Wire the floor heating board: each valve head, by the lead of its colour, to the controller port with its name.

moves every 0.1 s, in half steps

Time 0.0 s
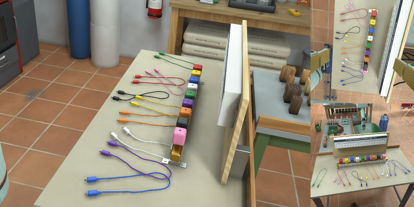C532 R533549546500600500597500477176e429455492

R500500500500500500460
R491522493499502503460
R474556485495506509460
R462586477495514513460
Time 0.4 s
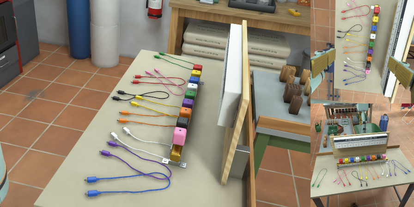C532 R530557544496600498596503474143e429455492

R453602472497524514460
R449608467498534512460
R446608466498540510460
R445610469498542510460
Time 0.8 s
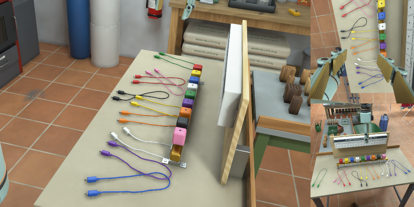C532 R519581537487599499585510449085e430455491

R447610468497542508460
R449610467497542508460
R447608468495542509468
R449610467493544509500
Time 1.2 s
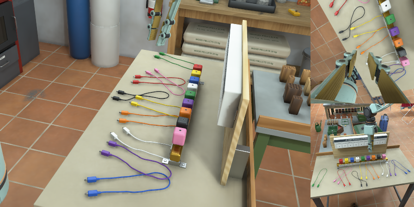C532 R507606530481598501564513424032e433457489

R448610470493544509500
R448610470492542508500
R449608467492542508500
R450610469491544508500
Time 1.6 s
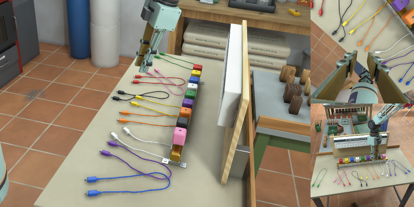C532 R496630523475597502535511407032e441462490

R453612470488544507500
R457614475488542507500
R464612476488538507500
R473604483490530507500
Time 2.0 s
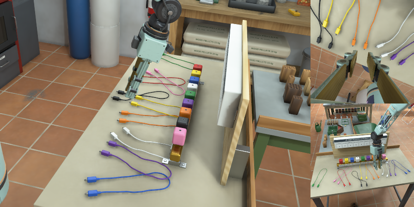C532 R487655518470595502504504400032e454472493

R481594491492518508500
R491578493493508505500
R496564495497504503500
R497540499
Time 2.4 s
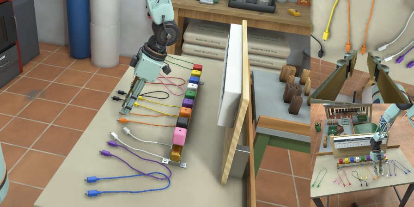C532 R485671517465594501497500400032e466485497

R502516499499500498500
R500502500
hold
hold
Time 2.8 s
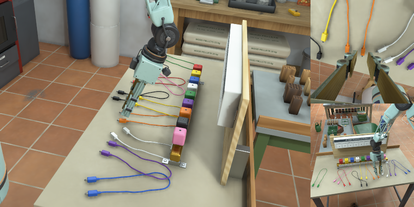C532 R485672516466594501497500400032e467486498

R498514501
R497536499
R497546497
R497538497
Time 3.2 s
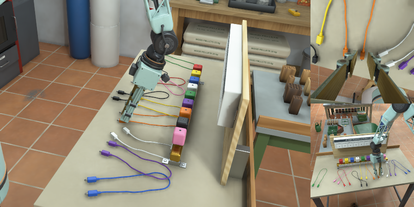C532 R485679516465594501497500400032e470490499

R497524499
hold
hold
R500500500502498499468
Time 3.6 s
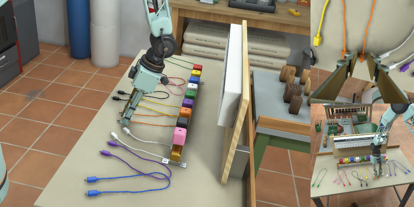C532 R485681516466594501498500400032e472492499

hold
R500500500500500500500
hold
hold
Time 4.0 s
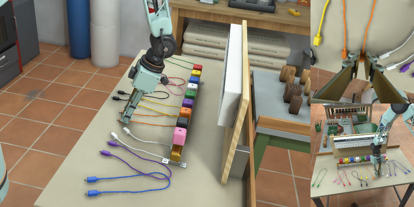C532 R485681516466594501498500400012e472492499

hold
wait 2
R500472500
R502440499499502498500
R502414499503504488500
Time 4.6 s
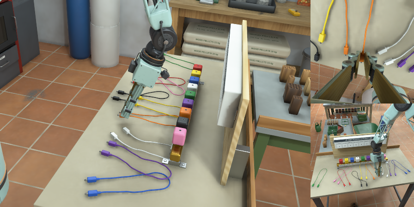C532 R485673516468595502497501400012e468488498

R503410501507506480500
R504416498508510468500
R510432498510514457500
R516440497509516450500
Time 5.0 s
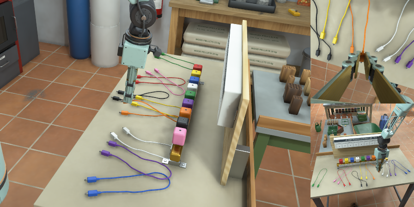C532 R487656516495599510490510401012e448467490

R525440493506516447500
R535442491501516445500
R550456490499514446500
R560474488498514449500
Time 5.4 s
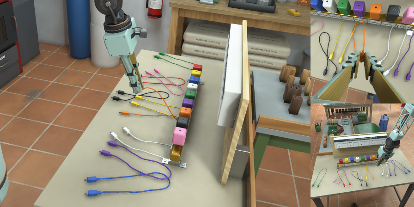C532 R495645514534593511484517403012e430455488

R566490481496514450500
R566492483490512450500
R571498483484512448500
R574504484481512450500
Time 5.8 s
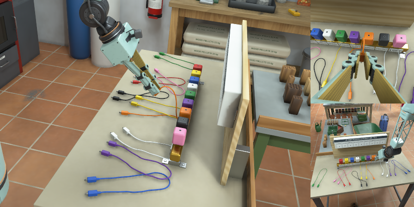C532 R510643510564576502482517403012e436461497

R565500485477510451500
R564500486475508452500
R563504489474508455500
R564508488475510456500
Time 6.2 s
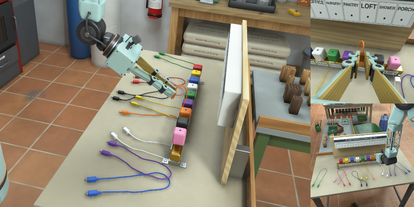C532 R524642506584552487481507402012e449477514

R567512489476510458500
R557526491481508467500
R533540497
R513540501497502493500
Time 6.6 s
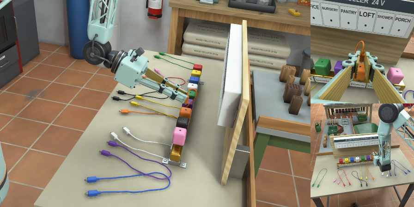C532 R534648504591534478477500403012e463499527

R504524500
hold
R500502500
hold
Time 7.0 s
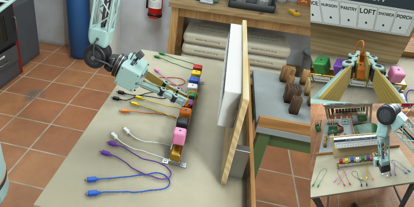C532 R534649504591534478477500403012e465503529

hold
hold
R503510501
R503518501
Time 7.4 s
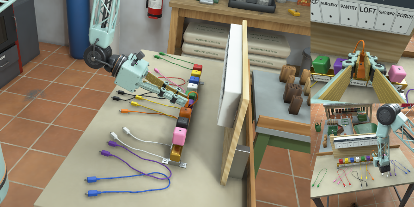C532 R534651504591534478477500403012e466503529

R503518501499498498500
R500516500
R500518500
R500520500
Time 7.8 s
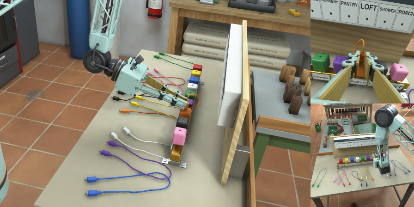C532 R534653504592532479477500403012e468508530

R501522502
R501524502
R503518501
hold
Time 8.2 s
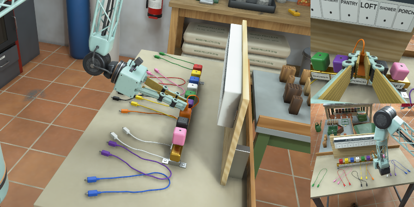C532 R534654504592531478477500403012e470511532

R503510501
R503504501
R503500501
R501498502
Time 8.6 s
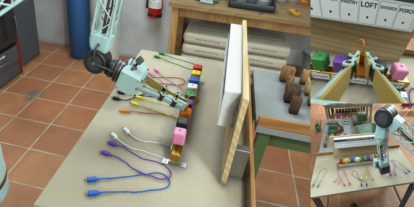C532 R534654504592534478477500403012e469509531

R501496502
hold
hold
R501498502500500500519
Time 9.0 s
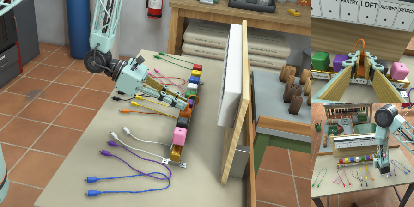C532 R534654504591534478477500403012e468508530

hold
hold
hold
hold
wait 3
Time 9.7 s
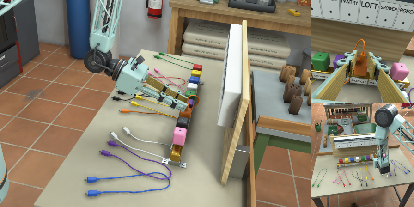C532 R534654505592534479477500403032e468508530

R470486506501500502500
R441474514504498505500
R434472519513498514500
R448484520522500526500
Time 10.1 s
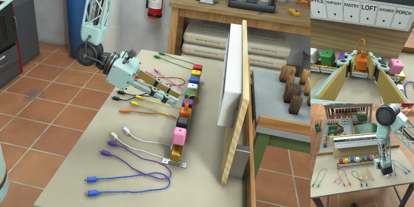C532 R525650507590539481479503402032e461500532

R452486520527502532500
R452488529531502537500
R458496540533502542500
R460502550535500546500
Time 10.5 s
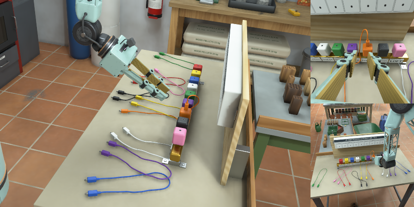C532 R515648513578562490474518405032e446478519

R464504554534498549500
R465506556530498550500
R468506557526496552500
R469510559523494553500
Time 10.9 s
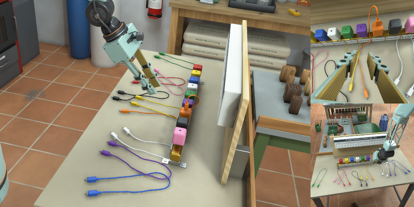C532 R507649525554584505466527410032e436464505

R469510555518494553500
R469512559516492554500
R470516558513490555500
R477518558508490555500
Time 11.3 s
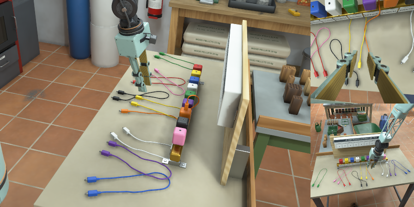C532 R500654537519597515460522411032e440465500

R478526551503490558500
R479544542500488556500
R485556530499490548500
R487560521498492536500
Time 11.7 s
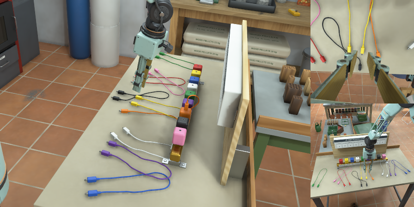C532 R495662546481597513461504408032e456479506

R494558511499496522500
R496548506
R498526501503500501500
hold
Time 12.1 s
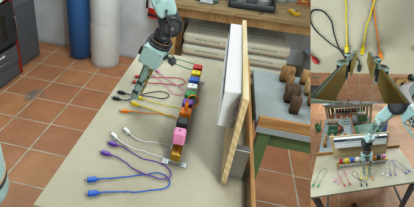C532 R494672547471595511463499407032e465490510

hold
hold
R500524500
R500546500
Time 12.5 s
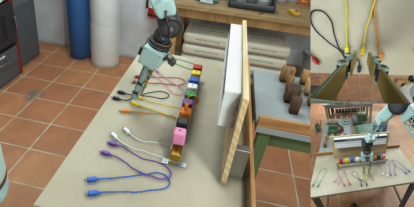C532 R494673547471595511463500407032e466491510

R501550502
R502534499
R502518499
hold
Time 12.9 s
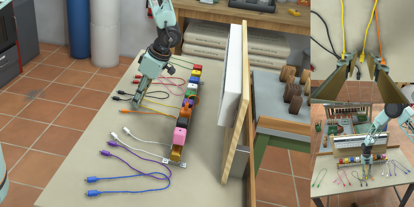C532 R495681547471595511463500407032e470497512

hold
R500500500499500498468
hold
hold
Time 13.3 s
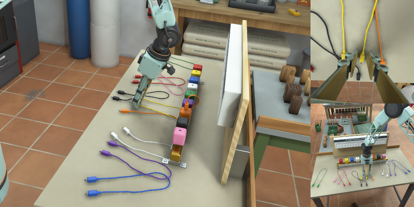C532 R495681547472595511463500407023e469497513

hold
hold
hold
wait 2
R498474496
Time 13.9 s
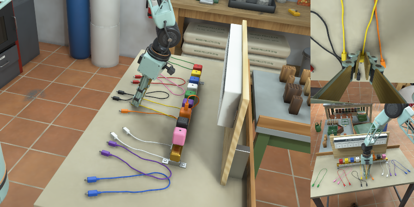C532 R495681547472595511463500407012e469497513

R498448490502496499500
R498436464502476495500
R498448434499456494500
R498468408498440496500
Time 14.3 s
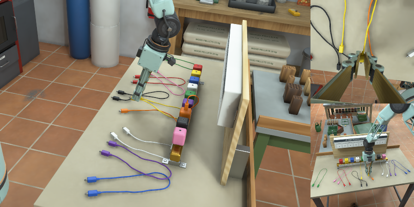C532 R494670540474596509479503402012e463486507

R497488397495432498500
R497510397493432503500
R496520410491440504500
R499538437492458506500
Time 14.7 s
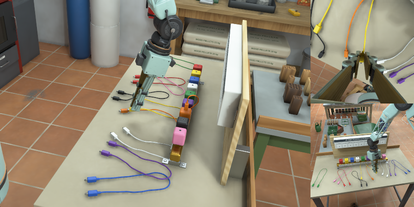C532 R494670519473596495526503403012e465485501

R498550464492476506500
R500552485
R498540496496496500519
R500520500
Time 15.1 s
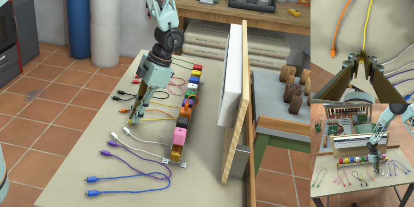C532 R494680514470595489536500407012e471493503

hold
hold
hold
hold
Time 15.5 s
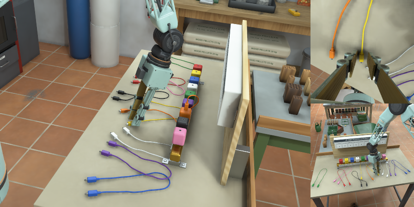C532 R494681514471595488536500407032e471494504

R500498500
R500478500
R500458500
R500452500
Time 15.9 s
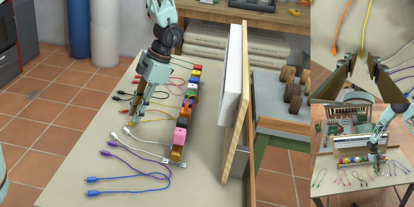C532 R494675514472595489536500407032e469490503

R500462500
R500478500
R500492500
hold
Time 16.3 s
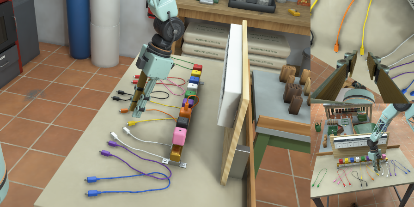C532 R494671514472595489536500407032e466486501

hold
R485498532502506499500
R473498564502512499500
R468500577501516497500
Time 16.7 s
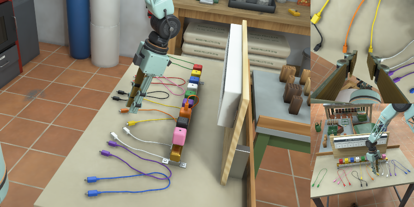C532 R490670523472595491531500405032e464486505

R472504573501518497500
R474504561502512499500
R479506548
R489504526
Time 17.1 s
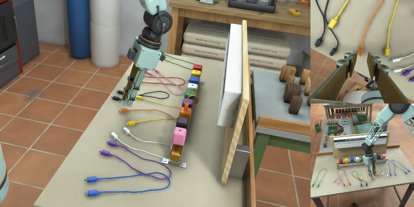C532 R485672534472596492524499403032e460486513

R497502508
hold
R500500500
R500504500
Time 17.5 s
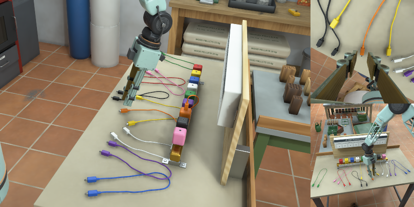C532 R485672535472596493524500403032e460487513

R500524500
R500544500
R503548501
R500536500
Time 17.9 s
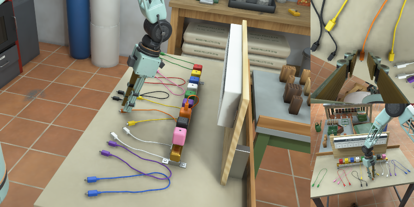C532 R485680535471596493524500403032e464492516

R500518500
R500506500
hold
R500500500500500500468
hold
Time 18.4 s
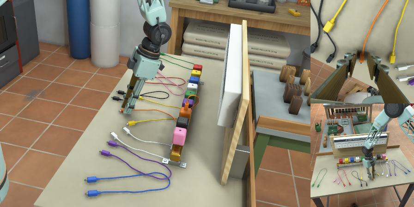C532 R485681535472596493524500403032e465494516

hold
hold
hold
hold
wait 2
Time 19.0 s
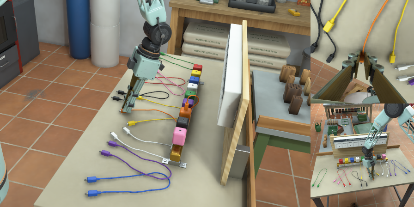C532 R485681535472596493524500403012e465494516

R500466500
R500428500502498499500
R499396498507490495500
R502388499509476492500
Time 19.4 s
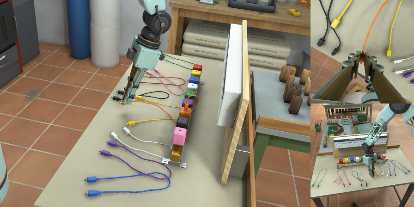C532 R485668535474596495527502404012e457483512

R502390495512454488500
R506398493513436486500
R511408485513428486500
R518414475513428484500
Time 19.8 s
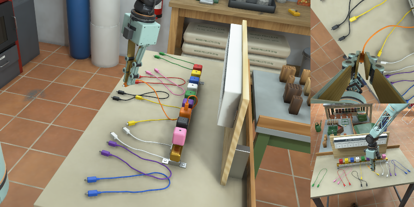C532 R486646533487599497565506425012e439465502

R529422461510426483500
R537428449506426482500
R546442435502428484500
R551456426498428486500
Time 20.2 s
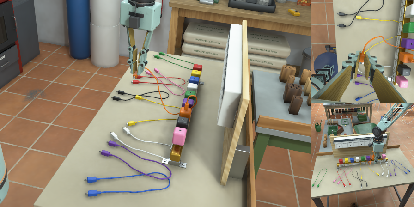C532 R494630522500600501596500471012e427454489

R558472421494430485500
R560484416490430487500
R561492413488430488500
R561498413486428487500
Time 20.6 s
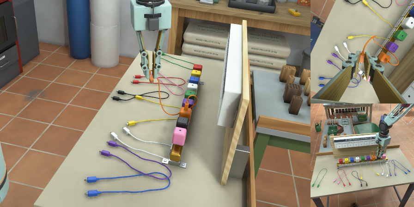C532 R507626505509600500597491524012e427451479

R561500413484428487500
R562498415482430488500
R562498415482430488500
R563498412480428489500
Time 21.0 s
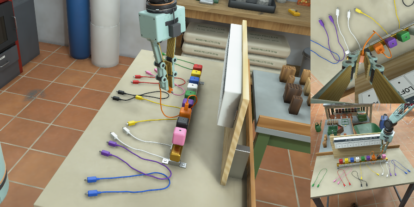C532 R520625486517598498569490572012e430452471

R571500417478430490500
R580504427478436490500
R583508445481452491500
R579510460487474490500
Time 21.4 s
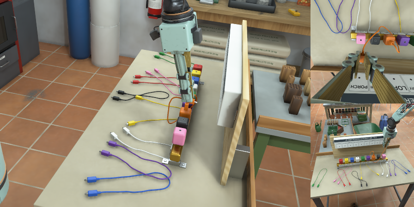C532 R536625471524597495528497596012e437455465

R568510475492488492500
R554510484
R535506491
R514504498
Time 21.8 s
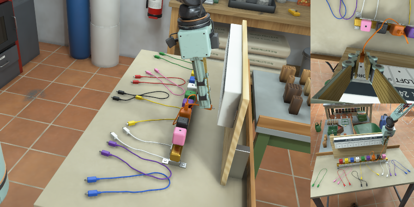C532 R548627467527596494523500597012e444460463

hold
hold
R503500501
R509500501
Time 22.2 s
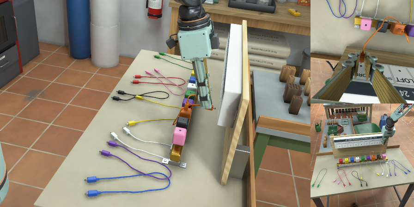C532 R548627467528596493523500597012e444460464

R514498498
R516498497
R516500497
R516500497
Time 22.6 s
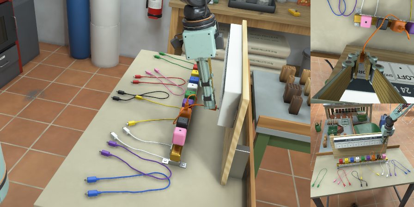C532 R551627467527596494523500597012e446461463

R517500495
R520500496
R520500496
R516500497
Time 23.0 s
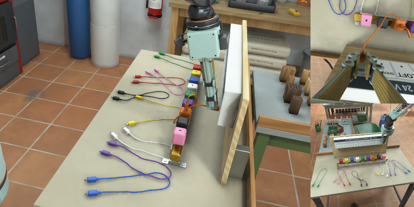C532 R553627466526596494523500597012e448462463

hold
R509502501
R503502501
R499500503
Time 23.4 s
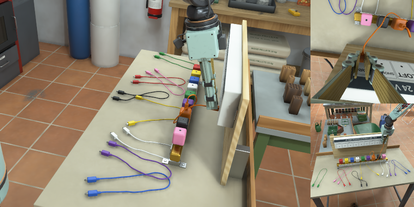C532 R553627466528596493524500597012e447462463

R496500502
hold
hold
R496500502500500500519
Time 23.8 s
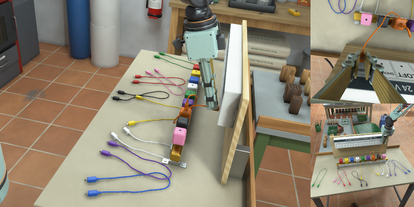C532 R552627466529595493524500597012e447461463

hold
hold
hold
hold
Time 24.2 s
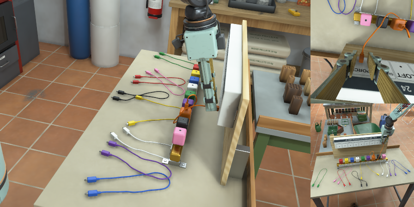C532 R552627466528596494523499597032e447461463

hold
hold
R475484507
R447468514500504500500
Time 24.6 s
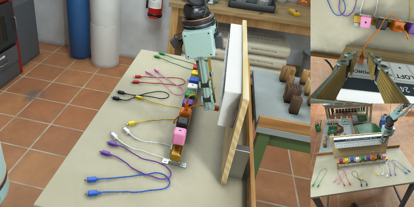C532 R549625467528596494524499597032e445460463

R424454526506518499500
R420460536512534503500
R431484553518552507500
R449510570522564510500
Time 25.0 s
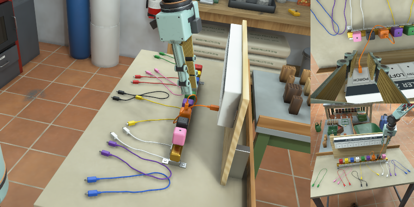C532 R533619477526597496551490585032e431452466

R468528577521570513500
R469530576522572515500
R472530577522572515500
R473532575520572516500
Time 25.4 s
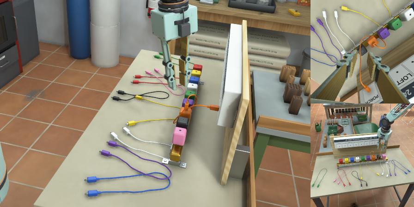C532 R526625493515599499588487545032e435455473

R471530575517572514500
R471530575515572515500
R471532575513572516500
R471532575513572516500
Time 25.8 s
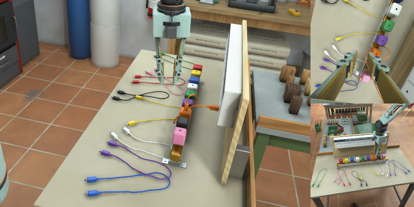C532 R520631509505600502600495492032e439459481

R471532575511572515500
R473530575509572516500
R472530577508574518500
R471530575506572519500
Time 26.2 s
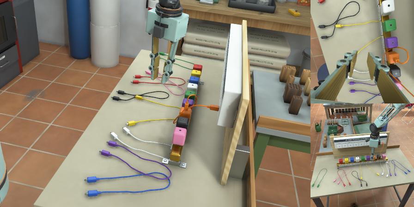C532 R513638525496600505580507441032e444464490

R473532575503572518500
R471530575502572519500
R471532575500572520500
R473534575499572522500
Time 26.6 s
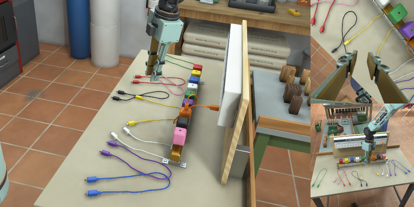C532 R507644540486599508537513408032e449470499

R473538570497572523500
R474542567495572524500
R475554565492570523500
R478564560491564524500
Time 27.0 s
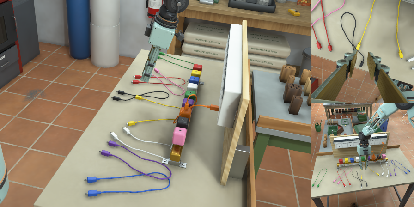C532 R502654554475596511484508402032e455480508

R483574546492548521500
R490576533494532516500
R494568518498516510500
R497554508
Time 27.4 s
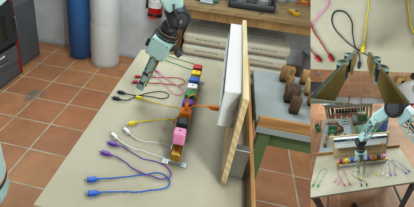C532 R499669561468594511465499406032e465493516

R498530501502502499500
R500510500
R500500500
hold
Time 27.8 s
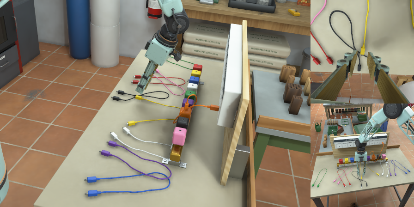C532 R499671561468594512464500407032e466496517

R500504500
R500524500
R500546500
R500552500
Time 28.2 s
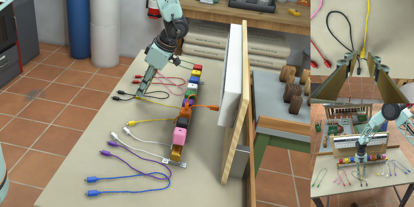C532 R499678561468594512464500407032e469499518

R499538498
R499520498
hold
hold
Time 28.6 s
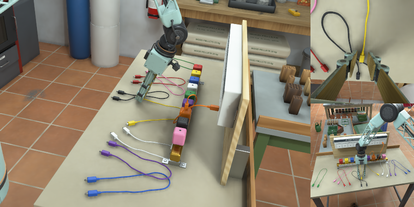C532 R499682560468594512464500407032e471503519

R501498502500500500468
hold
R500500500
hold
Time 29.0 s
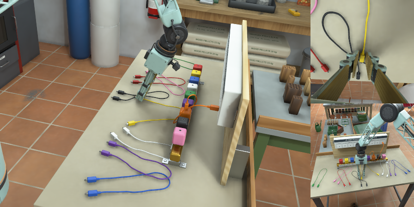C532 R499682561468594512464500407015e471503519

hold
hold
hold
hold
R500466500
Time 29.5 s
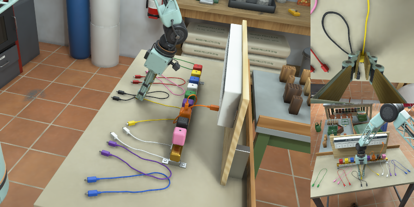C532 R499681560468594512464500407012e471503519

R500430500501500497500
R502406499505498487500
R505404502509498475500
R509408507511496465500
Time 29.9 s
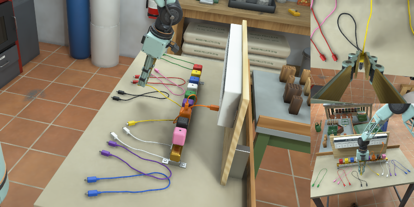C532 R500661561481597517466510407012e459486513

R521418513510494452500
R529430518510492446500
R543440525507490440500
R557452532502488438500
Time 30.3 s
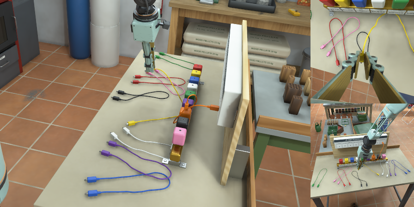C532 R508647565519595525480528406012e440468509

R568468538497488438500
R575482542495490437500
R578494545492490436500
R580500540488492436500
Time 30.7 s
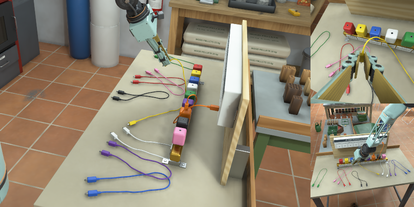C532 R523643574555580524502528404012e435469518

R584500540485494435500
R583502536481496436500
R583502527477500436500
R582502519478502438500
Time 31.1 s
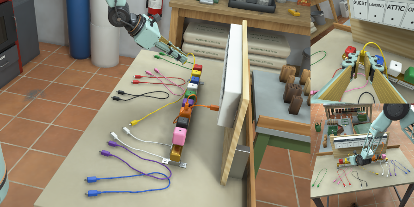C532 R542642581583553517514510401012e441484536

R575512514482506449500
R565522509489506463500
R542536506494504481500
R521540504499502492500
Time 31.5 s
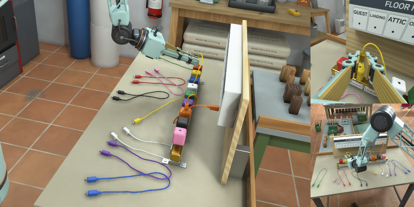C532 R553647582593535511511500401012e449503548

R505528502
hold
hold
hold
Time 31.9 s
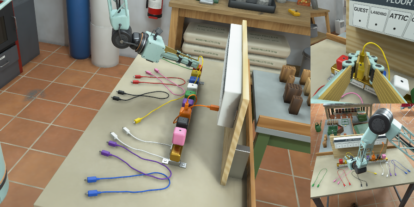C532 R553649582593534511511500401012e451507550

hold
hold
R501508502
R501516502
R501518502
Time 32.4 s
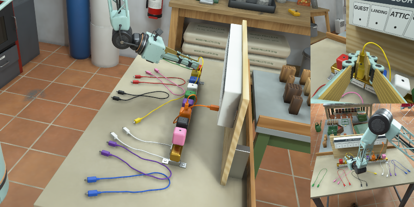C532 R553651583593535511511500401012e452508551

R500516500501500497500
R500518500
R500522500
R500524500
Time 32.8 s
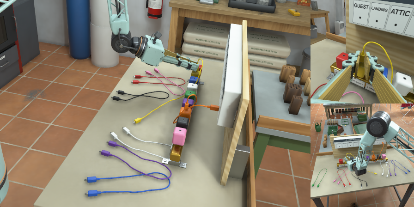C532 R553653583594532511511501401012e453512553

R502526499
hold
hold
R500512500
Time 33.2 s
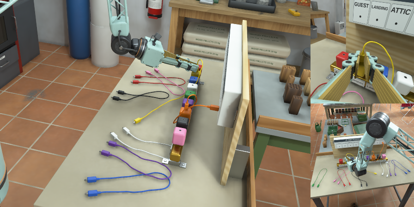C532 R553654583594532511511500401012e453513553

R500504500
R500500500
R500498500
R500496500
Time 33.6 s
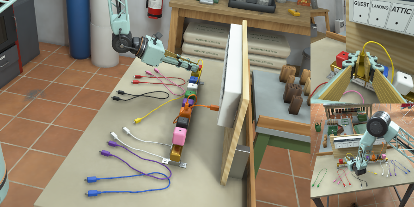C532 R554654583593534511511500401012e453511552

hold
hold
R500498500500500500519
hold
hold
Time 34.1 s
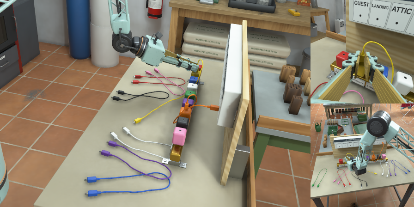C532 R554654583593534511511500401013e453511552

hold
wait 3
R500500500
hold
hold
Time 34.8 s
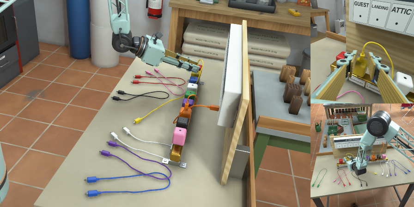C532 R554654583593534511511500401032e453511552

R472488497498498501500
R444476491498496505500
R424468485498490516500
R421472477497484529500
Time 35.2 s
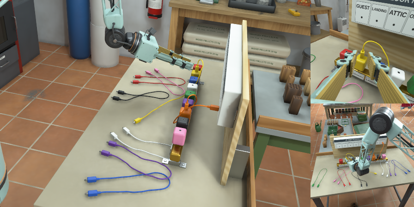C532 R543650581591539514515500401032e447502549

R424480459496482541500
R432494438495480550500
R441506423493478555500
R442508414489478557500
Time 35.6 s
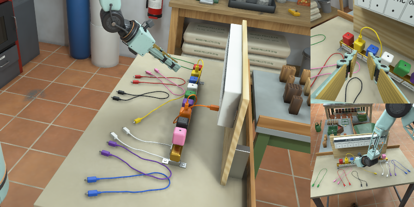C532 R529648569573564524528503404032e442480528

R442508410485478556500
R443508407478476555500
R444508404473474553500
R443510407470474552500
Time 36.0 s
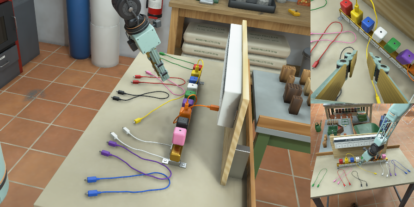C532 R516650550541589522543502410032e440467506

R446514410469474550500
R448518414471474549500
R451530415466472552500
R454544422458470550500
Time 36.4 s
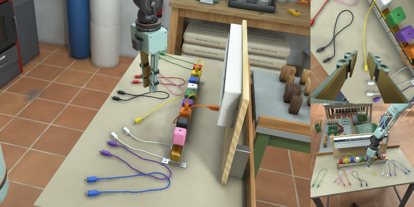C532 R505654531505600506560502420032e446468499

R464560435458474544500
R473570453465480535500
R485570474476488521500
R493560490487496510500
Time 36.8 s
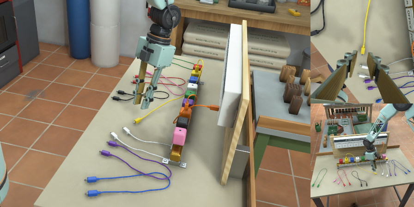C532 R499667521481596482571501430032e460485508

R498534496
R500514500
hold
hold
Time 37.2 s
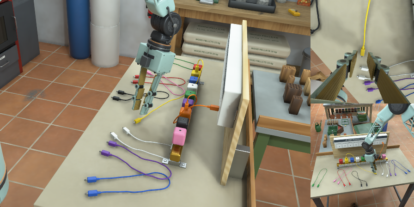C532 R498672520480596479571500430032e463489511

R500524500
R499546498500498500500
R500552500
R500534500
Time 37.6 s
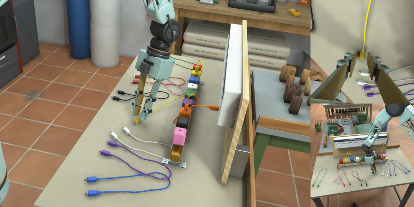C532 R498680520479596479572500431032e467494513

R500516500
hold
hold
R500500500502500499468
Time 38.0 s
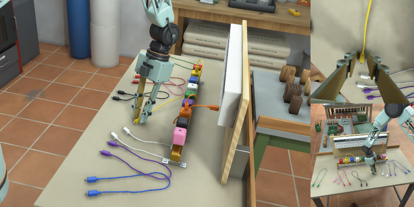C532 R498682520480596479572500431032e468495513

R500500500500500500500
hold
hold
hold
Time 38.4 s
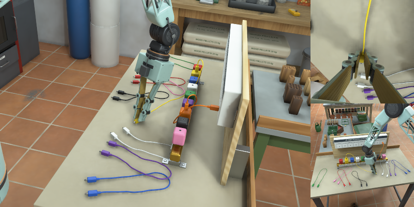C532 R498682520480596479572500431012e468495513

hold
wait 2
R500468500
R500432500502498499500
R497400499505488496500
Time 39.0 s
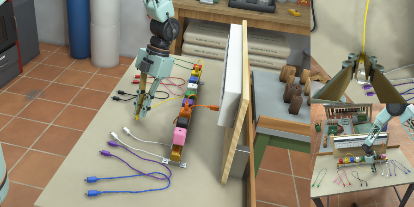C532 R498674520481596480573500431012e464490511

R499390498507476495500
R503388501509454496500
R508396503510436498500
R518404506510428498500
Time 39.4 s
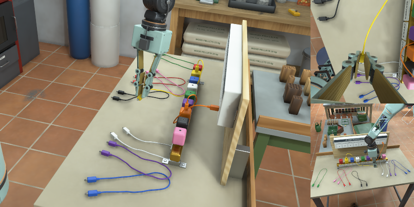C532 R499651520491598483591501458012e447471503

R527408508509426496500
R542416512507426495500
R555424518505426491500
R573440523502426490500
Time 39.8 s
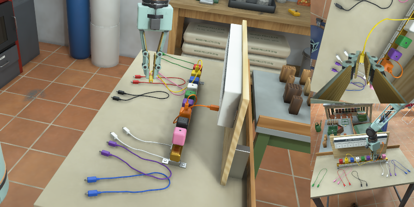C532 R507632523504599487599498513012e435460497

R585456527500424489500
R593476530496424491500
R598490530493426490500
R600496531493426488500
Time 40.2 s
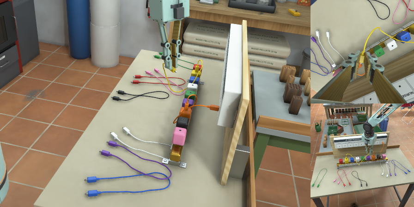C532 R526626529514598490577495564012e438462497

R601498527491426489500
R601500518489430489500
R603506508489436489500
R595510499493454490500
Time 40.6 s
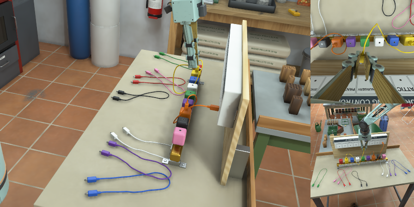C532 R548625534523597492534500594012e446469499

R580510490496476491500
R563508489499490492500
R547508489499498494500
R525506492
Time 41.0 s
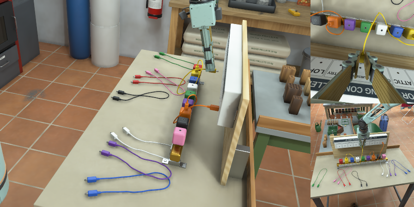C532 R562627532527596493523500597012e453474499

R507504497
hold
hold
R509502501
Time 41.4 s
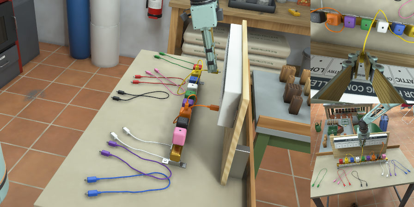C532 R563627531528596493523500597012e454474499

R517500499501500502500
R518502497
R516502496501500502500
R516500496
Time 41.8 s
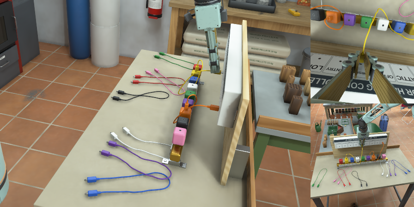C532 R566627531526596494523500597012e456476498

R522500495
R524502494
R522502495
R516502497
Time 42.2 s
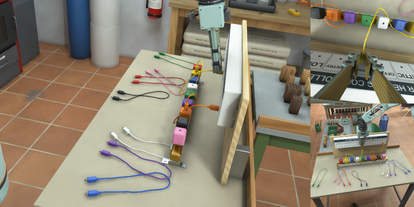C532 R568627530525597494523500597012e458478498

hold
R508504499
R503504501
R498502501
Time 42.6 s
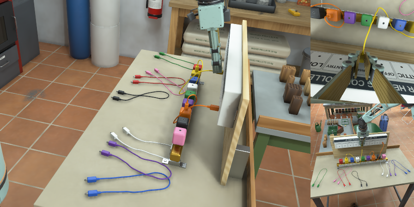C532 R568627530527596494523500597012e457477498

R498502501
R498500501
hold
hold
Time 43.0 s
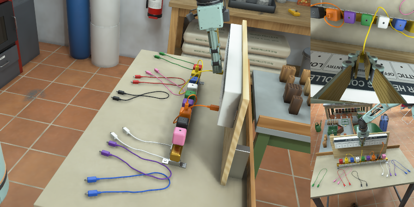C532 R568627530527596494523500597012e457477498

R498502501500500500519
hold
hold
hold
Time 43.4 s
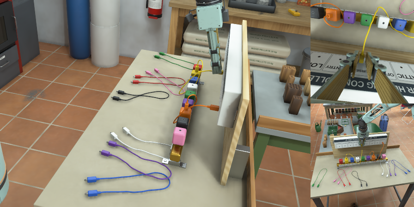C532 R567627531528596493523500597028e457477498

hold
hold
hold
hold
R474482505
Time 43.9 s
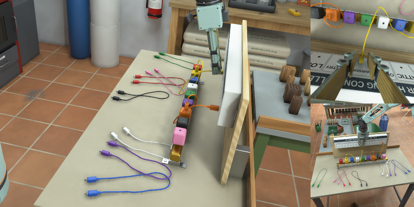C532 R567627531527596494523500597032e457477498

R445466513503504501500
R417452520509522501500
R410462523517542504500
R413488524521560508500
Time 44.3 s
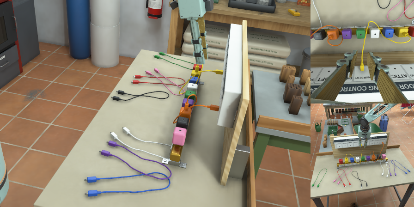C532 R549619535526596497543491590032e444467497

R422510522523570514500
R430530524522574517500
R430532519520574517500
R430534519517574519500
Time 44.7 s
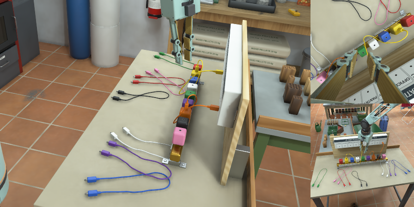C532 R534624539517599500584486552032e440464498

R432536520515574520500
R431534521514576518500
R431532521512576519500
R431534521510574519500
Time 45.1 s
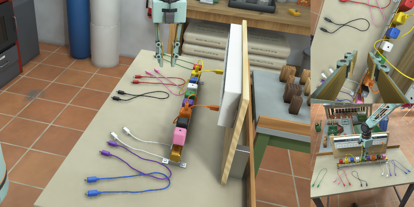C532 R519631544506600504600494496032e440464500

R432536520509574520500
R432534518507576521500
R432532518505576522500
R431534521501574523500
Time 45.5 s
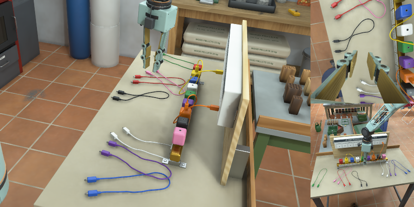C532 R504638548496600507582508443032e440465502

R431534521499574524500
R432534520497574523500
R436534519497574523500
R438540518495574524500
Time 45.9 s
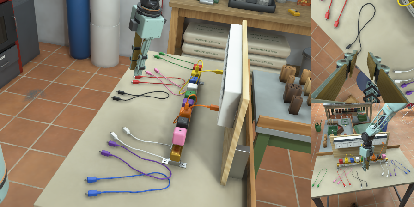C532 R490646552485598510537515408032e441468506

R442546516491572525500
R444552517489572524500
R448558516487570525500
R457568512488556523500
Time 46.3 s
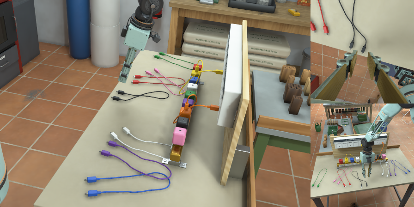C532 R478658555474596511483507402032e447475512

R469576509489540520500
R483570505493522514500
R494556502
R497530499
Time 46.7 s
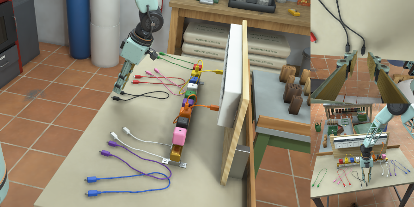C532 R475672556467594511469500405032e456486518

R497510499500500500500
hold
hold
R500522500
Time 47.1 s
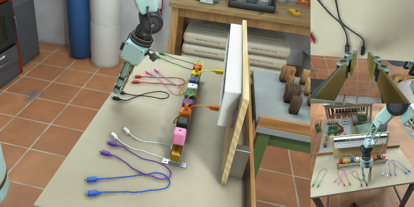C532 R475672556468594511469500405032e457487519

R499544498
R500550500
R499536498
R500518500
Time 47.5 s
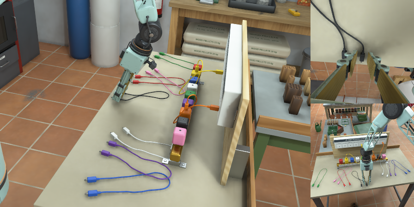C532 R474681556467594510469500405032e462493522

hold
hold
R500498500501500497468
hold
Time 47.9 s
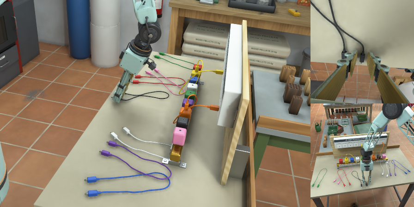C532 R474681556468594511469501405026e462494522

R499500498500500500500
hold
hold
hold
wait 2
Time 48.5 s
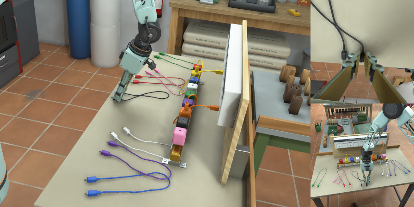C532 R474681556468594511469501405012e462493522

R500468500
R500434500
R500404496502500490500
R504398494506502482500
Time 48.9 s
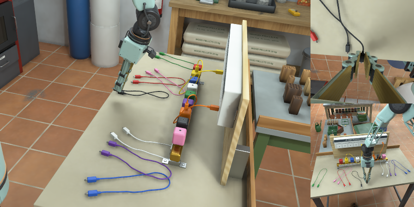C532 R475666555473595513469504405012e454483517

R508404483508504473500
R518422475507506465500
R521434467504508459500
R532442452502510454500
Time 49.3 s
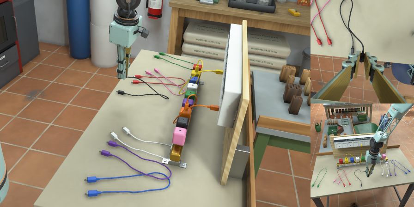C532 R479649550500598519467518408012e435464505

R542452430497512447500
R551468415492512447500
R553484410489512448500
R553512399485512450500
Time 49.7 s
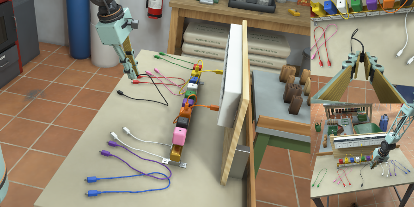C532 R490642532537592515468528410012e423454498

R556514398480512452500
R556504402473512453500
R573502412468512451500
R587502424465510450500
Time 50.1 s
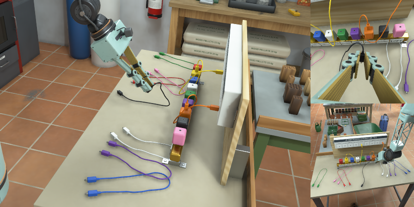C532 R504643513565576499472524407012e432460502

R583502430464510452500
R574500434465508454500
R563500434465508458500
R553502432464508461500
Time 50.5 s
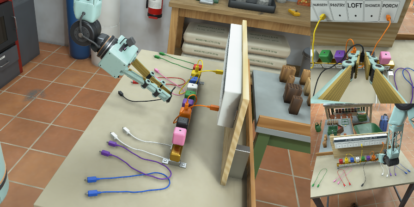C532 R519642498583552481473509404012e449477514

R549506436465508465500
R552516454477508473500
R551526476488508481500
R534536492493506490500
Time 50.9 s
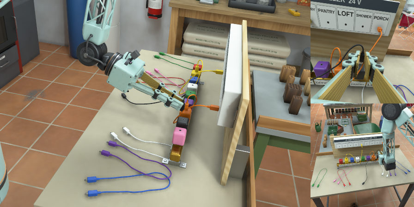C532 R529645489589535471469500405012e465497520

R515538500
R504524500
hold
hold
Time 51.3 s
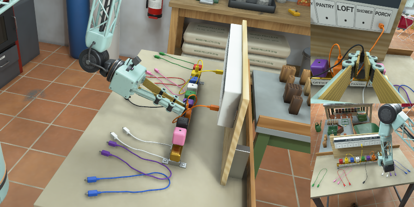C532 R530649489589533470468500405012e470504523

hold
hold
hold
hold
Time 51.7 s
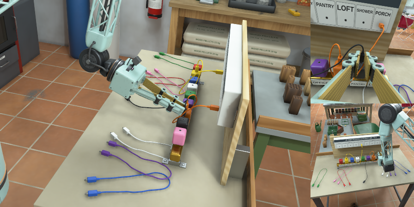C532 R530649489589534470468500405012e470504523

hold
hold
hold
hold
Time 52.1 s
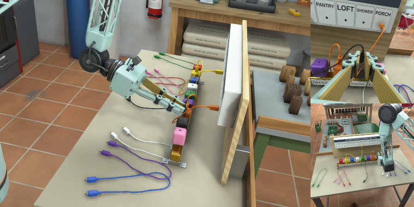C532 R530649489589534470468500405012e470504523

hold
hold
R500510500
R501518502
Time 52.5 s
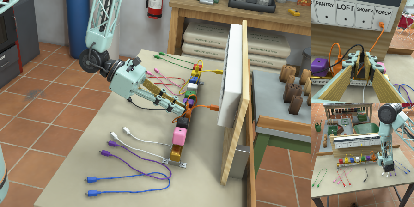C532 R530650489589534470468500405012e470504523

R501520502
R500516500
R500516500
R500520500
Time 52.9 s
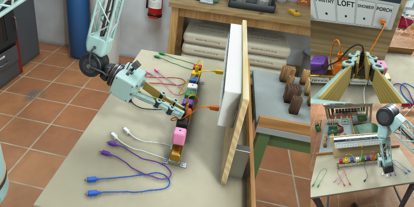C532 R530653489590533470468500405012e472509525

R500522500
R500522500
R500518500
hold
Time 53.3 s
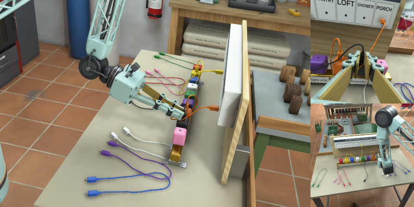C532 R530654489590531470468500405012e474512526

R500512500502500506500
R500506500
R500500500
R500498500
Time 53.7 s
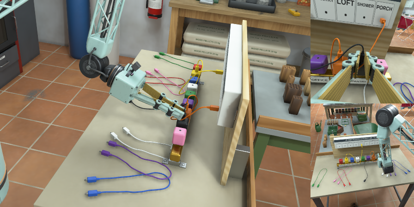C532 R531654489589533470468500405012e473510525

hold
hold
R498498501500500500519
hold
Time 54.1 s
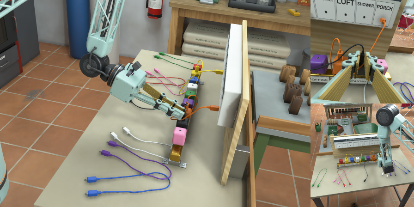C532 R531654489589534470468500405013e473509525

hold
hold
hold
hold
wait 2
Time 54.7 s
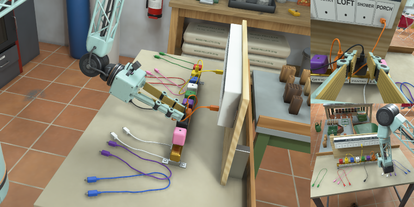C532 R530654489589534470468500405032e472509525

R475488508500498500500
R450476519502498504500
R440470537513500510500
R447472549527502517500
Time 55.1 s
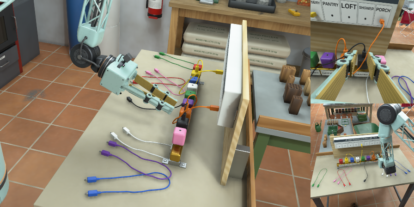C532 R521649494588539473469505405032e465502528

R447480555534504524500
R444492557539508531500
R444502557544510536500
R450506567548512541500
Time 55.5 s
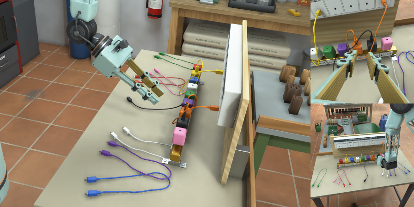C532 R509648506576562483460525412032e446480523

R458508579550514542500
R462508590550514546500
R462508590547512549500
R463506587544512551500
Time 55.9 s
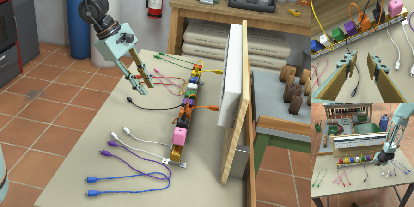C532 R500650525553585499440536428032e433465511

R465510587540512553500
R466510588538510553500
R467518586532510556500
R470526582528510560500
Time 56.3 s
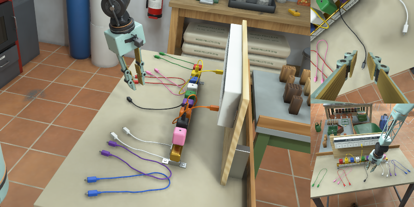C532 R491656542519597516422525443032e436464505

R478528577523508560500
R480548561518506553500
R486566543514504542500
R493566525508502525500
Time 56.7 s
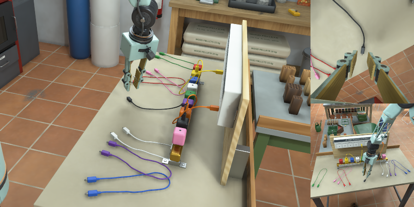C532 R487667553487597523414501448032e452477508

R498550510507500510500
R499526503
R502508499
hold
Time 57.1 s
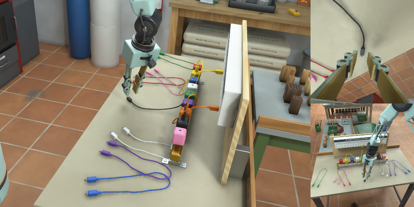C532 R487672554485596525414500448032e458483510

hold
R500526500
R500548500
R501552502
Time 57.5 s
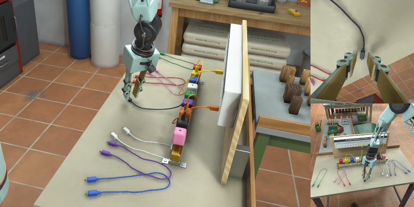C532 R487678554485596525414500448032e461486511

R500536500
R500518500
hold
hold
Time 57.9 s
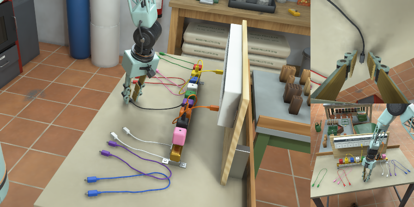C532 R487682554485596525414500448032e464490513

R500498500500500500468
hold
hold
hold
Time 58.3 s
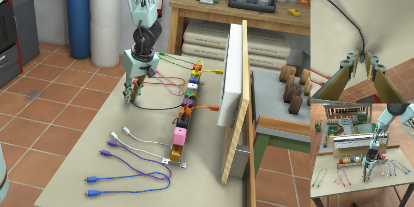C532 R487682554485596525415500448014e464490513

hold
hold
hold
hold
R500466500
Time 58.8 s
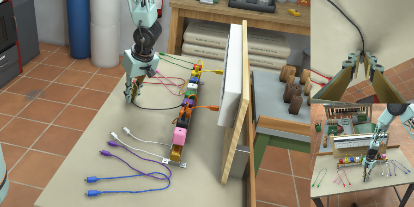C532 R487681554485596525415500448012e464490513

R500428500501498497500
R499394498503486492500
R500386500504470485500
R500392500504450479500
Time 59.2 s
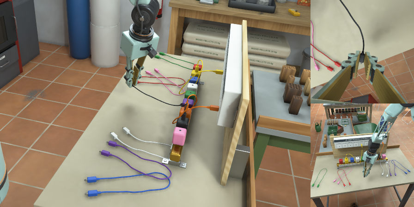C532 R487659554490596526424510436014e451475506

R500406500504434474500
R500422500503428472500
R500428500502426473500
R500430500502426473500
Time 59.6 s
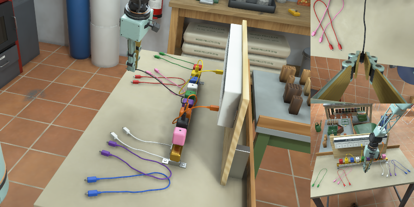C532 R487641554497597525471523407012e436462501

R503432501500426474500
R504430498497428473500
R506430498497428473500
R508430494495428472500
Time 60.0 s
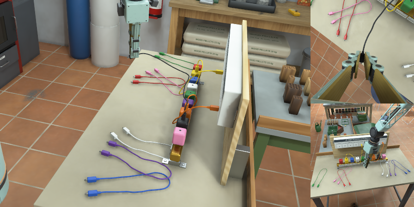C532 R488626553503597524530522407012e423453495

R515432489495428472500
R523434483492430471500
R535440476490430472500
R548452469486428471500
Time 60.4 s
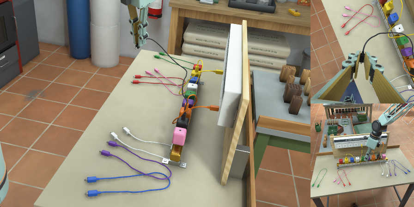C532 R494612549512597522577505436012e413447489

R560468462482428473500
R566486457479430476500
R570500455478430479500
R569512453474428481500
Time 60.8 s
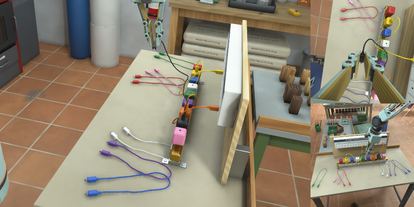C532 R509609540517597516598485487012e416447486

R569518453472430481500
R567522454473430483500
R568524456471428484500
R566524457470428487500
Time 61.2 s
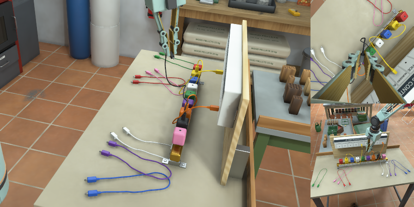C532 R523614530520598508588478543012e425452487

R567524458470430487500
R568526460469430489500
R571528463470428491500
R576532465469432494500
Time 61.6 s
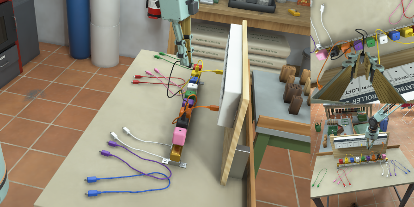C532 R538619522524597499551488585012e435458488

R584534467471438493500
R582532474480456493500
R576530479486474493500
R562526482
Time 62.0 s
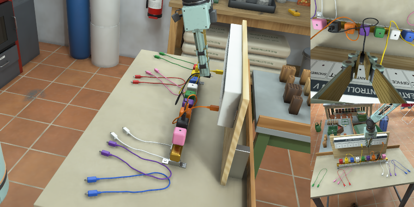C532 R555625516527596494523500597012e447466490

R545520489498498494500
R524512494
hold
hold
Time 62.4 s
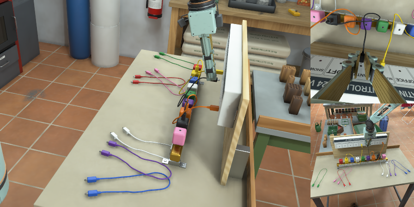C532 R559627515529596493523500597012e452470490

hold
R500500500
R504500498
R510498498501500502500
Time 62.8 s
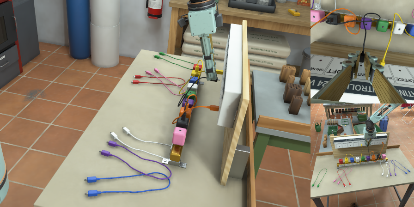C532 R560627515529596493523500597012e451469490

R514498498
R516500497
R516500496
R517500495
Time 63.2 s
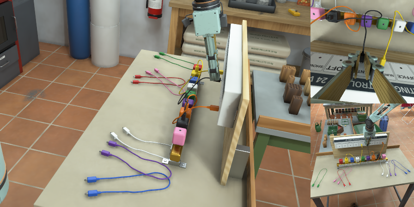C532 R563627514527596493523500597012e453471489

R520500496
R520500496
R518500497
hold
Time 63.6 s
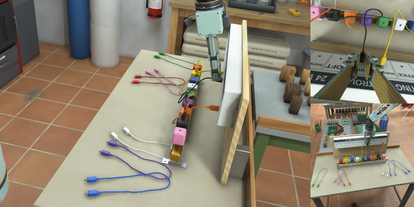C532 R564627514526596494524500597012e455472489

R514500498
R507500501
R503500501
R498500501
R496500502
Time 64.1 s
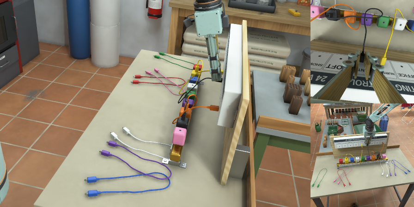C532 R564627514528596494523500597012e454471489

hold
hold
R498500501501500502519
hold
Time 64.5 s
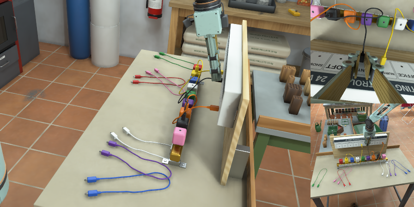C532 R564627514528596493524500597012e454471489

hold
hold
hold
hold
hold
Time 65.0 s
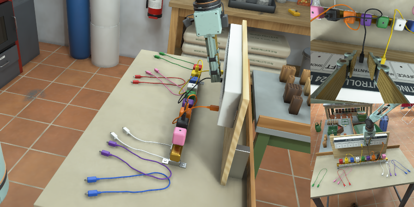C532 R564627514528596494523500597032e454471489

hold
R474484505
R446466512502504499500
R426454516511524500500
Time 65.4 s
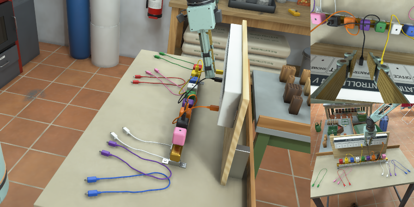C532 R556622516529596495527498596032e449467489

R423462513519546503500
R430482504523560508500
R438500496524568509500
R448520490525572513500
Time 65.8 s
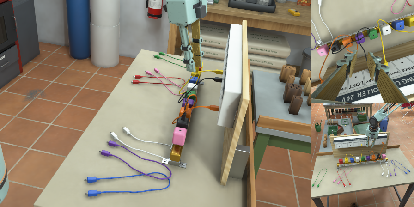C532 R542620516524597499567484573032e439460486

R451528486523572514500
R454528483520572516500
R454532483518572516500
R454530483518572516500
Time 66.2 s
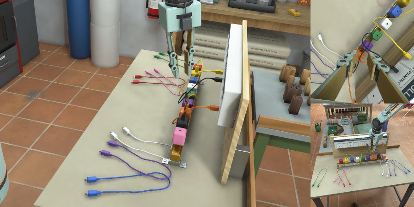C532 R531626513515599503596484525032e439459483

R454528483518572516500
R454528485513572516500
R454528485512572517500
R454528485512572519500
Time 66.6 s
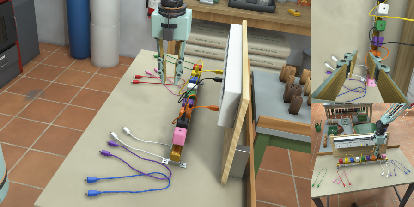C532 R521632509508599508595495469032e440459480

R454528483512572519500
R454528485510572519500
R454528485508570518500
R456528484506570519500
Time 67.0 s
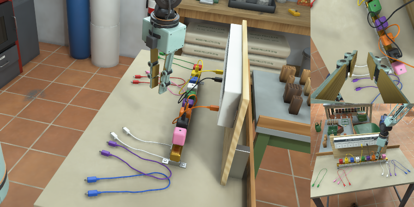C532 R511638506500599513565510424032e442460477

R454528485505572522500
R456528484503572523500
R456530484503570523500
R460532487503570523500
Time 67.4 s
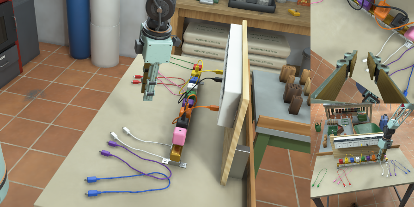C532 R502645503494598518514519403032e445461474

R461534486501570523500
R464536487499570524500
R465538489498570527500
R467544490498570527500
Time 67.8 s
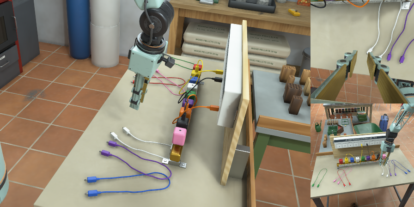C532 R494653500487596523458515411032e451465472

R469548489497568528500
R472558490496560526500
R479568492495546524500
R487566495496526517500
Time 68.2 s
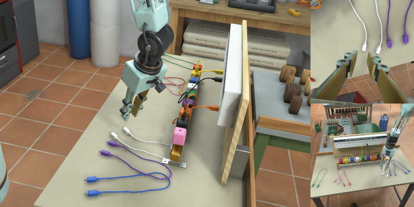C532 R489666498479594527424502435032e463475469

R495552498499510507500
R497530499
hold
hold
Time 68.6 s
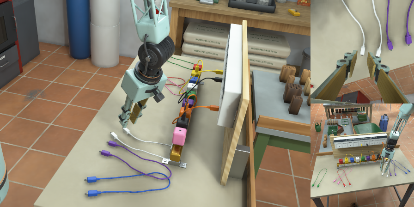C532 R488672498478594527423500436032e469481470

hold
R501522502
R500542500
R500548500
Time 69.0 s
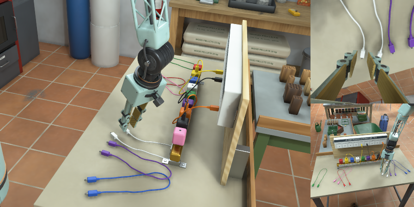C532 R488678498478594527423500436032e472484470

R499532498
R500516500
hold
hold
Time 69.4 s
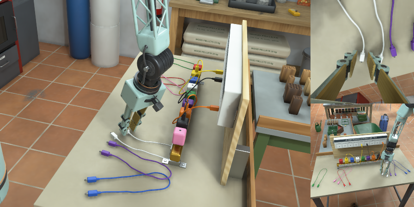C532 R488681498478594527423500436032e475488471

R500500500498500501468
hold
R500500500
hold
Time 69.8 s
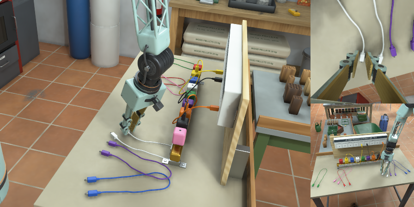C532 R488681498478594526423500436015e475488471

hold
hold
hold
hold
R500468500
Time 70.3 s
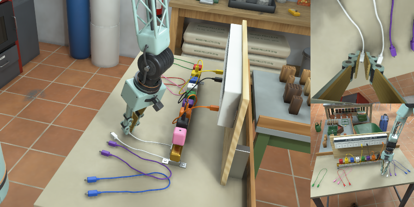C532 R488680498478594526423500436012e475488471

R499436498501498497500
R500410500497496488500
R504404505496492480500
R511406515489486470500
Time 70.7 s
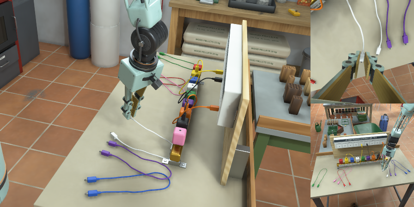C532 R489661498488596524426507433012e460472470

R519418524484478457500
R527430538481472450500
R538440553481468445500
R551456568480466443500
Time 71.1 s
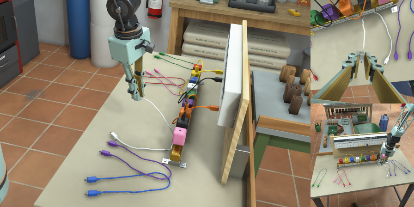C532 R496647507521597512448521417012e436457480

R559474577479466446500
R564482584479468446500
R568488593479466446500
R571494600478464442500
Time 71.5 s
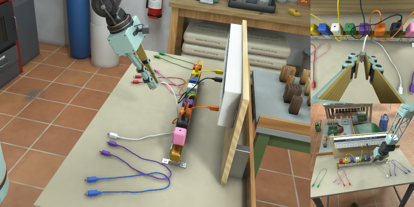C532 R509643526553584507480521404012e432459498

R575498599479466440500
R575500594481470441500
R577498583482474442500
R584500564485480444500
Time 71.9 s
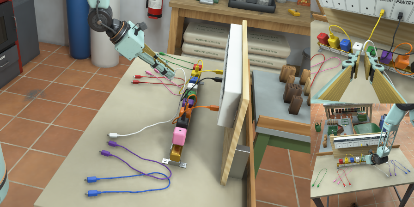C532 R525642544580559510506508401012e440474521

R589502547487486445500
R587510530492492456500
R581518516495498467500
R554530505498500481500
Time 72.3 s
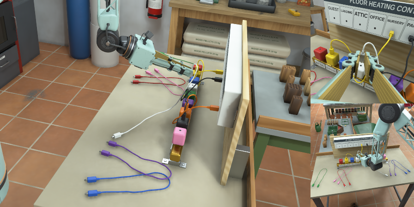C532 R543644550592537511511500401012e454494533

R527542502499500492500
R508532499
hold
hold
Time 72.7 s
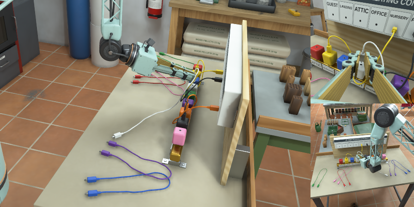C532 R545649551593534511511500401012e460503537

hold
R502508499501500502500
R501516497499500503500
R501520497
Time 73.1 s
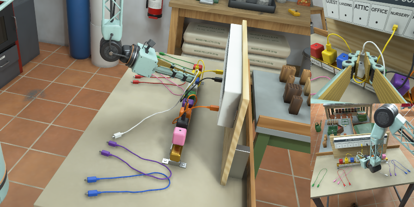C532 R545651550593535511511500401012e460503536

R502516499
R500516500
R500522500
R502524499
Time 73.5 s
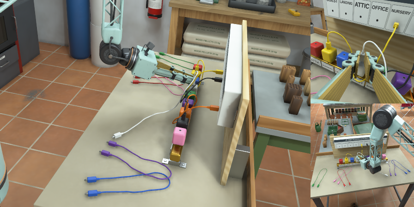C532 R545654550593534511512500401012e462507538

R502524499
R502518499
R502516499501500506500
R502510499
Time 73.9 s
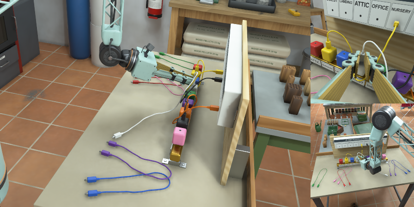C532 R545654550594533511512500401012e463508539

R502504499
R502500499
R502496499
hold
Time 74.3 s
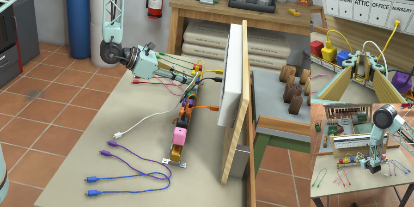C532 R545654550593536511512500401012e461506537

hold
R499498498499500498519
hold
hold
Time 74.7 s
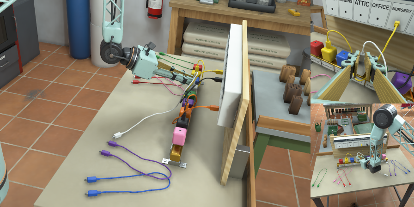C532 R545654550593536511512500401022e462505537

R500498500
hold
hold
hold
hold
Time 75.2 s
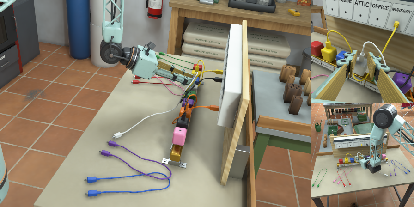C532 R545653550593536511512500401032e461505537

R468486496
R438474492500498504500
R419468484499492518500
R424476474498488531500
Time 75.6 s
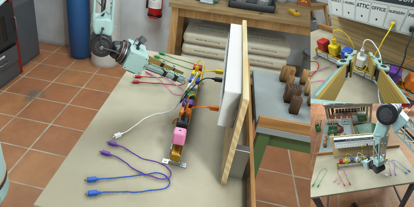C532 R532649548589543514515501401032e455497535

R422480464498488540500
R424492450496486547500
R431504434494486553500
R432508422492486553500
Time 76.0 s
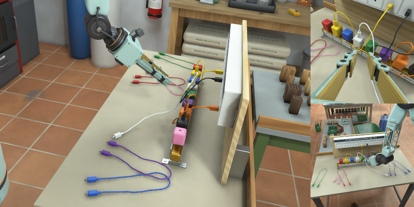C532 R517648536570569519523504403032e446475515

R429508421489484555500
R428510418484482555500
R427510416477480553500
R430510417472478551500
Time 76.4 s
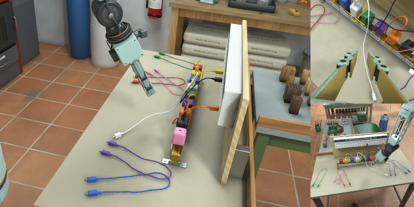C532 R501650519539591516535501406032e438461493

R432512418472476551500
R435518423473476553500
R436528425472476556500
R443542428467474555500
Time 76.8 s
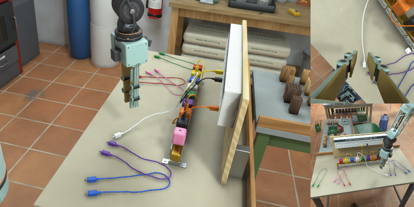C532 R488655503502600501552499414032e440460486

R453552442467474551500
R468562459472482540500
R480564474479488526500
R490558487488494514500
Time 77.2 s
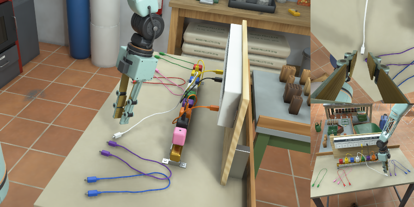C532 R481667495478596483562500422032e457475493

R496544495495498504500
R499522498498500501500
hold
hold
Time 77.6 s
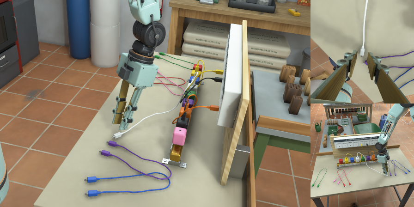C532 R481672494477596482562500422032e462480495

hold
R500524500
R498546501
R500550500
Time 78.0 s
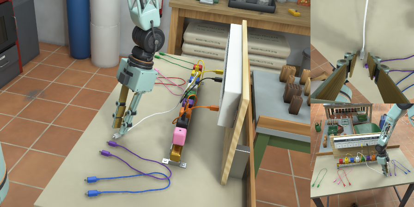C532 R481678494477595482562500422032e465484496

R500536500
R500518500
R500506500
hold
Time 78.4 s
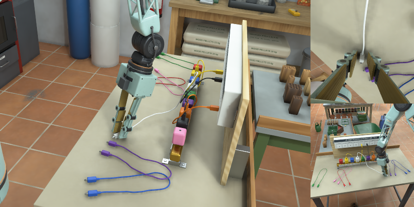C532 R481681494477596482562500422032e468488498

R500500500500500500468
R500500500500500500500
hold
R500500500
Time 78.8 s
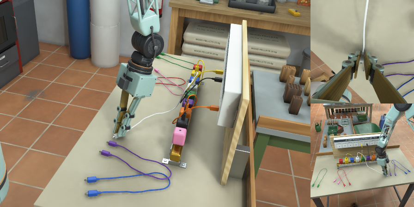C532 R481681494477596482562500422013e468488498

hold
hold
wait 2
R500466500
R500428500
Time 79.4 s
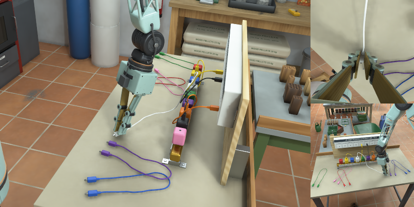C532 R481677494477596482562500422012e467486497

R498396501502496495500
R500388500505494491500
R497382499507486491500
R502382499507478491500
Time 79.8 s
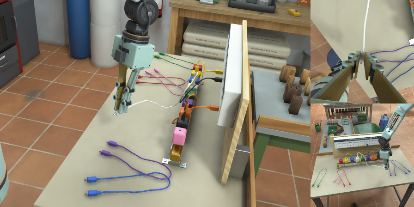C532 R481652495487598485568498427012e447466490

R502384499505472491500
R502384499505466491500
R504382505505458491500
R511378515504454490500
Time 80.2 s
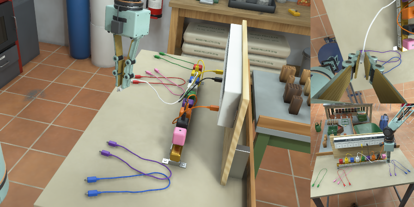C532 R482627495498599488586495449012e422449481

R523384534502452490500
R541400556501448491500
R558426580499446492500
R569456595498444494500
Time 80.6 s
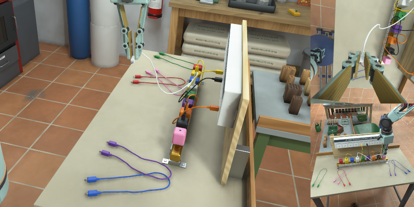C532 R491607509509599489598489484012e406442479

R577484604497444499500
R579504608496444502500
R579516608496446500500
R576520607495446498500
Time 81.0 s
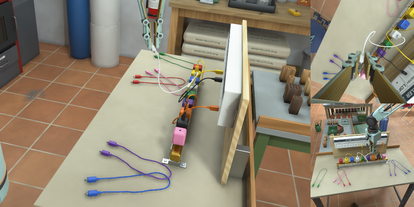C532 R507607531511599488597492525012e417449491

R576520607497446497500
R577518609497448499500
R576518607497448497500
R578520606497448497500
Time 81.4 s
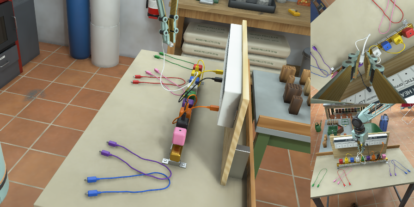C532 R523611554514598488580496560012e429460506

R576520607496450495500
R579520608496450495500
R576520607498450494500
R576520607497452493500
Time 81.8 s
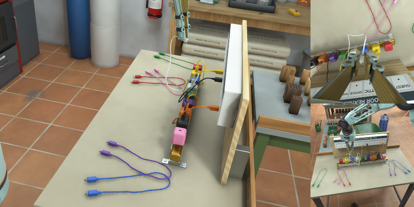C532 R539614577518598489553500585012e440474520

R581522603497454493500
R585526598496456491500
R595530579498462490500
R602534555500474489500
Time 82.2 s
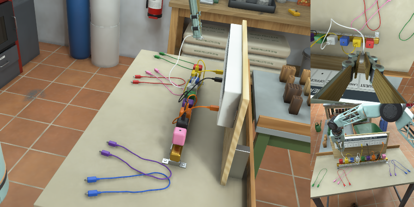C532 R557619595523597490527503596012e451491533

R602538526502484490500
R590538503505492491500
R574530490505498491500
R558524488
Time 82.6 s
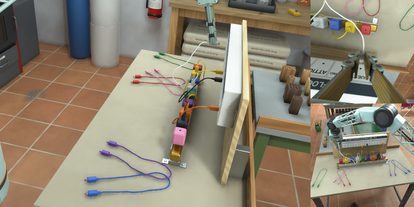C532 R575625596527596493523501597012e462505536

R538518492502500495500
R516510497
R504500498
hold
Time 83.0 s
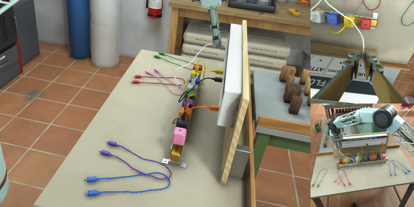C532 R578627595529596493523500597012e464507535

hold
hold
R508502499
R516504497
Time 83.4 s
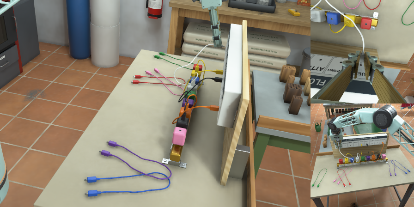C532 R580627595529596493523500597012e465508535

R518504497
R516502496
R516498496
R519500494
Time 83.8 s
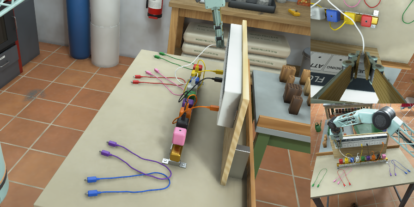C532 R582627595527596493523500597012e467511535

R522502495
R522502495
R520502496500500496500
hold
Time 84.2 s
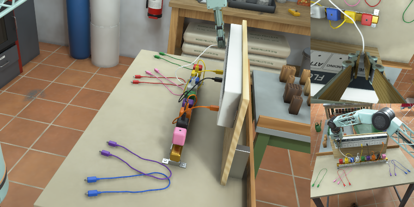C532 R583627594527596493523500597012e468513535

R508502499
R503502501
R498502501
R497502499
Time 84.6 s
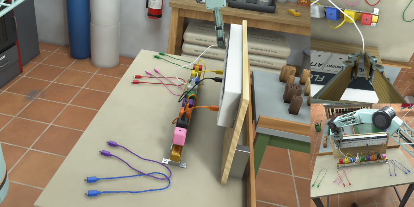C532 R583627594529596494523499597012e467511535

R497502499
hold
hold
R497502499498502501519
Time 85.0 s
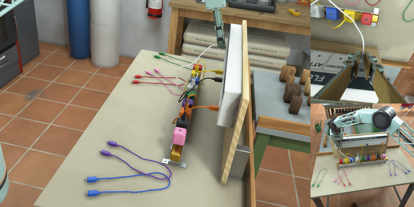C532 R583627594529595494523500597012e467510535

hold
hold
R499500498500500500500
R500500500
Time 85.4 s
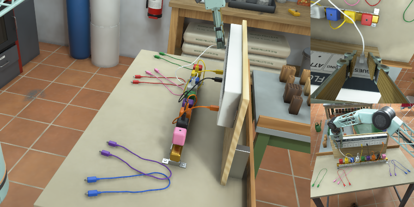C532 R583627594529596493523500597032e467511535

hold
hold
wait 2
R476484506
R448468511
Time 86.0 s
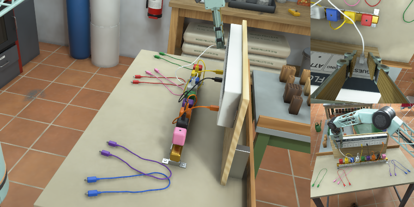C532 R581627595528596493523500597032e466509535

R421452510503504501500
R410456499504510505500
R411480464507528510500
R417504429509544516500
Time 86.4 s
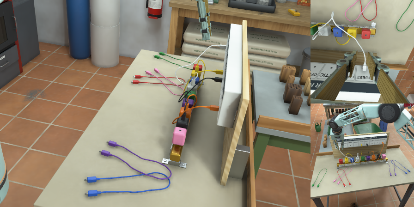C532 R563619593527596494533497594032e454493532

R428524407512558517500
R428526402513566516500
R427528405513568516500
R430530402510570518500
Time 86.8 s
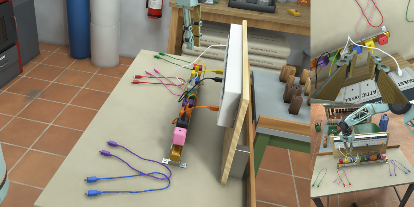C532 R547624573516599495571492570032e450481520

R430530402508572518500
R431528403507574517500
R428528402506574515500
R429528404504574516500
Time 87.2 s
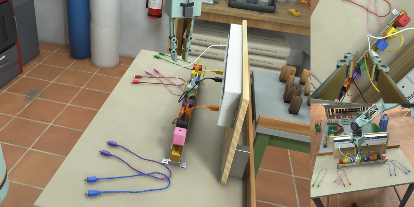C532 R532630553505600497597496522032e447473508

R431528405503574516500
R431528405500574515500
R432528407498574516500
R433528409498574516500
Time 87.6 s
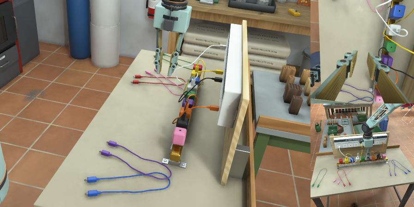C532 R517636533496600500595504468032e446468497

R436528410498574516500
R436526410496574515500
R436524412493572514500
R435526413494572516500
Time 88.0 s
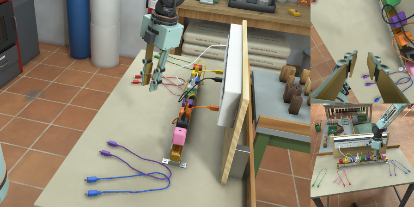C532 R503642513488599504563511423032e446464486

R438526416494572516500
R441526417491572515500
R441530418489572515500
R442536420490570517500
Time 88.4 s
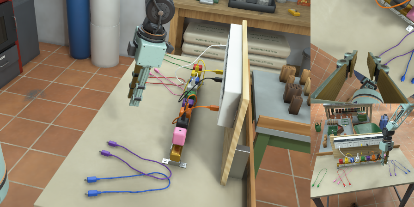C532 R490648495482598509512511401032e448463475

R446550423489564520500
R449562431489554520500
R461572449489538520500
R476572469492522517500
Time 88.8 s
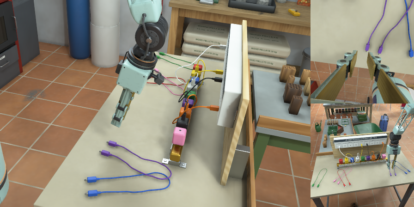C532 R479660481473595513471504405032e458470465

R489566485494508511500
R495554493496502506500
R499530498
hold
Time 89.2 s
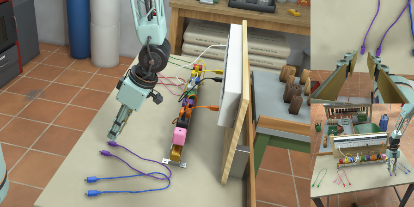C532 R478672479467594512466500406032e469480465

hold
hold
R500524500
R500546500
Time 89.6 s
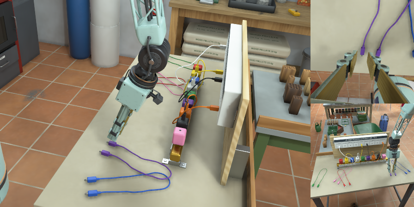C532 R478673479468594511466500406032e470481466

R503552501
R500536500
R499518498
hold
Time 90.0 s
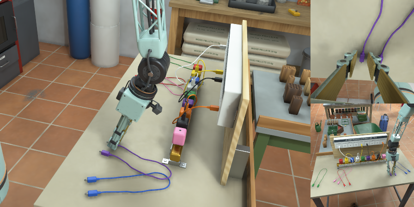C532 R478682479467594511467500406032e476488466

R500498500
R501500502500500500468
hold
R500500500
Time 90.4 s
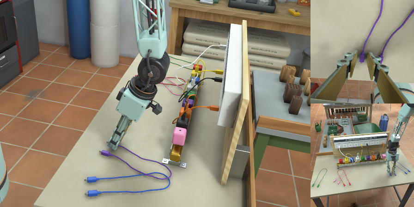C532 R478682479468594511467500406025e476488466

hold
hold
hold
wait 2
R500460500
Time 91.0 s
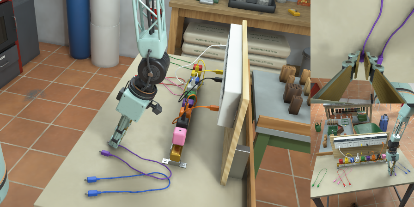C532 R478682479468594511467500406012e476488466

R500422500501500497500
R503410501497498484500
R506422504496496471500
R507426506495496467500
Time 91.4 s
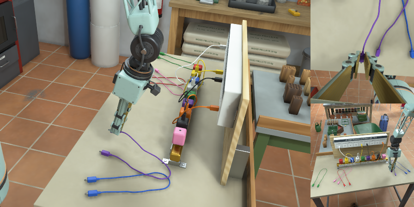C532 R479665479479597510468503405012e459471466

R514430512494494459500
R526436521493490449500
R535438531493488442500
R549448538493488442500
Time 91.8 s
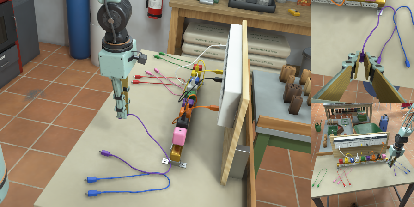C532 R484650483514599506476509403012e436455471

R562460549494486444500
R581472561494486446500
R595482566496486450500
R603494569497486451500
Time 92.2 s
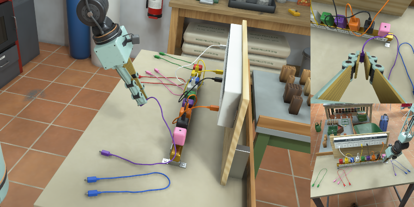C532 R500644495550587504490511401012e433455482

R601498574498486449500
R590500573497486447500
R574502566496486450500
R562504558496488450500
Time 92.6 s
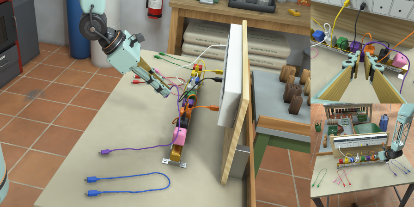C532 R519643510575566508503509400012e448470499

R549510542496490454500
R538520523495492458500
R528524510495494463500
R528528505496496469500
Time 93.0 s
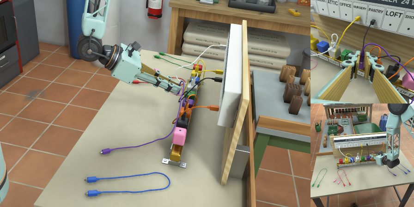C532 R528645516590543511511503401012e465492514

R537536500496500480500
R546532500497502488500
R544520507
R531506513500500500500
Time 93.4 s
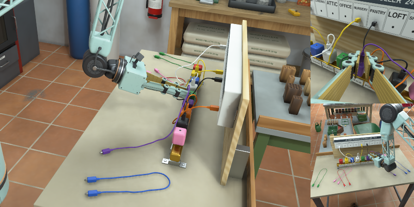C532 R536650518594533510511500401012e474506518

R514502507
R503502501
hold
hold
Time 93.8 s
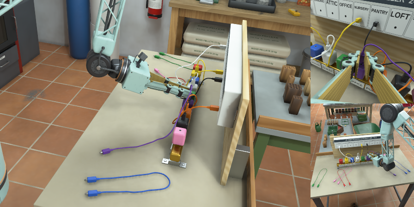C532 R538651518593534511511500401012e474505517

hold
R500504500501500502500
R500506500
R500510500499500503500
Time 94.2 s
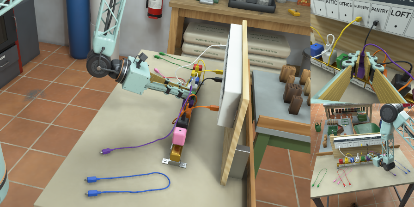C532 R538652518593535511511500401012e474505517

R500514500
R499518498
R499522498
R497522499
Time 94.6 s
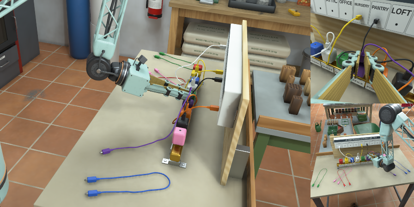C532 R538654518594534511512500401012e476508518

R500524500
hold
hold
R500512500
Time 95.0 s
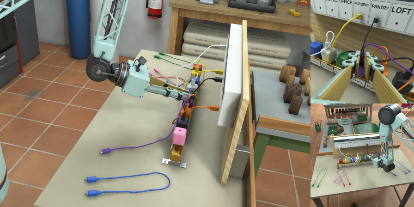C532 R538654518594533511511500401012e476510518

R500504500
R499500498
R499498498
hold
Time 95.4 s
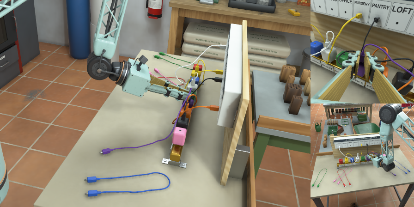C532 R538654518593535511512500401012e475507517

R497498499
hold
hold
R497498499500500500519
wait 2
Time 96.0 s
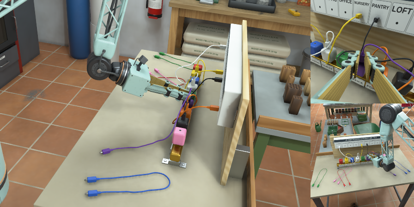C532 R538654518593535511512500401020e476507517

hold
hold
hold
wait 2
R472486497499500503500
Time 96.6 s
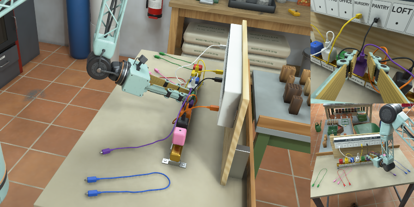C532 R538654518593535511512500401032e475507517

R446474495498498505500
R444468496500496515500
R463478494503496527500
R464480487502494534500
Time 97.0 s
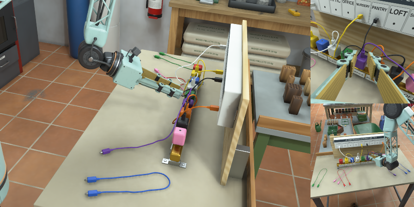C532 R528648517589545513513502401032e467494513

R454490469500492541500
R449502448498494546500
R436506432495494550500
R418508426490492554500
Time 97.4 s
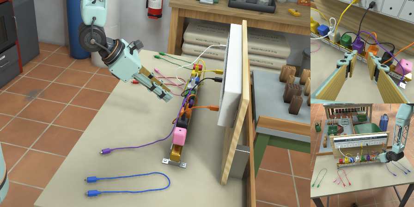C532 R517648508572568515516505401032e453472494

R404508422489490555500
R396506425487490551500
R404508432485490548500
R425510441484490544500
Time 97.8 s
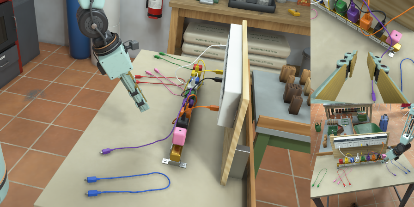C532 R496649492544589512522502403032e439458476

R445512447482488540500
R449512452482488540500
R446520449479486548500
R445532443478484555500
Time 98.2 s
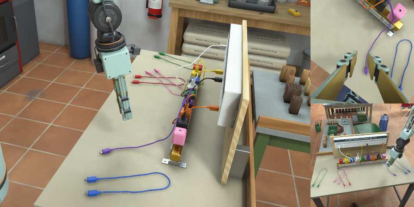C532 R483653481515599503532498405032e438456472

R452544444480484556500
R458558457481484552500
R469568468482486545500
R483568481487492530500
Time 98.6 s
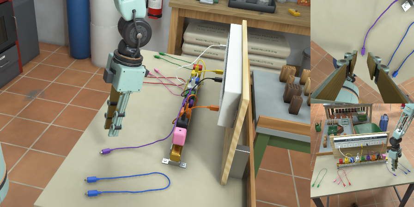C532 R474664472479597490543500410032e456469473

R492556491
R497530499
R498508501
R498500501500500500500
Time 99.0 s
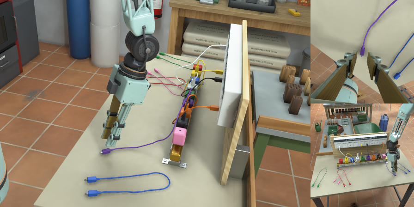C532 R473672471474596487544500410032e464477475

R500500500
hold
R500504500
R502528499
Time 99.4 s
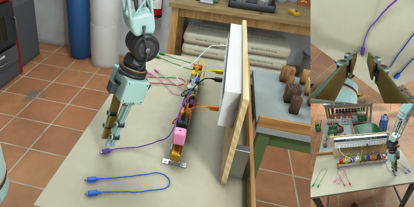C532 R473672471474596487544500410032e465477475

R502546499
R500546500
R500534500
R500516500
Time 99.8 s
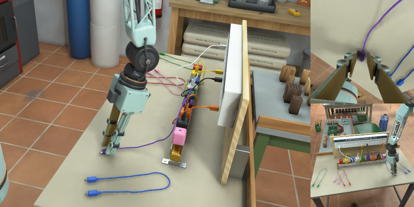C532 R473681471473595487544500410032e472485477

R502504499
R499500498499500498468
hold
hold
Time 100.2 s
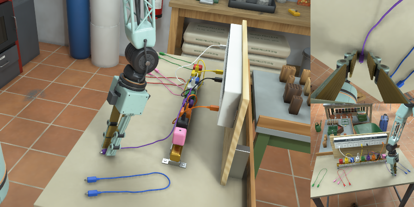C532 R474682470474596487544500410032e472485477

hold
hold
hold
R500500500
hold
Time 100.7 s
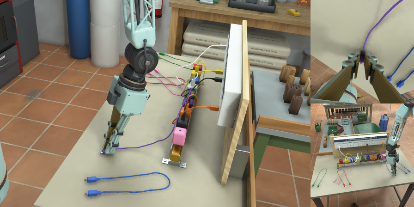C532 R473682470474596487544500410012e472485477

hold
R500466500
R500430500502498499500
R498404501502496495500
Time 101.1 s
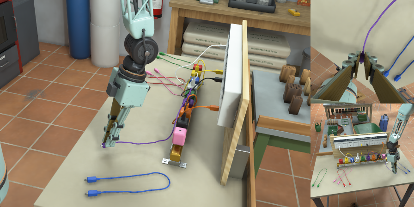C532 R473672471475596487545500411012e466479476

R500398500502494490500
R501392502504486490500
R500394500506476489500
R502398499506470489500
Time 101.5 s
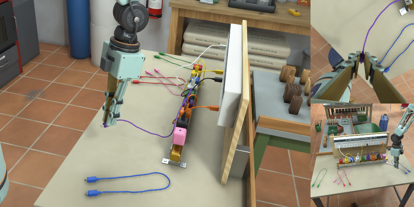C532 R474649471486598489556498417012e443459471

R500396500504464490500
R501394502503458488500
R508392508503454486500
R514390513503450486500
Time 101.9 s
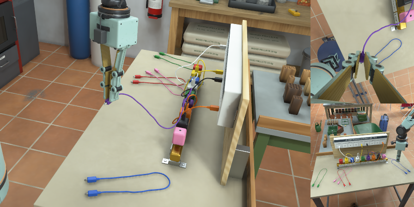C532 R474626472501599490579493439012e415444467

R528396529500446485500
R545404548498440486500
R563428571495436489500
R575458585495434493500
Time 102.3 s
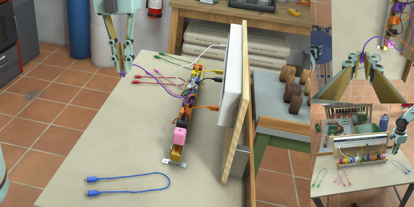C532 R485607483514599491597484480012e396438466

R584488595495434498500
R584504595493436499500
R585516597493436499500
R585520597493438499500
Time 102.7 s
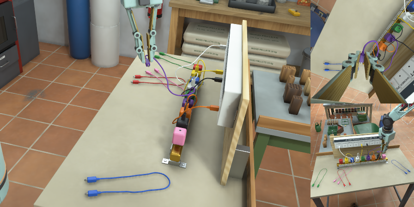C532 R502608503516598490595487528012e408443476

R585520597493438499500
R585520597495438498500
R585520597494440496500
R584522595493440494500
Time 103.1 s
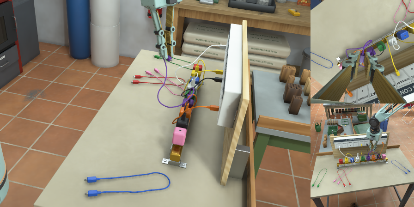C532 R520612524519598491574492567012e423451489

R584522595491440495500
R584520595491442495500
R590524590493446494500
R595526581492448492500
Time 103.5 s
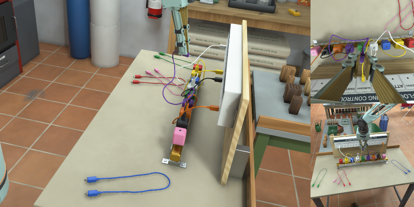C532 R538617543522597492541498591012e436462501

R603532558494458492500
R604536534496470491500
R595536509499484492500
R582530493501494493500
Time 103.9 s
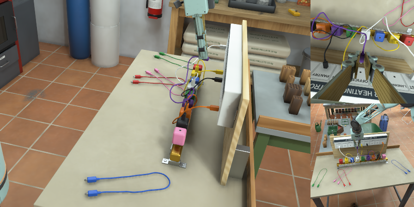C532 R558623549526596492524502597012e450475508

R565524490
R550520490
R529514492
R514506496500500496500
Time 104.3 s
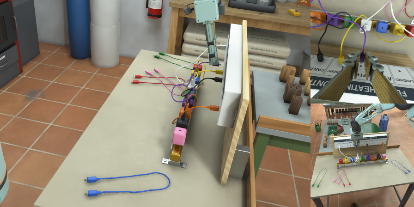C532 R567627547527596493523500597012e456480508

hold
hold
hold
R506500499
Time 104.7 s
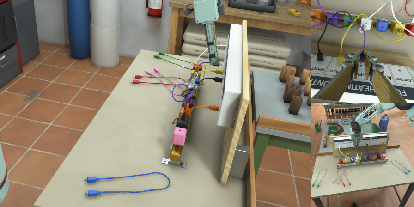C532 R567627547529596493523500597012e456480508

R514502496
R517502495
R516502496
R516500496
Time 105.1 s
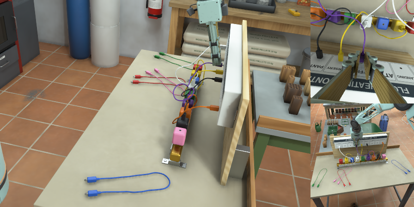C532 R570627547528596493523500597012e458482507

R518500497
R520500496
R522500495
hold
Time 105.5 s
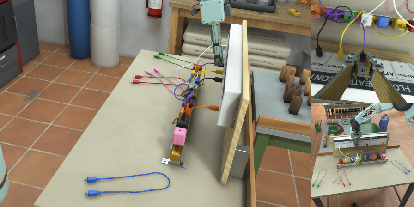C532 R572627546527596493523501597012e460483507

hold
R508500499
R503500501
R498500501
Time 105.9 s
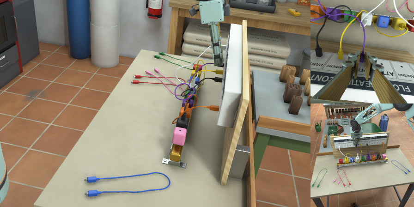C532 R572627546528596493524500597012e459483507

R496500500
hold
hold
R497500499499500503519
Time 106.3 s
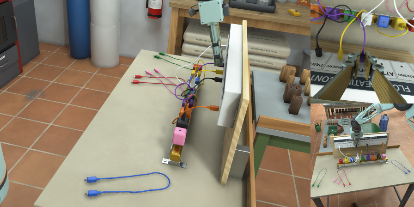C532 R572627546529596493523500597012e459482507

hold
R498500501500500500500
hold
R500500500
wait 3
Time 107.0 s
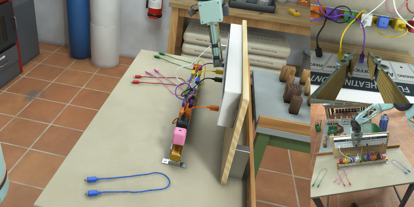C532 R571627547528596493523500597032e459482507

R475484507
R448468511
R421452510503504501500
R410458499503510503500
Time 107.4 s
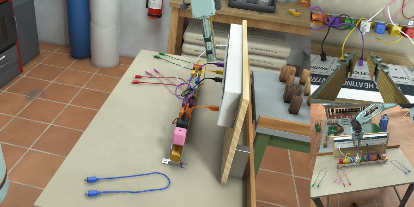C532 R561621548529596494524499597032e451475506

R408482463505526507500
R416508429507542510500
R424526408507552512500
R424530404507558512500
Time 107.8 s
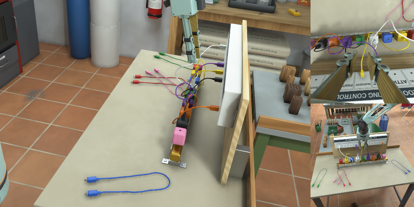C532 R543621535524597492549495587032e441465500

R426530403507560510500
R428532402505562511500
R426530403505564511500
R426530403502564510500
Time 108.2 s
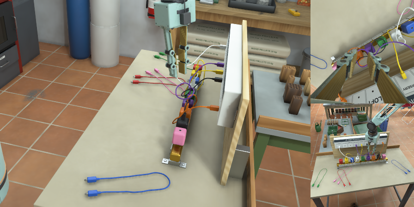C532 R527627515515598490582494556032e439461491

R426532403501564508500
R426530403499566509500
R425530401499566509500
R426532403499566509500
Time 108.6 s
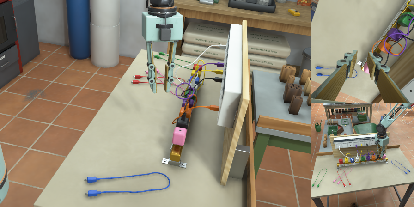C532 R512634494505599488599496512032e438458482

R424530404497568508500
R427530405495568509500
R427530405495570509500
R426530403494572507500
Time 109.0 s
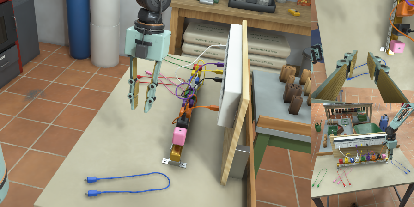C532 R496641474495599488593500462032e439457472

R426530403492572508500
R426532403491572508500
R427536405491574508500
R428540409489572509500
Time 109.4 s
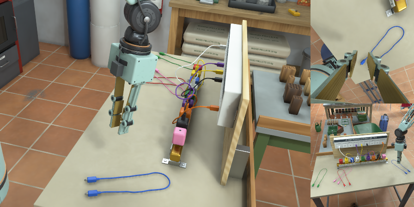C532 R481647454485598490560501420032e442458459

R435552415488564514500
R444566426489554515500
R460574447492538517500
R473574468494522516500
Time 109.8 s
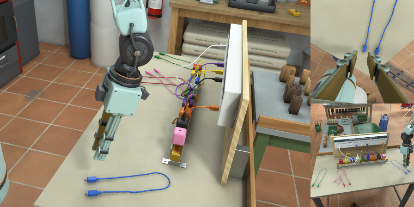C532 R469660438472596494524501403032e455467446

R487566484496510510500
R494554492
R497528499498500501500
R500510500
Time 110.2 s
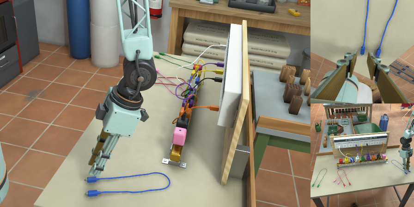C532 R467672436466594494519501402032e467478444

hold
hold
R502524499
R500546500
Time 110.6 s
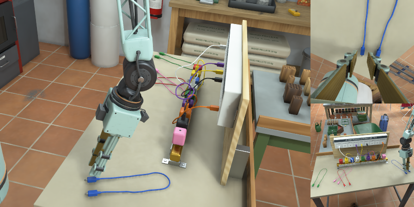C532 R467673436467594494519500402032e468479444

R502550499
R500534500
R502516499499498498500
R502506499
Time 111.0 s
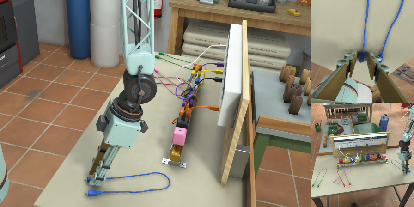C532 R467682436466594493520500402032e475486443

hold
R500500500499500498468
hold
hold
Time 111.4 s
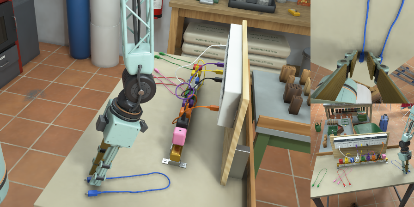C532 R467681436467594493520499402025e474486444

hold
hold
hold
hold
hold
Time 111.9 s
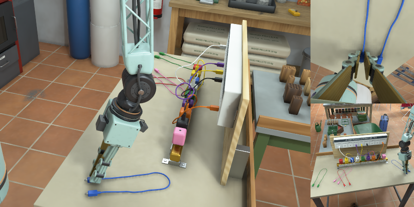C532 R467681436467594493520499402012e474486444

R498470501
R498436501
R499410503502502495500
R502404506502504488500
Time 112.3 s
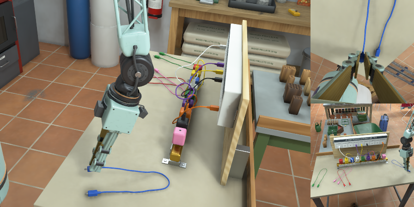C532 R467667436471595494519499402012e464475444

R506404515501504482500
R514410527502504475500
R523422543505504470500
R533432567507502465500
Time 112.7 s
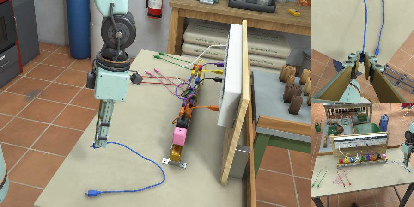C532 R471649444491599496516497401012e440456448

R543450586508500464500
R549474599509498466500
R549490594509498470500
R540498579509498476500
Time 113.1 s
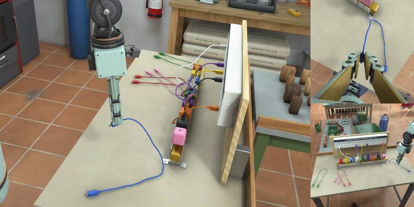C532 R480643461512599498516496401012e427449459

R529500564509498481500
R529502557508500483500
R525500559507498486500
R523500553505500487500
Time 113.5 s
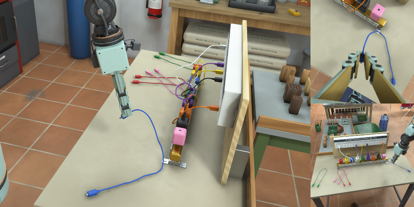C532 R486643474524597504518499402012e427450464

R520500552505500487500
R519500550505498487500
R520500548506498489500
R525500554507498486500
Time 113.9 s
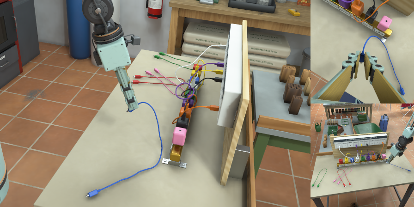C532 R491643484532594507518501402012e428451470

R539502581509498481500
R552502606511498474500
R558500616511498469500
R558498616510496467500
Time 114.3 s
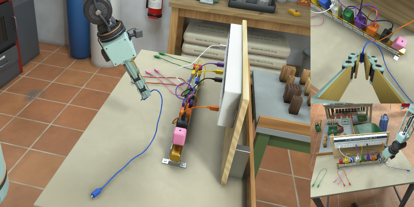C532 R502643507549586512519503402012e432455483

R558498615510496467500
R558500615507496466500
R558500615507498465500
R558500616506498463500
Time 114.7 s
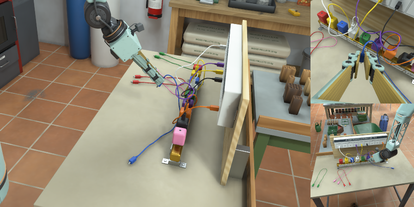C532 R514643532567573516521503402012e438464503

R558498615504498464500
R559498614503500462500
R562500610502502460500
R571500600504506459500
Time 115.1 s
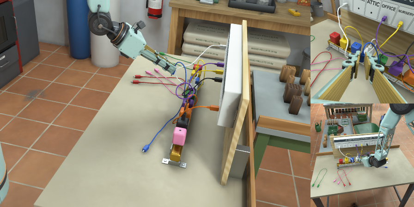C532 R527643556583553516520499402012e441479527

R585500577505508461500
R594504551506510467500
R590510527505508476500
R572518511504506485500
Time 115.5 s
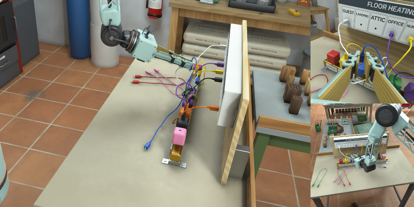C532 R545644566593536511512499401012e449496541

R544532501
R519538498501500497500
R506524498
hold
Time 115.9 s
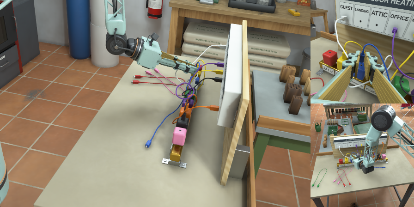C532 R549649567594533511512500401012e455505544

hold
hold
R501508497
R501516497
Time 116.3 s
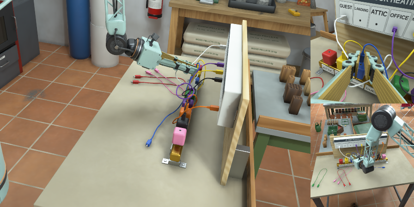C532 R549650566593534511512500401012e455505544

R502518499501500497500
R500516500
R500518500
R500520500
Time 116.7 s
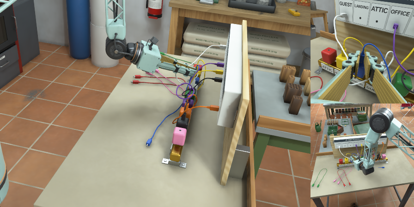C532 R549653566594532511512501401012e457509545

R500522500
R500524500
hold
hold
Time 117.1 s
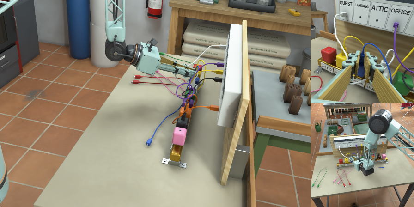C532 R549654566595531511512500401012e458511547

R499510498
R499504498
R499500498
R500498500
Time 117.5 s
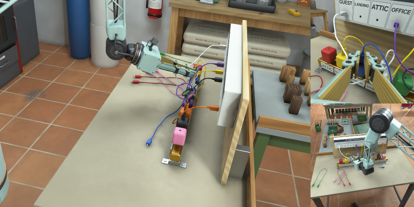C532 R550654566594533511512500401012e457509546

R499496498
hold
hold
R499498498498502501519
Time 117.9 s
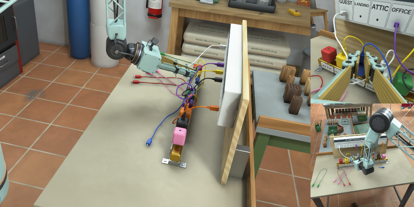C532 R550654566594533511512500401012e457509545

hold
hold
hold
hold
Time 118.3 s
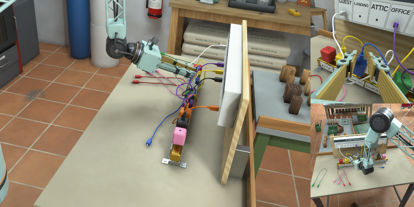C532 R549654566594534510511500401032e457508545

hold
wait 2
R467486499500498500500
R436472493498494505500
R423468476496488517500
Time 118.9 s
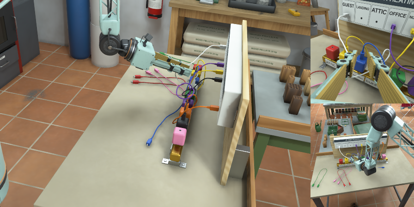C532 R540650565592536513514499401032e453504545

R429478461494484531500
R433484446490480539500
R448494429486476543500
R463506409485476548500
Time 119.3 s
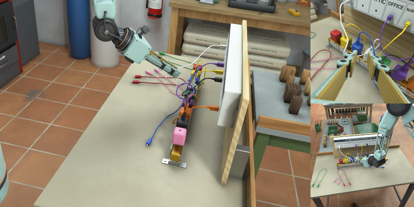C532 R528648552577560521529497404032e447483526

R469510396482474549500
R467506392475470550500
R467508388470466547500
R467508386464464544500
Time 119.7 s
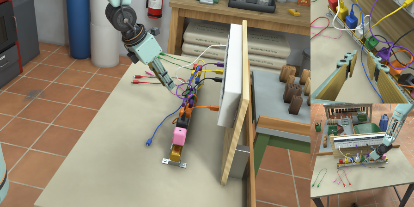C532 R521649529550584522551492414032e445467498

R467508386459464541500
R473508401461466536500
R478506418468472533500
R485506430473476529500
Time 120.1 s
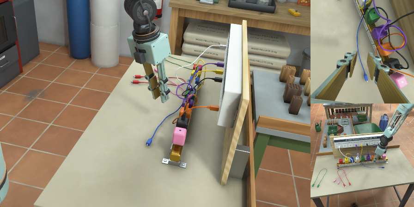C532 R515651510524597509572488432032e445464486

R485512428472474531500
R479522424467468534500
R481536425463468535500
R482546432460470534500
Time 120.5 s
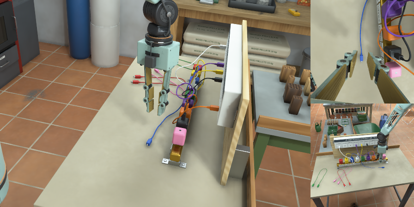C532 R511657495501599490588494452032e452469485

R486556447464474528500
R491558465474484520500
R496554480483492512500
R499548492490496507500
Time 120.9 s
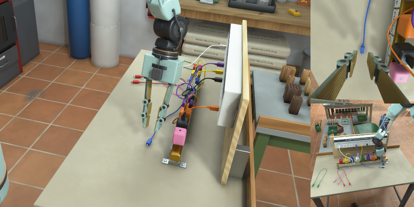C532 R509668488489596474593500463032e465482492

R498534496
R499516498
hold
hold
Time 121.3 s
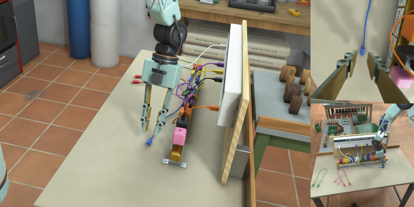C532 R509672488489596473593500463032e468486494

hold
R501522502
R501544502
R503548501
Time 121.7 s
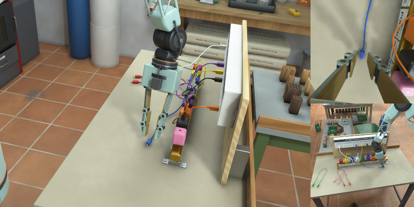C532 R509678488489595472593500463032e471489495

R500532500
R500516500
hold
hold
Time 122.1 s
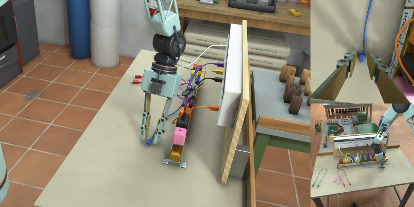C532 R509681488489596472593500463032e473492496

R500498500502498499468
R500500500
R499500498500500500500
R500500500
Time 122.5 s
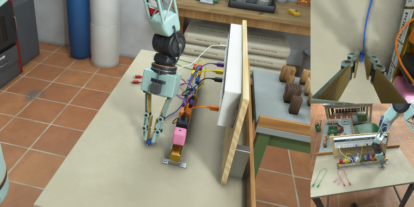C532 R509681488490596473593500464013e473492495

hold
hold
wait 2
R500468500
R500432500
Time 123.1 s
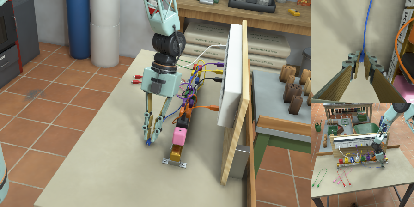C532 R509679488490596473593500464012e472490495

R500400500503498497500
R500392500504496494500
R497382499504490494500
R500378500504480494500
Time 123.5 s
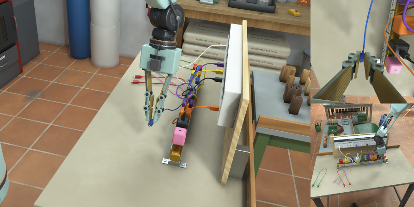C532 R509655488496597476595496468012e455472489

R502378499502474495500
R501378502502470495500
R503380507502466495500
R509380516500464496500
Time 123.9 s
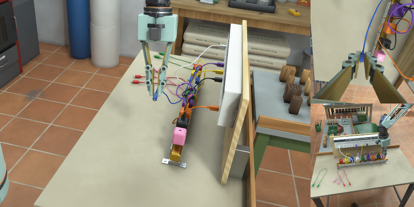C532 R510629489506597479599491490012e433455482

R518390536500462496500
R527404558499458494500
R540430583498456496500
R547456600497454499500
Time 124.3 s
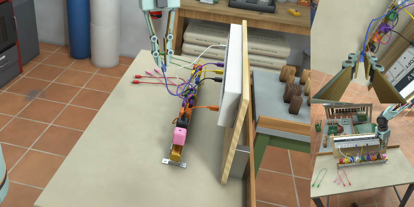C532 R515608500516597482597488520012e419448481

R552488611496452502500
R550506613496452502500
R553516614498454501500
R553520614499454503500
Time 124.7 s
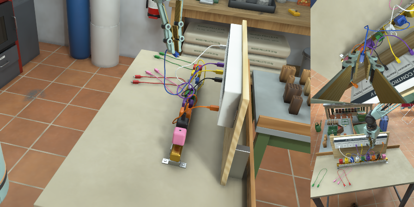C532 R525607524519597483585492552012e426454493

R551522615499454503500
R550522613498454501500
R552522612497454499500
R550522613497454499500
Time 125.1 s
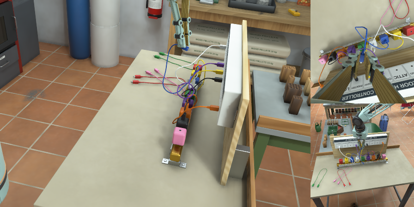C532 R536611548521597486563498577012e435464506

R551524615499456498500
R552524612499458498500
R561526607498460496500
R571530596500462496500
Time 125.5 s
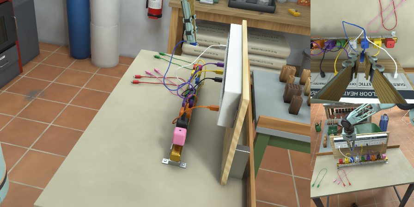C532 R547615571523597489537502593012e444476520

R584536569501470493500
R591540540503482492500
R586536513
R576532496
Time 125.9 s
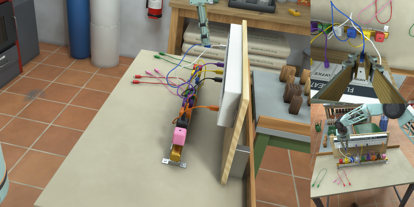C532 R565622581526596492523502597012e456491526

R560526488504500494500
R544520490
R524512494
R510506498
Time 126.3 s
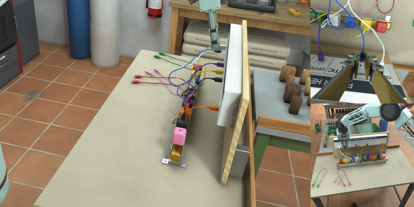C532 R574626580528596493523500597012e461496526

hold
hold
R508502499
R516502496
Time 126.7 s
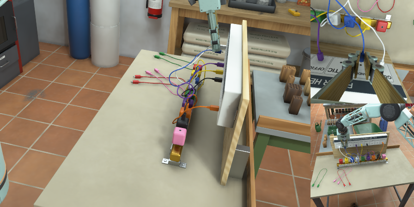C532 R575626579529596493523500597012e462496526

R519502494
R516502496
R516500497
R520500496
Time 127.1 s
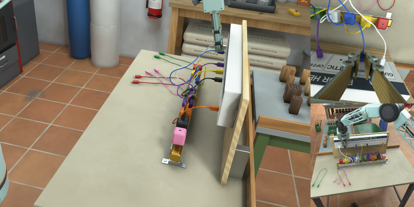C532 R578626579527596493523500597012e464499525

R520500496
R522500495
R520502496
R514502496
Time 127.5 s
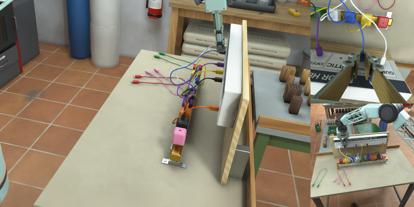C532 R579626578526596493523501597012e466501525

R508502499
R502502499
R498500501
R497500499
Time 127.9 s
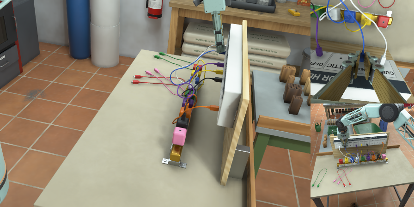C532 R579626578528596494523500597012e464499525

R497500499
hold
hold
R497500499498500501519
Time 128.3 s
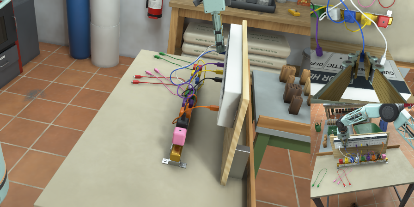C532 R579626578529596494523500597012e464498525

hold
hold
hold
hold
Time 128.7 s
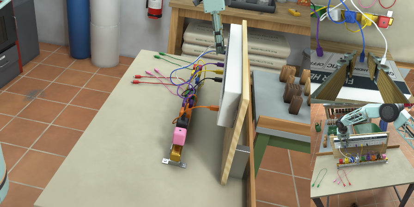C532 R579626578528596493523500597032e464499525

hold
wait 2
R473482507502502499500
R445466515504506500500
R426454521512526502500
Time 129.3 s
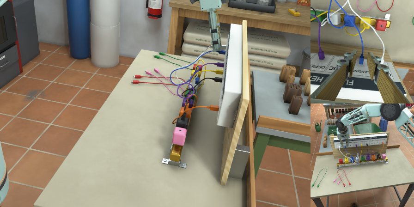C532 R573623580529596494525499597032e460494525

R428464524519550505500
R437484527525566509500
R448500531526572511500
R460520534525574513500
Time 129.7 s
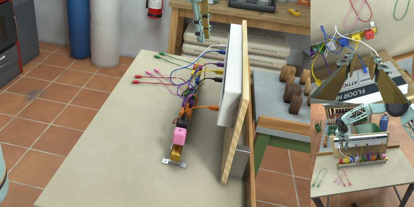C532 R559618586524597499564485575032e452486524

R464528537525574513500
R467530536523574514500
R467530534523574514500
R467530536522574515500
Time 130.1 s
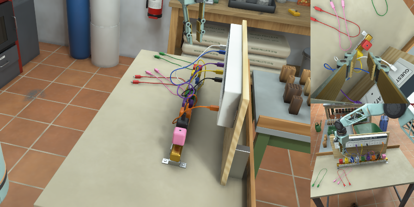C532 R552625594516599505595483526032e453488527

R467528536520574516500
R467530536518574516500
R466530536517574519500
R466528536517574519500
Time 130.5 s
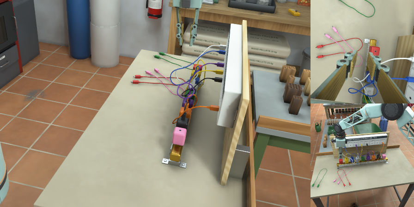C532 R544631601509599510595494469032e454491530

R467528536515574520500
R467526534513574521500
R467528534511574521500
R467530534511574521500
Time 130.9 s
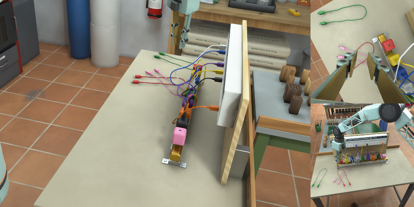C532 R537637609503599516562511423032e454494533

R467530534509574522500
R467528534508574525500
R467530536507572525500
R470532532507572525500
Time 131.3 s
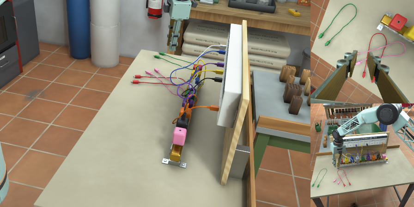C532 R530643616496598521509521403032e455497536

R472534531505572526500
R473536529503574527500
R473538529501572528500
R476544525501572528500
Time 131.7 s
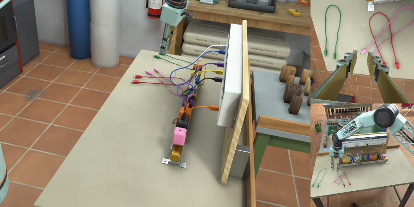C532 R523651623490596526452518414032e457502539

R479550522499570529500
R480560519498562527500
R482570519498552525500
R488568514498532516500
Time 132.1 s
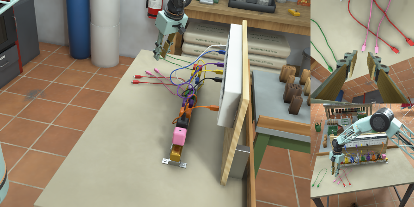C532 R519664628484594529416503446032e461511543

R496556506499512507500
R498530501
hold
hold
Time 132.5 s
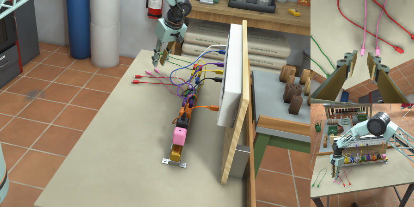C532 R518672628483594529413499451032e463517545

hold
R500526500
R500546500
R500552500
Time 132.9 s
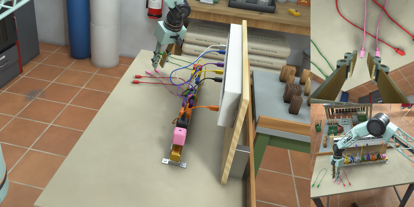C532 R518677628483594529413500450032e464520546

R499536498
R500518500
hold
hold
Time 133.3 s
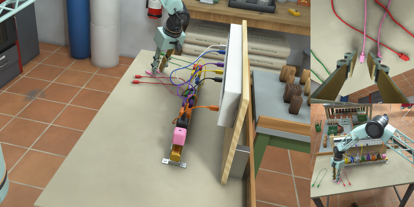C532 R518682628483594530413500450032e466523547

R500500500500500500468
hold
hold
hold
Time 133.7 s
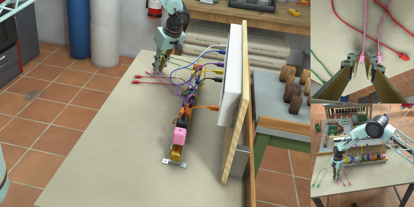C532 R518682628483594530413500450013e466523547

hold
hold
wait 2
R500464500
R499424498
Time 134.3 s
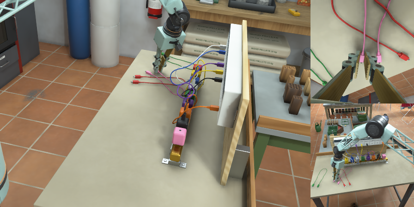C532 R518680629483594530413500451012e465521547

R499388494502500495500
R499382487506500489500
R497390467508500483500
R496404445506500478500
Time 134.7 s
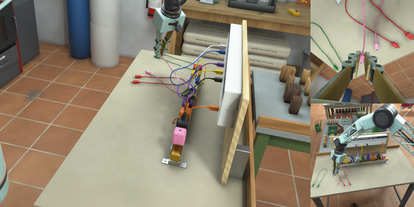C532 R518655625491593534413510451012e456500538

R496428419504500474500
R494450394500502470500
R492474375495502467500
R490490369489502468500
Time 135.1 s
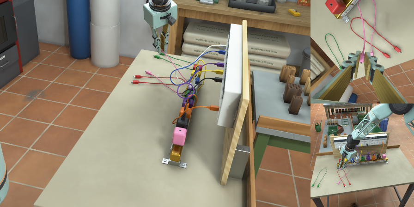C532 R517643603513592538418531453012e444478523

R490500369484502468500
R489504368479502466500
R489504372479500466500
R486510375477498466500
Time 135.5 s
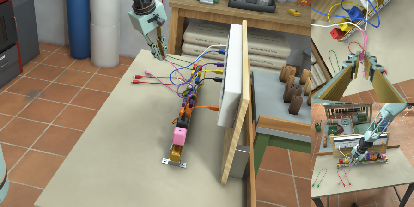C532 R516640577537589528427546450012e434466514

R484528361474498470500
R489514368471498469500
R492512373468498470500
R495508376464500472500
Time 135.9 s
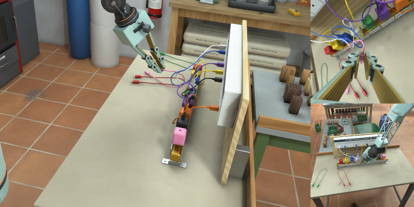C532 R514643549555582516441552439012e432464511

R495504376460502472500
R495504376458500472500
R494504379454500474500
R495504381452500475500
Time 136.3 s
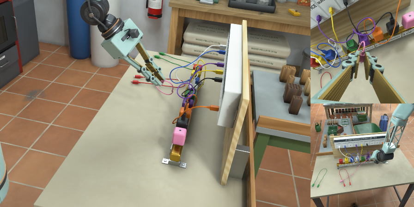C532 R512643523570571498452544424012e435466512

R500504383449500476500
R506504382444500476500
R519502386442502477500
R531502389442506477500
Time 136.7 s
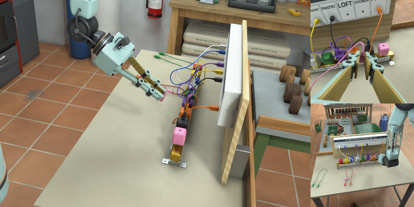C532 R513642498581555477461520410012e447478518

R540504394450510480500
R540504405464512483500
R542508425477514486500
R549520451489512489500
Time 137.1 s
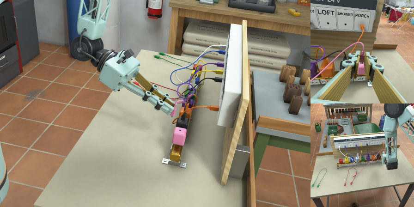C532 R521642477583538460456501410012e464494519

R544532475495508493500
R527540491498504496500
R509532501
R505518502
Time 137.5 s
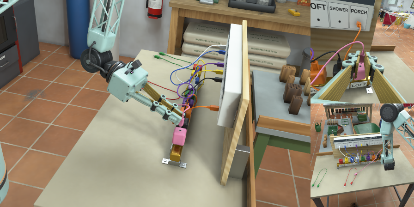C532 R527649473583534455452500412012e472503519

hold
hold
R500502500
hold
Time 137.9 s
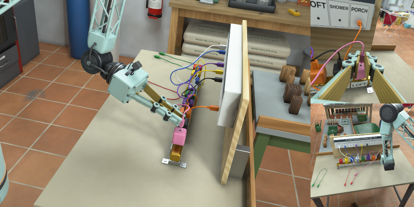C532 R528649473583534455453500412012e472504519

R498508501
R498514501
R500518500
R500518500
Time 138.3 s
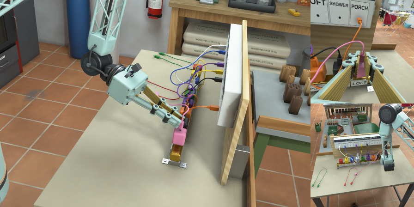C532 R527652473583534455453500412012e473507520

R500518500
R498520501
R498520501
R498520501
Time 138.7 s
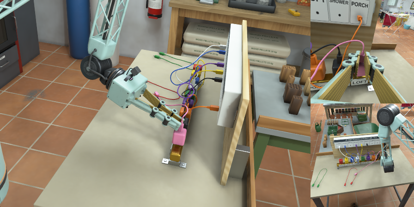C532 R527654473584532455453500412012e476511522

hold
R500516500
R500510500
R500504500
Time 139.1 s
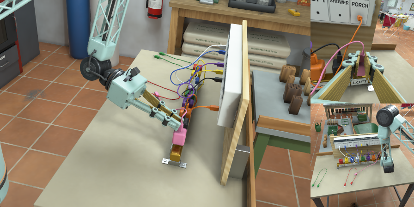C532 R527654474584531455453500412012e476512522

R500500500
R500496500502500504500
hold
hold
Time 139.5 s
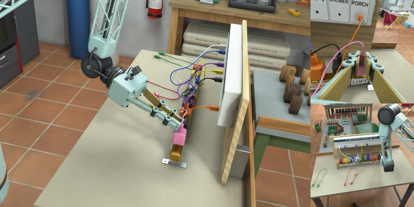C532 R527654473583534455452500412012e475509521

R500498500499500498519
hold
R500498500500500500500
hold
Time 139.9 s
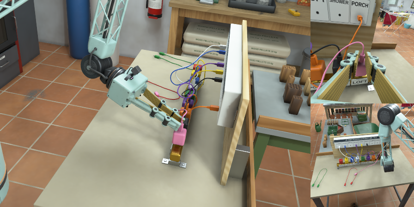C532 R527654474583533455453500412026e475509521

hold
hold
hold
hold
R474486515
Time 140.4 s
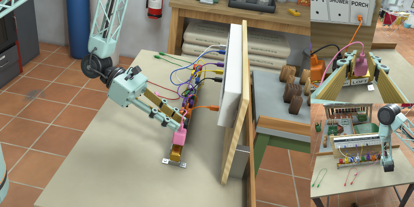C532 R527653474583534455452500412032e475509521

R451474532501496502500
R440466558509492507500
R447472575523492512500
R453482588536496517500
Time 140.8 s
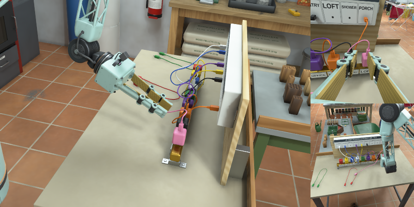C532 R515647487583542464457508410032e461497527

R460494589544500522500
R466504593549502527500
R468506609555504531500
R476506623559504536500
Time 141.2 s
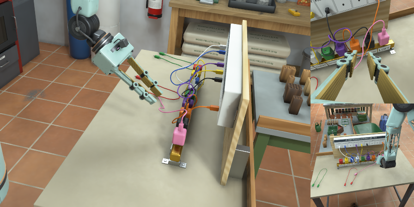C532 R508648508573566481450531419032e443477522

R479506629557502541500
R481506628553502543500
R481506630547500545500
R481504628542498547500
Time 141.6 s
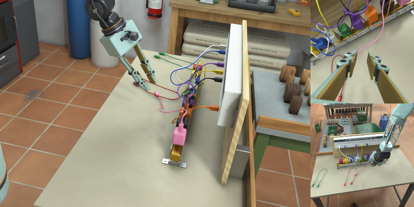C532 R503650536550586503437539433032e433465513

R482502625536498550500
R484500616532496545500
R494494587522496532500
R499486559514496522500
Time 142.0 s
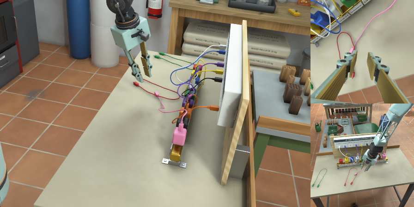C532 R499653555527594519428533439032e435466511

R501482548510496518500
R503488542509498516500
R501492543508498514500
R498496540508498514500
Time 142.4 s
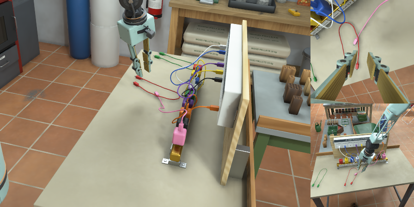C532 R498651563516596523425527439032e437467511

R491504560510496524500
R488514590511494537500
R486532600506492541500
R486546591503492538500
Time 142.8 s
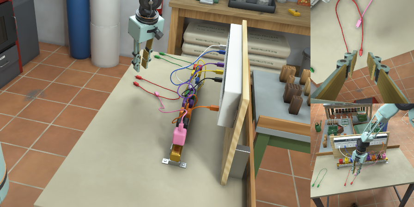C532 R495656581492596526423510437032e445476518

R488558568504494529500
R493566544502496521500
R494562522503498512500
R499554509
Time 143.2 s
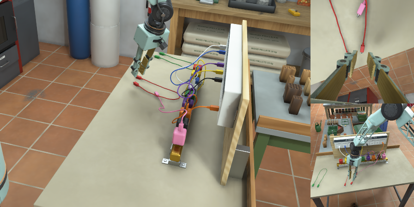C532 R494669589478594525424499435032e456492528

R499534503
R500514500
R502502499502500499500
hold
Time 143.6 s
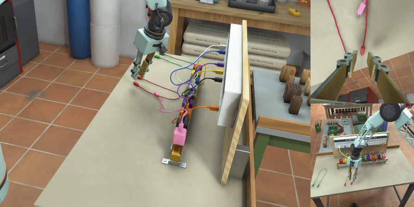C532 R494671590478594526424500435032e458495529

hold
R497518499
R499540498
R500550500
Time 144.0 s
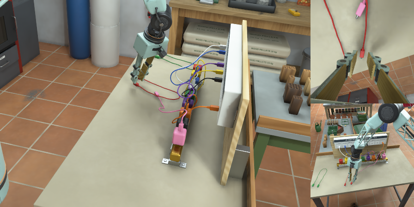C532 R494677589478594526424500435032e460497530

R500542500
R500524500
hold
R500500500
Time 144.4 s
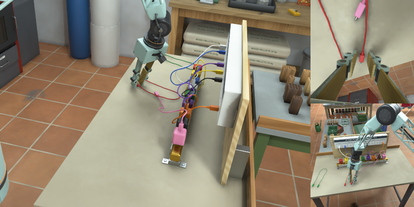C532 R494681589478594526424500435032e462502531

R500500500500502500468
hold
hold
hold
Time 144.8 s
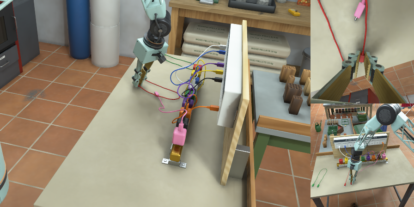C532 R494681589478594526424500435013e462501531

hold
hold
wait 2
R500466500
R500428500499498498500
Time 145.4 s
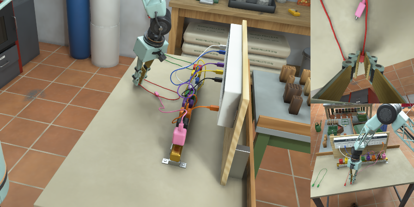C532 R494677589478594527424500436012e461500530

R504400498502492484500
R510396502506488469500
R519398505506480454500
R533406506505474439500
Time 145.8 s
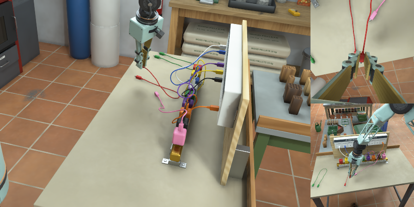C532 R497655590500595531435523428012e446480524

R545432509499474437500
R555452507495478443500
R559466512493480449500
R559478512490482452500
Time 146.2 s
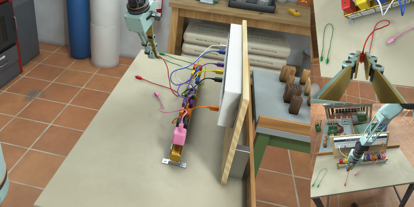C532 R509644592532590531462542418012e433470522

R559490510489484453500
R562498508487486455500
R571500509481486451500
R586500513476484443500
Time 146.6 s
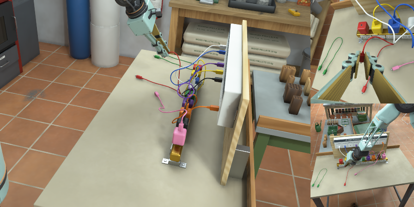C532 R523643594556578527487541410012e433474529

R593502515468484435500
R595500514465486432500
R593500515464490435500
R592502513463496438500
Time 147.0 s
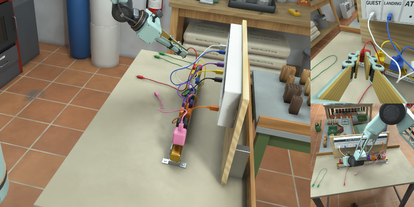C532 R543642597583553518511517402012e438488543

R583508510468500446500
R569518510479502461500
R548528506490502476500
R526538504
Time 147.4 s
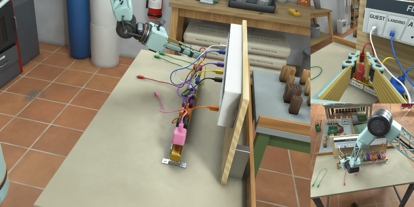C532 R557646598593535511512500401012e446506554

R508532503
R503518501500500500500
hold
hold
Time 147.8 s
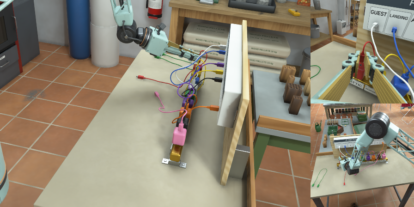C532 R557649598593534511512500401012e448511556

R500502500
R498508501
R498516501
R499518503499500498500
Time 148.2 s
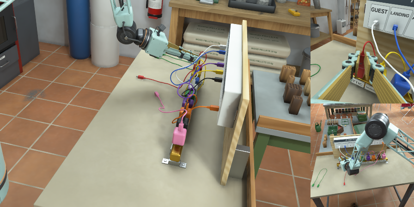C532 R557652598593535511511500401012e449512557

R501516502
R500516500
R500522500
R500524500
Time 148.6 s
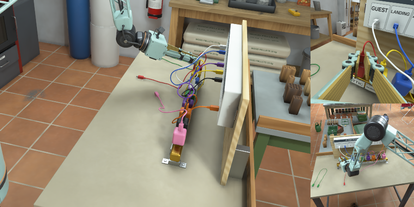C532 R557653599594532511511500401012e450515559

R500526500
R500524500
R500516500
R500512500
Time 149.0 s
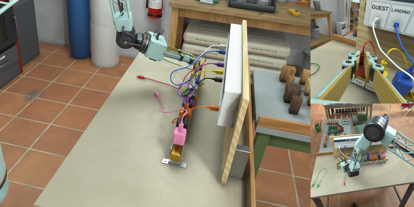C532 R557654599594532511511500401012e450517559

R500504500
R500500500
R500498500
R498498501
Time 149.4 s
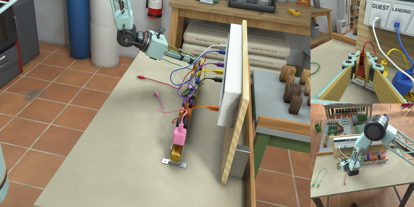C532 R557654599593534511512500401012e450515558

hold
hold
R497498499500500500519
hold
hold
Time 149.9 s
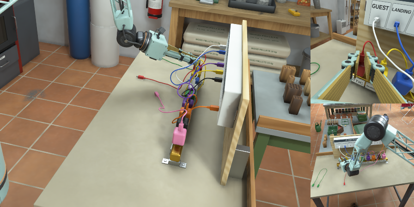C532 R557654598593534511512500401020e449515558

hold
hold
hold
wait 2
R469486498502498504500
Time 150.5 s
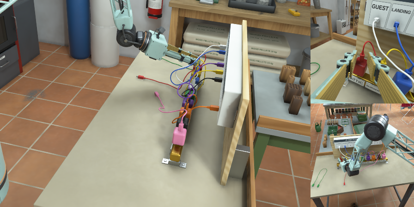C532 R557654598593534511511500401032e449515558

R439472494504498509500
R426468495513496525500
R436482499523494543500
R439486500526494552500
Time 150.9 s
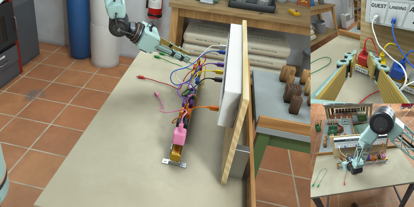C532 R543649598587547518514511402032e442499551

R433492507525496559500
R434500513525498563500
R435504515521500565500
R435508517514500564500
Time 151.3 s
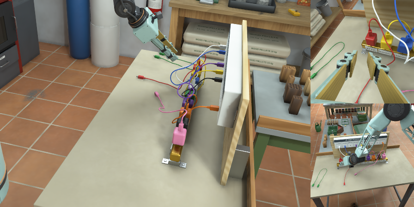C532 R529648600562573529505533406032e437482537

R438508522511500563500
R440508523508500560500
R443510520503500558500
R447510523498500555500
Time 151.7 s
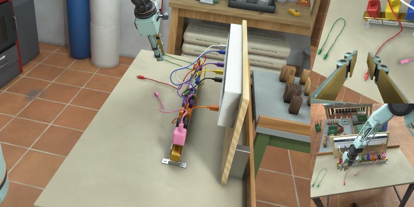C532 R516651604528590532489536408032e440479530

R447520523492500558500
R447532518488500557500
R452546516478500555500
R460554513474502550500
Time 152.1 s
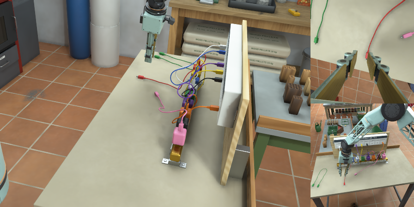C532 R504657608492597521476519405032e448491536

R473560507475502539500
R484560503483500527500
R490552502493500514500
R496540502
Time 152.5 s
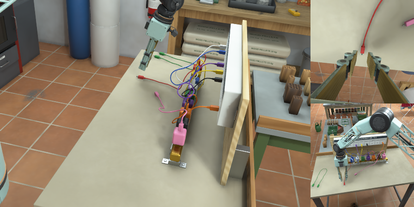C532 R500669609472596507473499404032e458509545

R499520498
hold
R500500500
hold
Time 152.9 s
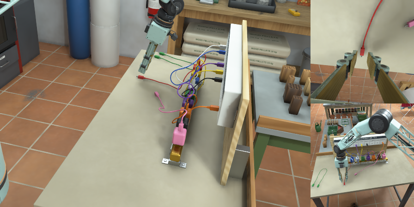C532 R500672609472596508473500404032e459511545

hold
R500524500
R500548500
R500552500
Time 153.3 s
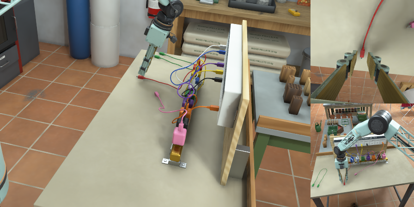C532 R500677609472596508473500404032e460514547

R500534500
R500518500
hold
hold
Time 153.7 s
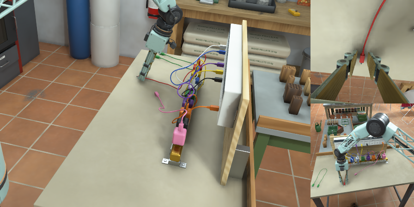C532 R500682609472596508473500404032e461517548

R500498500500500500468
hold
hold
hold
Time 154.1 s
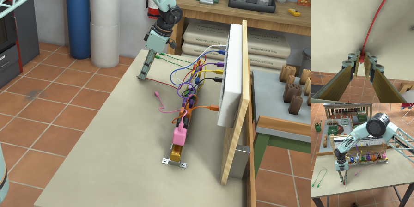C532 R500682609472596508473500404013e461517548

hold
hold
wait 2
R500466500
R500432500499498498500
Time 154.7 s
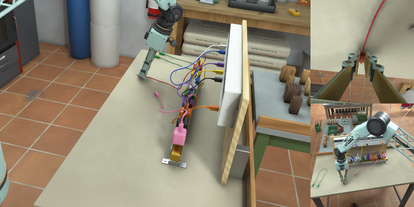C532 R500677609472596508473500404012e461515547

R500400500504488494500
R500394500507474491500
R501398497510454487500
R505412496512436482500
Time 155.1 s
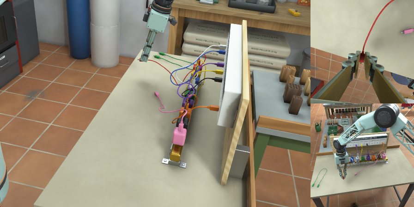C532 R500655609479597509499509400012e452499542

R509426496509430481500
R513430490507430482500
R520436485507430482500
R526438480507428480500
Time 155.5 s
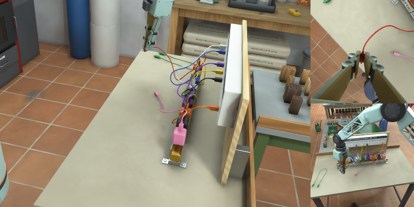C532 R504641606489599508552512415012e444488537

R535442474503428481500
R541446468500428480500
R549456462498430481500
R554464458497430482500
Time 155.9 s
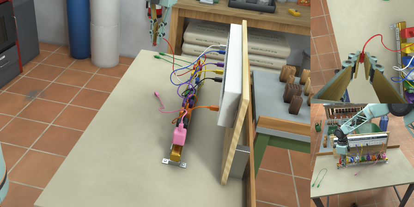C532 R513630599499600506589503455012e440480530

R559476455495428483500
R560482453491428484500
R562490452489428485500
R562494452487430484500
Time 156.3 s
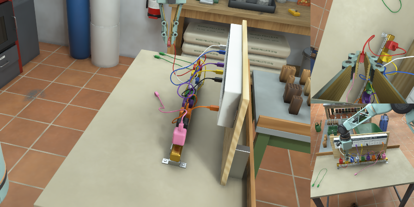C532 R526626589507600502599492508012e442478525

R563498449487430484500
R561496450486428487500
R564498451484428487500
R562500452482430488500
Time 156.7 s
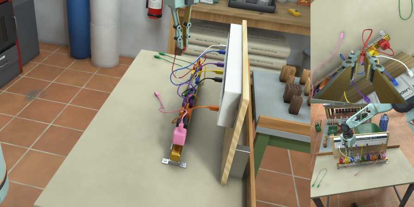C532 R540625578516599499580488559012e445478521

R563500454480430489500
R565500455478430490500
R572502459478432490500
R577504461480438489500
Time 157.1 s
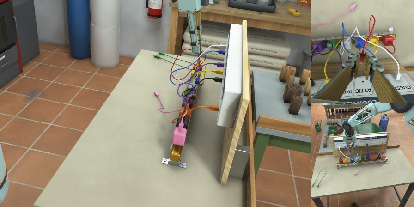C532 R555625569523597494538496592012e450481518

R577506467485458491500
R572510476492478492500
R561510485497490493500
R545508489
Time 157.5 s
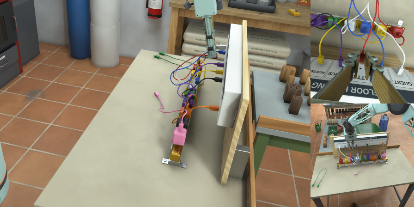C532 R569627564527596493522500597012e457486517

R524504496
hold
hold
hold
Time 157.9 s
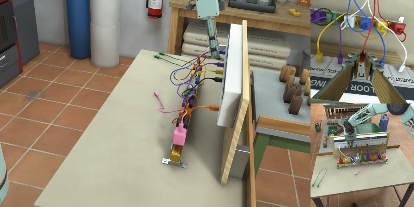C532 R571627563529595494523500597012e459487516

R507500497
R516500496
R517500495
R516502496
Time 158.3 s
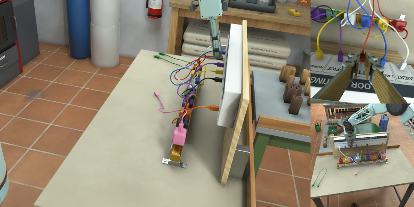C532 R574627563528596493523500597012e460489516

R516500496
R520500496
R520500496
R518500497
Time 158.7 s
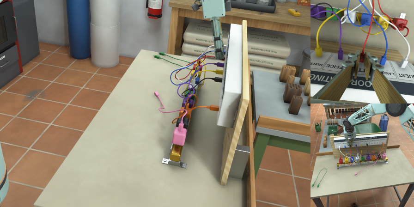C532 R576627562527596494523500597012e462491516

hold
hold
R508500499
R502500499
R498500501
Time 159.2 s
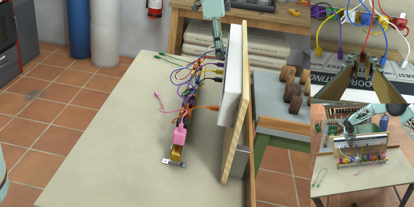C532 R576627562529596494523499597012e462490516

R496500500
R496500500498502501500
hold
hold
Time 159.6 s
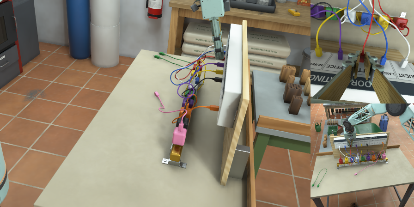C532 R576627562529596493523500597012e461490516

R497500499500500500519
hold
hold
hold
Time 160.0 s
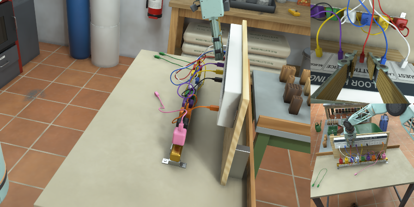C532 R575627562529595493523500597032e461490516

hold
hold
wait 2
R474484505
R445468513503502501500
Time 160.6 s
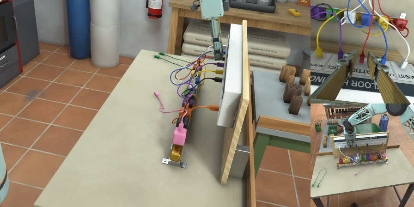C532 R573627563528596493523500597032e460488516

R416456518510510504500
R405470521519522509500
R396512516525534518500
R396552512528542525500
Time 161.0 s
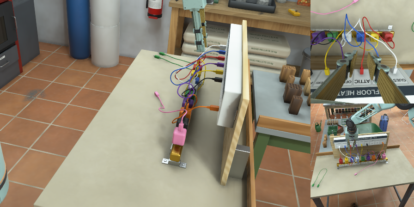C532 R553621567524597501538490592032e449476513

R403580507526548530500
R403582507524550531500
R405586508521552530500
R411592505520552531500
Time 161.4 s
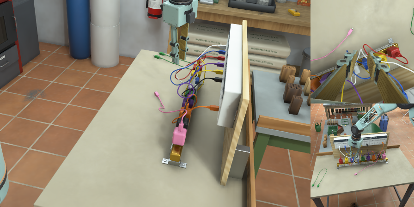C532 R533639568509599512570485569032e450477512

R422598505517554530500
R435600501514552527500
R455596502508540523500
R472586501504528520500
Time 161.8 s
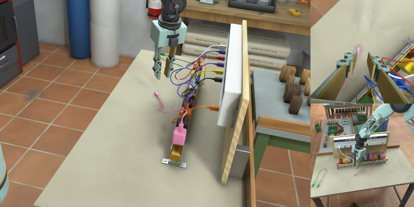C532 R519660569497598520592494539032e457485514

R485572500501516513500
R493558499501504506500
R496530500501500502500
R502510499
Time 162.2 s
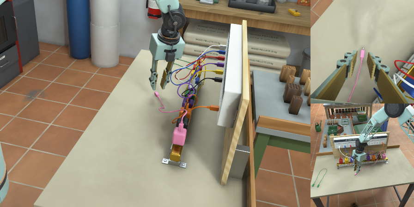C532 R517672569493597521595500532032e464493517

hold
R500500500
hold
hold
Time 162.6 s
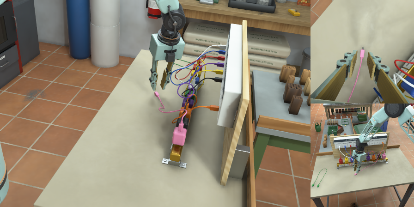C532 R517672569493597521595500532032e464493517

R500526500
R500548500
R501552502
R500534500
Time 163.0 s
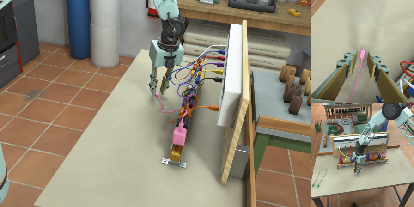C532 R517679569493597521595500532032e467498519

R499518498
hold
hold
R501498502500500500468
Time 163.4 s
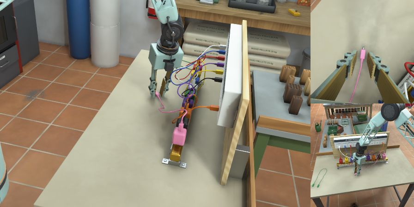C532 R517682569493597521595500532032e468499519

hold
hold
hold
hold
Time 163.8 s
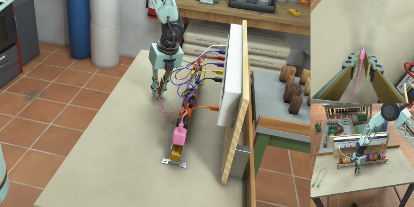C532 R517682569493597521595500532013e468500519

hold
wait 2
R500466500
R500432500
R499400498501504497500
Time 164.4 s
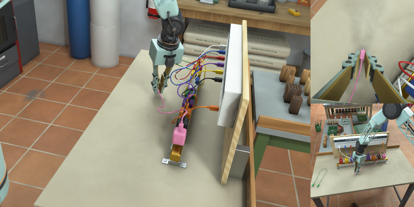C532 R517674569493597522595499532012e465495518

R500390500500510496500
R498380501500522496500
R500376500499536498500
R502378499499546498500
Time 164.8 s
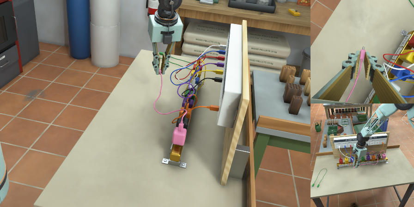C532 R517649569501597523599495515012e450477511

R502378499499550498500
R503378492501552497500
R507382480502554499500
R512392458504558498500
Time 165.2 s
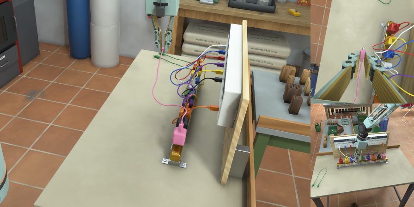C532 R517623566512597522597493476012e433461502

R517408434504562500500
R524440407502566504500
R530472387499568507500
R532504382497570508500
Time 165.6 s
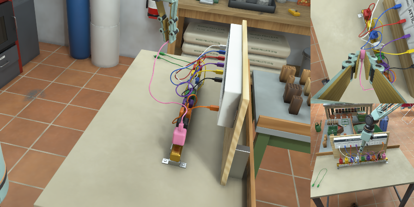C532 R522609548520596517575497434012e425453491

R531520380497572508500
R532528382496572506500
R532534382494572507500
R538536386495572504500
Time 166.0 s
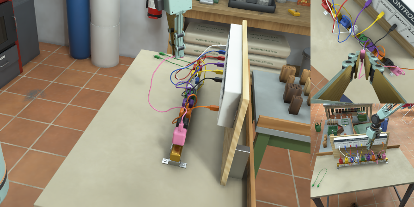C532 R529613523520598507531501405012e429453484

R552540393494570502500
R566540411496560500500
R578540432497548497500
R578538454496534495500
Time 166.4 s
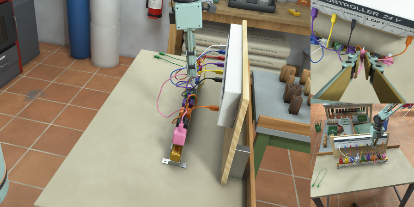C532 R542621504519598498486501401012e441460480

R571534472498520494500
R558526482498510494500
R545518487
R524512494
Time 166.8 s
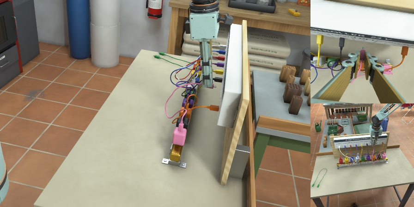C532 R555626499520598495476500403012e451467480

R508506499
hold
R500502500499500498500
hold
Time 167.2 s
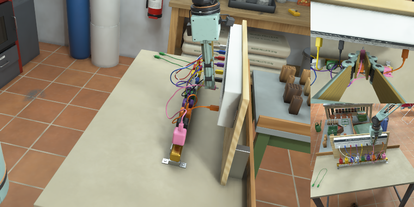C532 R556627499522597495476500403012e452467480

hold
R503500501
R509500501
R516500497
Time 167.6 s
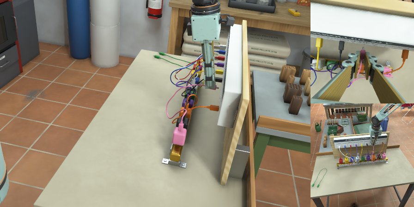C532 R557627499522597494477500403012e452467480

R518502497
R516502496
R516500496
R518498497
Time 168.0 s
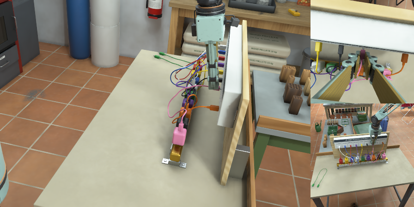C532 R559627498521598494476499403012e454469480

R520500496
R522500495
hold
hold
R511500500
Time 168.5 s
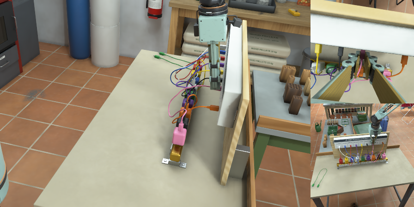C532 R561627498520598495477499403012e455470480

R504500500
R501500502
R498500501
R498498501
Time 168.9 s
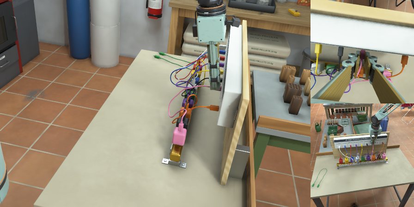C532 R561627498522597494476500403012e454469480

hold
hold
R498498501500500500519
hold
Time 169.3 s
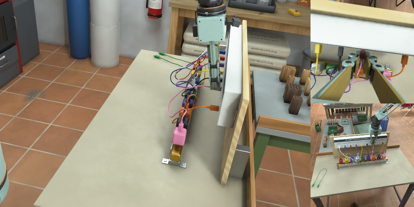C532 R561627498521598494476500403014e454469480

hold
hold
hold
hold
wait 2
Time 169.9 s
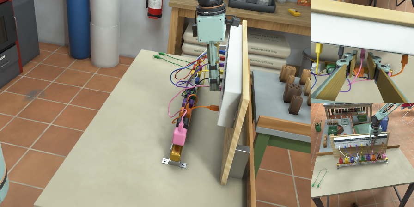C532 R560627498522598495477500403032e454469480

R475484507
R449466513500498500500
R427452529501498502500
R426456545502498504500
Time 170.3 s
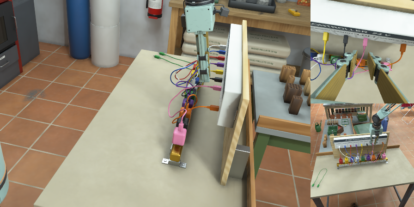C532 R549620503522598495478500403032e446463480

R442480577501498508500
R462506605503500512500
R484528620503504516500
R485528622503508518500
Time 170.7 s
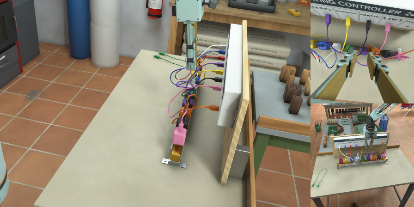C532 R541621524514599496476499403032e443463490

R485526622504508516500
R486528621506508515500
R485528622506510515500
R485528622506510515500
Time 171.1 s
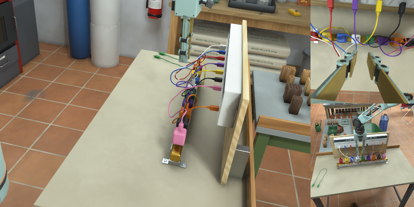C532 R537626550503600497469498405032e449473505

R485530622505508513500
R486528621505508513500
R485528622507510512500
R485528622507510512500
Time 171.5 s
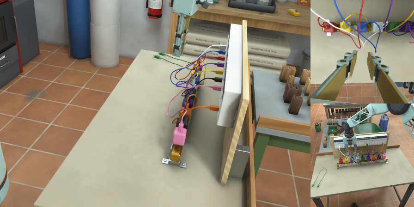C532 R534632576494600498463496407032e454485519

R485528622507510512500
R486530621507508512500
R485530622507508512500
R485528622507510512500
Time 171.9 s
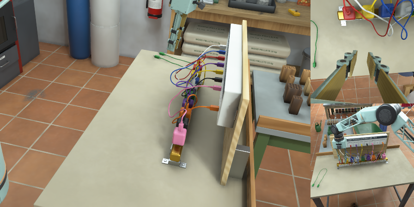C532 R530637602485599501457494410032e459500534

R485528622507510512500
R485528622509508511500
R485530622510508509500
R486530621510508509500
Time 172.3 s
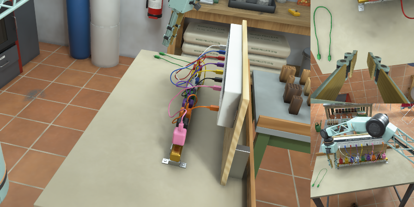C532 R527642627477597505452493412032e462518548

R485530622510508509500
R485530624510506509500
R486534619512506508500
R487538612514506507500
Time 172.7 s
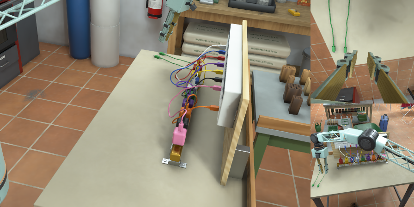C532 R523648653472595510449494414032e464543561

R487548601515504504500
R491558591513502501500
R493568570511500500500
R496576552509500501500
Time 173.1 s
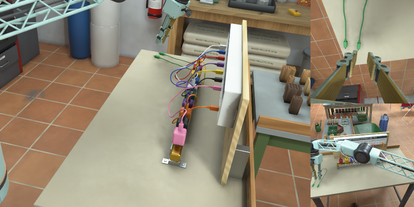C532 R520660669471595515449498414032e464569570

R500574530
R503564516
R503542507
hold
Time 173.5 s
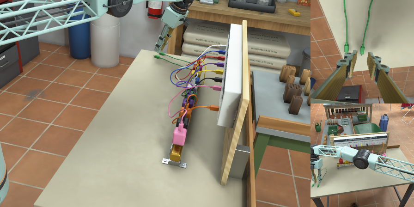C532 R520672672471594517448499414032e465584572

hold
hold
hold
hold
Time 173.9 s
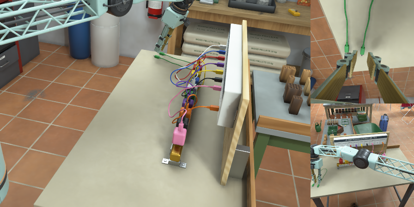C532 R521671672471594517448500414032e465583572

R500526500497500493500
R499550503493498488500
R497552503
R502540504
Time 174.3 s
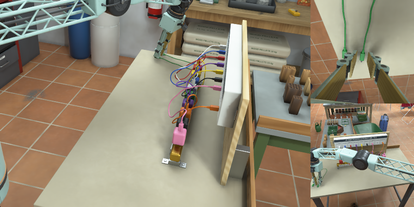C532 R520680673475596514449499414032e463583574

R500518500
hold
hold
R501500502499500498468
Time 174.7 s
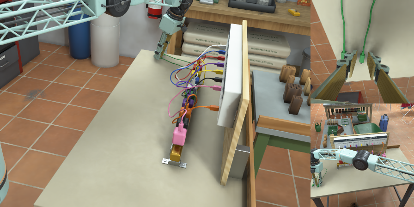C532 R520682673476596514449500414032e463584574

hold
R500500500
hold
hold
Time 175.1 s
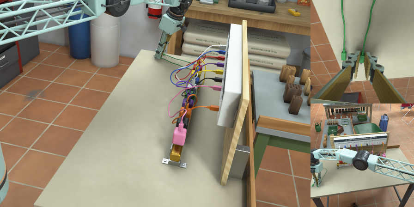C532 R520682673476596514449500414012e462584574

hold
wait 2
R500464500
R499428498
R499398494504500498500
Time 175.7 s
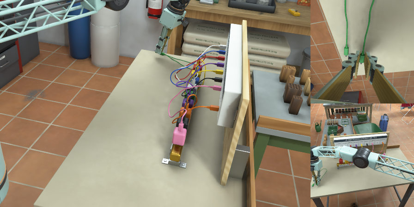C532 R521672673477596515449501414012e462578574

R499400492506500498500
R500406485506500499500
R499424477508500499500
R500440470508500499500
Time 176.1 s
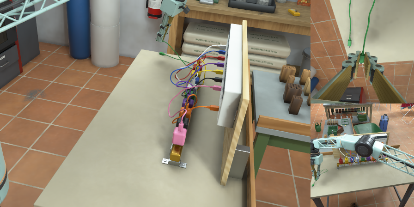C532 R520654669478595520449506414012e460551568

R500444459511502495500
R503456451510502493500
R500464439512504493500
R500474433511504491500
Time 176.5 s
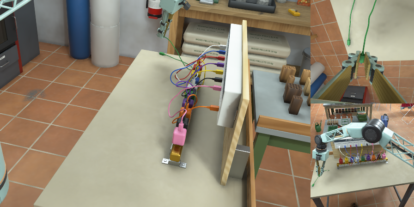C532 R521645658483594531447518417012e457524557

R499482420510506487500
R500490413508506483500
R499496405507508480500
R499500396504508474500
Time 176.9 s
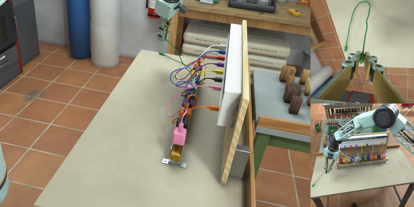C532 R521644638499592540446533422012e452500542

R499500385502508469500
R499498381497508462500
R499500374489508459500
R496500373484508457500
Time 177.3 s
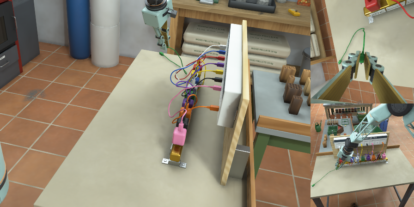C532 R522643611527588539453547425012e442481529

R497502380481506456500
R494504389482504458500
R493526366477504457500
R504508377474502455500
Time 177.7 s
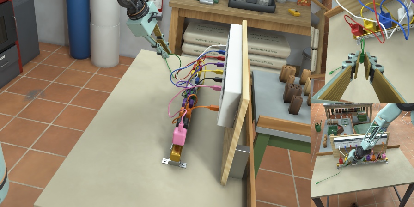C532 R522643586555578529468552421012e434472525

R499506376463504455500
R505506378457506455500
R504506383453506457500
R504502383449508457500
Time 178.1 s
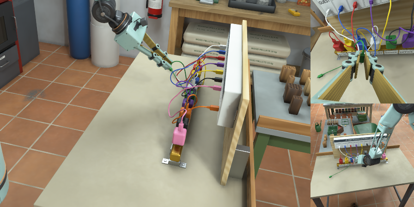C532 R522643560577563509482535408012e434475529

R512504386446508456500
R530504392444510456500
R552504413452514459500
R573504443465516465500
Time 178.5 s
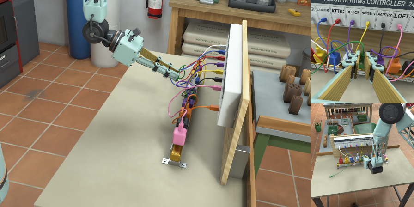C532 R530642537591539487483506402012e443489540

R579512471479516472500
R566530487490512482500
R542542497496506491500
R520546502
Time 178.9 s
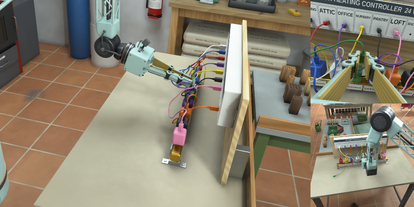C532 R541648533593527477476500403012e454505546

R508538508
R502522510
R503510512
R503502512
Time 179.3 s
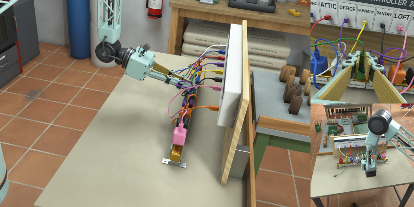C532 R542652535594527478477500403012e456511548

R502500510
R501500506
R502502504
hold
hold
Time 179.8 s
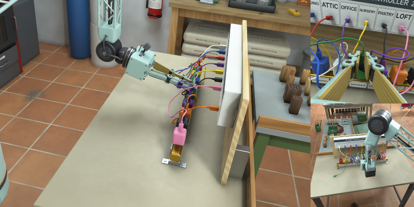C532 R542652536594528478477500403012e456511549

hold
R502502499499500498500
R502508499
R500514500
R500516500
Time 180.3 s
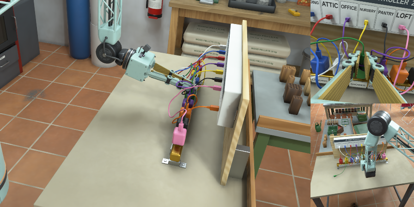C532 R542653536594526478477500403012e457513549

R500520500
R500524500
R500526500
hold
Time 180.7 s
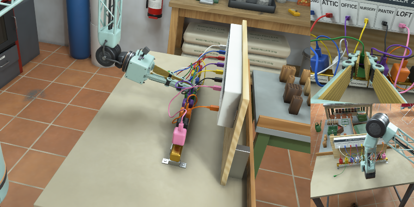C532 R542655536594524477476500403012e458516551

hold
R500512500
R500506500
R500500500
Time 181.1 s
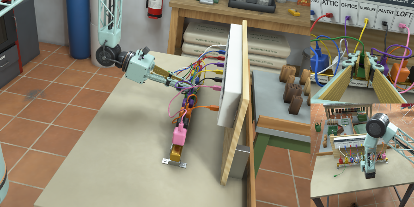C532 R542654536594525477476500403012e458515551

R500498500
hold
R498498501
hold
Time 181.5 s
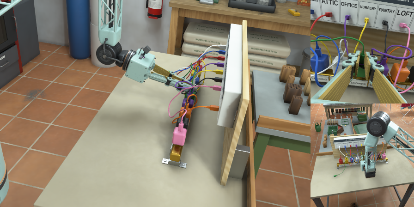C532 R542654536594527478477500403012e457514550

hold
R498498501500500500510
R498498501500500500507
hold
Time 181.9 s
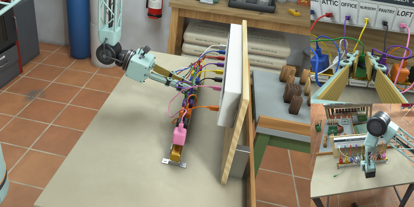C532 R542654536594527478477500403020e457514550

R500500500
hold
hold
R500500500
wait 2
R506498498
R510496498501500502490
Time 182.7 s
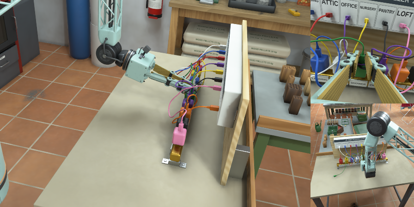C532 R543654536594527478477500403020e457513549

R508498499501500502490
R500498500500500500480
R498500501
hold
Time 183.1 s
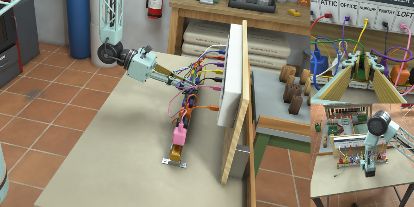C532 R544654536594527477476500403012e458513549

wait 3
R498504501
R498506501
R498512501
R498514501
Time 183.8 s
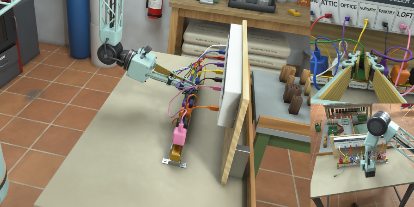C532 R544654536594526477477500403012e458514549

R500516500
R500514500
R500508500
R500502500
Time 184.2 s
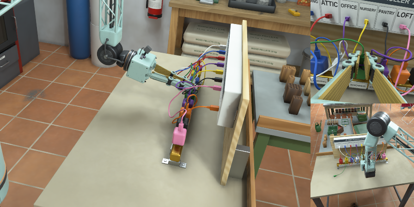C532 R544654536594526477476500403012e458514549

R500498500
R498494501
hold
R498494501
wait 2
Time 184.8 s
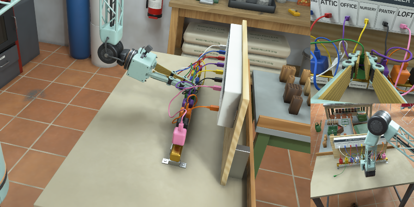C532 R544654536593528478477500403012e457512548

R498494501500500500519
hold
hold
hold
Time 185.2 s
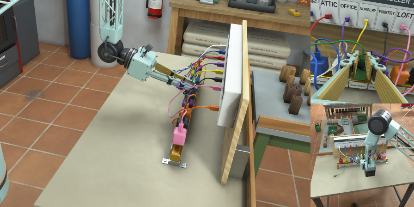C532 R544652536593528478477500403027e457511548

hold
hold
hold
hold
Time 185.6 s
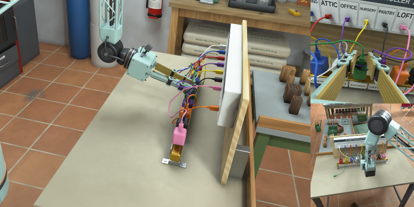C532 R544653536593528478477500403032e457512548

R473490507500498500500
R442480516503496503500
R423472533518496512500
R428476546537496521500
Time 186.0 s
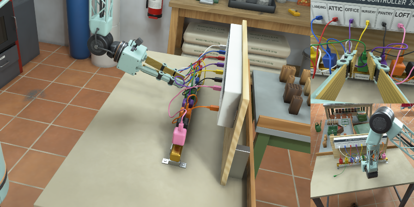C532 R532649541592534483479508403032e449504550

R452484562553500527500
R480498576563504532500
R501506584567510535500
R506504586568512538500
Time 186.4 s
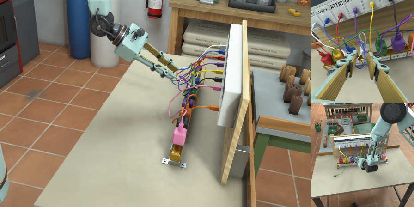C532 R527648557583556499468546417032e439487541

R510504589566512542500
R510504589563512545500
R508504590555514546500
R508502586547514545500
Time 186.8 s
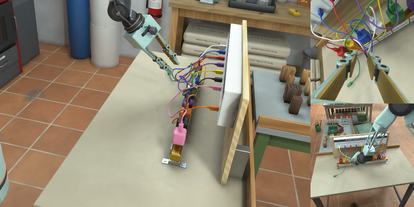C532 R529650576564575517442561446032e438479531

R509502583540512544500
R511502576533512542500
R512502573528514540500
R510500574525512537500
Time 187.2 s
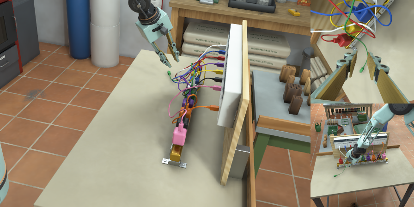C532 R530652592543586528421551467032e442480527

R509498566520510531500
R512492558511508526500
R511492556508508525500
R510500554509510527500
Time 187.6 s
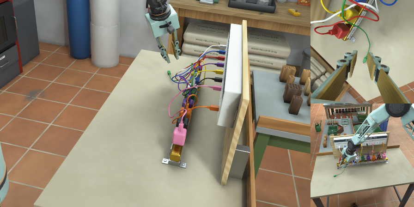C532 R531652603528590532410537477032e447484528

R509504551511510526500
R504514561508512529500
R507530577503516538500
R509554577499516539500
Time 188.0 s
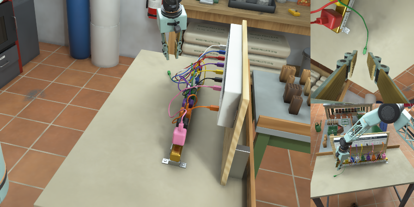C532 R532656617509595531402514488032e454495534

R506566560496512532500
R502570540498508520500
R500566522502504510500
R501548506
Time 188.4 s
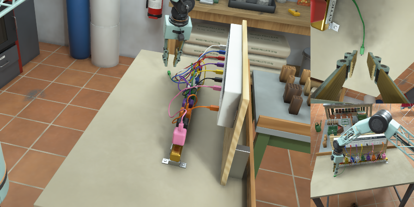C532 R533670624497596528400499493032e463514543

R501522502
hold
hold
hold
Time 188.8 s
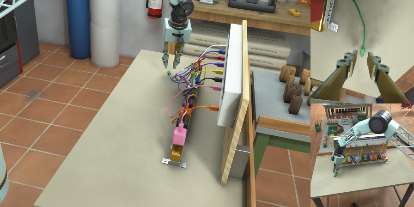C532 R533672624498596529400500493032e464515543

R500524500
R500546500
R501552502
R501536502
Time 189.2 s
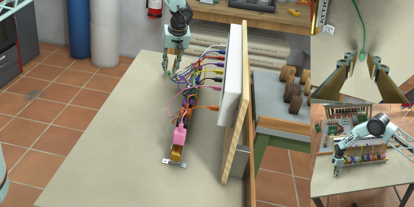C532 R533680624498596529400500493032e466520544

R500518500
hold
hold
R500498500500500500468
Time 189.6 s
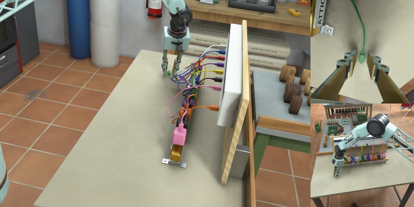C532 R533681624498596529400500493032e467521545

hold
hold
hold
hold
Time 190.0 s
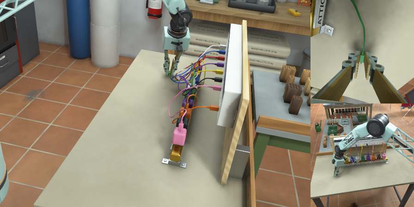C532 R533681624498596529400500493012e467521545

hold
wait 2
R500466500
R500430500
R499398498501502497500
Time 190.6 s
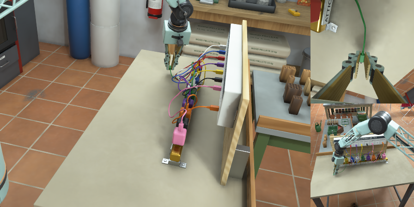C532 R533671624499595530400501493012e465516543

R500388500503504497500
R499378498505506496500
R500374500509510496500
R500378500512516497500
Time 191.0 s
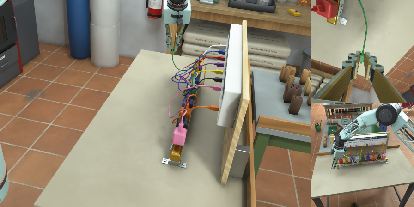C532 R533645624505593536400505500012e456498536

R502376499513522499500
R501376491513524501500
R500380478513524501500
R498390455512526503500
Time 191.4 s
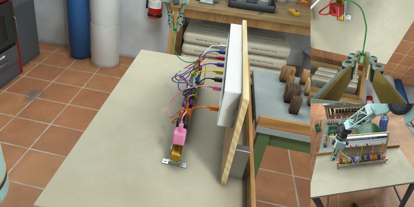C532 R533619621513589543402505519012e445481525

R498404429511530506500
R498434403508532509500
R497460386505534513500
R497488380504534514500
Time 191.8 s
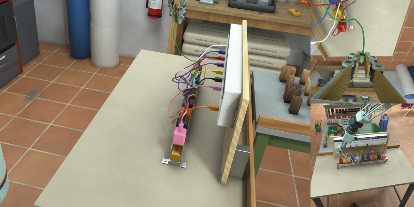C532 R532606599519587546410496543012e436466509

R497504375501536517500
R497514375501536517500
R496518373499536518500
R494518374500538515500
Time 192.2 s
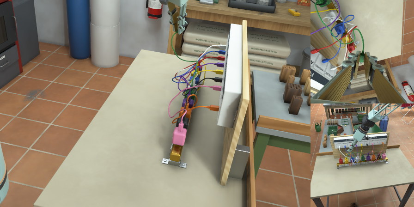C532 R532608572521587544426485566012e433459496

R494518374500540515500
R494518374500540515500
R496520373500540515500
R496520373499540513500
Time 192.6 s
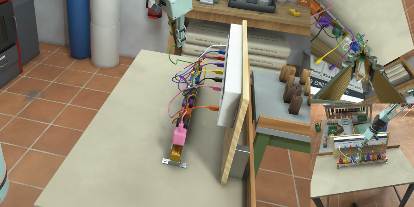C532 R531611545525588540451476583012e431454483

R497518375499540513500
R494520374501542513500
R496520373501542513500
R496518373500542511500
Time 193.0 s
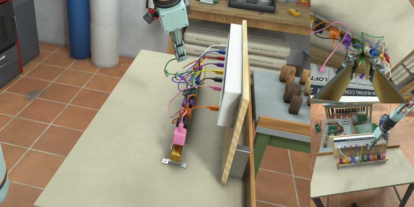C532 R530614518530589536480469593012e429451472

R496520373500544511500
R503524375500544511500
R516528380501540508500
R541534398501534506500
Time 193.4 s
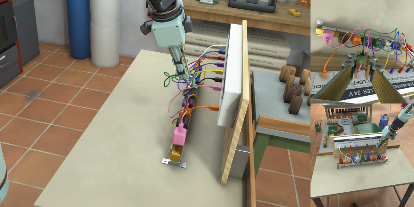C532 R532618493534589530511465593012e429450462

R563538419499526503500
R572538445496518502500
R571534468497510499500
R560524483
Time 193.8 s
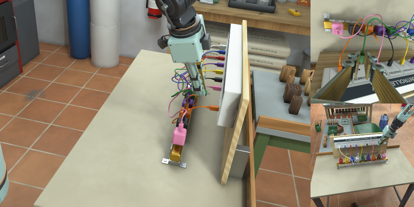C532 R546625482535590526522465591012e441457457

R548518490498502496500
R526508495498502496500
R511504500
hold
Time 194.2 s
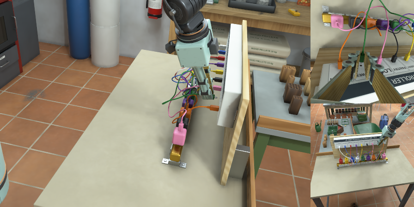C532 R551627481536590525522466591012e446460457

hold
R508504499
R516504497
R518502497
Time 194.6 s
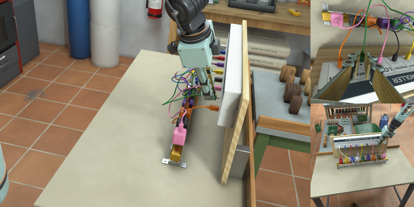C532 R553628481536590525522466591012e447461457

R516500497
R518498497
R522500495
R524502496
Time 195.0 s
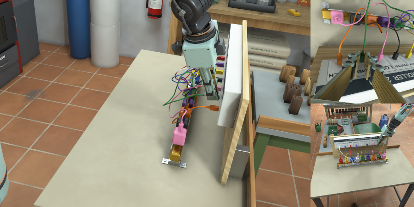C532 R555627480535590525522466591012e448462456

R524502496
hold
R516502497
R511502500
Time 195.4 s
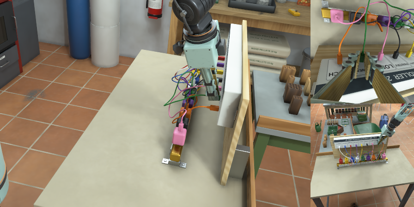C532 R556627480535590525522466591012e449463456

R504502500
R500502500
R498502501
R496502502
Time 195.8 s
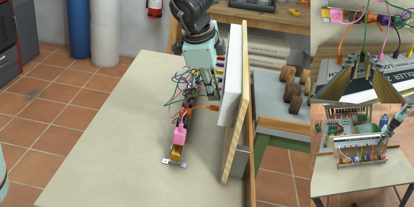C532 R556627480536590525522466591012e448462457

hold
hold
R498500501499498503519
hold
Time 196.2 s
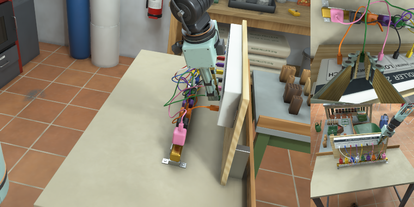C532 R556627480536590525522466592018e448462457

hold
hold
hold
hold
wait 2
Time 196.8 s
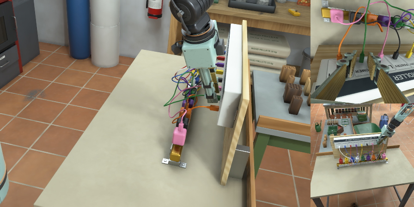C532 R556627480536590525521466592032e448462457

R474486500
R446470501
R419452504
R409450506
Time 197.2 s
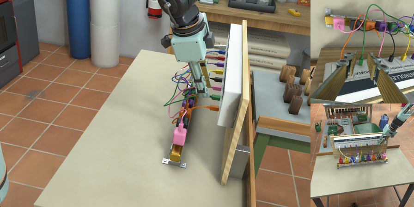C532 R546622481537590525521466592032e438456457

R399448513501500502500
R395446519
R397448524
R402450525
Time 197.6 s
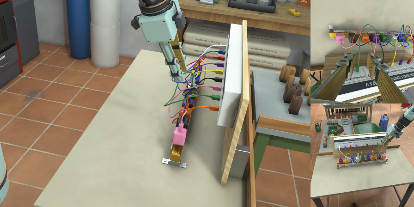C532 R524610484538589525522465591032e416444458

R412458522
R424464520
R439472515
R453478511
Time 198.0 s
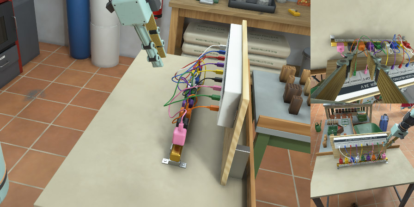C532 R507601488538589525522466591032e398438458

R475490508
R493498503
hold
hold
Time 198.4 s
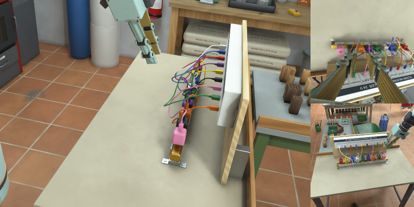C532 R504600489536590525522466591032e394437458

R521504482
R544510460
R566518439500500500500
R576520428
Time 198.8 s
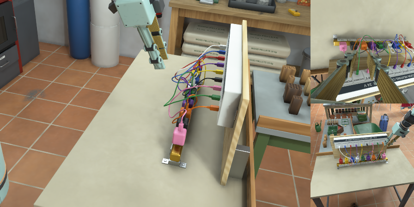C532 R512602481536590526521465591032e402439456

R584522423499502498500
R590526420498502496488
R589534434
R588540452
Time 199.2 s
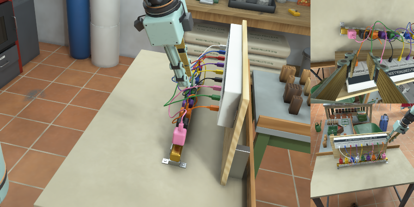C532 R531608465536590526521465591024e420446449

R578544473
R565542490
R552536500
R538528503
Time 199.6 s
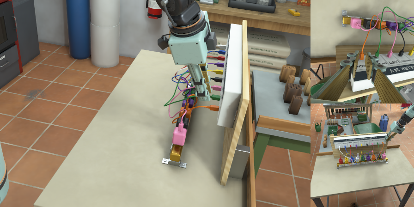C532 R545617461536590526522466591020e436454447

R519514505
R506502504498502496500
R499498503
hold
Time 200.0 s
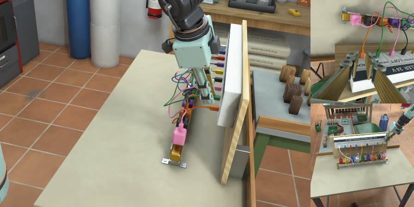C532 R548619462537590525522466591020e438455447

R503504501
R507516506
R511534511
R514542513
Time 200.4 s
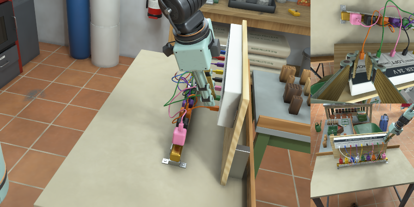C532 R549622463537590524522466591020e441457448

R514538512
R512530508
R509524507
R504512505
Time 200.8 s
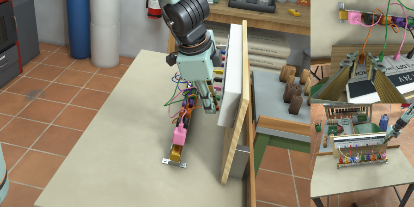C532 R552630465537590524522466591020e447461448

hold
hold
R500500500500500500480
hold
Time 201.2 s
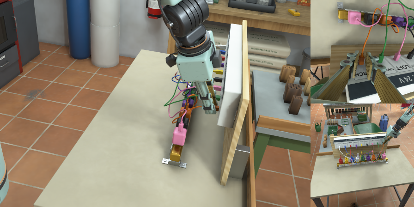C532 R552630465537590524522466591020e448462449

hold
hold
hold
hold
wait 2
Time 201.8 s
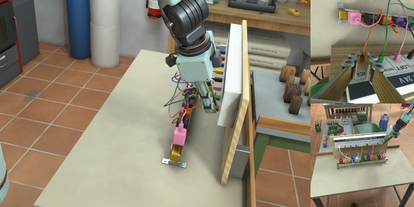C532 R552630465537590524522466591012e447461449

R506500499
R510500498
R516500497
R518500497
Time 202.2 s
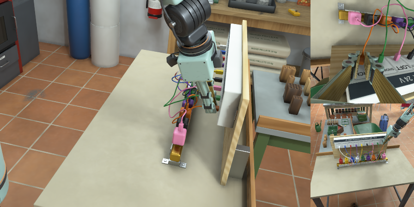C532 R552630465536590525522466592012e448462448

R521500498
R519500498
R513502499
R507500501
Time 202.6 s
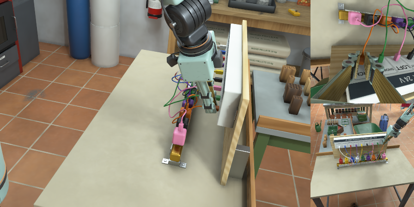C532 R552630465537590525522466591012e448462448

R503500501
R501500502
hold
hold
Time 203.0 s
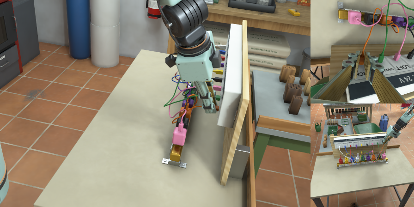C532 R552630465538589525522466591012e447461448

R500500500500500500519
hold
hold
hold
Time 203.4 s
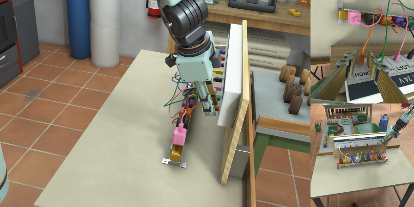C532 R552630465538589524522466591032e447461449

hold
hold
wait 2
R475484502
R447468503
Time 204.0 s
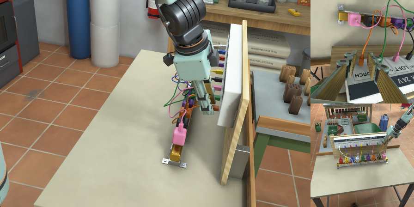C532 R548628466538589525522466591032e446460449

R419452504
R409452506
R399448513
R393446520
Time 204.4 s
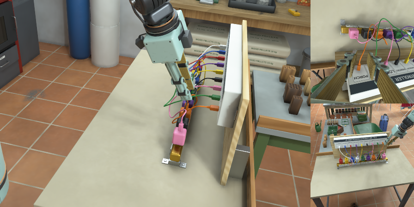C532 R529616467539589524522466591032e427449450

R395450525
R400452525
R414458522
R425464519
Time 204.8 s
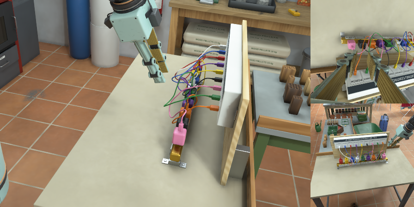C532 R508606472540589524522466591032e404440453

R440472517
R453480511
R474490505
hold
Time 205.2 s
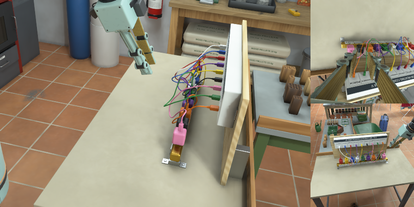C532 R500602474539589524522466591032e392436454

hold
hold
hold
hold
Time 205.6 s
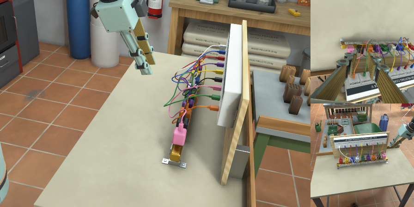C532 R500602474538589524522466591032e392436453

hold
hold
hold
hold
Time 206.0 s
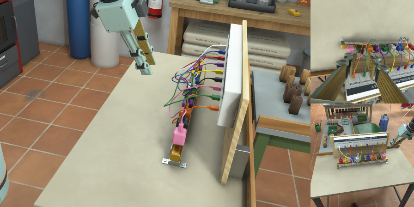C532 R500602474538589525522466591032e393436453

hold
hold
hold
hold
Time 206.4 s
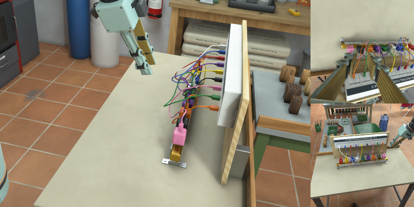C532 R500602474538589524522466591032e393436453

done
